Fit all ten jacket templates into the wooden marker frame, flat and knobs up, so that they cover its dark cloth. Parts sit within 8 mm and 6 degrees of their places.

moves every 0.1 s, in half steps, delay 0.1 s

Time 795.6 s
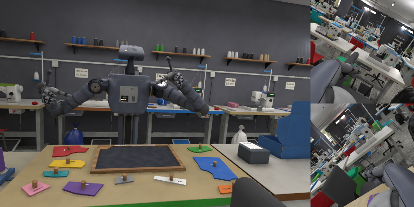C508 R389533486596519479479496402096t515488623i521606624m504606625r487607622l472604602e336575583 L517507491440536429429517568096t515512623i521394624m504394625r487393622l472396602e583551559

hold
B497500505
B488500517
B475499533
R503496508 L504496510 B464498548
R504494510 L504494514 B456498559
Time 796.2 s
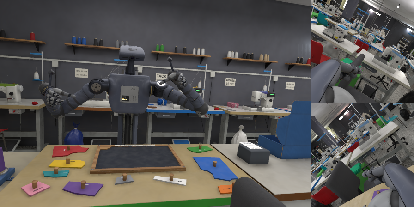C508 R396534487597519486486497401096t515488623i521606624m504606625r487607622l472604602e337575582 L524508501445536425425516564096t515512623i521394624m504394625r487393622l472396602e585551571

R503496505 B450497565
L498500501 B448497569
B449497568
B453497562
B460498553
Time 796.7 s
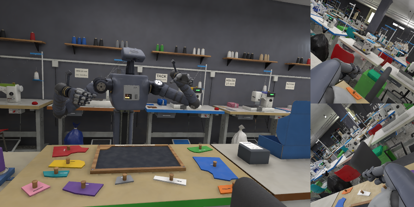C508 R423533504598519510511496401096t515488623i521606624m504606625r487607622l472604602e341574580 L544507549465536413411517543096t515512623i521394624m504394625r487393622l472396602e585551630

B470499540
R498504494 L497502492 B481499525
R497504492 B493499512
L501502490 B506500509
B519500520
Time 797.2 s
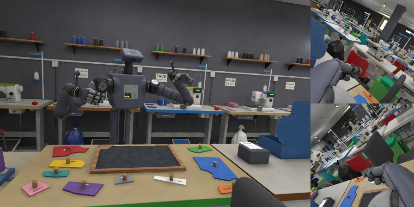C508 R432533513596519521522496403096t515488623i521606624m504606625r487607622l472604602e344575579 L547507571475536410407517533096t515512623i521394624m504394625r487393622l472396602e579551660

L506504494 B531500538
L508504497 B540501552
R509502499 L507502500 B548502563
R507500500 B555503570
L503502501 B559504574
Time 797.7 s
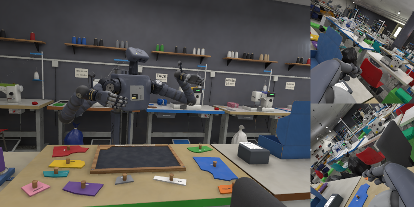C508 R468534495591519537538496408096t515488623i521606624m504606625r487607622l472604602e365575551 L571507572490536407403517517096t515512623i521394624m504394625r487393622l472396602e586551665

L504502500 B559504575
B557504572
B553504567
B547503559
B539502546
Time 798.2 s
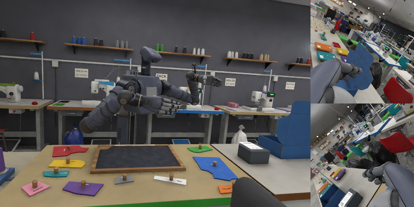C508 R528534483578519560561497421096t515488623i521606624m504606625r487607622l472604602e414574508 L607507585515536408402517490096t515512623i521394624m504394625r487393622l472396602e596551678

L496498500 B528502533
R493498500 L494498499 B516501520
B505501504
R489496502 L491496501 B500501490
B499501479
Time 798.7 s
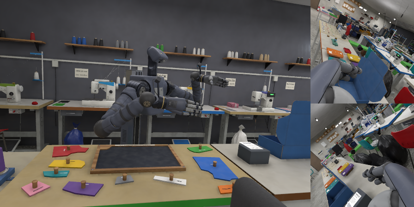C508 R547534482573520566568497427096t515488623i521606624m504606625r487607622l472604602e437574495 L618507590523536410403516482096t515512623i521394624m504394625r487393622l472396602e599551684

B500501467
R501502497 L502502496 B501501457
L501500497 B501501447
B500501439
L497498499 B500501432
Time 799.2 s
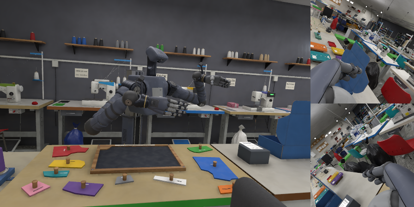C508 R526534474582520554556496417096t515488623i521606624m504606625r487607622l472604602e422575503 L613507569509536407401517497096t515512623i521394624m504394625r487393622l472396602e608551667

R497500499 B500501428
B501501424
R500500500 B501501423
B501501422
B500501424
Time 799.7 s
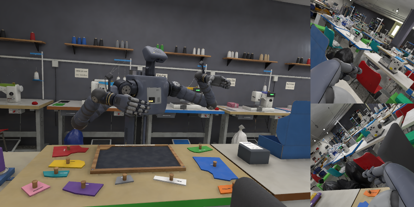C508 R491534468593519532533496406096t515488623i521606624m504606625r487607622l472604602e396575524 L599507539485536408404517522096t515512623i521394624m504394625r487393622l472396602e620551631

B500501429
B501501435
B501501442
B501501450
B501501461
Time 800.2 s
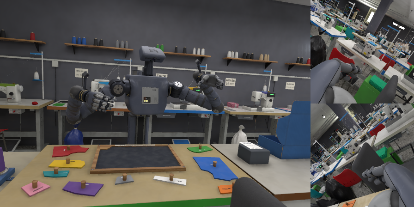C508 R452534472598519505506496400096t515488623i521606624m504606625r487607622l472604602e377575550 L575507510460536416414517548096t515512623i521394624m504394625r487393622l472396602e621551596

B501501472
R503500501 B500501483
R506500498 L504500502
hold
hold
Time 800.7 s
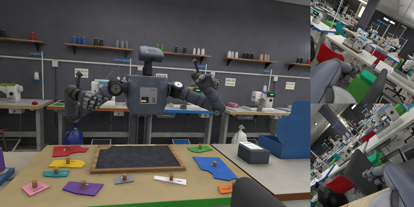C508 R442534475598519498498496400096t515488623i521606624m504606625r487607622l472604602e372575561 L567507504454536419417517554096t515512623i521394624m504394625r487393622l472396602e619551583

hold
hold
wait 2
B500500500
Lm500503500
Li498500500m500520498r500513502l500503502
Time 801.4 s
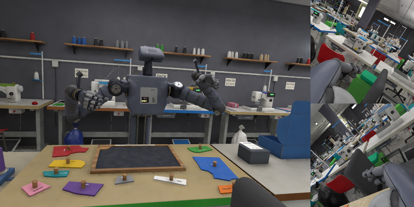C508 R443534475598519498498496400096t515488623i521606624m504606625r487607622l472604602e372575560 L568507504454536419417517554096t515512623i521394624m504394625r487393622l472396602e620551584

Li496500500m500547483r501546492l502524507
Li495500500m502555459r502561468l506556494
Lm503538454r502548450l507560465
Li498500500m502515468r502521458l504537454
Ll501508467
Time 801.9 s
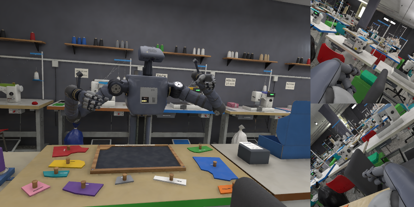C508 R442534475598519498498496400096t515488623i521606624m504606625r487607622l472604602e372575560 L568507504454536419417517554071t515512623i516396624m506455581r490459582l478460584e620551584

Ll500499486
Lm500500499r500499495l501499495
Rm500497500
Ri498500500m500480498r500487501l500497502 Lr500500498
Ri496500500m501453483r500460494l502476507 Lr500500499
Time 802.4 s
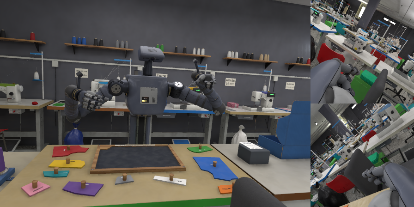C508 R442534475598519498498496400096t515488623i521606624m504606625r487607622l472604602e372575560 L568507504454536419417517554072t515512623i515394624m506457575r490460567l479461560e620551584

Ri495500500m502445459r502439468l506444494
Rm502462454r503450451l507440465
Ri498500500m501485468r502476457l504463454
Rr501495479l501492468
Rl500501486
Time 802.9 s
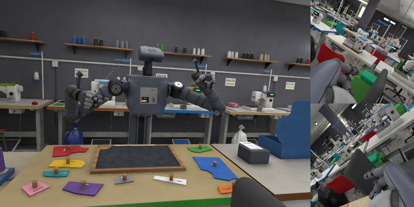C508 R442534475598519498498496400071t515488623i516604624m506544578r490540576l479538574e372575560 L568507504454536419417517554072t515512623i515394624m506457574r490460567l479461560e620551584

Rt500501500i500498500r500501494l501501494 Lt500498500i500501500
R496506498t500510501i500490501r500501495 L498506497500498500500t500490501i500509501
R488512493499502503500t500513501i500487501 L492516491502496499500t500487501i500512501
R474528486501504509500t500515501i500485501 L481534481504492500500t500485501i500515501
R462544477502504511500t500513500i500486500 L472550471507488500500t500487500i500514500
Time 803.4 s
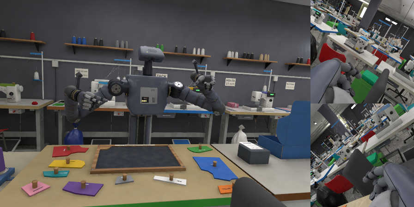C508 R441535474598520497498496400058t515497624i516596625m506543575r490540566l479539559e373575561 L567509503456537418417517553058t515503624i515403625m506457574r490460567l479461560e619552583

R450558470502506515500t500513500i500487500 L464566462509484499500t500487500i500513500
R441566464502508518500t500513500i500488500 L459578455509482499500t500486500i500513500
R437570464502508518500t500512500i500488500 L455584452510482501500t500487500i500513500
R437572464502508518500t500510500i500495500 L455584452510480501500t500490500e446536445
R439572463503508519500t500507500i500495500 L457584451510480501500t500499500e443530448
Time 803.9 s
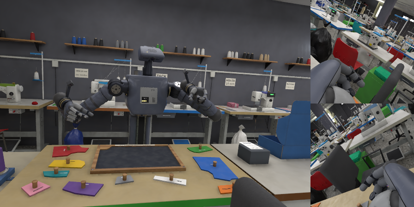C508 R426553465593535491492498400025t515518624i516573625m506543575r490540566l479539559e373576563 L557530491469544416409512540024t515481624i516427625m506457574r490460567l479461560e608561568

R439570463503508519500t500500499i500496500m500500499 L457584451510480501500t500498500e439534453
R439570463503508519500t500499500i499500500m500501500 L457584451511480502500t500500499l500500499e437534457
R439570463505510518500t500501500i500499500 L455584452511480502500t500494499i500506499m500500498r500500498l500500498e435532461
R439572463505510518500t500507499i500495499m500500498r500500498l500500499 L455584452511482502500t500501500i500499500m500499500r500500499l500500499e435530465
R439570463505508518500t500502500i500498500m501500500r500501500l500500501 L457584451511482502500t500497500i500502500m500500499e433528469
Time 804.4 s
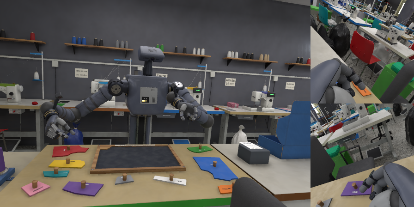C508 R408573454585551486484499401020t515522624i516571625m506544574r490540566l479539559e372575562 L545553478485552416403508523017t515476624i516432625m506457573r490460565l479461559e592570556

R441568464505508518500t500503500i500496500r500500499l500500499 L457584451511480502500t500502501i500498501m500500501r500500501l500500501e430524471
R446568463505508518500t500498501i499502501m500500501r500500501l500500501 L457584451509480504500t500496500i500504500m500500499r500499500l501500500e426522474
R458560468504508517500i499501500 L457584451509480504500t499500500i500499500e426520476
R473546472502508515500 L457584451509482504500i499499500m500500501l500500501e424516477
R490530480502506511500 L459580450510482505500t500501500r500500501l500500501e422510478
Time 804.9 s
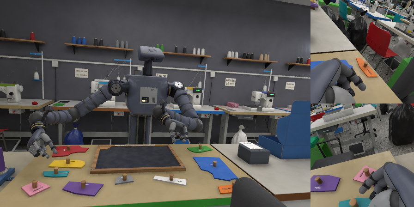C508 R395590446576563483479500402017t515524624i515569626m506543574r490540566l479539560e372573556 L535574466497559419400505507016t515475624i516432625m506456573r490460566l479461559e572576549

R504514491 L462578451509482506500e419504478
R507504496 L470564457508484505500e436492477
R504500500501500502500 L479544464507488503500e455478474
L489524471504492502500e475474476
L497510481e489480483
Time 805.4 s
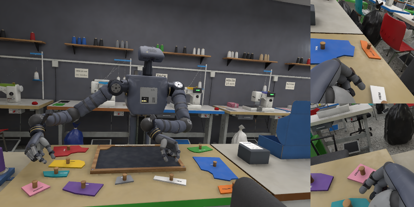C508 R394595443572568482476500403018t515524625i515569625m506543574r490540566l479539560e373573554 L526594453508565425400501491018t515476624i515430625m506457574r490460566l479461560e554575542

L501502490501498502500e497488492
hold
hold
L501504494
L501512487e499488491
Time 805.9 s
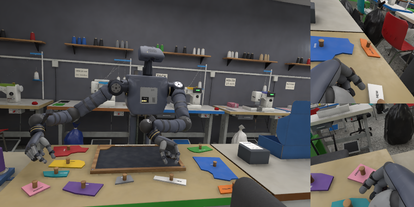C508 R394595443572568483476500403018t515524625i515569625m506543574r490540566l479539560e373572554 L525595451508566425401500489018t515476624i515430625m506457574r490460566l479461560e552572540

L501518476e495478484
L500522467e486474483
L500526467e482476483
L501526471e483478485
L501524476e484482489
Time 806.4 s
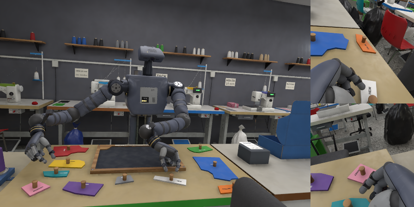C508 R394595443572568482476500403018t515524625i515569625m506543574r490540566l479539560e373572554 L526601443509566425401500489018t515476624i515430625m506457574r490460566l479461560e549567536

L503522482t500496500i500505500e486488492
L501514487t500495500
R500500500 L500508493i500506500
Lt500496500i500506500
Lt500496500i501506500
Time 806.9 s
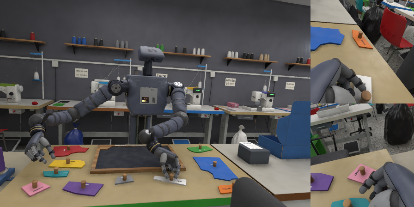C508 R394595443572568482476500403018t515524625i515569625m506543574r490540566l479539560e373572554 L526605440508566425401500489011t515472624i515435626m506457574r490460566l479461560e545564534

Li501506500
Lt500496500i501506500
Lt500499500i500502499
Lt500495499i500506498m500500498r500500498l500500499
Lt501493498i501507497m500500497r500500497l500500497
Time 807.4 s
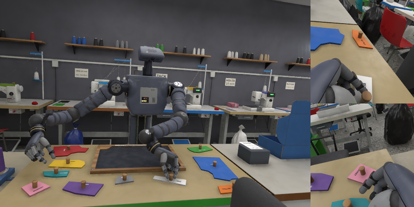C508 R394595443572568483476500403018t515524625i515569625m506543574r490540566l479539560e373573554 L526605440508566425401500489005t515469625i516441626m506457574r490460566l479461560e545564534

Lt500491498i501508498m500500497
Lm500500497r500500497l501500497
L501494502m500500497r500500497
L500486500m500500497r500500497l501499498e508486495
L500470500t501493498m500500497r500500497l500500498e516474488
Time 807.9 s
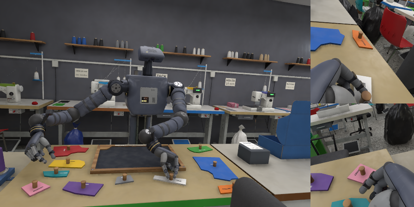C508 R394595443572568483476500403018t515524625i515569625m506543574r490540566l479539560e373573554 L526604440508566425401500489004t515468624i516442626m506456570r490460562l479461556e546564534

L502456499500502500500e521474489
L501446497500510500500m500500497r500499498l500499498
L501444494500520500500
L502462492500530500500
L501484490500536500500m500499498r499499499l500499499
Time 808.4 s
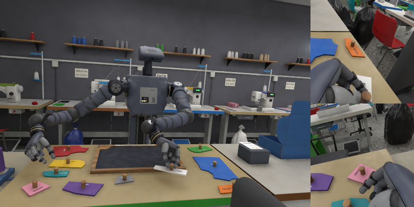C508 R394595443572568483476500403018t515524625i515569625m506543574r490540566l479539560e373572554 L526592439500566425400500500004t515468624i516442626m507456566r490459559l479459553e553559532

L501496490500538500500
L501500490500538500500
L500500493500538500500
L499500498500538500500
L499500503500538500500
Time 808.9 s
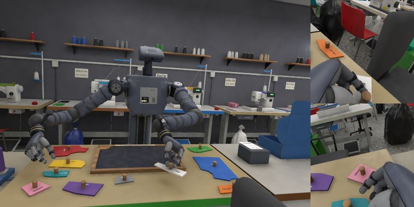C508 R394595443572568483476500403018t515524625i515569625m506543574r490540566l479539560e373572554 L524591436474566429406500534004t515468624i516442626m507455564r490458558l478458552e568559535

L500500504500538500500
L499500506500538500500
L498500508501538502500
L499500510501538502500e547482518
L499498513500538500500e543478515
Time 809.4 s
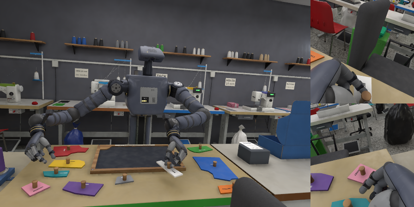C508 R394595443572568483476500403018t515524625i515569625m506543574r490540566l479539560e373572554 L523591439451566443424500565004t515468624i516442626m507455564r490458558l478458552e581558541

L497498518500540500500e542480518
L496500524500540500500e540478517
L497500525500538500500e535474513
L496500527500538500500e533466510
L495502529501538502500e530456507
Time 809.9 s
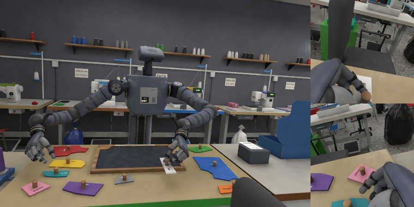C508 R394595443572568483476500403018t515524625i515569625m506543574r490540566l479539560e373572554 L521591445434566464452500588004t515468624i516442626m507455564r490458558l478458552e592552545

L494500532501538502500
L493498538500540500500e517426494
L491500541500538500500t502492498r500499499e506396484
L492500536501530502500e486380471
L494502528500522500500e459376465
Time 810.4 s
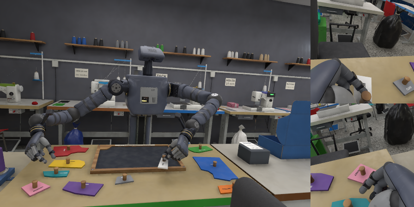C508 R394595443572568482476500403018t515524625i515569625m506543574r490540566l479539560e373572554 L519591456425565489486500599004t515468624i516442626m507455564r490458557l478458552e598534544

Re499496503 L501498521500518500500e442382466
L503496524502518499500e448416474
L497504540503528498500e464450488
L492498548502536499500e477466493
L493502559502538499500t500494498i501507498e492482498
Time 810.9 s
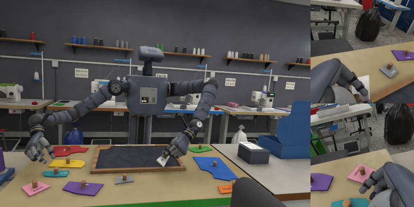C508 R394595443572568483476500403018t515524625i515569625m506543574r490540566l479539560e372572554 L518591464425566506508500600000t516463623i517447624m507455564r490458557l478458552e587510538

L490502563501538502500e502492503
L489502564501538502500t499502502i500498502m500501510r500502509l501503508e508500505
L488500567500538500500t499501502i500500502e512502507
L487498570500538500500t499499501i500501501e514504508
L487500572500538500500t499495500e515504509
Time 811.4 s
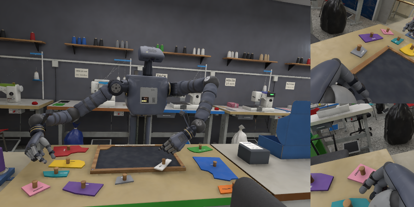C508 R394595443572568483476500403018t515524625i515569625m506543574r490540566l479539560e372572554 L516591480431566529539500592000t516463624i517447626m507456572r490460564l479461558e588508539

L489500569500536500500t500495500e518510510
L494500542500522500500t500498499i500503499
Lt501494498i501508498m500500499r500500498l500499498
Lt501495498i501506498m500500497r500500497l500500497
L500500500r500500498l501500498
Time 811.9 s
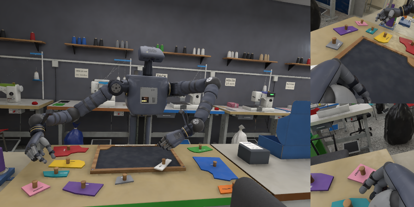C508 R394595443572568483476500403018t515524625i515569625m506543574r490540566l479539560e372572554 L514591494440566545560500580000t515460624i517449626m507456574r490459566l479461560e591509541

Lt500499499i500499500
L500498500t500508500i499488501m500500502r500500501l500500501e507506503
L500496500t500514500i498480502m500500503r500500502e510508505
L500496500t500514500i498481500r500500502l500500501e508504505
L500492500i499489499l500500501e506498506
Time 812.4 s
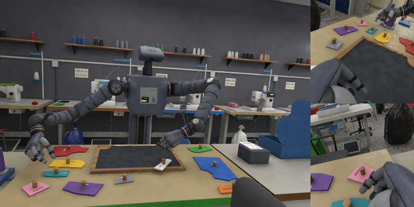C508 R394595443572568483476500403018t515524625i515569625m506543574r490540566l479539560e372572554 L514590494440566545560500580009t515471625i516437627m507456573r490460565l479461559e592510541

L500486500e506496506
L500474500t500501500e511494510
L500462500e514486515
L500452500e516482518
L501446502e516482518
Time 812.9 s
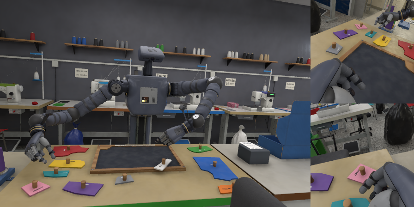C508 R394595443572568483476500403018t515524625i515569625m506543574r490540566l479539560e372572554 L514584494440566545560500580018t515477624i515430625m507456574r490460566l478461559e595508543

L500450500e510478515
L500462500e505480511
L500474500e502486506
L500484500e500488504
hold
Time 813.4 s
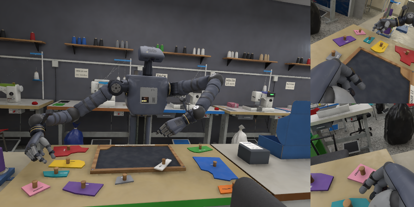C508 R394595443572568483476500403018t515524625i515569625m506543574r490540566l479539560e372572554 L514573494440566545560500580018t515477624i515430625m507456574r490460566l478461559e597503547

L500498500
hold
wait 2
L493498497497498502500
L483492487493494507500
L472486478487492513500
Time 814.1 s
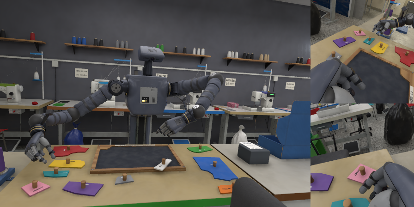C508 R394595443572568483476500403018t515524625i515569625m506543574r490540566l479539560e372572554 L514573494439566545560500580018t515477624i515430625m507456574r490460566l478461559e597503547

L462478467483486518500
L457472459481480519500e507538496
L459466450480474520500e507544496
L465462444480470520500e512554500
L478460440481464519500e514564503
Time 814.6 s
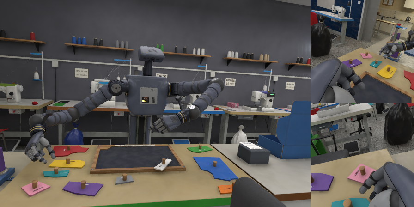C508 R394595443572568483476500403018t515524625i515569625m506543574r490540566l479539560e372572554 L503566484424560524545522587018t515477624i515430625m507456574r490460566l478461559e599512546

L495462439486458516500e518572510
L513468442493456512500
L530478447500456507500e516576518
L545490455507458503500e514580522
L555504467513462499500e511578524
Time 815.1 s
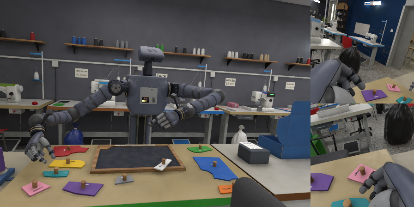C508 R394595443572568483476500403018t515524625i515569625m506543574r490540566l479539560e372572554 L501557468415552491511534593018t515477624i515430625m507456574r490460566l478461559e603529548

L561516480518468495500e511570529
L563522495522476493500e509564530
L559526507525482491500e508558531
L556528517525488491500e507548529
L550526523522494493500e506540527
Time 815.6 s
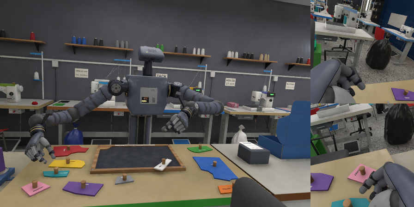C508 R394595443572568483476500403018t515524625i515569625m506543574r490540566l479539560e372572554 L519561462423559476482517597018t515477624i515430625m507456574r490460566l478461559e606547556

L541524524520498494500e504534526
L533518522516500495500e503524519
L523514518511502495500e502518515
L513508513508502497500e501512509
hold
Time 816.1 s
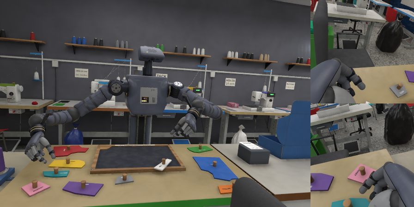C508 R394595443572568483476500403018t515524625i515569625m506543574r490540566l479539560e372572554 L530567468427567485481502598018t515477624i515430625m507456574r490460566l478461559e607556562

L501500502
L500500500
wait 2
L500506500500498500500
L499518503
L499540506500494500500
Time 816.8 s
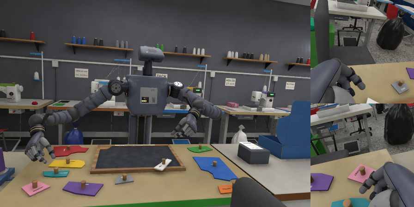C508 R394595443572568483476500403018t515524625i515569625m506543574r490540566l479539560e372572554 L530568469428567486481500598018t515477624i515430625m507456574r490460566l478461559e607557563

L500560504500492500500
L500566504500492500500
L499562506500490500500
L499548506
L499530503500496500500
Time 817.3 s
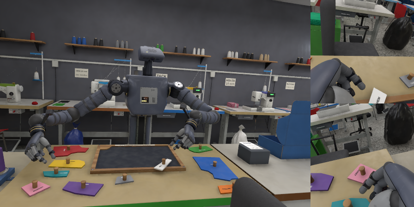C508 R394595443572568483476500403018t515524625i515569625m506543574r490540566l479539560e372572554 L530583470429568481474500597018t515477624i515430625m507456574r490460566l478461559e605564567

L501514502
hold
L500500500
hold
L500500500
L497504499
L492512498
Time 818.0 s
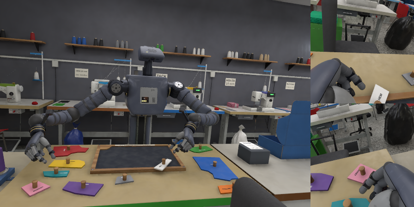C508 R394595443572568483476500403018t515524625i515569625m506543574r490540566l479539560e372572554 L530587470429568480472500596018t515477624i515430625m507456574r490460566l478461559e604567568

L483524496
L477534493
L471538492
L474536493e479518492
L477532493e481516493
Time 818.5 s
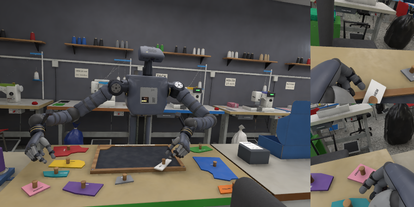C508 R394595443572568483476500403018t515524625i515569625m506543574r490540566l479539560e372572554 L524595469429567480472500596018t515477624i515430625m507456574r490460566l478461559e600571567

L480528494t500498500i500502500e482516495
L485520495t500495500i500505500e486512497
L492512498t500495500e493506500
L496506500t500495500i500505500e497504499
Lt500496500i500505500e498502501
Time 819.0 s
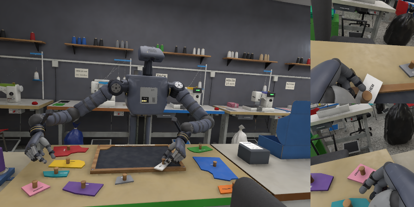C508 R394595443572568483476500403018t515524625i515569625m506543574r490540566l479539560e372572554 L520601467429568480472500596013t515473624i515434625m507456574r490460566l478461559e596574565

Lt500496500i500505500
Lt500496500i501505500
Lt500496500i501505500
Lt500499499i500502499
Lt501495498i501506498m500500499r500500499l501499499
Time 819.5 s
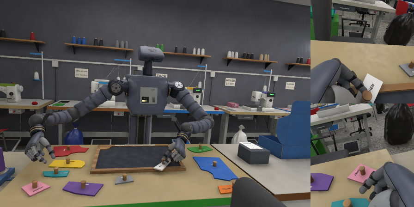C508 R394595443572568483476500403018t515524625i515569625m506543574r490540566l479539560e372572554 L520601467429568480472500596005t515468625i516439626m507456574r490460566l478461559e596575565

Lt501493497i501507497m500500497r500500497l501500497
Lt501493498l501500497
L500496500m500500497r500500497l501500497
L500488500m500500497r500500497l501500498
L500474500m500500497l500500498
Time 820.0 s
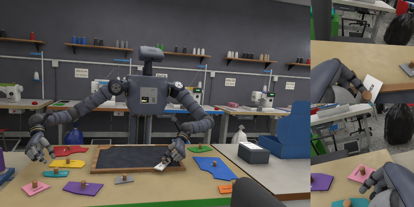C508 R394595443572568483476500403018t515524625i515569625m506543574r490540566l479539560e372572554 L520600467429568480472500596004t515467624i516441625m507456571r490460562l479461556e596575565

L499462503m500500497r500500497l500499498
L498458523500510500500
L493464549501524502500m500500497r500499498l500499498
L489478569503532501500
L489490576503536501500e542462521
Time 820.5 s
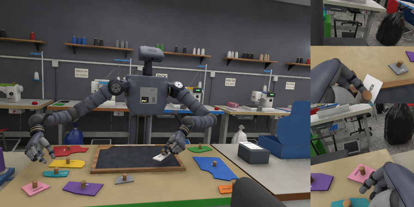C508 R394595443572568483476500403018t515524625i515569625m506543574r490540566l479539560e372572554 L519591475427567488483499599004t515467624i516441625m507456566r490459559l479460553e600570566

L487498580503538501500m500500499r500499499l500499499e539464520
L486498578503538501500
L486500578504538500500
L486500578504538500500
L486500578503538501500
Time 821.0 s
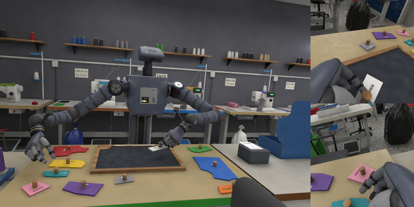C508 R394595443572568483476500403018t515524625i515569625m506543574r490540566l479539560e372572554 L515591497428568515517496598004t515467624i516441625m507456565r490458558l478459552e609562572

L486500578503538501500
L484506579503536498500
L483512577503536498500
L487520561502530499500
L491528539502520499500
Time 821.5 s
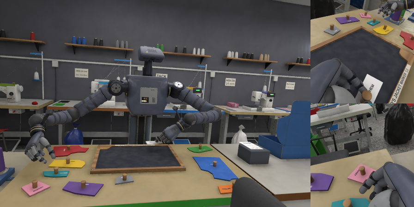C508 R394595443572568483476500403018t515524625i515569625m506543574r490540566l479539560e372572554 L512592519438568539549494587004t515467624i516441625m507456565r490458558l478459552e612561576

L496528519
L499520506501504502500
L500510500
L500504500500500500500
hold
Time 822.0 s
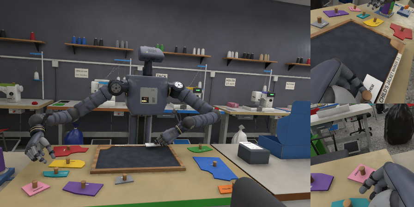C508 R394595443572568483476500403018t515524625i515569625m506543574r490540566l479539560e372572554 L511598523440567544555494583004t515467624i516441625m507456565r490458558l478459552e611564577

hold
R508506497 L502502499498500501500
R515514493 L502508499
R524526489 L502510499498500501500
R530534488 L500510500
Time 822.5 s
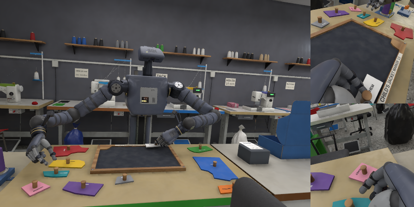C508 R395596442572567483476500403018t515524625i515569625m506543574r490540566l479539560e373573553 L511599523440567543555494584004t515467624i516441625m507456565r490458558l478459552e611565577

R529534489 L500510500498500501500
R523530492t500505500i500496500 L500512500
R516520495t500506500i500495500 L500510500
R511512498t500506500i500495500 L501508502
Rt500505500i501495500 L503504505
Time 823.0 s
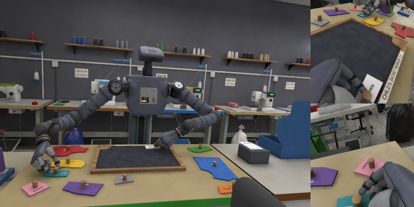C508 R402604439572568483476500403011t515528625i515566625m506543574r490540566l479539560e377577551 L511602522440567543555496584004t515467624i516441625m507456565r490458558l478459552e610566578

Rt500505500i501495500 L505500508
Rt500505500i501495500 L504500507
Rt500505500i500495500 L503500505
Rt500503499i500497499
Rt501507497i501493497m500500498r500500498l500500498
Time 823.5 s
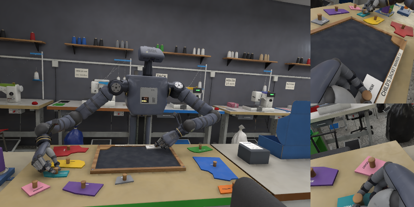C508 R403605439572568482476500403004t515533625i516561626m506543574r490540566l479539560e377577551 L512602524440567543555496584004t515467624i516441625m507456565r490458558l478459552e611566580

Ri501493497m500500497r500500497l501500497
R500500500t501509498i501492498m500500497r500500497
Rm500500497r500500497l501501497 Lt501495499i501504499
R500494500m500500497r500500497 L500498500t500498500i500501500
R500484500m500500497r500500497l500500498 Lt500501500i500499500
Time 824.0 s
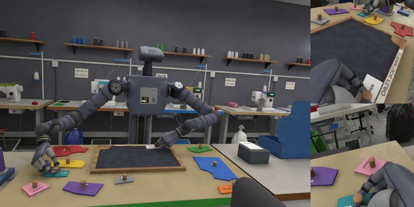C508 R403605439572568483476500403003t515534625i516560626m506544570r490540562l479540556e377577551 L512602524440567543555496584004t516468624i516440625m507456565r490458558l478459552e611566580

R500470500m500500497r500500497l500500498 L500496500t500502500i500498500
R502458499 L500496500t500504500i500497500
R511450488500504500500m500500497r500501498l500501498 L503490501t500504500i499496500
R525448472500508500500 L504484500t500506500i499493500m500501503r500500503l500500502e507484496
R544464453500512500500 L508472495m500502504r500500504l500501503e508480495
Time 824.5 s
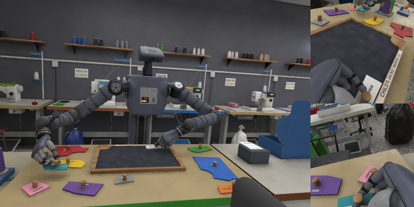C508 R404595437571568481474500403003t515534625i516560626m506544566r490540559l479540553e375574550 L512600524440567543555496584011t515472624i515436625m507456565r490458558l478459552e611565580

R559482436500518500500t500508498m500501499r499501499l500501499 L514460489500498500500i500496500m499501507r500501503
R568494428499522498500 L530456476498490501500i500498500r500500502l501503504
R574498429499524498500 L547460463498480501500m500499504r500500502l501502503
R581500434500526500500 L558470453497472502500r500500502l501501503
R586500438500526500500 L562480449496466505500m500499502r500500502
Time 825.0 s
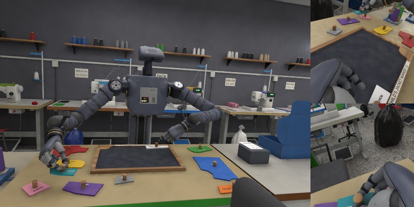C508 R419591421568567470459501409003t515534625i516560626m506545564r490541558l478542552e384575536 L518591519437568537548497588017t515476624i515430625m506457572r490459562l479462557e615559581

R590500447500528500500 L555488456498470504500r500500502
R595500456500530500500 L542494466498476501500l500500501
R600500467498530501500 L527496476498484501500r500501501
R603500479498532501500 L516498485498490501500r500501501l500500501
R606500494500532500500
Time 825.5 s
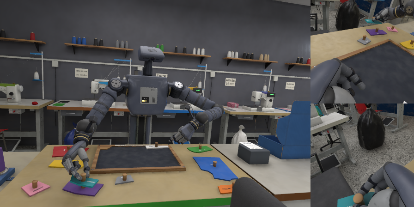C508 R446591406557567452435500424003t515534625i516560626m506545564r490541558l478542552e409582523 L531588507428567519525500597018t515476624i515430625m506456574r490459565l479462559e618556587

R607500508500532500500 L503500501r500500501
R605500523501532502500
R602500537501532502500e580506499
R597498547498530501500e551494494
R591498553498528501500e536486489
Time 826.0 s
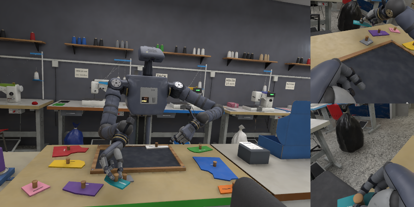C508 R474591411540567438416501446003t515534625i516560626m506545564r490541558l478542552e436586520 L532588506428567518524500597018t515476624i515430625m506456574r490459566l479461559e619556587

R586500561500526500500e533484484
R582500566502524499500e541488490
R579504568502522499500e556496507
R571510566500520500500e564502519 L500498500
R552526552500514500500
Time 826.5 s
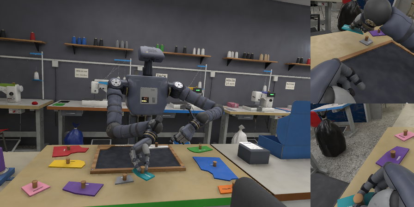C508 R495591426526567430406500466003t515534625i516560626m506545564r490541558l478542552e448584519 L532588506428567518524500597018t515476624i515430625m506456574r490459566l479461559e619556587

R534542535502508499500
R515550516502504499500
R505544504t502508498r500501500
R500534500
R500524500
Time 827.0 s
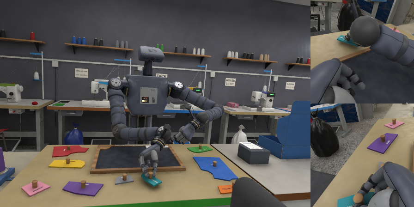C508 R503602434520567429404501473003t515534625i516560626m506545564r490542558l478542552e456586524 L532588506428567518524500597018t515476624i515430625m506456574r490459566l479461559e619556587

R500514500
hold
R500502500
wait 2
R498498501t501506498i501494498
Rt500502499i500498499
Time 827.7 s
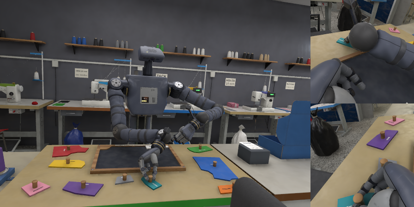C508 R503605434521567429404501473003t515534625i516560626m506545564r490542558l478542552e456587525 L532588506428567518524500597018t515476624i515430625m506456574r490459566l479461559e619556587

R499496498t500499500i500501500
R500496500t500498500i500502500
R499490503t500497500i500503500
R498484504t500496500i499504500
R497470507t500491500i499508500m500500502r500498503l500499502
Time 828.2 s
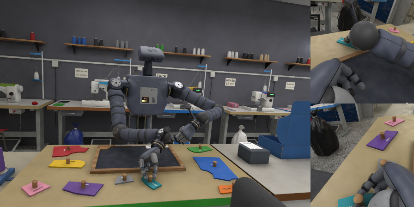C508 R503604434521567429404501473007t515531625i516563626m506545564r490542558l478542552e456587525 L532588506428567518524500597018t515476624i515430625m506456574r490459566l479461559e619556587

R495456510t500493500m500497505r500498504l501497503e492494491 L499500498
R482448516500490500500i500504500m500498505r501497504l500499503 L498500489500498500500
R468450520500480500500m500500503r500500505l500500502 L494500475500494500500
R456468521501472502500m500500502l500500502 L487502454500490500500
R451486520501466502500m500500502r500501503 L482502431500486500500
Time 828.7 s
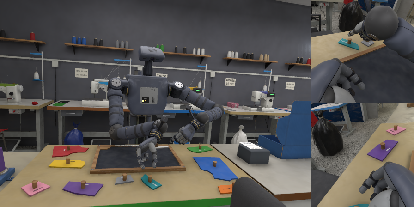C508 R499592438526567430406501466018t515523625i515570626m506543569r490539563l478540555e450588524 L531588504427567516522500598018t515476624i515430625m506456574r490459566l479461559e618557585

R450498518500462500500m500499503r500500502l500500502 L480504413500482500500e472508437
R449500516500462500500t500501500m500500502 L478504402500478500500
R450500518500462500500m500500502l500500502e395502517 L476504399500478500500
R450500518500462500500m500501502e393492518 L478504398498478501500
R450500518500462500500l501500501e394484523 L478504398498476501500
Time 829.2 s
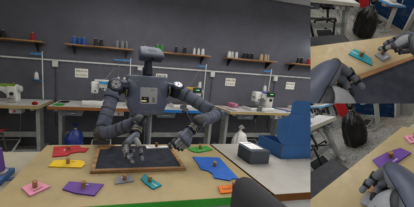C508 R488590443545568442421500439018t515523625i515570626m507542572r490540566l478540558e423592529 L526589483425566506508500600018t515476624i515430625m506456574r490459566l479461559e609560568

R447500517500462500500l501500501 L478504398500476500500
R445500518501464502500 L475504397500476500500
R446500520501464502500 L475506397498478501500
R448500519500462500500 L475508402498478501500
R446500520502462499500 L475512412500478500500
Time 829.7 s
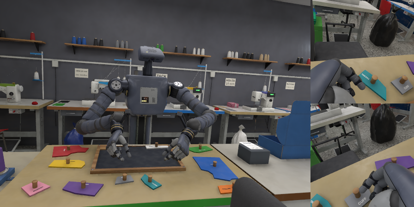C508 R473591450563568463450500414018t515524625i515570626m507543574r490540566l479539559e395585536 L519590451425565489486500599018t515476624i515430625m506456574r490459566l479461559e592562550

R445498521502462499500 L474516433500482500500e440496458
R445498521500462500500 L476520456499488498500
R445500521500462500500 L485518476
R445500521501462502500 L492512491498496501500
R449498521501466502500 L496506498
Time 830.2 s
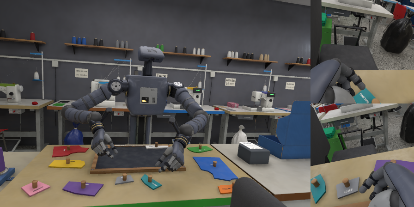C508 R459591456572569488483500401018t515524625i515570626m507543574r490540566l479540559e371563543 L512594435427565480473500596018t515476624i515430625m506456574r490459566l479461559e578562541

R452498518500470500500
R453500516502472499500e477444512
R451500517500472500500e488476515
R451500520500470500500e492502521
R447500524500466500500
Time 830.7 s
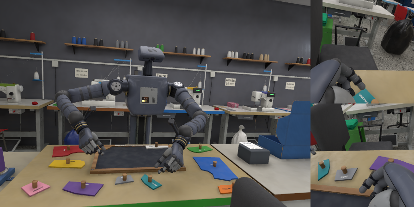C508 R445591462571570508512500401018t515524625i515570626m507543574r490540566l479540559e362544546 L512595435427565479472500596018t515476624i515430625m506456574r490459566l479461559e577562541

R442500528500462500500
R437498528500460500500
R433498529500460500500
R429498531500462500500
R428500532500462500500
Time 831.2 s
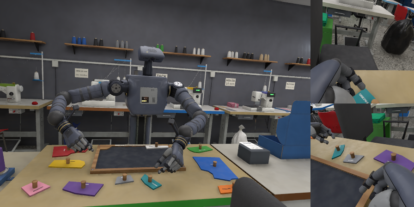C508 R428590470564570531544500410018t515524625i515570626m507543574r490540566l479540559e361547550 L512595435427565479472500596018t515476624i515430625m506456574r490459566l479461559e577562541

R424500534500462500500
R421502536499460503500
R416502539499460503500
R414502540501462502500
R414504543501462502500e506494480
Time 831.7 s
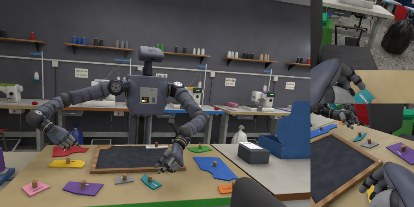C508 R409590479551570549570499428018t515524625i515570626m507543574r490540566l479540559e362548548 L512595435427565479472500596018t515476624i515430625m506456574r490459566l479461559e577562541

R418506545501462502500e506492480
R439512541501468502500
R466520536501474502500
R487520525501482502500
R500514514501490502500
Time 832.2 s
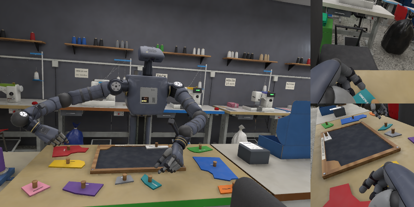C508 R387593491533571563589499455018t515524625i515570626m507543574r490540566l479540559e363548545 L512595435427565479472500596018t515476624i515430625m506456574r490459566l479461559e577562541

R502506506501494502500
R501502502
hold
hold
L494506499
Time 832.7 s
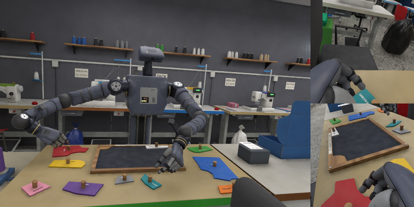C508 R387595493529570565592500460018t515524625i515570626m507543574r490540566l479540559e364549544 L512595435427565479472500596018t515476624i515430625m506456574r490459566l479461559e577562541

L489516498
L481528496
L473534496
L475532494
L480526494t500497500i500504500
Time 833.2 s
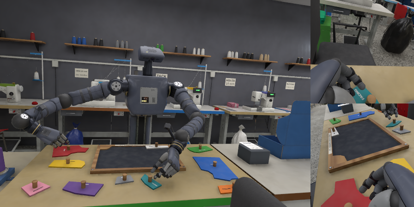C508 R387595493529570565592500460018t515524625i515570626m507543574r490540566l479540559e364549544 L507601434427565479472500596018t515476624i515430625m506456574r490459566l479461559e572564540

L488518496t500496500
L492512498i500505500
Lt500497500i500505500
Lt500497500i500505500
Lt500497500i500505500
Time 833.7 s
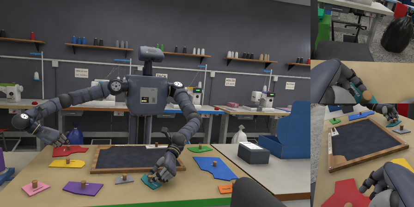C508 R387595493529570565591500460018t515524625i515570626m507543574r490540566l479540559e364549544 L505605433427565479472500596010t515471624i515436625m506456574r490459566l479461559e568566539

Lt500497500i501505500
Lt500497500i501505500
Lt500496500i501505500
Lt500498500i500503499
Lt500494498i500507497m500500497r500500497l500499498
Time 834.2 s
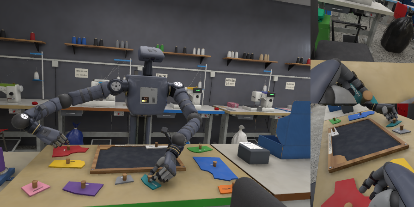C508 R387595493529570565591500460018t515524625i515570626m507543574r490540566l479540559e364549544 L505605433427565479472500596005t515469625i516441626m506456574r490459566l479461559e568566539

Li501507497l501500497
L500494500t500491498i501508498m500500497l501500497
L500484500m500500497r499500497l501500497
L500468500t501491498m500500497
L502458503t501492498m500500497r500500497l500500498
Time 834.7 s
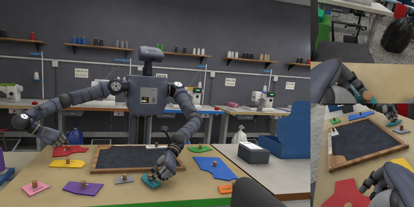C508 R387595493529570565591500460018t515524625i515570626m507543574r490540566l479540559e364549544 L505603433427565479472500596004t515468624i516442626m506456570r490460562l479461556e568565539

L514450517500506500500
L524450534500514500500m500500497r500499497l500499498
L538464556500522500500e574482526
L549482573500528500500
L557494582501532502500
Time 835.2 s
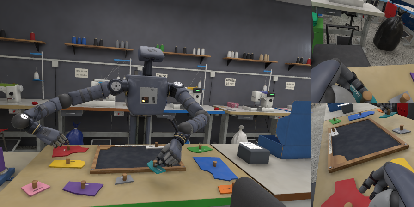C508 R387595493529570565591500460018t515524625i515570626m507543574r490540566l479540559e364549544 L511591442425565487483500599004t515468624i516442626m506456566r490459558l479460553e580562542

L558500587501534502500m500500499r500499499l500499499
L559502588501534502500
L556502588501534502500
L553506583501532502500
L546514573501528502500
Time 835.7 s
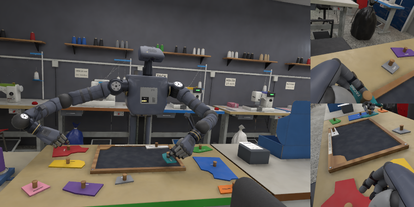C508 R387595493529570565591500460018t515524625i515570626m507543574r490540566l479540559e364549544 L525591464424565508510500600004t515468624i516442626m506456565r490458557l478459552e598563557

L535524551501522502500
L522530531500514500500
L510526515
L504518507
L501508502
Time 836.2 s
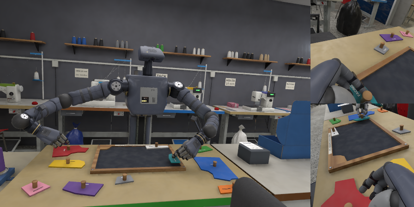C508 R387595493529570565591500460018t515524625i515570626m507543574r490540566l479540559e364549544 L533597477426565520526500597004t515468624i516442626m506456565r490458557l478459552e602567565

hold
hold
hold
R502508506 L500504500503500501500
R503516512 L499508498
R505526518 L499510498
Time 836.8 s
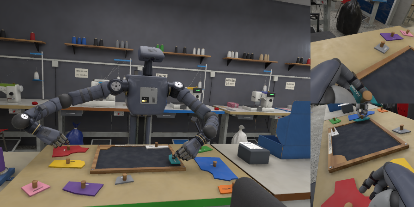C508 R387595493529570565591500460018t515524625i515570626m507543574r490540566l479540559e364549545 L533598477426564520526500597004t515468624i516442626m506456565r490458557l478459552e602567565

R507532522 L500510500501498502500t502492498m500500499
R508532521 L500510500
R507528519498500501500t500505500i500495500 L500512500
R506520513t500506500i500494500 L500510500
R503510508t500506500i500493500 L500506500
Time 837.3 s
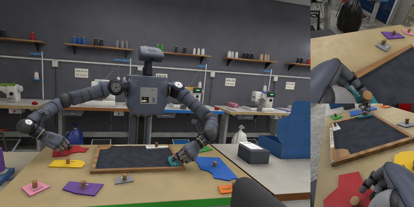C508 R389603499529571565592500460016t515525625i515570626m507543574r490540566l479540559e362549549 L533601477425563520525499597004t515468624i516442626m507455564r490458557l478459552e601569565

R502504503t500505500i500493500 L503504498
Rt500505500i501493500 L508502495
Rt500501500i501493500 L510500496
Rt500502499i500497499 L506500498
Rt500506498i501494498m500500499r500500499l500500499
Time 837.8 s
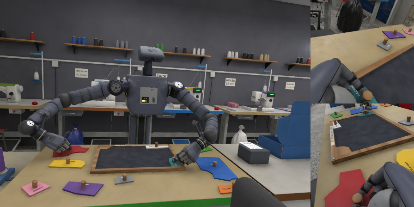C508 R389605500528571564592500460005t515532625i516560626m507543574r490540566l479540559e362549549 L534602476425563520525499597004t515468625i516442626m507456564r490458557l478459552e601569565

Rt501510497i501493497m500500497r500500497l500500497
hold
Ri501493498m500500497r500500497l501500497
R500498500i501492498m500500497r500500497 Lt501494498i501506498
R500492500m500500497r500500497l500501498 Lt500498499i500502499
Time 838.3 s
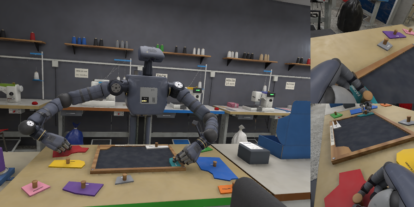C508 R389605500528571564592500460004t515533624i516559626m507543571r490540563l479540556e362549549 L534602476425563520525499597004t515468625i516442626m507456564r490458557l478459552e601569565

R500484500m500500497r500500497l500500498 L502498499t500501500i500499500
R500470500 Lt500502500i500498500
R503456498500502500500m500500497r500501498l500501498 L500496500t500503500i499497500
R512444490500506500500 L502490499t500504500i499495500
R524442478500510500500 L504482500t500508500i499489500m500499503r500501504l500502502
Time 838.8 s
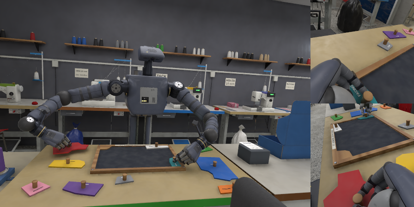C508 R390599499529571564591500459004t515533624i516559626m507544567r490540559l479540553e360544550 L534602476425563520525499597008t515471624i516440626m507456564r490458557l478459552e601569565

R544458458500520500500m500501499r500501499e499486491 L509470499t500504500i500491500m500500504l500502505
R564478440500528500500e506512491 L513458499500498500500m500501504
R574492434500534500500e510528489 L520456506501486497500i500499500m500500503r500500502l501500503e533470519
R580498435500536500500e511530491 L526462514501472497500m500502504r500500502l501500502e547468541
R584498439499538498500e507522493 L527474521499466498500m500501504e547472551
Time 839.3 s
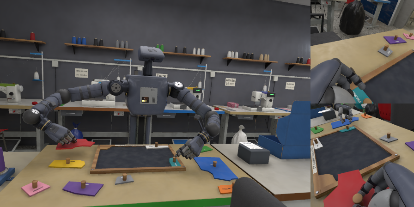C508 R403590487541571557581500442004t515533624i516559626m507545565r490541558l478541552e361543548 L537594475425564517521498598018t515476624i515430626m507456569r490459562l478461557e605564566

R589500446499540498500r499501499 L525486524499464498500m500501504r500500502l500500502
R589500453500540500500 L522494524499464498500r500500502
R590502462500540500500 L520496523500464500500m500499502
R592500470498540501500 L518496524500462500500r500500502l500500501
R593500479498540501500 L519496526499462498500r500501501
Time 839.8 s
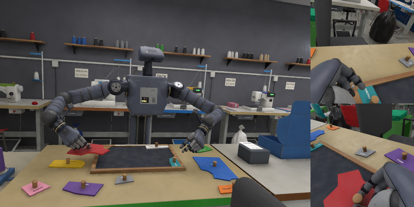C508 R425590473557571542559501419004t515533624i516559626m507545565r490542557l478541552e362547547 L543590480425566494491499600018t515476624i515430626m507457574r490459564l479461559e615558580

R592500489498540501500 L520494523499464498500r500501501
R590502497498538501500 L520494520502464499500
R581500505497534499500 L516494514502472499500
R571498511499530498500 L511496510499480498500
R568498514500526500500 L507498507499484498500
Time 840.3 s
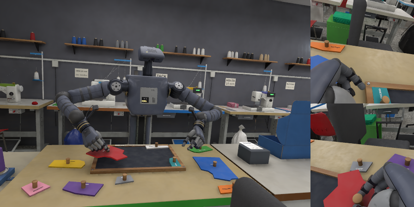C508 R452590468568572518525500403004t515533624i516559626m507545565r490542557l478541552e363546545 L549588485432567469457499590018t515476624i515430626m507456574r490460566l478461560e617562590

R571500519500526500500e526566496 L504498507500490500500
R571500521499528498500e540598503 L505498504500494500500
R574500526499532498500 L504500502500494500500
R586500538500536500500
R594498547500538500500
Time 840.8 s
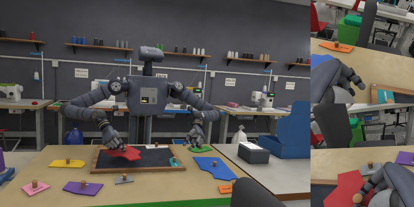C508 R471590473570571500500500400004t515533624i516559626m507545565r490542557l478541552e371565544 L551588487436567462448500586018t515476624i515430626m507456574r490460566l478461560e616564592

R597498555498538501500
R594498561498536501500t502508498
R592498567500534500500e647584511
R587502570501532502500e641564517
R581510567499530503500e629548527
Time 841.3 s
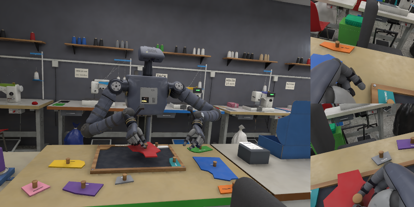C508 R494590486567571478469500405004t515533624i516559626m507545565r490542557l478541552e406596546 L551588487436567462448500585018t515476624i515430626m507456574r490460566l478461560e616564591

R567518557498524501500e601534533
R545526538500516500500e560520531
R523530521500508500500e524510523
R508524509500504500500e503504512
R501514502e496502505
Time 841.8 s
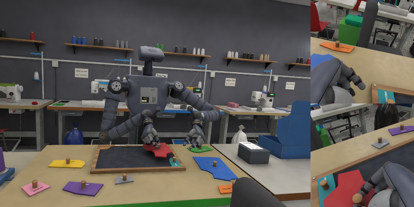C508 R512596500560571464448500414004t515533624i516559626m507545565r490542557l478541552e428604553 L551588487436567462448500586018t515476624i515430626m507456574r490460566l478461560e616564592

R500506500
hold
hold
R498504501500502500500
R498510501498506501500
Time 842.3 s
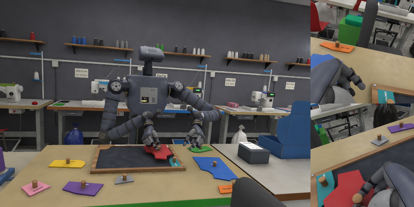C508 R512598500560571463448500415004t515533624i516559626m507545565r490542557l478541552e428604554 L551588487436567462448500586018t515476624i515430626m507456574r490460566l478461560e616564592

R499512503498506501500
R501510502498504501500
R500512500
R500512500
R498510501t502507498
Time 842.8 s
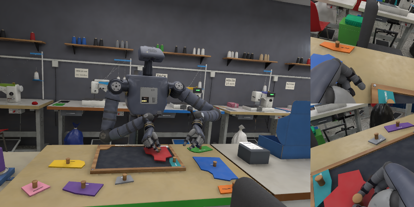C508 R512601500558571460444498417004t515533624i516559626m507545565r490542557l478541552e428605556 L551588487436567462448500586018t515476624i515430626m507456574r490460566l478461560e616564592

R500506500
R502502503
R506500506
R510500508
R514500510500502500500
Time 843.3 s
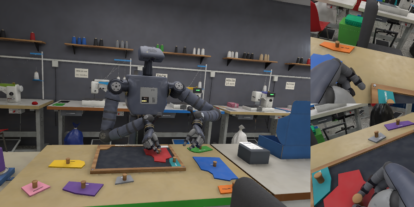C508 R513602501558571460444499417004t515532624i516559626m507545565r490542557l478541552e428605556 L551588487436567462448500586018t515476624i515430626m507456574r490460566l478461560e616564592

R515500509
R515498509
R513498509
R508500505
R504500502
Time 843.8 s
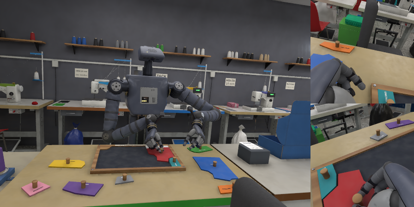C508 R516602503557571459444498417004t516532624i516559626m507545565r490542557l478541552e432605558 L551588487436567462448500586018t515476624i515430626m507456574r490460566l478461560e616564592

hold
hold
Rt501504499i501496498 L503500501500496500500
R501498502t500499500i500499500 L506500501500492500500
R501496502t500498500i500501500 L507500503500484500500
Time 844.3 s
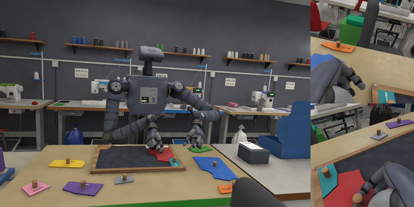C508 R517602503557571460444498417004t515533624i516559626m507545565r490542557l478541552e433606558 L551588487437567461447500585018t515476624i515430626m507456574r490460566l478461560e616564592

R500494500t500497500i499502500 L509500504500474500500e489518498
R498490501t500496500i499503500 L513502501500468500500
R495484503t500493500i499509499m500500502r500500502l500500502e502498492 L514500500500464500500
R490470504t500494500l500500503e505496490 L515500502500462500500
R486458500500504500500m500498505r500498506l501498505e511498488 L515502502499462498500
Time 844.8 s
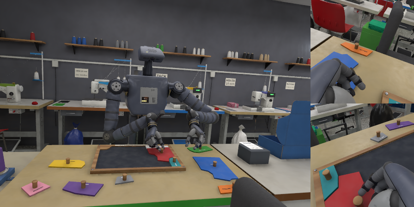C508 R517600504557571460444499417012t515528624i515564626m507545565r490542558l478541553e434605557 L555588487448567447428499570018t515476624i515430626m507456574r490460566l478461560e612570591

R469458482500514500500i500502500l501498504e514498489 L513502501499462498500
R452466462500524500500m499500503r500501503l500500502e510496486 L514502500500462500500
R443480444499532498500m499500502r500500502l500500502e505496485 L514502500500462500500
R441492433499538498500m500500502r500500502e505496485 L514504500502460499500
R440500432499538498500m500500502e505496485 L512504500502460499500
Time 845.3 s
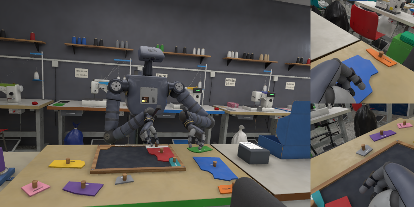C508 R505591494549571449429499430018t515524624i515570625m506543571r490541564l478540558e436605554 L560589486473567431407500536018t515476624i515430626m507456574r490460566l478461560e604579586

R441500433499538498500m500500502r500500502e505494482 L513502499500462500500
R440500432497538499500m500500502e508494479 L513502499500462500500
R441500431497538499500m500501502e511492476 L513502499500462500500
R441500431499538498500e513490473 L513502499500462500500
R443498432499538498500e514488470 L515502498500462500500
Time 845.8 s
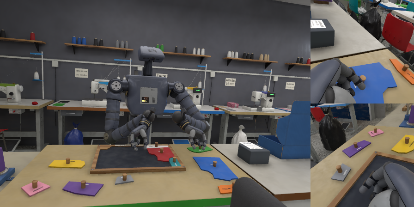C508 R488591475529569434409499459018t515523624i515570625m506543573r490541566l478539559e437603549 L565589486499567426400500501018t515476624i515430626m507456574r490460566l478461560e593585577

R443500432498538501500e515486467 L514502496502462499500
R441500431498538501500e516484466 L514500496500462500500e436526474
R443500429497538499500e519480462 L514500496500462500500e399548491
R443500429497538499500e518478458 L513504499500462500500e382550494
R441498431497538499500e519474455 L515504498500462500500e388534488
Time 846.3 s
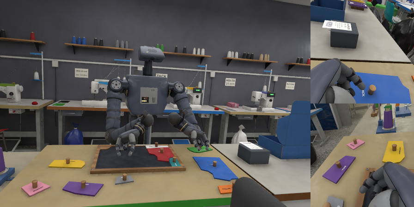C508 R473591458507568427400500491018t515523624i515570625m506543574r490541566l478539559e442599539 L570590485523567430405500469018t515476624i515430626m507456574r490460566l478461560e576592570

R443500429498538501500e519470452 L516504495502462499500e403516481
R445500428498536501500e520464449 L517504494502462499500e417502474
R442500428497536499500e521458447 L518508491499462498500e432492472
R443502429497538499500e521452444 L517514489499468498500e454488472
R447508432500536500500 L516518488500476500500
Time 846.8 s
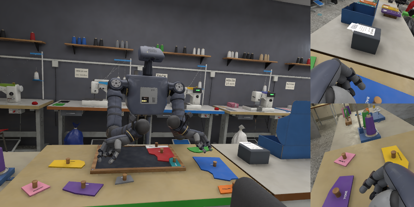C508 R454591436478567429404500529018t515523624i515570625m506543574r490541566l478539559e447590526 L575592484547568444424500435018t515476624i515430626m507456574r490460566l478461560e551595564

R459514443500528500500 L514518489500486500500
R473518458498518501500 L509514492500492500500
R485514476498510501500 L504506495
R491510489500506500500
hold
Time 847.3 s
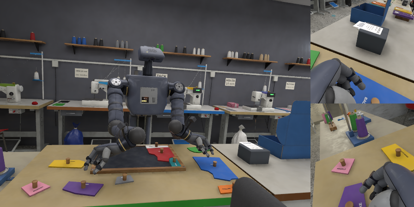C508 R445595425464566434412500548018t515523624i515570625m506543574r490541566l478539559e452579515 L578595482553568449431500428018t515476624i515430626m507456574r490460566l478461560e547593560

hold
R500500500
hold
R500500500
L505506497e509500499
L510514494e518498498
L515526486e524496497
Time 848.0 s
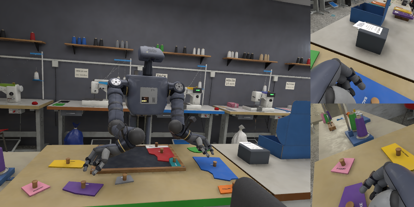C508 R444595424464566435413500549018t515523624i515570625m506543574r490541566l478539559e452578514 L578595482553568449430500428018t515476624i515430626m507456574r490460566l478461560e548593560

L518534484e527492494
L518532484e527492494
L515524486t500496500i500506500e518494495
L509518492t500495500
L506510494t500495500i500507500
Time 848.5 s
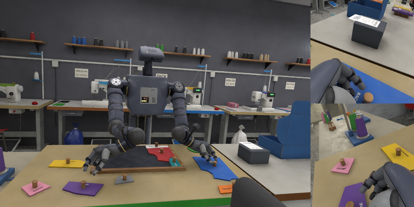C508 R444595424464566435413500548018t515523624i515570625m506543574r490541566l478539559e452578514 L583603478553568449431500428017t515476624i515431626m507456574r490460566l478461560e554591559

L503504498t500495500i501507500
Lt500496500i501507500
Lt500496500i501507500
Lt500495500i500502499
Lt500496499i501505498m500500499
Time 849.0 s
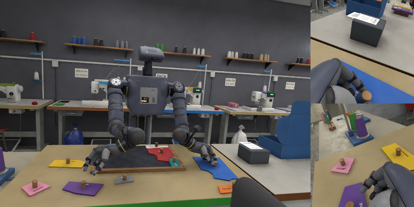C508 R444595424464566435413500549018t515523624i515570625m506543574r490541566l478539559e452578514 L584605477553568449431500428005t515469625i516441626m507456575r490460566l478461560e554591559

Lt500492498i501509497m500500497r500500497l501499498
Lt500493497
Li501510497m500500497r500500497l501500497
Lt501492498m500500497r500500497l500500498
R499500498500496500500 L500494500m500500497l500500498
R497500495500490500500 L500484500t501492498m500500497r500500497l500500498
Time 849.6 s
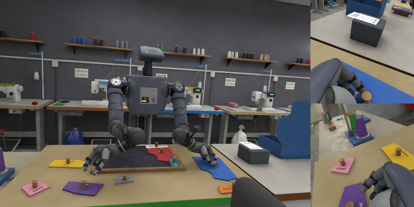C508 R444595424464566435413500549018t515523624i515570625m506543574r490541566l478539559e452578514 L584605477553568449431500428004t515469624i516442626m507456570r490460562l479461557e554591559

R494500490500484500500 L500468500
R489498486500476500500 L498456501499500498500i501508498m500500497r500499498l500499498
R486500483500470500500 L492442503499504498500
R484500479499466498500 L483438504500512500500e496498498
R485500481499464498500 L472452504500522500500m500499498r499499499l500499498e493508512
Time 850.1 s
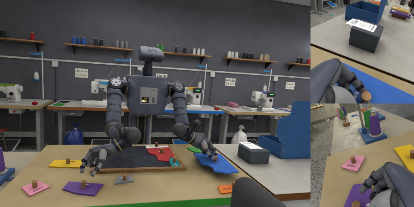C508 R443595421476566429405500532018t515523624i515570625m506543574r490541566l478539559e446582517 L583596477552568448430500429004t515468624i516442626m507456566r491459559l479460554e555590557

R486498483500464500500 L458474505500532500500e499518524
R486498483500464500500 L454490506500536500500e506522532
R486498483500464500500 L455496507500536500500
R486500485500464500500 L454498506499536498500
R487500487500464500500 L453500504500538500500
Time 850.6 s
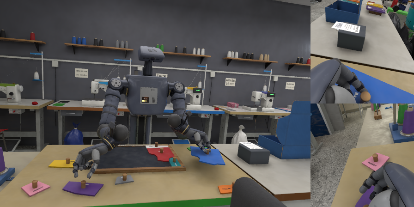C508 R440595416499567425400500502018t515523624i515570625m506543574r490541566l478539559e433587521 L573589478538568437414500449004t514468624i516443626m507455564r490458558l478459552e555594563

R485500488500464500500e443504515 L456500505500538500500
R486500490500464500500e440500514 L456498505500536500500
R487498491499464498500 L456498505500536500500
R488498493499464498500 L454498503500538500500
R488500493500464500500 L454500503500536500500e522506524
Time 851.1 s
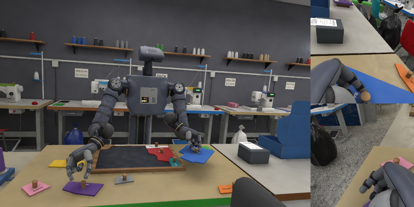C508 R438595412526567430406500465018t515523624i515570625m506543574r490541566l478539559e419588526 L558589478512568428401500485004t514468624i516443626m507455564r490458558l478459552e558598571

R488500493500464500500 L456500505500536500500
R488500496500464500500 L454498503498538501500t503492498r500499499
R489500498500464500500 L455498500498538501500
R490498499499464498500 L456498502500536500500e534496509
R490498499500464500500 L456498502500536500500e538492504
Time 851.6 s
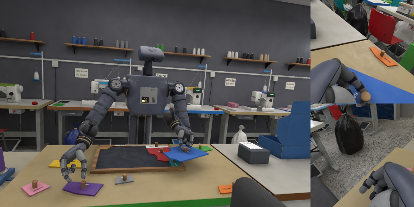C508 R436595411546567441421500439018t515523624i515570625m506543574r490541566l478539559e405585528 L546589479488567427401500516004t515468624i516443626m507455564r490458558l478459552e563600577

R491500501500464500500 L456498502500536500500e530494507
R490498504500464500500 L455498500500538500500
R490500506500464500500 L455498500500538500500
R492498505499464498500 L455498500500536500500
R493498507499464498500 L455498500500536500500
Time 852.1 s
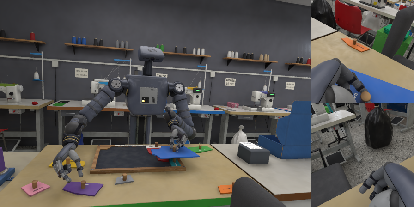C508 R434595412564567462449500414018t515523624i515570625m506543574r490541566l478539559e392576528 L532589480462568437414500552005t515469624i516443626m507455564r490458557l478459552e571598578

R494500509502464499500 L454498499500538500500e525488494
R495500510502464499500 L454500499500538500500e527486490
R495498510500466500500 L454500499500536500500e523486488
R496498509498470501500 L454498499500536500500e520484487
R498498508500476500500 L454498499501538502500e518482484
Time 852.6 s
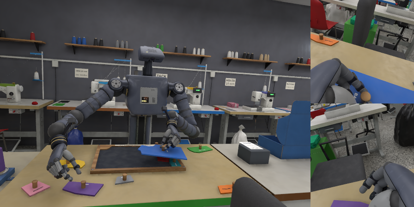C508 R432595415573566485479500402018t515523624i515570625m506543574r490541566l478539559e388569526 L518589480443568453437501578005t515468624i516443626m507455564r490458557l478459552e577595576

R500500507500484500500 L454498499501538502500e518482479
R500500504500490500500 L452498500500536500500e516480473
R499498503500494500500 L451500498500536500500
L453498497500538500500
L451498498498538501500
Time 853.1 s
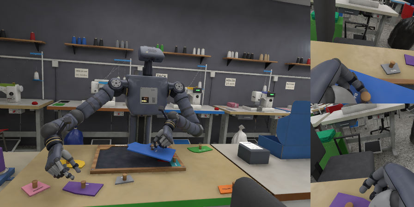C508 R432595417575566495493500400018t515523624i515570625m506543574r490541566l478539559e390569523 L506589480432568474464500593005t515469624i516443626m507455564r490458557l478459552e580590570

L451498498498536501500
L451498498500536500500
L451498498500536500500
L451498498500536500500
L448498497500538500500
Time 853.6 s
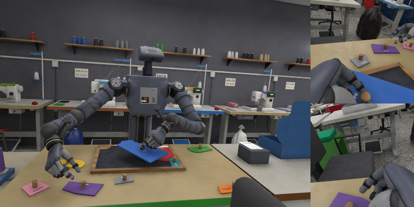C508 R432595417575566495493500400018t515523624i515570625m506543574r490541566l478539559e390569523 L491589480427568501502501600005t515469624i516443626m507455564r490458557l478459552e580583560

L448498497500538500500
L450498499500536500500e479464452
L450498499501536502500e472464452
L448498497500536500500
L448504497500536500500
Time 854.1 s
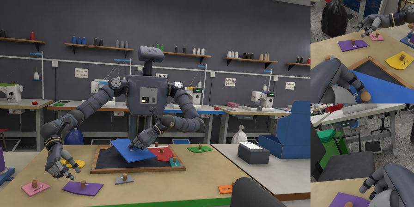C508 R432595417575566495493500400018t515523624i515570625m506543574r490541566l478539559e390569523 L477589481431568526536500593005t515469624i516443626m507455564r490458557l478459552e574574547

L450512499500536500500
L462524500500526500500
L477532501500516500500
L491528501
L498516501498502501500
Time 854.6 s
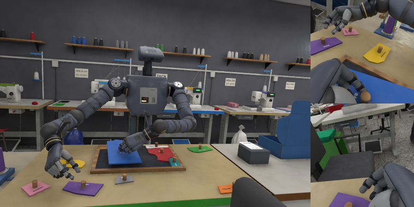C508 R432595417575566495493500400018t515523624i515570625m506543574r490541566l478539559e390569523 L466594481441567544560500580005t515469624i516443626m507455564r490458557l478459552e559572540

hold
hold
hold
hold
L502494499
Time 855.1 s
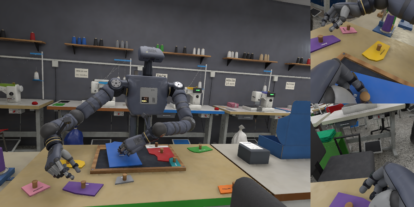C508 R432595417575566495493500400018t515523624i515570625m506543574r490541566l478539559e390569523 L465597481441567544560501580004t515468624i516443626m507455564r490458557l478459552e558573541

L500488500
L500476500
L500466500499502498500
L498462501493508497500
L497470502488514496500
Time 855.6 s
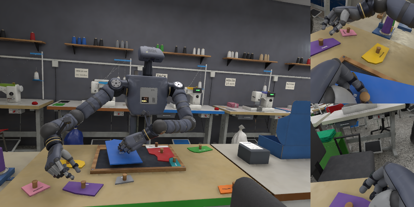C508 R432595417575566495493500400018t515523624i515570625m506543574r490541566l478539559e390569523 L465592481441568544561501579004t516468624i516443626m507455564r490458557l478459552e559571540

L496494500484516494500
L494518502486516492500e494484490
L497530502491512496500e502484492
L500528500e506488494
L500522500e505494497
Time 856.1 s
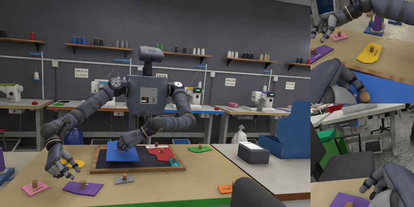C508 R432595417575566495493500400018t515523624i515570625m506543574r490541566l478539559e390569523 L464593481450575543571506570004t516468624i516443626m507455564r490458557l478459552e558566537

L500512500e503494498
hold
Lt500492498
hold
hold
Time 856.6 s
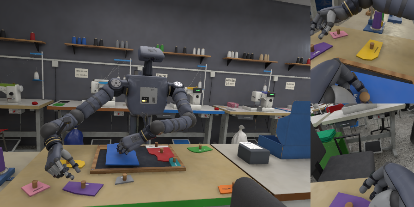C508 R432595417575566495493500400018t515523624i515570625m506543574r490541566l478539559e390568523 L464596481450575543571507570004t516468624i516443626m507455564r490458557l478459552e558565536

R506506501 L501500502498502497500
R512516500 L498500501500506496500e497484492
R521526499 L498498501500506496500
R525532498 L500500500e502484492
R526532500 L500510500e502492496
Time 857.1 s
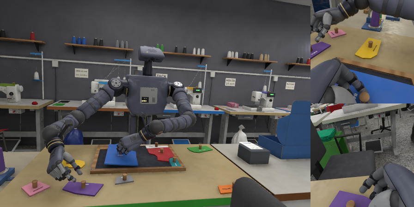C508 R433597417575566495494500400018t515523624i515570625m506543574r490541566l478539559e392570523 L464597481453577544573505568004t515468624i516443626m507455564r490458557l478459552e558563535

R522526500t500504500i500496500 L501520502e500496496
R514516500t500505500i500495500 L501520502e499500498
R507510500i500495500 L500514500e499498498
R503504501t500504500i501495500 L500510500e501494497
Rt500504500i501495500 L500506500e500494496
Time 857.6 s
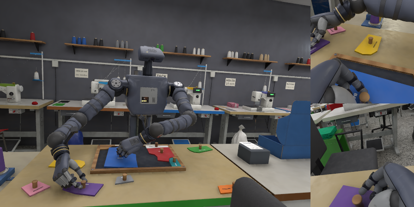C508 R439605417575566495493500400012t515528624i515566625m506543574r490541566l478539559e395573523 L464601481454577544573505568004t515468624i516443626m507455564r490458557l478459552e558562534

Rt500504500i501495500 L499502498e500492496
Rt500504500i500495500 L494500499e496490493
R500500500t500504500i500495500 L489502498e490488492
Rt500501499i500498499 L483502496e485488491
Rt500505498i501494498m500500499r500500498l501500499 L480500494e480490491
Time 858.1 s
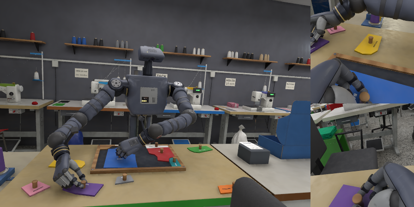C508 R439605417575566495493500400005t515532625i516560626m506544574r490541566l478539559e395573523 L463602481454577544573505568004t515468624i516443626m507455564r490458557l478459552e557559533

Rt500507498i501493498m500500497r500500497l501500497 L477500493e479490492
L476500492e473488491
Ri501494498m500500497r500500497 L476500492e470490491
Rm500500497r500500497l500500498 L479500492e472494494
Rt501507498m500500497l500500498 L482500495e478496495
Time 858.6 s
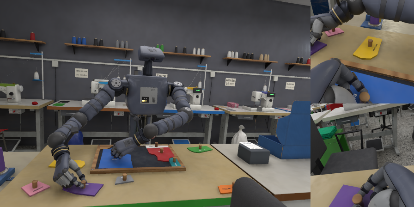C508 R439605417575566495493500400004t515532624i516559626m506544571r490540563l479540557e395573523 L458602479454577544573505568004t515468624i516443626m507455564r490458557l478459552e551556531

Rm500500497r500500497l500500498 L488500496
Rm500500497l500501498 L492500498
L496500498
Rm500500497r500501498l500501498 L499500498
hold
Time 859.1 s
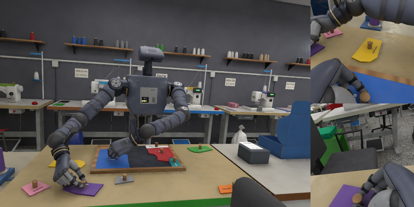C508 R439605417575566495493500400004t515533624i516559625m507544567r490540559l478540553e395573523 L454602478454577544573505568004t516469624i516443626m507455564r490458557l478459552e547556530

hold
Rr500501499 Lt500496499i500503499
R500498500 L500498500t499500500i500501500
R500492500 Lt500502500i500498500
R500484500 L500496500t500503500i500497500
R500470500 L502490499t500503500i499496500
R504456502500502500500e481482500 L503484498t500507500i499490500m500500502r500500502l500501502
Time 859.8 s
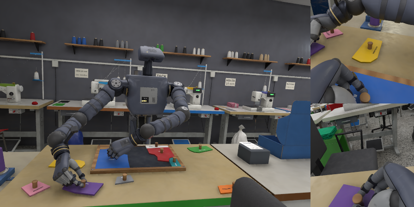C508 R439603417575566495493500400004t515533624i516559625m507544564r490542557l478541552e395572523 L454601478454577544573505568008t515471625i516442626m507455564r490458557l478459552e547556530

R516446506500510500500e471480507 L508472495t500508500i499489500m500501505l501502503
R534446512500518500500 L516460495t500505499i500492499m499500504r500503504l501502503
R552464519500526500500 L537456505500490500500t500500499m499501506r500503504l501502503
R569482522500532500500 L560464516503480501500t500497500m500501504r500502504l501501503
R577494524500536500500 L584478527504474502500m500501504l500500502e622480520
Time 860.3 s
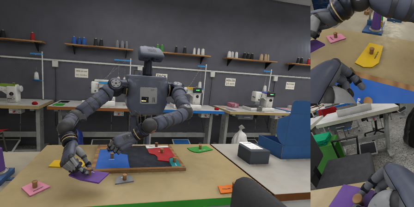C508 R445592418573567486481500402004t515533624i516559625m507544564r490542557l478541552e389569525 L457593477453577542571505570020t515479624i515430625m506456570r490460561l479461555e554552529

R577496524499538498500 L594488535504470502500m500500502r500500502l500500502e629472531
R572498523499540498500 L597494540505468504500m500500502r500500502e623466540
R571498521500540500500 L596496543505466504500l500500502e614460548
R571498521500540500500 L596496543505466504500r500499501e604456555
R573500522500538500500 L596496543505466504500r500499501e594460561
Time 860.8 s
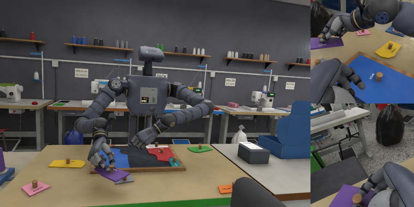C508 R465591424564566461449500414004t515533624i516559625m507544564r490542557l478541552e402582527 L482590485441575529548504588018t515476625i515430625m506457574r490461565l479462559e587543538

R575500521500538500500 L595496544503466505500
R575500521500538500500 L592496543503466505500
R575500521500538500500 L593498542503466505500
R576502523500538500500e599498484 L595498541503466505500
R576500523500538500500e590482474 L595498541503466505500
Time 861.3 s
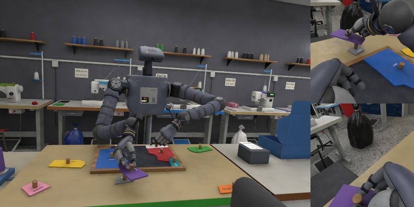C508 R485591429547566441422501438004t515533624i516559625m507544564r490542557l478541552e429590526 L508589496431572510517503598018t515476625i515430625m506457574r490460566l478461559e611542560

R574498519501538502500e599476480 L593498542503466505500
R574502519501538502500e610474489 L592498541502466503500
R575508521500536500500e602466489 L591498539500468504500
R562524520500530500500e574464486 L577498536500472504500
R544540513500522500500e547466484 L560498528500478504500
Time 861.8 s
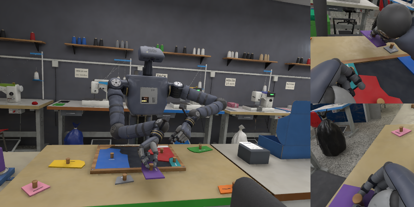C508 R505592434523566429405500469004t515533624i516559625m507544564r490542557l478541552e456584521 L534588506428568488485501599018t515476625i515430625m506457574r490460566l478461559e623545590

R519550504500512500500e519480488 L537498517501486502500
R504546500e499492491 L521500510500492500500
R499536498e491498494 L509500504500496500500
R498524501e492498495 L503500501
R498514501e494496494
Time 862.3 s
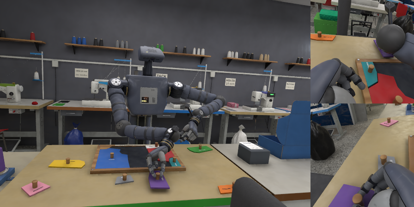C508 R510603435515566426402500480004t515533624i516559625m507544564r490542557l478541552e461579519 L544588511429567479472501596018t515476625i515430625m506457574r490460566l478461559e625542602

R500508500e496496493
hold
R500500500
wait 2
Rt500503499i500497499
R500498500t499500500i500499500e496494493
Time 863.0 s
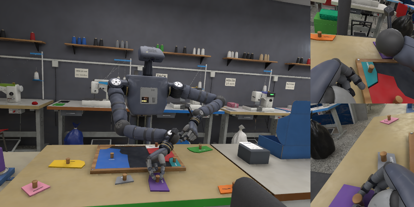C508 R510605435515566427402500479004t515533624i516559625m507544564r490542557l478541552e460578518 L544588510429567479472500596018t515476625i515430625m506457574r490460566l478461559e625542602

R500496500t500499500i500501500e496492493
R500494500t500497500i500503500e498496497
R499490503t501496500i500504500
R498484504t500493500i499509500m500500502r500500502l500500502 L499500498
R497470507 L495500492500496500500
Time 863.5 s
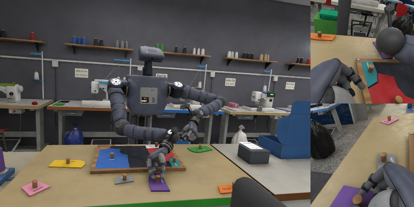C508 R510604435516566427402500479008t515530624i516562625m507544564r490542557l478541552e460578516 L544588510429567479472500596018t515476625i515430625m506457574r490460566l478461559e625542602

R494456509m500499507r500499506l501498505 L490500478500490500500
R474450507l500499503 L479502456500484500500
R450454503500502500500m500501504r500499505l500500503 L471502436500476500500
R422470497m500500502r500500502l500500502e433506488 L463504419500468500500
R405486492500502500500m500500502r500500502l501499503e416510492 L458504408498464501500
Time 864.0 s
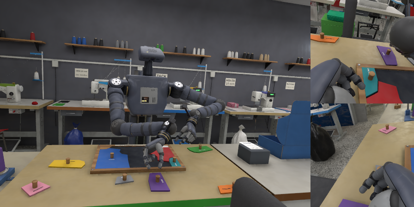C508 R505593437515566427402500480018t515524624i515570626m507543571r490541564l478540557e454578515 L540588501431567471461500592018t515476625i515430625m506457574r490460566l478461559e622550593

R395496488500504500500e412512499 L456504405498462501500e432562394
R394500487m499500502e412510504 L456502405498462501500e422554393
R394498487500502500500e413506508 L456502405498462501500e411546398
R394500487500504500500e415504512 L455506403500462500500e403538403
R394500487e417498515 L453504404499462498500e394528409
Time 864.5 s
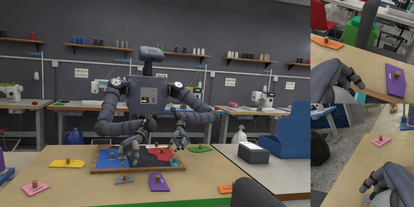C508 R480591435514566426402500482018t515524624i515570626m506543574r490541566l479539559e430580515 L530589478442566451435500576018t515476625i515430625m506457574r490460566l478461559e603566565

R394500487e416496518 L454504406499462498500e390518416
R393500488500504500500e419492521 L458508408498464501500e391506425
R393500488e422488523 L460512414498468501500
R394498487e423484525 L469516432499476498500
R395500488498502501500e426482526 L480518454499484498500
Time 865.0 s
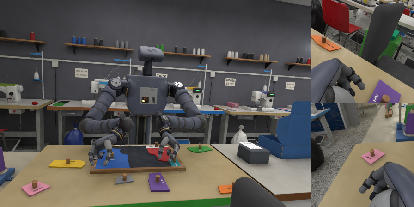C508 R448591431512566426401500485018t515524624i515570626m506543574r490541566l479539560e408578520 L517591449463565434412499548018t515476625i515430625m506457574r490460566l478461559e574570544

R394500490498504501500e430478528 L490516473499490498500
R395498488500504500500e435474528 L496510486
R394498487e437472528 L498506494
R394500487500502500500e443472529
R399502486500504500500e451470527
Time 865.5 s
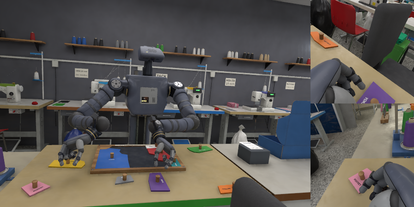C508 R419591428510566425401500487018t515524624i515570626m506543574r490541566l479539560e389572528 L514595442470565431409500540018t515476625i515430625m506457574r490460566l478461559e564569540

R407506484e461474520
R429512481e477484512
R454518480500502500500e495496503
R478516483e505502497
R495512489e507504496
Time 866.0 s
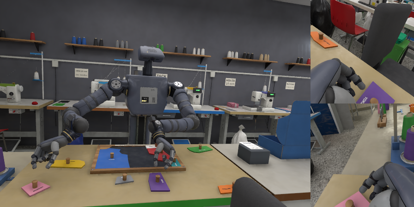C508 R398593424509566425401500489018t515524624i515570626m506543574r490541566l479539560e380567532 L514595442469565431409501541018t515476625i515430625m506457574r490460566l478461559e564569540

R501506494
hold
hold
L498506497
L496514490
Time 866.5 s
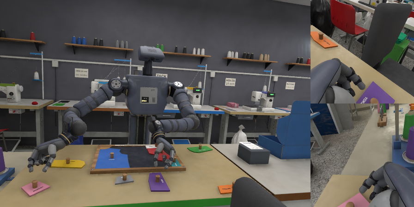C508 R396595422508566425401500489018t515524624i515570626m506543574r490541566l479539560e381567532 L514595442469565431409501541018t515476625i515430625m506457574r490460566l478461559e564569540

L494526483
L490534478
L489534479
L491526482t500495500i500503500
L494516487i500504500e486494492
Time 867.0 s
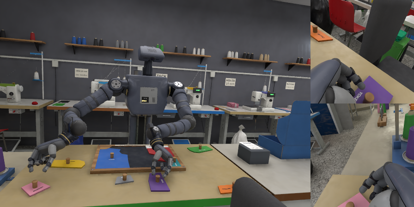C508 R396595422508566425401500489018t515524624i515570626m506543574r490541566l479539560e381567532 L512602437469565431409500541018t515476625i515430625m506457574r490460566l478461559e559570539

L498510494t500495500e495490492
Lt500495500i500504500e501492494
L500500500t500496500i500504500
Lt500495500i500504500
Lt500495500i500504500
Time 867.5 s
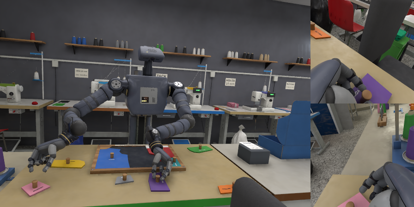C508 R396595422508566425401500489018t515524624i515570626m506543574r490541566l479539560e381568532 L511605435469565431409501541007t515469625i515435625m506457574r490460566l478461559e557569538

L500500500t500495500i500504500
Lt500499500i500501500
Lt500495498i501505498m500500499r500500499l500499499
Lt500493497i501507498m500500497r500500497l501500497
Ll501499497
L500492500t501492498i501507498m500500497r500500497
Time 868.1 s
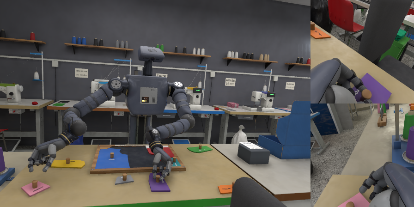C508 R396595422508566425401500489018t515524624i515570626m506543574r490541566l479539560e381568532 L511605435469565431409500541003t515465625i516438625m506457574r490460565l478461559e557569538

L500484500m500500497r500500497l501500498
L502470499m500500497l500500498
L502458499m500500497r500500497l500500498
L500446496500508500500
L501444490500516500500m500500497r500499498l500499498
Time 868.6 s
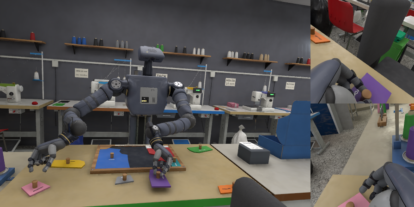C508 R396595422508566425401500489018t515524624i515570626m506543574r490541566l479539560e381568532 L512600435469565431409500541002t515465624i516438625m507456569r490460561l479460555e558567537

L503460482500526500500
L500484478501534502500e534480497
L500496478500536500500m500499498r500499499l500499499e535480499
L501500483500536500500
L500500488500538500500
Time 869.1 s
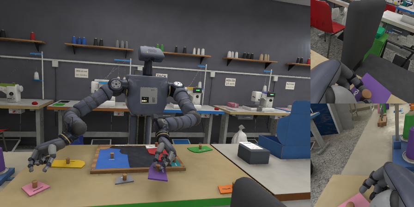C508 R396595422508566425401500489018t515524624i515570626m506543574r490541566l479539560e381568532 L511591431453565441421500562002t515465624i516438625m507456565r490459558l478459553e566562536

L500498493500538500500
L500500500500536500500
L500500504500536500500
L498500508500538500500e531468500
L499498513500538500500
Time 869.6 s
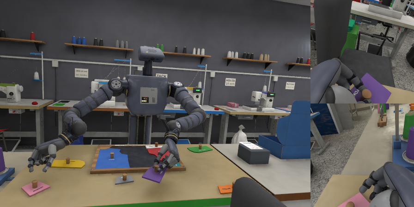C508 R396595422508566425401500489018t515524624i515570626m506543574r490541566l479539560e381568532 L510591430436565460447500585003t515465624i516438625m507455564r490458558l478459552e573557537

L498498520501536502500
L499500524501536502500
L499500529500536500500
L498500534500536500500
L497500540500538500500e514512510
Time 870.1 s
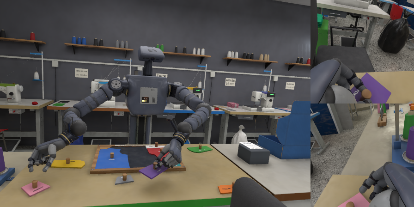C508 R396595422508566425401500489018t515524624i515570626m506543574r490541566l479539560e381568532 L509591436426565484479500598003t515465624i516438625m507455564r490458558l478459552e580549536

L496498545501538502500e511524514
L495498551501538502500e508530516
L495498555498540501500e508526516
L497498562498540501500
L494500565500538500500
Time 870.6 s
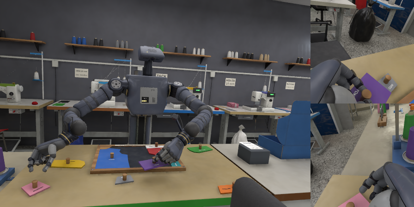C508 R396595422508566425401500489018t515524624i515570626m506543574r490541566l479539560e381567532 L508591449424565510513500599003t515465624i516438625m507455564r490458558l478459552e583554540

L495504570500536500500
L495512570500534500500
L496522553501526502500
L499530529500516500500
L499528513500508500500
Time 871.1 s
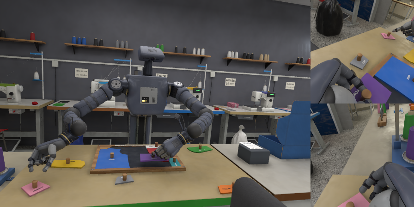C508 R396595422508566425401500489018t515524624i515570626m506543574r490541566l479539560e381568532 L507593467431565532543501590003t515465624i516438625m507455564r490458558l478459552e586559545

L500518504
L501508502
hold
hold
hold
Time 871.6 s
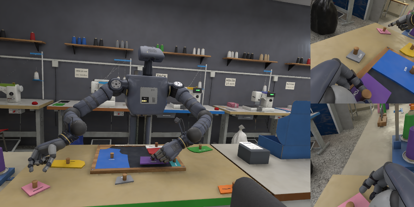C508 R396595422508566425401500489018t515524624i515570626m506543574r490541566l479539560e381568532 L507598469432565535546501589003t515465624i516438625m507455564r490458558l478459552e585562545

R501506494 L499504498500502500500
R502516489 L499508498499504498500
R503526482 L499510498
R504532476 L499510498
R504532476 L499510498500502500500
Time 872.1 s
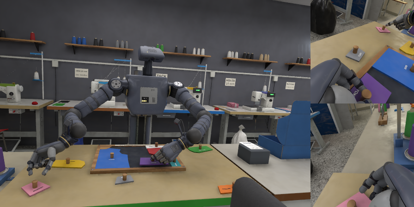C508 R396598419508566425401500489018t515524624i515570626m506543574r490541566l479539560e384569530 L507599469433565536548501588003t515465624i516438625m507455564r490458558l478459552e584562545

R503526482t500504500i500495500 L500512500
R501518487i500494500 L500510500
R500510493t500504500i500494500 L501506502
Rt500504500i500494500 L504502500
Rt500504500i500494500 L509500499
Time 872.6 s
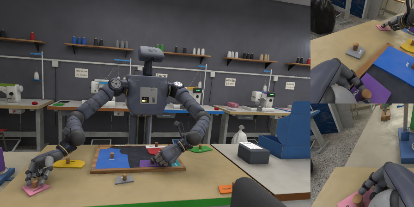C508 R397605415508566425401500489012t515527624i515565626m506543574r490541566l479539560e388572528 L507602469433565536549501587003t515465624i516438625m507455564r490458558l478459552e583563544

Rt500504500i501494500 L514500500
Rt500504500i501493500 L519500500e511492502
Rt500501500i500497500 L518500498
Rt500503499i500495498m500500499 L513500499
Rt501507498i501492497m501500497r500500497l500500498 L506500498
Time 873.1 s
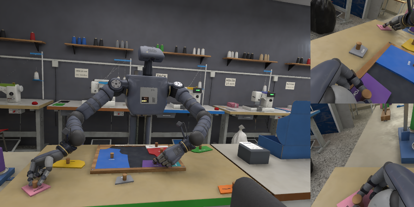C508 R397605415508566425401500489005t515531625i516559627m506543574r490541566l479539560e388572528 L511602469433565536549501587003t516465624i516438625m507455564r490458558l478459552e584562545

Rt501508498i501493497l501500497
Rt501509498i501492498m500500497r500500497
Rm500500497r500500497l501501497
Rm500500497r500500497 Lt500494498i500505499
R500492500m500500497r500500497l500500498 L500498500t500498500i500502500
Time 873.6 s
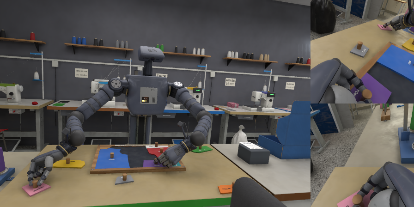C508 R397605415508566425401500489004t515531624i516558626m506543570r490541562l479539556e388572528 L511602468433565536549501587003t516465625i516439625m507455564r490458558l478459552e584562545

R500484500m500500497r500500497l500500498 Lt500501500i500499500
R500470500 L500498500t500502500i500498500
R503458501m500500497r499501498l500501499 L500496500t500503500i500497500
R513448509500490500500e476476503 L503490501t500504500i500496500
R525448517500480500500e464472514 L504482500t500509500i500494500m500499503r500500502l500501502
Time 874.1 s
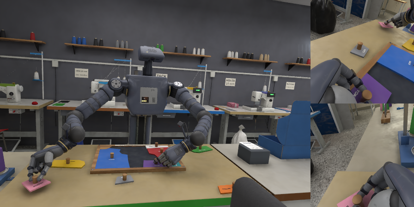C508 R397599415508566425401500489004t515531624i516558626m507544566r490541558l479540553e387570527 L511602468434565536549501587007t516468625i516436625m507455564r490458558l478459552e584562545

R533466526500472500500m500501499r500501499l500501499e458476524 L508470497500498500500m500501506l501503503
R543486530500466500500e458480531 L513460494500496500500m500500506r500501506l501503504
R545496530500462500500 L530458491500486500500m499500505l501502503
R545498530500462500500 L544464486500474500500m499501505r500501505l500500502
R545498530500462500500 L551480487500466500500m500500502l500500502
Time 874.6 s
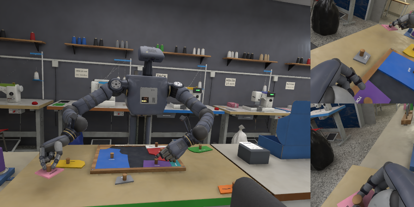C508 R406591420525566429406500467005t515531624i516558626m507545564r490542557l478541552e377564534 L514594467433565534546501589018t515476625i516430625m507456570r491459562l479462556e589558546

R545498530500462500500 L550492489500464500500i499500500m500500502
R545500530500462500500 L548500490500464500500m500500501
R544500529499462498500 L546502490500462500500l500499501
R546500528499462498500 L545500488500462500500e538472526
R547500529500462500500 L545500488500464500500l500499501
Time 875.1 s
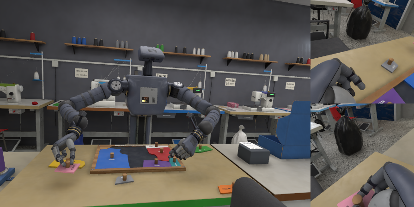C508 R421591430550566444426500433005t515531624i516558626m507545564r490542557l478541552e369557540 L528591462425566508512501599019t515477625i515430625m506456574r491460566l479462558e601555555

R547498529502464499500 L546500490500464500500
R546500528502464499500 L546500490500462500500
R546500528500462500500 L545500488501462502500
R546498528500462500500 L543500489501464502500
R546498528500462500500 L543500489500464500500e507522522
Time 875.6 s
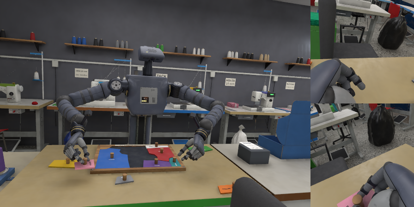C508 R433592437565566462450500413005t515531624i516558626m507545564r490542557l478541552e366551541 L539591459426566485481501598019t515477625i515430625m506457574r491460566l479461559e609547560

R549500528500462500500 L544500486500462500500e501532521
R549500528500462500500 L544500486500462500500
R548500526500464500500 L545500488500462500500
R548500526500464500500 L544498486500462500500
R552500529500462500500 L544500486500462500500
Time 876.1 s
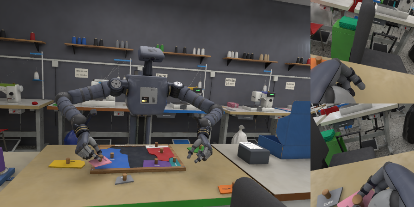C508 R447591446574566487483500401005t515531624i516558626m507545564r490542557l478541552e366546538 L551591455435565461449500586019t515477625i515430625m506457574r491460566l479461559e609555565

R552498529500462500500 L542500488500462500500
R550500527501462502500 L539500487500464500500
R553498528500462500500 L539498487498464501500
R553498528502462499500 L542500488498462501500e485512488
R552500529500462500500 L541500486500462500500
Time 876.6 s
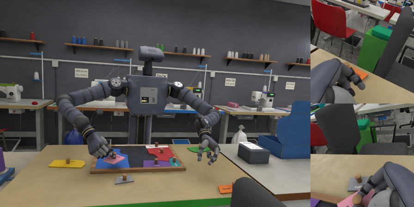C508 R462591455573566516521501402005t515531624i516558626m507545564r490542557l478541552e371550532 L565590450454565440420500561019t515477625i515430625m506457574r491460566l479461559e605562565

R552500529500462500500 L541498486499464498500
R553500528500462500500e537522469 L539500487500464500500
R553500528500462500500 L540502484500462500500t500499500
R553504528500464500500 L540500484500462500500
R550512527500466500500 L540500484500464500500
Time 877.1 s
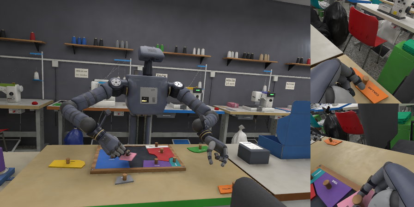C508 R476591464563566541554501416005t515531624i516558626m507545564r490542557l478541552e380557525 L577591445477565427404500529018t515477625i515430625m506457574r491460566l479461559e599565560

R540522522500472500500 L538502481500464500500
R526532514500482500500 L534506478500464500500
R512528507500492500500 L525512479502468499500e461494461
R504518502 L516518480501476497500
R500506500 L508516483499486498500
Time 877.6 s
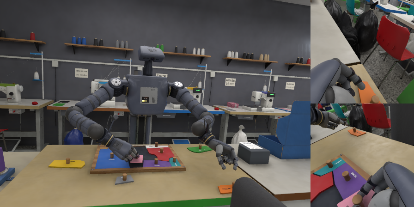C508 R485597469553566554571501430005t515531624i516558626m507545564r490542557l478541552e390563520 L587592440502565424400500497018t516476625i515430625m506457574r491460566l479461559e590565550

L502512489500492500500
hold
L500502500
hold
L500500500
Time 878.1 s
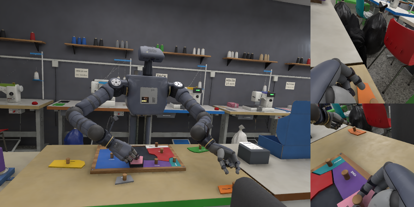C508 R485598469553566554571501429005t515531624i516558626m507545564r490542557l478541552e390564520 L588595437508565424401500489018t516476625i515430625m506457574r491460566l479461559e585565547

R500500500
R500504500499500498500
R501506497
R501508497499500498500
R502508499499500498500
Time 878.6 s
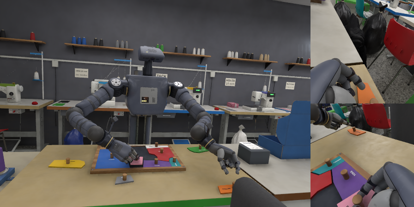C508 R485599469553566553571500429005t515531624i516558626m507545564r490542557l478541552e390564520 L588595437508565424401500490018t516476625i515430625m506457574r491460566l479461559e585565547

R500512500
R500512500
R500510500
R500506500
R501502497
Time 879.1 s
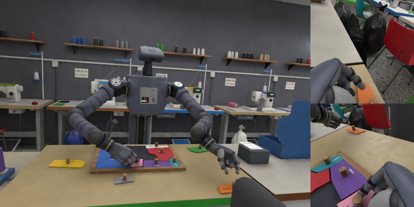C508 R485602468554565553571499429005t515531624i516558626m507545564r490542557l478541552e391566520 L588595437508565424401500490018t516476625i515430625m506457574r491460566l479461559e585565547

R501500494
R501500490
R501500487
R501500487
R502500492
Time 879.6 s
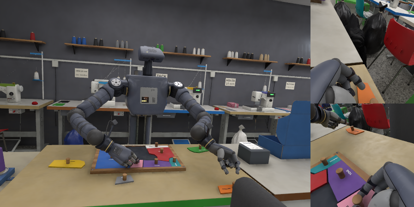C508 R485602466554565553571499429005t515531624i516558626m507545564r490542557l478541552e393566519 L588595437508565424401500490018t516476625i515430625m506457574r491460566l479461559e585565547

hold
hold
Rt500506498i501495498 L500506496500494500500
R500498500t500502499i500498499 L500514488498486501500
Rt500499500i500501500 L496526479498480501500
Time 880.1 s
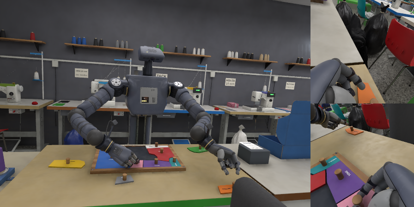C508 R485602465554565553571499429005t515531624i516558626m507545564r490542557l478541552e393566519 L589596437510565425401500486018t516476625i515430625m506457574r491460566l479461559e584565546

R499496498t500498500i500502500 L497532473500476500500
R499492498t500497500i499503500 L498532475500482500500
R496486498t500496500i499504500 L502526480500492500500t499494500i500504500
R495472496t500492500i499511500m500501503r500499504l500499503 L504518488i500505500
R494462490t500495500m500501504 L503510493500498500500t500494500i500505500
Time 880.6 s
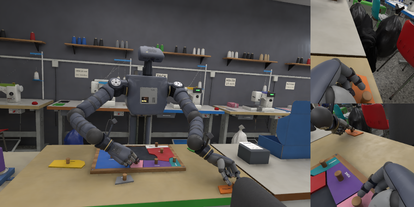C508 R485601465554565553571499429011t515527624i515561626m507545564r490542557l478541552e393565518 L589603431521565427404500473016t515475625i515430625m506457574r491460566l479461559e568562537

R484460475500502500500t500499500m500500505e497476488 Lt500494500i500505500
R475464457500506500500t500501500m500497505r500500502l500500502 Lt500494500i500505500
R469474439500512500500m500498504r500500502 L500500500t500494500i501506500
R465486430498514501500i500499500m500499504r500500502l500500502 Lt500494500i501506500
R462494422499514503500r500500502 Lt500496498i500504498
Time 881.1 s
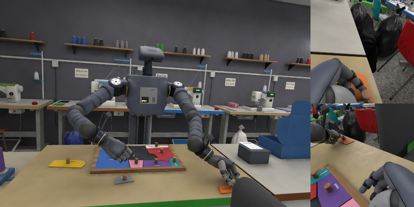C508 R479591454557565550566499425018t515523624i515571626m507543572r490541562l478540556e393561515 L589605430521565427404500472004t515466625i515438626m506457574r491460566l479461559e566561536

R462498418499516503500r500500502l501500502 Lt501492497i501508497m500500497r499500497l500500498
R464504421499516503500r500500502 Ll501500497
R467506426498516501500r500500502 Lt501491497i501508498m500500497r500500497
R481512444498514501500l500499501 Lm500500497r500500497l501499498
R494518464499510503500r500499501 Lm500500497l500500498
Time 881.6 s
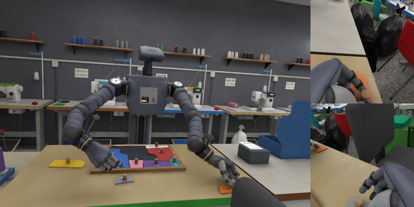C508 R469591432563566541555500416018t515523624i515570626m507543574r490541565l479540558e402558509 L589605430521565427404500472002t515465624i515439625m506456571r490460563l479461556e566561536

R502518485501506502500 Lm500500497r500500497l500500498
R505512497500504500500 Lm500500497l500500498
hold
R501502502 Lm500500497r500499498l500499498
hold
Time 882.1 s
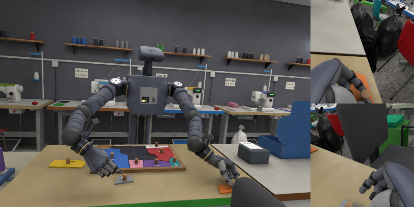C508 R470595429564567538552500414018t515523624i515570626m507543574r490540566l478539559e405558507 L589605430521565427404500472002t515465624i515439625m506456567r490460559l479460554e566561536

R500500500
Lt501494498i501506498r500499500
Lt500498500i500502500r500500501
L500498500t500501500i500499500m500500501
L500496500t500502500i500498500r500501500
L500496500t500503500i500497500
L499490503t500504500i499496500
L499482506t500509500i499493500m500501503r500500503l500500502
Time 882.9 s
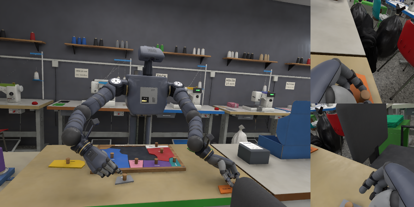C508 R470595429564567538551500414018t515523624i515570626m507543574r490540566l478539559e405558507 L589604430521565427404500472005t515467625i515437626m506456566r490459558l478459552e566561536

L499470510500502500500i500495500m500502504r500500504l501502503
L500460514500504500500m500502504r500501504l501501505
L502464522500516500500m500501503r500500502l500500503
L507476529500528500500m500500502r500500502l500500503e586514549
L508488528500530500500m500500502r500500502
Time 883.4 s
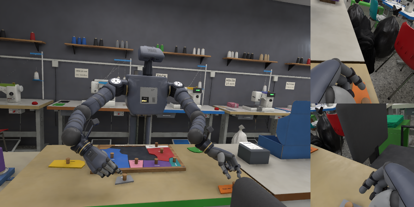C508 R470595429564567538551500414018t515523624i515570626m507543574r490540566l478539559e405558507 L588597432519565426403500475017t514476625i515430626m506458570r490460562l479461556e575563540

L506498520500526500500m500499502r500500502l500500502
L502502511500518500500r500500502
L503502505500510500500l500500501
L501502502500506500500m500499501
L501500502500502500500m500499501
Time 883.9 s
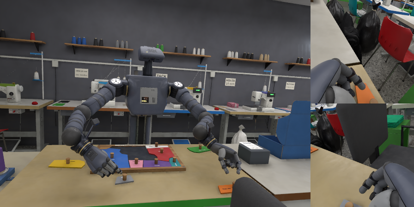C508 R470595429564567538552500414018t515523624i515570626m507543574r490540566l478539559e405559507 L589595438502565424400500497018t514476625i515430626m506457573r490460566l478461559e589565550

Lm500499501
L500500500
hold
L500508496
L500516488
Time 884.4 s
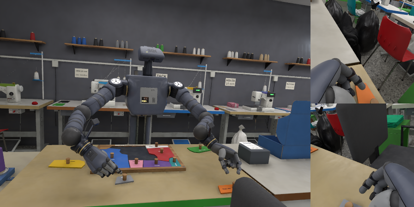C508 R470595429564567538551500414018t515523624i515570626m507543574r490540566l478539559e405559507 L590595438502565424400500498018t514476625i515430626m507456574r490460566l478461559e589565550

L499526479
L500532474
L501532476
L502526480t501495500i500506500
L501518487t501494500
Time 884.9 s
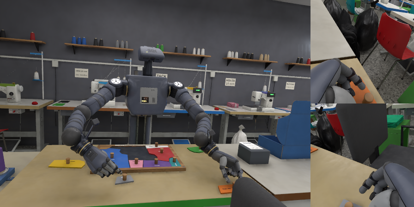C508 R470595429564567538551500414018t515523624i515570626m507543574r490540566l478539559e405559507 L590603432501565424400500498018t514476625i515430626m507456574r490460566l478461559e583566546

L500510493i500507500
Lt500495500i500507500
Lt500496500i501507500
Lt500495500i501507500
Lt500499499i501504499
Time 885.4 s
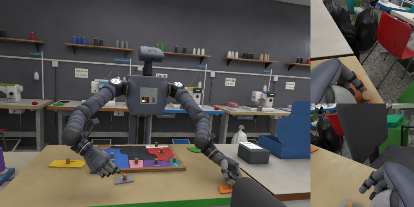C508 R470595429564567538551500414018t515523624i515570626m507543574r490540566l478539559e405559507 L590605430502565424400500498005t515469625i516440626m507456574r490460566l478461559e580566544

Lt500495498i501507497m500500499r500500499l500500499
Lt500492498i501508497m500500497r500500497l501500497
Lt501491498
Lm500500497r500500497
Lm500500497r500500497l500500498
L500494500t501493498m500500497l500500498
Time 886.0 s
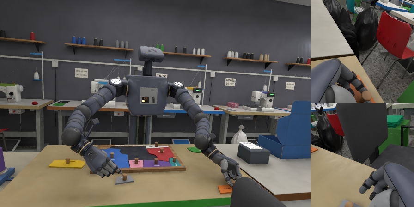C508 R470595429564567538551500414018t515523624i515570626m507543574r490540566l478539559e405559507 L590605431502565424400500498004t515468624i516442626m507456571r491460563l479461557e580566545

L500486500m500500497r500500497l500500498
L500470500m500500497l500499498
L498458501
L487448501500506500500m500500497r499499499l500499498e520480502
L471448499500514500500e524480504
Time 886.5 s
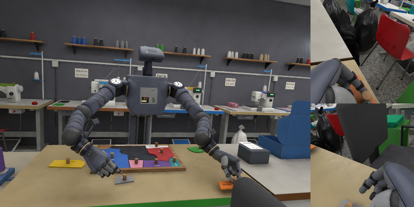C508 R470595429564567538551500414018t515523624i515570626m507543574r490540566l478539559e405559507 L590600430502565424400500498004t515468624i516442626m507456567r491460559l479460554e582565545

L450460499500524500500
L432480498500532500500r500498499
L424492496500536500500
L422498497500536500500
L422500497498536501500e504500502
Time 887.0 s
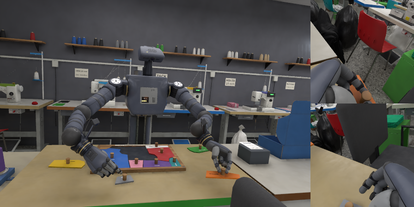C508 R470595429564567538552500414018t515523624i515570626m507543574r490540566l478539559e405558507 L574591430484565426402500521004t515468624i516442626m507456564r490458558l478459552e586563546

L421500496498536501500e502496499
L423498495500536500500e498498497
L421500496501536502500e494498494
L421500496498536501500e495494492
L421498496498536501500
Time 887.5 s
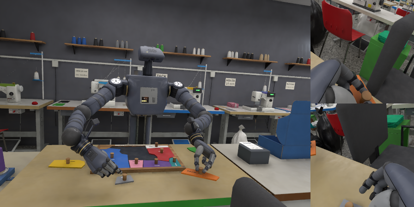C508 R470595429564567538551500414018t515523624i515570626m507543574r490540566l478539559e405558507 L552591429460565435415500552004t515468624i516442626m507456564r490458558l478459552e586563546

L423498495500536500500
L422500493500536500500
L420506494500536500500
L426512495501534502500e477484479
L443526496501526502500e478490483
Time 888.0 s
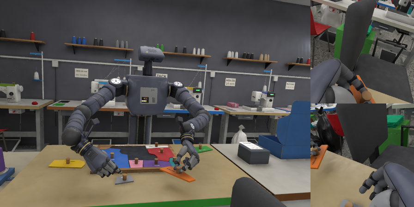C508 R470595429564567538551500414018t515523624i515570626m507543574r490540566l478539559e405558507 L529591428440564452437500578004t515468624i516442626m507456564r490458558l478459552e581560542

L464542499500516500500e477504491
L484546501500508500500e482514497
L496542500e487516501
L501534502e489514502
L500522500e492510503
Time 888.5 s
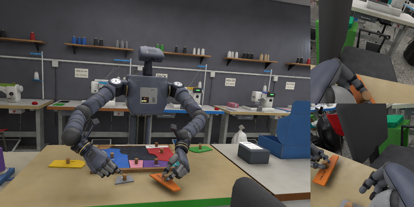C508 R470595429564567538551500414018t515523624i515570626m507543574r490540566l478539559e405559507 L520600428434564461449500586004t515468624i516442626m507456564r490458558l478459552e576561540

L500512500e494506502
L500508500e497504502
hold
hold
hold
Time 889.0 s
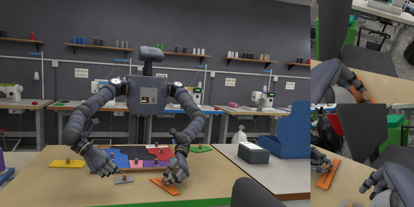C508 R470595429564567538551500414018t515523624i515570626m507543574r490540566l478539559e405558507 L520605428434564461449500586004t515468624i516442626m507456564r490458558l478459552e574563540

Lt501496499i501504499
L501498502t500499500i500500501
L501496502t500502500i500498500
L500496500t500503500i500498499
L500492500t500504500i499497499
L503486501t500507500i499491500m500500502r500500502l500500502
L508474505i499491500m500500504r500500503l501502503
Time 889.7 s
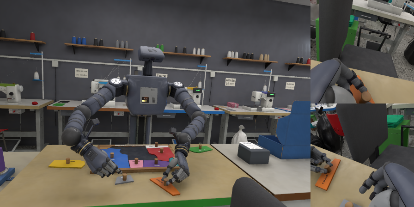C508 R470595429564567538551500414018t515523624i515570626m507543574r490540566l478539559e405558507 L520604428434564461449500586009t515471624i516439626m507456564r490458558l478459552e575563540

L510466508500498500500t500503500r500501504l500501505
L514464515500490500500m500502504r500500504
L517466520499482498500m500502504r500500502l500500503e523504514
L513480520501480497500m500501504r500500502e513508513
L510492515502482499500r500500502l500500502
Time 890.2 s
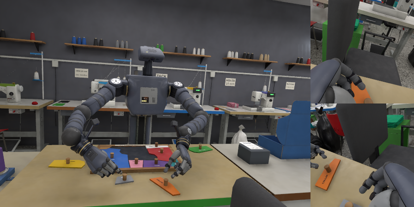C508 R470595429564567538551500414018t515523624i515570626m507543574r490540566l478539559e405558507 L524596431437564456443500582017t515476624i515430626m507458570r490458563l478461557e580562542

L506500510500488500500
L503500505500492500500m499499502r500501501l501500501
Lr500501501
hold
Lm500499501r500501501
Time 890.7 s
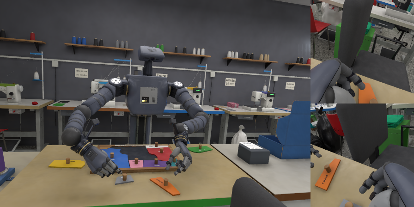C508 R470595429564567538551500414018t515523624i515570626m507543574r490540566l478539559e405558507 L525595433443565450434500575018t515476624i515429626m506457573r490459565l479461559e580564544

hold
L500502500
L496508498
L492516495
L486526490
L483534485
L483532485
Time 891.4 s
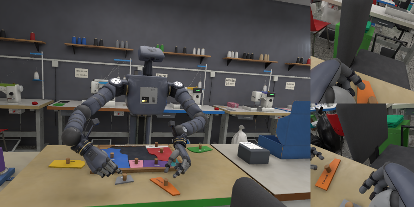C508 R470595429564567538551500414018t515523624i515570626m507543574r490540566l478539559e405558507 L524598432442565450434500576018t515476624i515429626m506457574r490460566l479461559e577566543

L484526486t500496500i500505500
L490518492t500495500i500506500
L495510496t500495500i500506500
L499504498t500495500i500506500
Lt500496500i501506500
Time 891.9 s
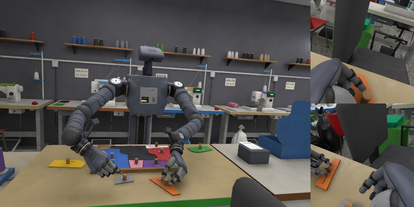C508 R470595429564567538551500414018t515523624i515570626m507543574r490540566l478539559e405558507 L520605429443565450434500576011t515472624i515435626m506456574r490460566l479461559e571568542

Lt500496500i501507500
Lt500496500i501507500
Lt500498499i500503499
Lt501494498i501506497m500500498r500500498l500500499
L500500500t501492497i501507497m500500497r500500497l500500497
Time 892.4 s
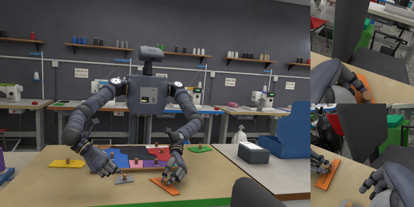C508 R470595429564567538551500414018t515523624i515570626m507543574r490540566l478539559e405558507 L520605429443565450434500575005t515469625i516441627m506456574r490460566l479461559e571568542

Lt500491498i501508498m500500497r500500497
L500498500m500500497r500500497l501500497
L500492500m500500497r500500497
L500484500t501492498m500500497r500500497l500499498
L500470500m500500497r500500497l500500498e513484494
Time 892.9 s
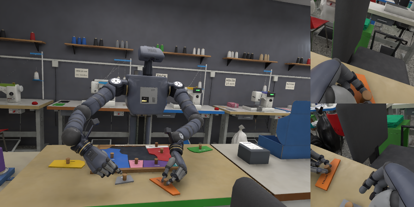C508 R470595429564567538551500414018t515523624i515570626m507543574r490540566l478539559e405558507 L520604429443565450434500575004t515468624i516441626m506456570r490460562l479461556e571568541

L499456503
L494446513500508500500m500500497r500499498l500499498
L485446524500520500500
L479464537500528500500
L474482545500534500500m500500499r499498499
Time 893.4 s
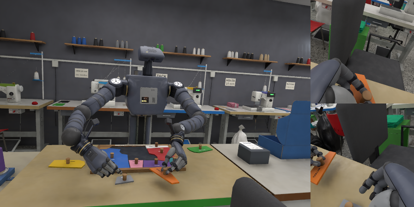C508 R470595429564567538552500414018t515523624i515570626m507543574r490540566l478539559e405558507 L518593431439565454440500580004t515468624i516441626m506456566r490459558l479459553e577563541

L471496547500538500500e540476510
L469498548500540500500e538468507
L469498548501540502500
L469500548501538502500
L469500548500538500500
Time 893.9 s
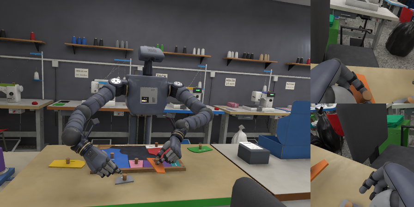C508 R470595429564567538551500414018t515523624i515570626m507543574r490540566l478539559e405558507 L510591445427565477470500595004t515468624i516441626m506456565r490458557l478459552e587556543

L469500548500540500500
L469500548503538501500
L466500548503538501500
L465498549500540500500
L465498549500540500500
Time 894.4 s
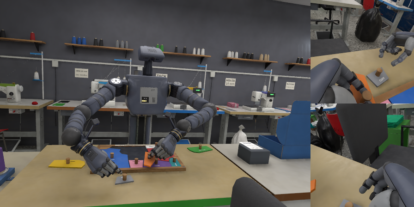C508 R470595429564567538551500414018t515523624i515570626m507543574r490540566l478539559e405558507 L502591458424565501501499600004t515468624i516441626m506456565r490458557l478459552e590550543

L465498549500538500500
L466498548500538500500
L467500549501540502500
L465500549501540502500
L465500549500538500500
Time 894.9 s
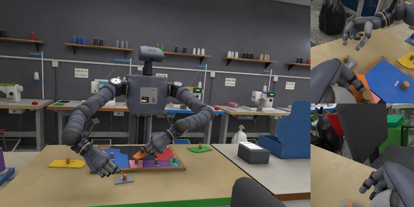C508 R470595429564567538551500414018t515523624i515570626m507543574r490540566l478539559e405558507 L493591472429565528536499593004t515468624i516441626m506456565r490458557l478459552e586556543

L465500549500538500500
L465500549500538500500e471502485
L464498547500538500500
L465498549500538500500
L463500550500536500500
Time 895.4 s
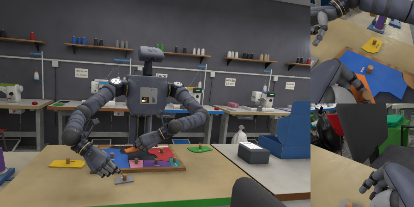C508 R470595429564567538551500414018t515523624i515570626m507543574r490540566l478539559e405558507 L483591487446565554570499572004t515468624i516441626m506456565r490458557l478459552e578559539

L463500550500538500500
L463500550500538500500
L463500550502538499500
L463500550502538499500e450492482
L463504550500538500500e450488482
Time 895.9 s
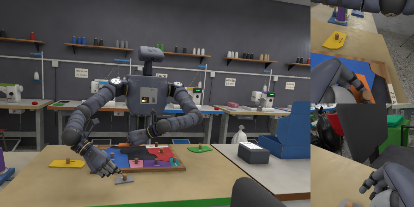C508 R470595429564567538551500414018t515523624i515570626m507543574r490540566l478539559e405558507 L474591502468564569590499543004t515468624i516441626m506456565r490458557l478459552e566560535

L465512549500536500500e452484483
L473524539500526500500e458494489
L483532525500516500500e467506497
L493528512500508500500
L499518503
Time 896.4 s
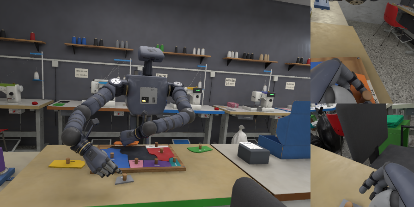C508 R469595429564567538551500414018t515523624i515570626m507543574r490540566l478539559e405558507 L467596513488564576599499516004t515468624i516441626m506456565r490458557l478459552e554558532

hold
hold
hold
R505506504 L499504498
R510514508 L499508498503498501500
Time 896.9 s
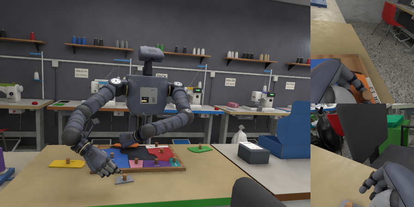C508 R470595429564567538551500414018t515523624i515570626m507543574r490540566l478539559e405558507 L466598514489564576599499515004t515468624i516441626m506456565r490458557l478459552e553559532

R516526511 L500508500
R520534513 L500508500501498502500
R522532512e503512505 L500512500
R519526511t500505500i500494500e502508503 L500514500
R513518509i500493500 L500512500
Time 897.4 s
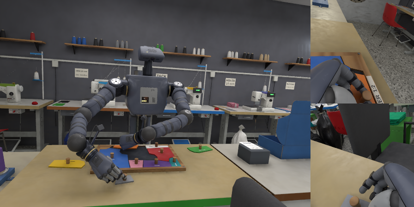C508 R474603432564567538551500414018t515523624i515570626m507543574r490540566l478539559e406562508 L466601513487563576599500516004t515468624i516441626m506456565r490458557l478459552e552561533

R506512506t500505500i501492500 L500508500
Rt500505500i501492500 L496504500
Rt500504500i501493500 L489502502
Rt500504500i501493500 L482500502
R500500500t500502500i501496499 L478500502
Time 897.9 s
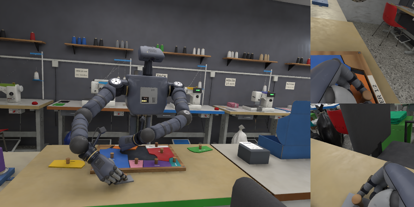C508 R476605433564567538551500414006t515530625i516559626m507543574r490540566l478539559e407563509 L465602513487563576599500516004t515468625i516442626m506456565r490458557l478459552e550562533

Rt500506498i501492497m500500499r500501498l501500499 L479500501
Rt501508497i501492496m500500497r500500497l501501497 L487500501
Rt501510497i501491497r500500497 L494500502
Rm500500497r500500497l501500498
Rm500500497r500500497l500500498
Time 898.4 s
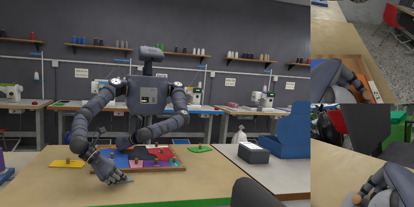C508 R476605433564567538551500414004t515531624i516557626m507543571r490540563l479540557e407563509 L461602514487563576599500516004t515468625i516442626m506456565r490458557l478459552e547562533

Rm500500497r500500497l500500498
Lt501494498i501505498
Rm500500497r500501498l500501498 Lt500498499i500502499
L500498500t500501500i500499500
Lt500502500i500498500
R500498500m500501498r500501498l500501499 L500496500t500503500i500497500
R500494500 L499490498t500504500i499496500
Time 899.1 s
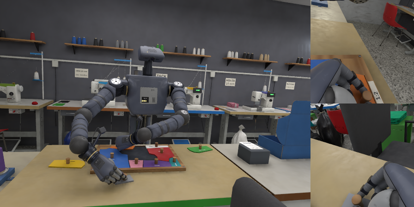C508 R476605433564567538551500414004t515531624i516557626m507543566r490541559l478541553e407563509 L461602514487563576599500516007t515470624i516440626m506456565r490458557l478459552e547561533

R500486500 L501482497t500508500i499490500m500501503r500501504l500501502
R501472502 L503468493t500505500m500502504l501502503
R500460504 L510458489m500500507l500501505
R502452518 L537458491r500500502e538476492
R504452536500502500500 L567464497500502500500r500500502l500500503e565472494
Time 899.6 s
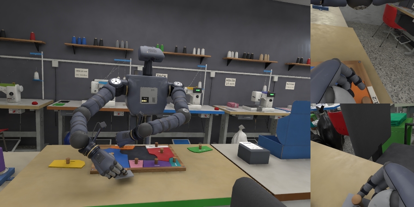C508 R476598434564567538551500414005t515531624i516557626m507545564r490542557l478542552e404561509 L462595512487563576599500516018t515477624i515430626m506457571r490459561l478461556e548559532

R508466561500506500500 L590478504499504498500i500501500m500500502r500500502e581480505
R511480583500508500500 L602490508497504499500m500500502r500500502e585490514
R510492598500508500500 L606498510497504499500t500499500r500500502l501500501
R512496601499506498500 L606498510498504501500
R513498603501506497500e439476546 L608500509500504500500
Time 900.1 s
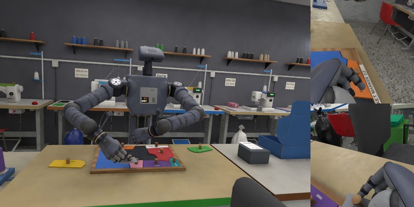C508 R478592451565568534546500411005t515531624i516557626m507545564r490542557l478542552e386558519 L486591513490565575599500514018t515477624i515430626m507457574r490459564l478461559e570554534

R512500601502508499500e445466540 L608500509499504498500r500501501
R512500601500508500500 L608500509497506499500
R512500601500506500500 L606498510e562486534
R512498601502506499500 L606500510497504499500e558486534
R512500601502508499500 L608500509497504499500e553486535
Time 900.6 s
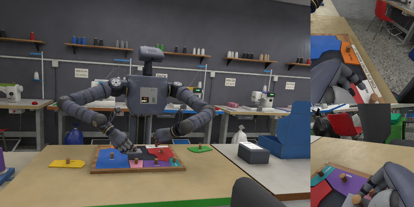C508 R481592478568568529540499408005t515531624i516557626m507545564r490542557l478542552e372550531 L515591515492567574599500511018t515476624i515430626m507456574r490460566l479461559e589553543

R513500603502508499500 L608500509499506498500e548484534
R513500598502508499500 L608498509499506498500e544476531
R510508591500508500500 L605498509497504499500e541478531
R511516581500506500500 L605500509497504499500e535482530
R509522558500504500500 L608500509498504501500e530488528
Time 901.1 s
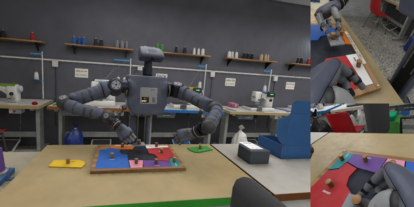C508 R484592505570567524533500406005t515531624i516557626m507545564r490542557l478542552e366551541 L545590518495569573600500507018t515476624i515430626m507456574r490460566l479461559e602548552

R504526533 L608500509498504501500e526488526
R502524515 L602502511497504499500e522490524
R500516504 L594506514499504498500e518492521
R498508501 L571514519499504498500e515496519
L546518520
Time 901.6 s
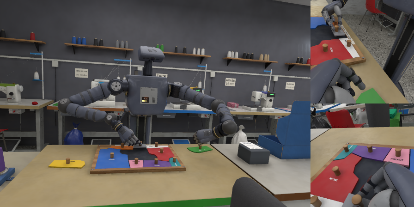C508 R486598514571567523531500405005t515531624i516557626m507545564r490542557l478542552e366556545 L575592521497570571600500504018t515476624i515430626m507456574r490460566l479461559e610545560

L522516517
L508512512499502498500
hold
hold
hold
R500504500500502500500 L499508506
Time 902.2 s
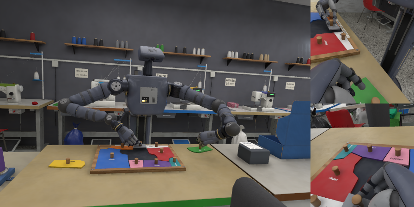C508 R486598514571567523531500405005t515531624i516557626m507545564r490542557l478542552e366556545 L580595524499571571600499502018t515476624i515430626m507456574r490460566l479461559e612545563

R500508500502502499500 L499516513
R501508502 L500528522501500502500
R501508502 L500534526
R500510500 L499534524
R500512500 L498526520t500496500i500506500
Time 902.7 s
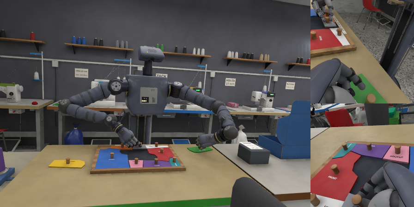C508 R486600514571567523530500405005t515531624i516557626m507545564r490542557l478542552e367558546 L579600528499570571600500502018t515476624i515430626m507456574r490460566l479461559e613548566

R500510500499502498500 L500518514t500495500
R500506500 L500510507t500495500i500507500
R499504503500500500500 L499504503t500495500i501507500
R500502507 Lt500496500i501507500
R499500510 Lt500496500i501507500
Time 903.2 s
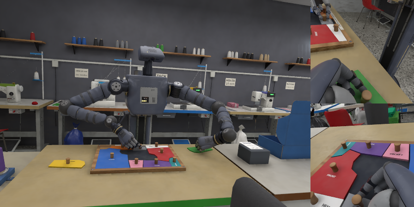C508 R486602514572566522530500405005t515531624i516557626m507545564r490542557l478542552e367559547 L579605532498570571600500502007t515470624i516439626m507456574r490460566l479461559e613550569

R500500512 L501500502t499500500i500503499
R500500512 Lt500495499i501506498m500500499
R501500509 Lt500492498i501508497m500500497r500500497l500500497
hold
Lt501491498i501508498m500500497r500500497
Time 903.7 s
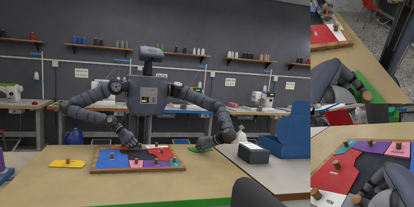C508 R486602517571566522530500405005t515531624i516557626m507545564r490542557l478542552e367559548 L579605532499570571600500502004t515469625i516442626m507456572r490460564l479461558e614550569

Lm500500497r500500497l501499498
Lm500500497l501499498
Rt501507499i501493498 L500498500m500500497r500500497l501499498
Rt500502500i500498500 L500494500m500500497r500499497l500500498
R500498500t500499500i500501500 L500484500
Rt500498500i500502500 L500470500m500500497l500499498
R498496501t500497499i500503499 L497456499
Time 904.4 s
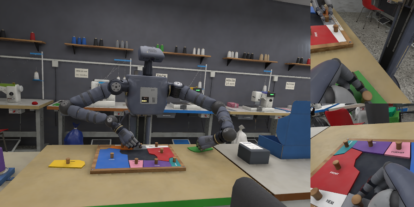C508 R486602517571566522530500405006t515530625i516558626m507544564r490542557l478542552e367559548 L579603532499570571600500502004t515468625i516442626m507456567r490459559l479460553e614549569

R497490499t500496500i499504500 L485446498500492500500r500499499e514474510
R496484500t500492500i499511500m500499504r500500503l500499502 L470444498500482500500
R492470498t500496500m500500504r500499504l501498505 L453462497500472500500
R487458491500502500500m500500503r500499503l500499504 L440482495500466500500
R474458474500514500500i500502499m499500502r500498504l500500503 L437496495500462500500
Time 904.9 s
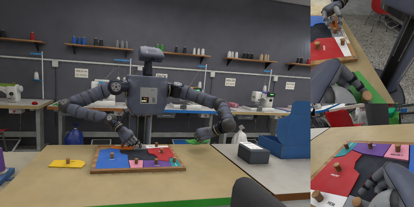C508 R485598516572566522530500405018t515523624i515568626m507544567r490541560l478540554e365556548 L573591531490571570599500514004t515468625i516442626m507456565r490458557l479459552e617544573

R462464455500524500500m499500502l500500502 L439500494500462500500
R457478444500530500500r500499503 L442500492501462502500
R457490437500536500500m500500502 L446500489501460502500e512496530
R458498434500538500500m500500502r500501502l500500501 L450500489498460501500
R459500436500538500500m500500502 L452500488498462501500
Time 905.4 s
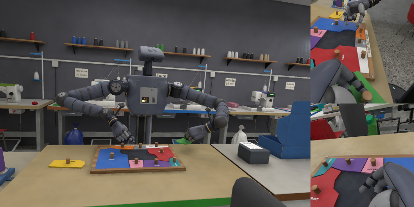C508 R475591504575566506508500400019t515523624i515570625m506544570r490539564l478540558e362547549 L556590529466570563588500547004t515468625i516442626m507456565r490458557l479459552e620545581

R460500440499536503500m500500502l501499501 L455500489500462500500
R459500443499536503500m500500502 L456500487500460500500
R457500444500538500500m500500502 L458500486500460500500
R457500447500538500500m500500502 L460500485500462500500
R458502449500538500500e510522496 L461500484500462500500
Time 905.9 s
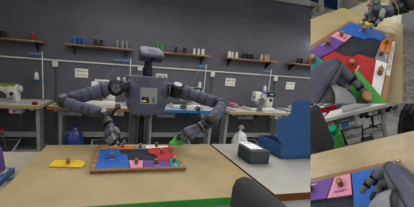C508 R464590486572567480473500404019t515523624i515571625m506544573r491540566l479539559e362550550 L543590525446570547565500576004t515468625i516442626m507456564r490458557l479459552e623544588

R459500450498536501500e513526494 L461500484499462498500
R458500456499536503500 L461500484499462498500
R458500460501536502500 L463500483498462501500e501484494
R463500464500534500500 L469500484498464501500e502476489
R466500469500530500500 L474498486500468500500e500482486
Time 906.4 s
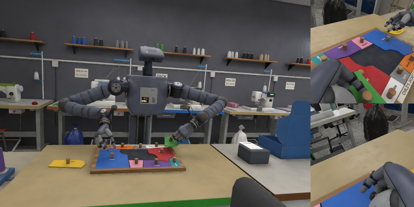C508 R451591473560567457442500418019t515523624i515570625m506543574r491540566l479539559e365557549 L532591519434571525535500594004t515468625i516442626m507456564r490458557l479459552e624541589

R467500474500528500500 L474498486500472500500e498504489
R466500477501528502500 L473500487500472500500e490538495
R464500478501530502500 L471500485500468500500
R463498479500532500500 L472500482500464500500
R457500480500536500500 L470498479498462501500
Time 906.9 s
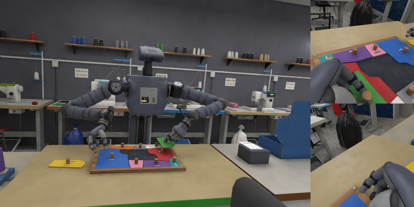C508 R441591465546568443422500437019t515523624i515570625m506543574r491540566l479539559e370564548 L524591515430571506508500600004t515468625i516442626m507456564r490458557l479459552e622546587

R454500487500536500500 L469498477498460501500
R451500491501536502500 L469498477500460500500
R450500499501538502500e515516493 L469498477500460500500
R449500506500538500500e511512495 L469500477498462501500
R449500516500536500500e507510503 L467500478498462501500
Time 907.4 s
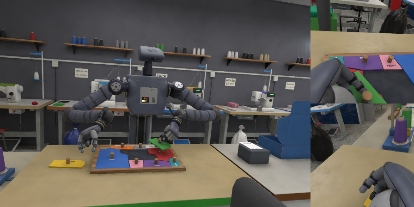C508 R428591461524568431406500467019t515523624i515570625m506543574r491540566l479539559e374571546 L515590509432570481472500596004t515468625i516442626m507456564r490458557l479459552e612565581

R446500527501536502500e503508508 L468500480499462498500
R443502541501538502500e499510517 L468498480499460498500
R443504548500538500500e503524531 L469500477500460500500
R454510536500532500500e518538531 L469500477500462500500
R469518515500526500500e528544522 L469500477502462499500
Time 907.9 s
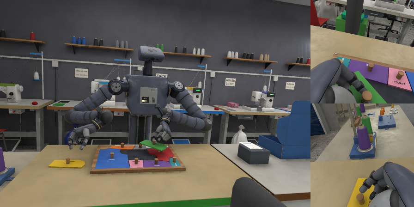C508 R412591470499569427400500501019t515523624i515570625m506543574r491540566l479539559e375574550 L507590502443570457440500580004t515468625i516442626m507456564r490458557l479459552e592581569

R484520501501516502500e531538511 L471502476502462499500
R493516493501510502500e524528504 L471502473500462500500
R498508494e514514500 L469500474499462498500
L471498476499462498500
L471502476500462500500
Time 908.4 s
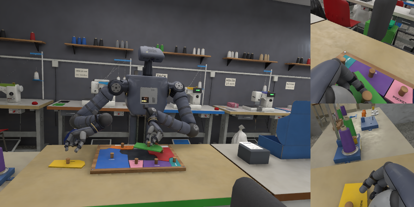C508 R407595471488569428401500516019t515523624i515570625m506543574r491540566l479539559e381582553 L500591494462570440416500554004t515468625i516442626m507456564r490458557l479459552e567588559

L471508476500464500500e421492470
L475520480500470500500e445482469
L483532485500480500500e466490484
L493530493500490500500e483498496
L499518498500496500500e498498497
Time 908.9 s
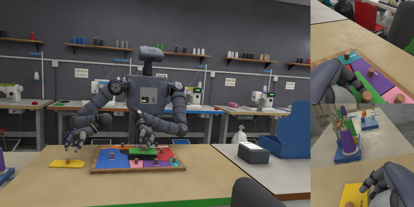C508 R407595471488569428401500516019t515523624i515570625m506543574r491540566l479539559e381582553 L493595488481570431404501527004t515468625i516442626m507456564r490458557l479459552e549586552

L500508500e504496495
L500504500
R500500500
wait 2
L500502500
L500508500497500499500
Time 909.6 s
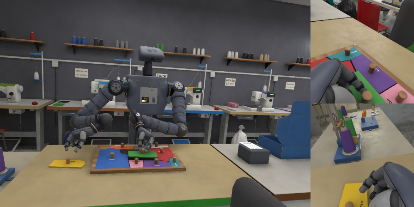C508 R407595471489569428401500516019t515523624i515570625m506543574r491540566l479539559e381582553 L493598488483570431403501525004t515468625i516442626m507456564r490458557l479459552e549586551

L498510501496498498500
L498510501498498497500
L498510501
L501514502
L501512502
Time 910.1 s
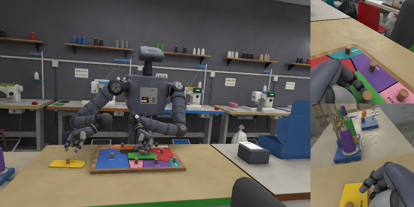C508 R407595471489569428401500516019t515523624i515570625m506543574r491540566l479539559e381582553 L493600488484569430403503524004t515468625i516442626m507456564r490458557l479459552e548587552

L500508500
L501504497
L502500496
hold
L501500497
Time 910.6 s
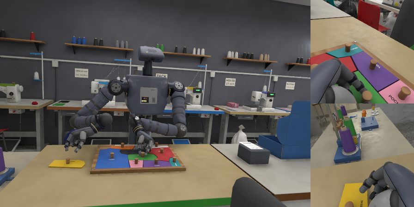C508 R407595471489569428401500516019t515523624i515570625m506543574r491540566l479539559e381582553 L493602487484569430403503524004t515468625i516442626m507456564r490458557l479459552e549587553

hold
hold
R502500499500506500500e518516498 L501498502t501493498i501507498
R505500497499512498500e545538500 Lt500497499i500503499
R510500494499518498500e597576511 L502496499t500501500i500499500
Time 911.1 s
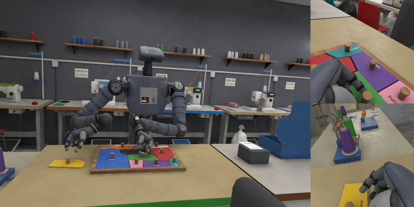C508 R407595471488569428401500516019t515523624i515570625m506543574r491540566l479539559e383584553 L493602487484569430403502524004t515468625i516442626m507456564r490458557l479459552e549587553

R510502496500524500500e629586513 Lt500502500i500498500
R510506496501528502500e627566502 L501494502t500503500i499497500
R508508495499532503500e617544490 L502490503t500504500i499496500
R506516487498530501500e600528486 L502480506t500509500i499489500m500501503r500500502l500501502
R499528479500520500500e575516490 L501466509t501507500i500491499m500501505r500500504l500501504e493506504
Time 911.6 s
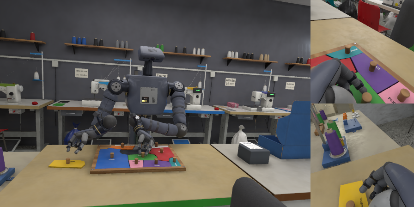C508 R409596469472569433408500539019t515523624i515570625m506543574r491540566l479539559e412601554 L494601487484569430403502524010t515472625i515438626m507456564r490458557l479459552e549587553

R492532477500510500500e551510498 L512456500500502500500t500502500i500494499m500500504r500501503l500501503e499508510
R488532481e533506503 L534458478500506500500m500500502e527492494
R490524485500502500500t500504500i500496500 L554466454498508501500m500500502r500500502l500500502e550484489
R496516490 L566480436498510501500r500500502e562484494
R498506494t500504500i500496500 L571490429498512501500m500500502e567482497
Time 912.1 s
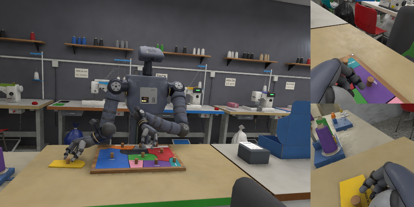C508 R407604464465569437412500548017t515524624i515570625m506543574r491540566l479539559e425603552 L500591483481569430404502528018t515477625i515430625m507457569r490459561l478460556e554586552

R499502498t500504500i500496500 L572494428498512501500i500501500m499500502r500500502l500500502e565480499
Ri500496500 L572494428499512503500m499500502e562478501
Rt500504500i500496500 L571494426499514503500m500500502r500500502e558476501
Rt500503500i500496500 L573494425498514501500m500500502e554474499
Rt500503500i500496500 L573496425498512501500m500499502r500501501l501501501e548474498
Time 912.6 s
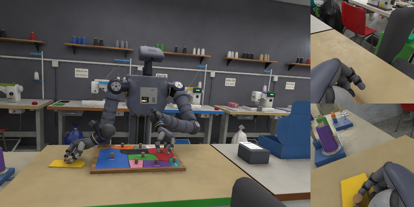C508 R406605464465569437413500548008t515530624i515564625m506543574r491540566l479539559e425603552 L519589463472568432408501539018t515477625i515430625m506457572r490459564l478460559e570580551

Rt500504500i501495500 L567496431498510501500r500501501e538474497
Ri501497500 L556496443498510501500e528478496
Rt500502499i500497499 L540498458498508501500e519484497
Rt501506498i501493498m500500497r499500497l500500498 L526498474
L515498486500502500500
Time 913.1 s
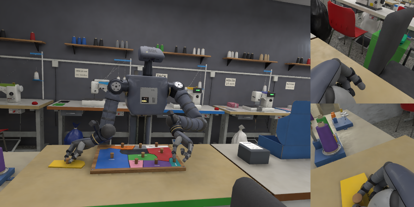C508 R406605464465569437412500548004t515533625i516561626m506544574r491540566l479539559e425604552 L534588447465567435412500547018t515477625i515430625m506457574r490460566l479461560e580574550

Rt500508498i501493498m500500497r500500497l500500497
Rm500500497r500500497
Rm500500497l501501498 L500500500
Rt501507498m500500497r500500497l501501498
Rt501504499i501496499m500500499r500500499l500500499
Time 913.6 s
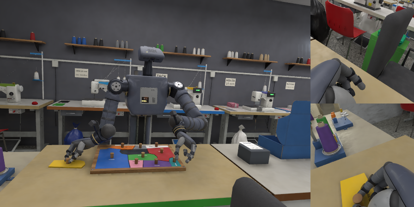C508 R406605464465569437413500548004t515533624i516560626m506544570r490540562l479539556e425603552 L537588444464567435413500548018t515477625i515430625m506456574r490460566l479461560e580573550

R500498500t500501500i500499500m500500502r500500501l500499501
R500496500t500499500i500501500m500500502
Rt500497500i500503500
R501494502t500496500i499504500
R501490502t500493500i499508500m500500501r500500501l500500501
R502482503i499507500m500500502r500500502l500500502
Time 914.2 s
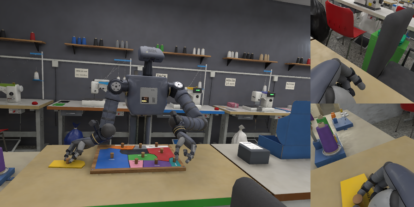C508 R406604464465569437413500548008t515530624i516563626m506544570r490540562l479539556e425603552 L537588444464567435413500548018t515477625i515430625m506456574r490460566l479461560e580573550

R503472508t500496500r500500502
R509466513498504501500m500500502r500500502l500500502
R516464518498514501500r500500502
R519472519500518500500m500500502l500500502e542496480
R517486513500520500500e555498486
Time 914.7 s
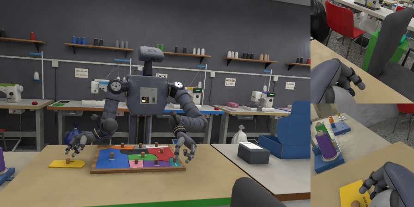C508 R408597466462569438415500552017t515524624i515569626m507544573r490540565l478539558e427603549 L537588444464567435413500548018t515477625i515430625m506456574r490460566l479461560e580573550

R513498509500516500500e552498493
R509502506500512500500e534500497
Re518500498
R501500502
hold
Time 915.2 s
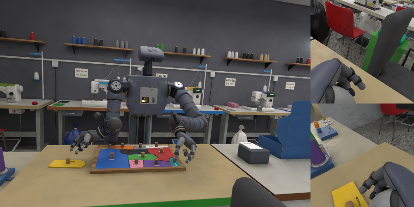C508 R411595469455569443422500562018t515524624i515570626m507544574r490540565l478539560e438603547 L537588444464567435413500548018t515477625i515430625m506456574r490460566l479461560e580573550

hold
R498506497500506500500
R495514489500514500500
R493526481500520500500
R489534476500524500500
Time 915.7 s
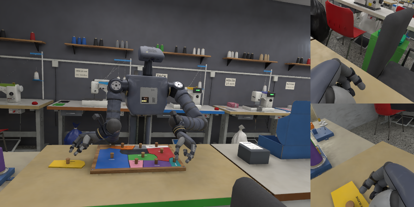C508 R410597468451569447427500568018t515524624i515570626m507544574r490540565l478539560e439602546 L537588444464567435413500548018t515477625i515430625m506456574r490460566l479461560e580573550

R486534478502518499500
R486526485500508500500t500505500i500494500
R490518492500502500500i500493500
R492510495t500505500i500493500
R496504498t500505500i501493500
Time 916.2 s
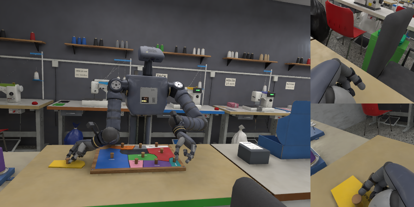C508 R407604463445569453435500576011t515528624i515564626m507544574r490540565l478539560e441600541 L537588444464567435413500548018t515477625i515430625m506456574r490460566l479461560e580573550

Rt500504500i501493500
Rt500504500i501493500
Rt500501500i500496499
Rt500506498i501493497m500500498r500501499l501500498
Rt501508497i502492496m500500497r500500497
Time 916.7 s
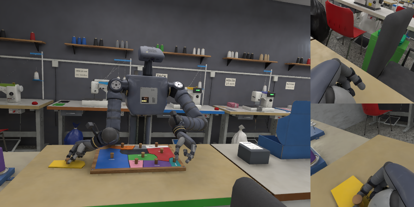C508 R406605463445569453434500575005t515531625i516558627m507544574r490540565l478539560e441600541 L537588444464567435413500548018t515477625i515430625m506456574r490460566l479461560e580573550

Rt501510497i502491497m500500497l501500497
Rm500500497r500500497
Rt500506499i500494499
R500498500t500502499i500498499m500500501r500500501l500500501
R500496500t500499500i500500499
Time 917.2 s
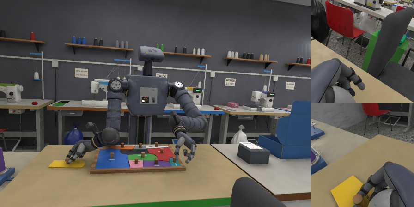C508 R407605463445569453434500575004t515532624i516558626m507544570r490540562l479539557e441600541 L537588444464567435413500548018t515477625i515430625m506456574r490460566l479461560e580573550

Rt500498500i500502499
R500496500t501497500i500503500
R503492501t501496500i500504500
R504486502t500493500i499510500m500500501r500500501l500500501
R506474506t500496500r500500502
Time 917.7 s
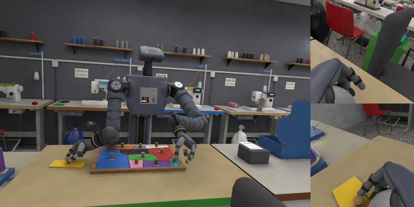C508 R407603463445569453434500575011t515527624i516562625m507544572r490540563l479539558e441600540 L537588444464567435413500548018t515477625i515430625m506456574r490460566l479461560e580573550

R508464509500498500500m500500502l500500501e513498499
R509462513500488500500l500500501
R506466517500480500500
R502480518500474500500r500500501
R500494514500470500500
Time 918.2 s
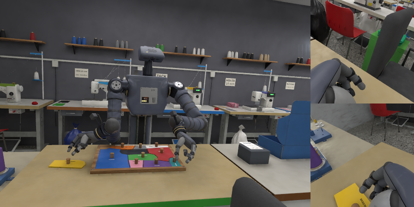C508 R409595466451569447427500568018t515524624i515570625m507544574r490540565l478539559e442600543 L537588444464567435413500548018t515477625i515430625m506456574r490460566l479461560e580573550

R499502513500468500500
R500502514498468501500
R499502513498474501500
R499500510500480500500
R499500506500486500500
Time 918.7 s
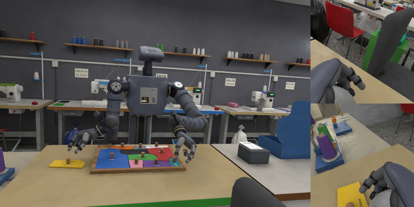C508 R409595470467569436411500546018t515524624i515570625m507544574r490540566l478539559e436605555 L537588444464567435413500548018t515477625i515430625m506456574r490460566l479461560e580573550

R499500503500492500500
hold
R500500500
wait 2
R498508497
R496516490
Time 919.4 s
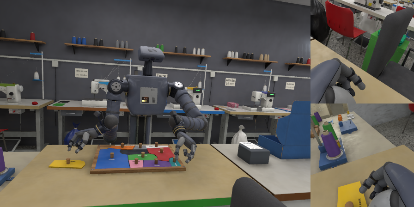C508 R409595470470569434409500541018t515524624i515570625m507544574r490540566l478539559e434606558 L537588444464567435413500548018t515477625i515430625m506456574r490460566l479461560e580573550

R494526483
R489532476e489498498
R489532476
R491526482t500504500i500497500
R495518489t500505500i500496500
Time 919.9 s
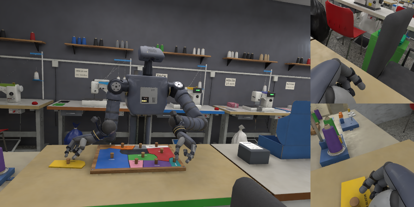C508 R407602465470569434409500541018t515524624i515570625m507544574r490540566l478539559e433605557 L537588444464567435413500548018t515477625i515430625m506456574r490460566l479461560e580573550

R498510494i500496500
R498504497t500504500i500496500
Rt500504500i500496500
Ri500496500
R501500502t499504500i500495500
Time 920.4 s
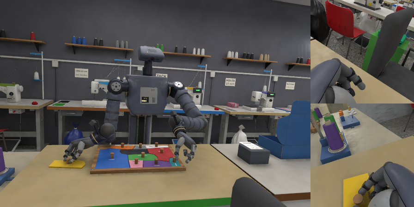C508 R406605463470569434409500541009t515530624i515564625m507544574r490540566l478539559e432605557 L537588444464567435413500548018t515477625i515430625m506456574r490460566l479461560e580573550

Rt500504500i501495500
Rt500504500i501495500
Rt500503499i500497499
Rt501507497i501493497m500499497r500500498l500501498
Rm500500497r500500497l501500497
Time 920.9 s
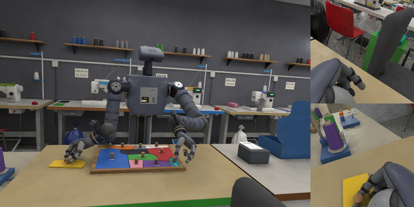C508 R407605463470569434409500541004t515533625i516560626m507544574r490540566l478539559e432605557 L537588444464567435413500548018t515477625i515430625m506456574r490460566l479461560e580573550

R500494500t500508498i501492498m500500497l501501497
R500484500m500500497r500500497l501501498
R500468500m500500497r500500497l500500498
R500456500500498500500t501508498m500500497r500500497l500500498
R497446502500490500500
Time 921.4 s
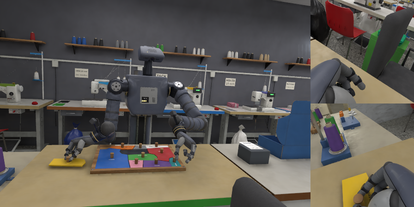C508 R407601463471569434409500541004t514533624i516560626m507544569r491540562l479540556e433605556 L537588444464567435413500548018t515477625i515430625m506456574r490460566l479461560e580573550

R493444504500482500500t502508498m500500497r500501498l500501498e474498493
R489462505500474500500e461502513
R485484507500466500500e455504533
R487496509498464501500m500500498r499501499l500501499e454504546
R488498510498464501500e451502550
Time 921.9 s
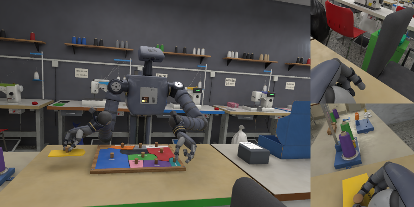C508 R405591464484569430403500522004t515533624i516560626m507544566r491541559l479541553e426605557 L537588444464567435413500548018t515477625i515430625m506456574r490460566l479461560e580573550

R489500512500462500500e450498551
R489500512500462500500r500501499e448494552
R490498514500464500500e448490552
R492498517500464500500e446486553
R493500519500464500500e445482554
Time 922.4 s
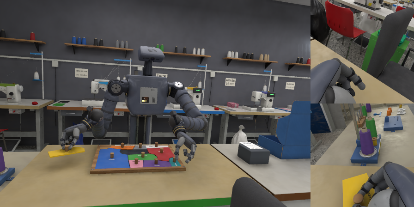C508 R403591467509569428401500488004t515533624i516560626m507544564r490542558l478542552e412604571 L537588444464567435413500548018t515477625i515430625m506456574r490460566l479461560e580573550

R493500519500462500500
R494498520500462500500
R493498523499464498500
R497500525499464498500
R498500527500464500500
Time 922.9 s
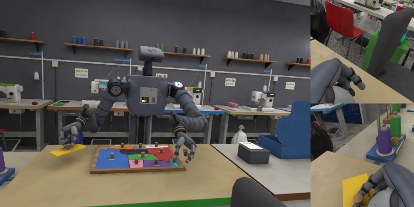C508 R402591473533569436411500454004t515533624i516560626m507544564r490542558l478542552e397597586 L537588444464567435413500548018t515477625i515430625m506456574r490460566l479461560e580573550

R498500527500462500500e441448552
R499500529500462500500e441442549
R500500531500464500500e446440546
R502500532500464500500e451436543
R504498536499462498500e455434538
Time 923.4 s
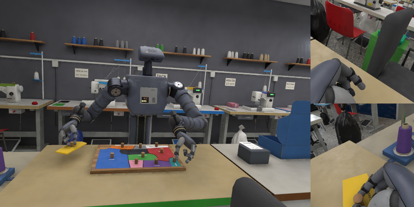C508 R403591481553569451432500427004t515533624i516560626m507544564r490542558l478542552e383583599 L537588444464567435413500548018t515477625i515430625m506456574r490460566l479461560e580573550

R504498536501462497500e459436533
R505500537502464499500e479460523
R506500539500464500500e494478520
R508502542500462500500e504494517
R508508542500464500500e511506510
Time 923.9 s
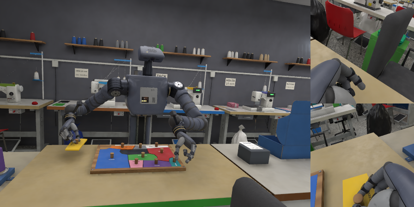C508 R404591490566569470458500409004t515533624i516560626m507544564r490542558l478542552e375570607 L537588444464567435413500548018t515477625i515430625m506456574r490460566l479461560e580573550

R509526532499470498500e514514508
R506544525499478498500
R503550512
R500546504
R501534502
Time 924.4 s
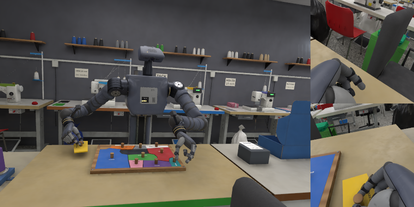C508 R406598500572568487483500401004t515533624i516560626m507544564r490542558l478542552e378573610 L537588444464567435413500548018t515477625i515430625m506456574r490460566l479461560e580573550

R500522500
R500512500
R500508500
hold
hold
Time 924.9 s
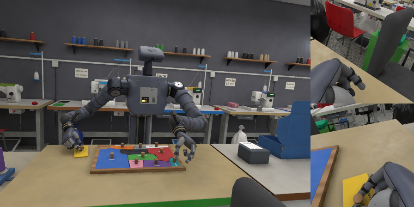C508 R406605500572568488483500401004t515533624i516560626m507544564r490542558l478542552e380575610 L537588444464567435413500548018t515477625i515430625m506456574r490460566l479461560e580573550

Rt501506498i501494498
R500498500t500502500i500498500
Rt500499500i500501500
R500496500t500498500i500502500
R500492500t500497500i499503500
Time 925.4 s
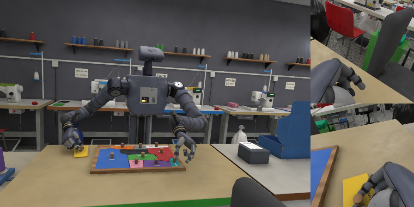C508 R406605500572569488483500401006t515532625i515561626m507544564r490542558l478542552e380575610 L537588444464567435413500548018t515477625i515430625m506456574r490460566l479461560e580573550

R498488501t500496500i499504500
R494480502t500492500i499508500m500499504r500499504l500499502
R491470501500498500500t500494500m500500504l500498505
R487464501501496502500i500504500m500500503l500499503
R481464500501494502500m499500502r500500502l500500503
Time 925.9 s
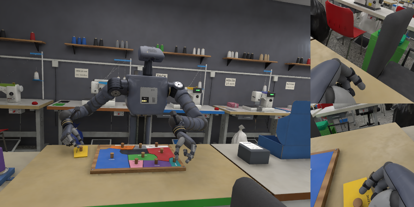C508 R405599500572569488484500401017t515524625i514569626m507544568r490541561l478540556e379573610 L537588444464567435413500548018t515477625i515430625m506456574r490460566l479461560e580573550

R476476499501490502500m499500502r500500502l500500502
R476490499499488503500r500500502
R482496497499490503500m500500502r500500502
R489500498501494502500m500500502r500500502l501500501
Rm500500502r500500502
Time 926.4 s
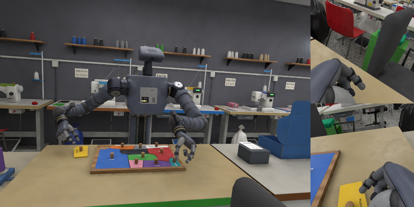C508 R399595500571571495492500400018t515524625i515570626m506544570r490541564l478540558e375570606 L537588444464567435413500548018t515477625i515430625m506456574r490460566l479461560e580573550

Rm500500502
Rm500500502r500499501l500499501
Rm500500502
Rm500500502
R506506501
R512514500
R521526499
R525534498498498501500
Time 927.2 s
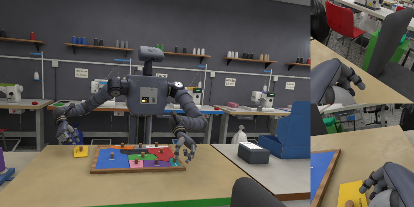C508 R400597500571571495493501400018t515523625i515570626m506543574r490540566l478539560e375571606 L537588444464567435413500548018t515477625i515430625m506456574r490460566l479461560e580573550

R525532498
R521526499t500505500i500493500
R513518499t500506500
R507510500i501492500
R503504501t500505500i501492500
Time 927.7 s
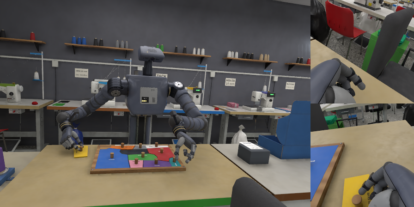C508 R405604500570571495494500400012t515527625i515565626m506543574r490540566l478539560e377574606 L537588444464567435413500548018t515477625i515430625m506456574r490460566l479461560e580573550

Rt500504500i501492500
Rt500505500i501492499
Rt500503499i500495498
Rt500507498i501492497m500500498r500501498l501500499
Rt501509497i502492497m500500497r500500497l501500497
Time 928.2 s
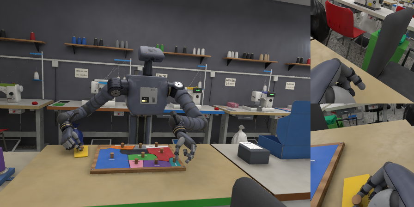C508 R406605500570571495494500400005t515530625i516558626m506543574r490540566l478539560e377574606 L537588444464567435413500548018t515477625i515430625m506456574r490460566l479461560e580573550

Ri502491497m500500497r500500497
Rm500500497r500500497l501500497
Rm500500497r500500497
R502494499m500500497r500500497l500500498
R502484499
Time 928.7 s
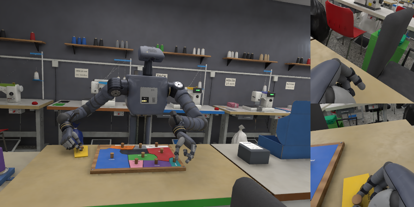C508 R406605500570571495494500400004t515531624i517557626m506544570r490540562l479539556e377574606 L537588444464567435413500548018t515477625i515430625m506456574r490460566l479461560e580573550

R500470500m500500497r500501498l500501498
R503456501
R515446502500492500500e477478491
R533444500500482500500m500501498r499501499l500501499e472476475
R550462497500472500500
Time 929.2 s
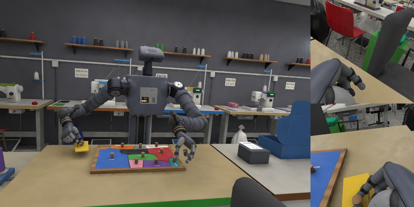C508 R407596500570571497496500400004t515531624i517557626m506544566r490541559l479540553e374571605 L537588444464567435413500548018t515477625i515430625m506456574r490460566l479461560e580573550

R562482496500464500500
R567496497502462499500r500501499
R569498496502462499500
R570500498500462500500
R570498498499462498500
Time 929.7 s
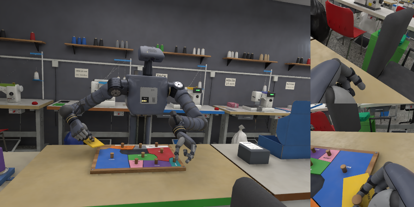C508 R422591500568571517524501403005t515531624i517557626m506545564r490542558l478541553e368568591 L537588444464567435412500548018t515477625i515430625m506456574r490460566l479461560e580573550

R570498498499462498500
R570500498500462500500e487480416
R570500498500462500500e491476411
R570498498500462500500
R570498498500464500500
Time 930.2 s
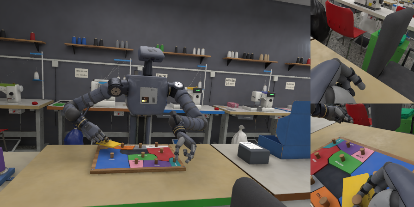C508 R441591500558571541557500418005t515531624i517557626m506545564r490542558l478541552e364564569 L537588444464567435412500548018t515477625i515430625m506456574r490460566l479461560e580573550

R573498499499464498500
R573498499499464498500
R573498499499462498500
R574498500500462500500
R574500500498462501500t502509498i500492498
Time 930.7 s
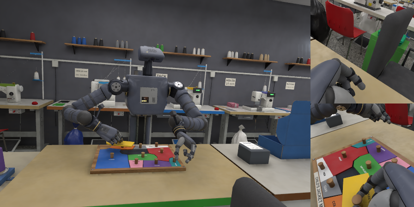C508 R459591501540571558582500443005t515531624i517557626m506545564r490542558l478541552e373568545 L537588444464567435412500548018t515477625i515430625m506456574r490460566l479461560e580573550

R574504500498462501500
R571510500500464500500
R555522501500474500500
R533532500499484498500
R514528503499492498500
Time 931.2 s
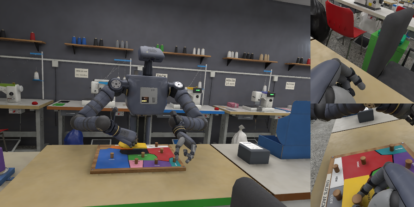C508 R479593501516571569597501477005t516532624i516558626m506545564r490542558l478541552e394577528 L537588444464567435412500548018t515477625i515430625m506456574r490460566l479461560e580573550

R503516501
R500508500
hold
hold
Rt501508498i502490497
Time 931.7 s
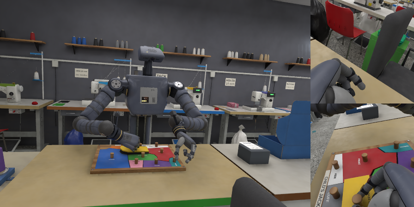C508 R481598501514571569598500480005t516532624i516558626m506545564r490542558l478541552e397579527 L537588444464567435413500548018t515477625i515430625m506456574r490460566l479461560e580573550

hold
R497504499500502496500
R497508499499504491500
R498510501
R498510501500502496500
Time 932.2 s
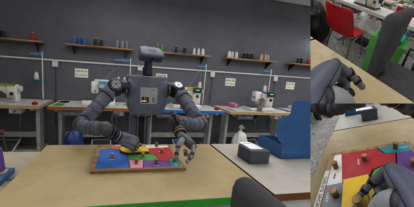C508 R480599501517570569598497479005t516532624i516558626m506545564r490542558l478541552e396580529 L537588444464567435413500548018t515477625i515430625m506456574r490460566l479461560e580573550

R500512500
R500514500
R500510500
R500506500
hold
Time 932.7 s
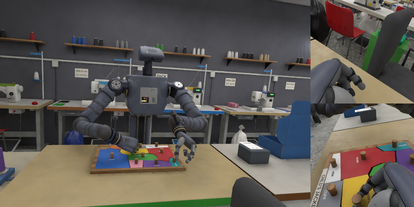C508 R480602501519570569597495478004t516532624i516558626m506545564r490542558l478541552e396581530 L537588444464567435413500548018t515477625i515430625m506456574r490460566l479461560e580573550

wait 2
Rt500504499i500495499
R500498500t500499500i500500501
R500496500t500498500i500501500
R500496500t500497500i500502499
R500492500t500497500i500504499
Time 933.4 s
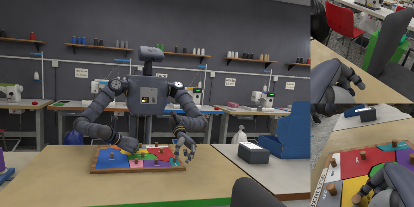C508 R480602501519570569597495478006t516530625i516559627m506545564r490542558l478541552e396581530 L537588444464567435413500548018t515477625i515430625m506456574r490460566l479461560e580573550

R498484497t500493500i499511499m500500502r500500502l500500502
R496470493t500492500i499511500m500499505r500500503l500500503
R491458489500502500500t500496500m500500504r500499504l500500503
R469454484500512500500t500501500i500502500m500501504r500500504l501498503
R442456480502524499500t500502500m500501503r500500502l501498503
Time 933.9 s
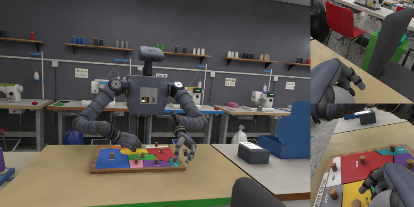C508 R479596499520570568597495477020t515522625i515570626m506544568r490542561l478541555e395579529 L537588444464567435413500548018t515477625i515430625m506456574r490460566l479461560e580573550

R424470482503532501500i500499499m500500502r500500502l501499503
R418482486503536501500m500500502r500500502l500500502
R418488486503536501500m500500502
R419490488503536501500r500499501l500500501
R419492488503536501500r500499501
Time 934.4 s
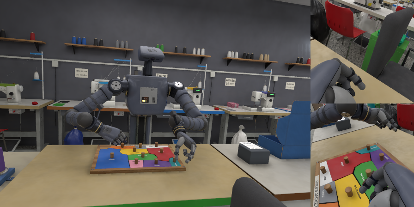C508 R460588494538569561587496450019t515523625i515570625m507545572r490542564l479539559e377570540 L537588444464567435413500549018t515477625i515430625m506456574r490460566l479461560e580573550

R418492486503536501500m500499501
R419492488503536501500r500499501
R419492488503536501500m500499501
R420492489503536501500
R420492489504536500500
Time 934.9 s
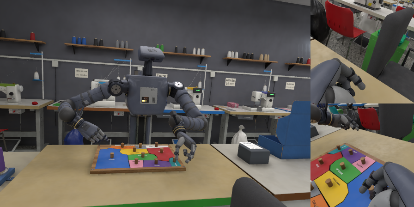C508 R441586491555568547567497426018t515523625i515570625m507544573r490540566l479539560e363559558 L537588444464567435413500549018t515477625i515430625m506456574r490460566l479461560e580573550

R419492488504538500500
R421492488503536501500
R432494491503530501500
R446496494503524501500
R465498497502516499500
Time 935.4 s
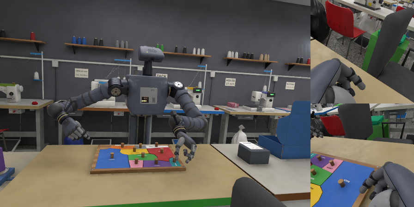C508 R418583487569567526536499407018t515523625i515570625m507543574r490540566l479539560e363562574 L537588444464567435413500548018t515477625i515430625m506456574r490460566l479461560e580573550

R479498497500508500500
R492500498500504500500
hold
hold
hold
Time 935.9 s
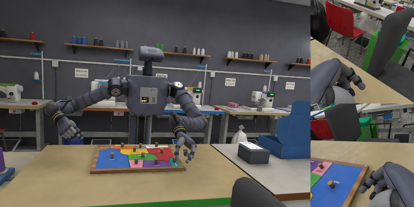C508 R413583486572567520528500404018t515523625i515570625m507543574r490540566l479539560e363563577 L537588444464567435413500548018t515477625i515430625m506456574r490460566l479461560e580573550

hold
R500498500
hold
hold
hold
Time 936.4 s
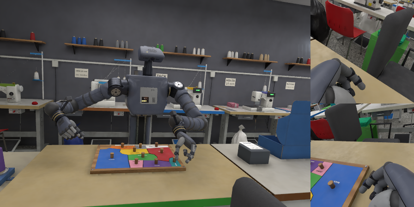C508 R413583486572567520528500404018t515523625i515570625m507543574r490540566l479539560e363563577 L537588444464567435413500548018t515477625i515430625m506456574r490460566l479461560e580573550

hold
hold
hold
hold
hold
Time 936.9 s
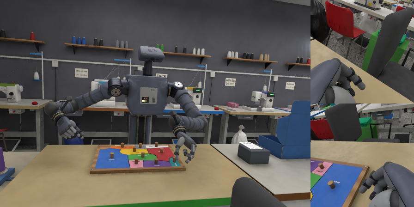C508 R413583486572567520528500404018t515523625i515570625m507543574r490540566l479539560e363563577 L537588444464567435413500548018t515477625i515430625m506456574r490460566l479461560e580573550

done
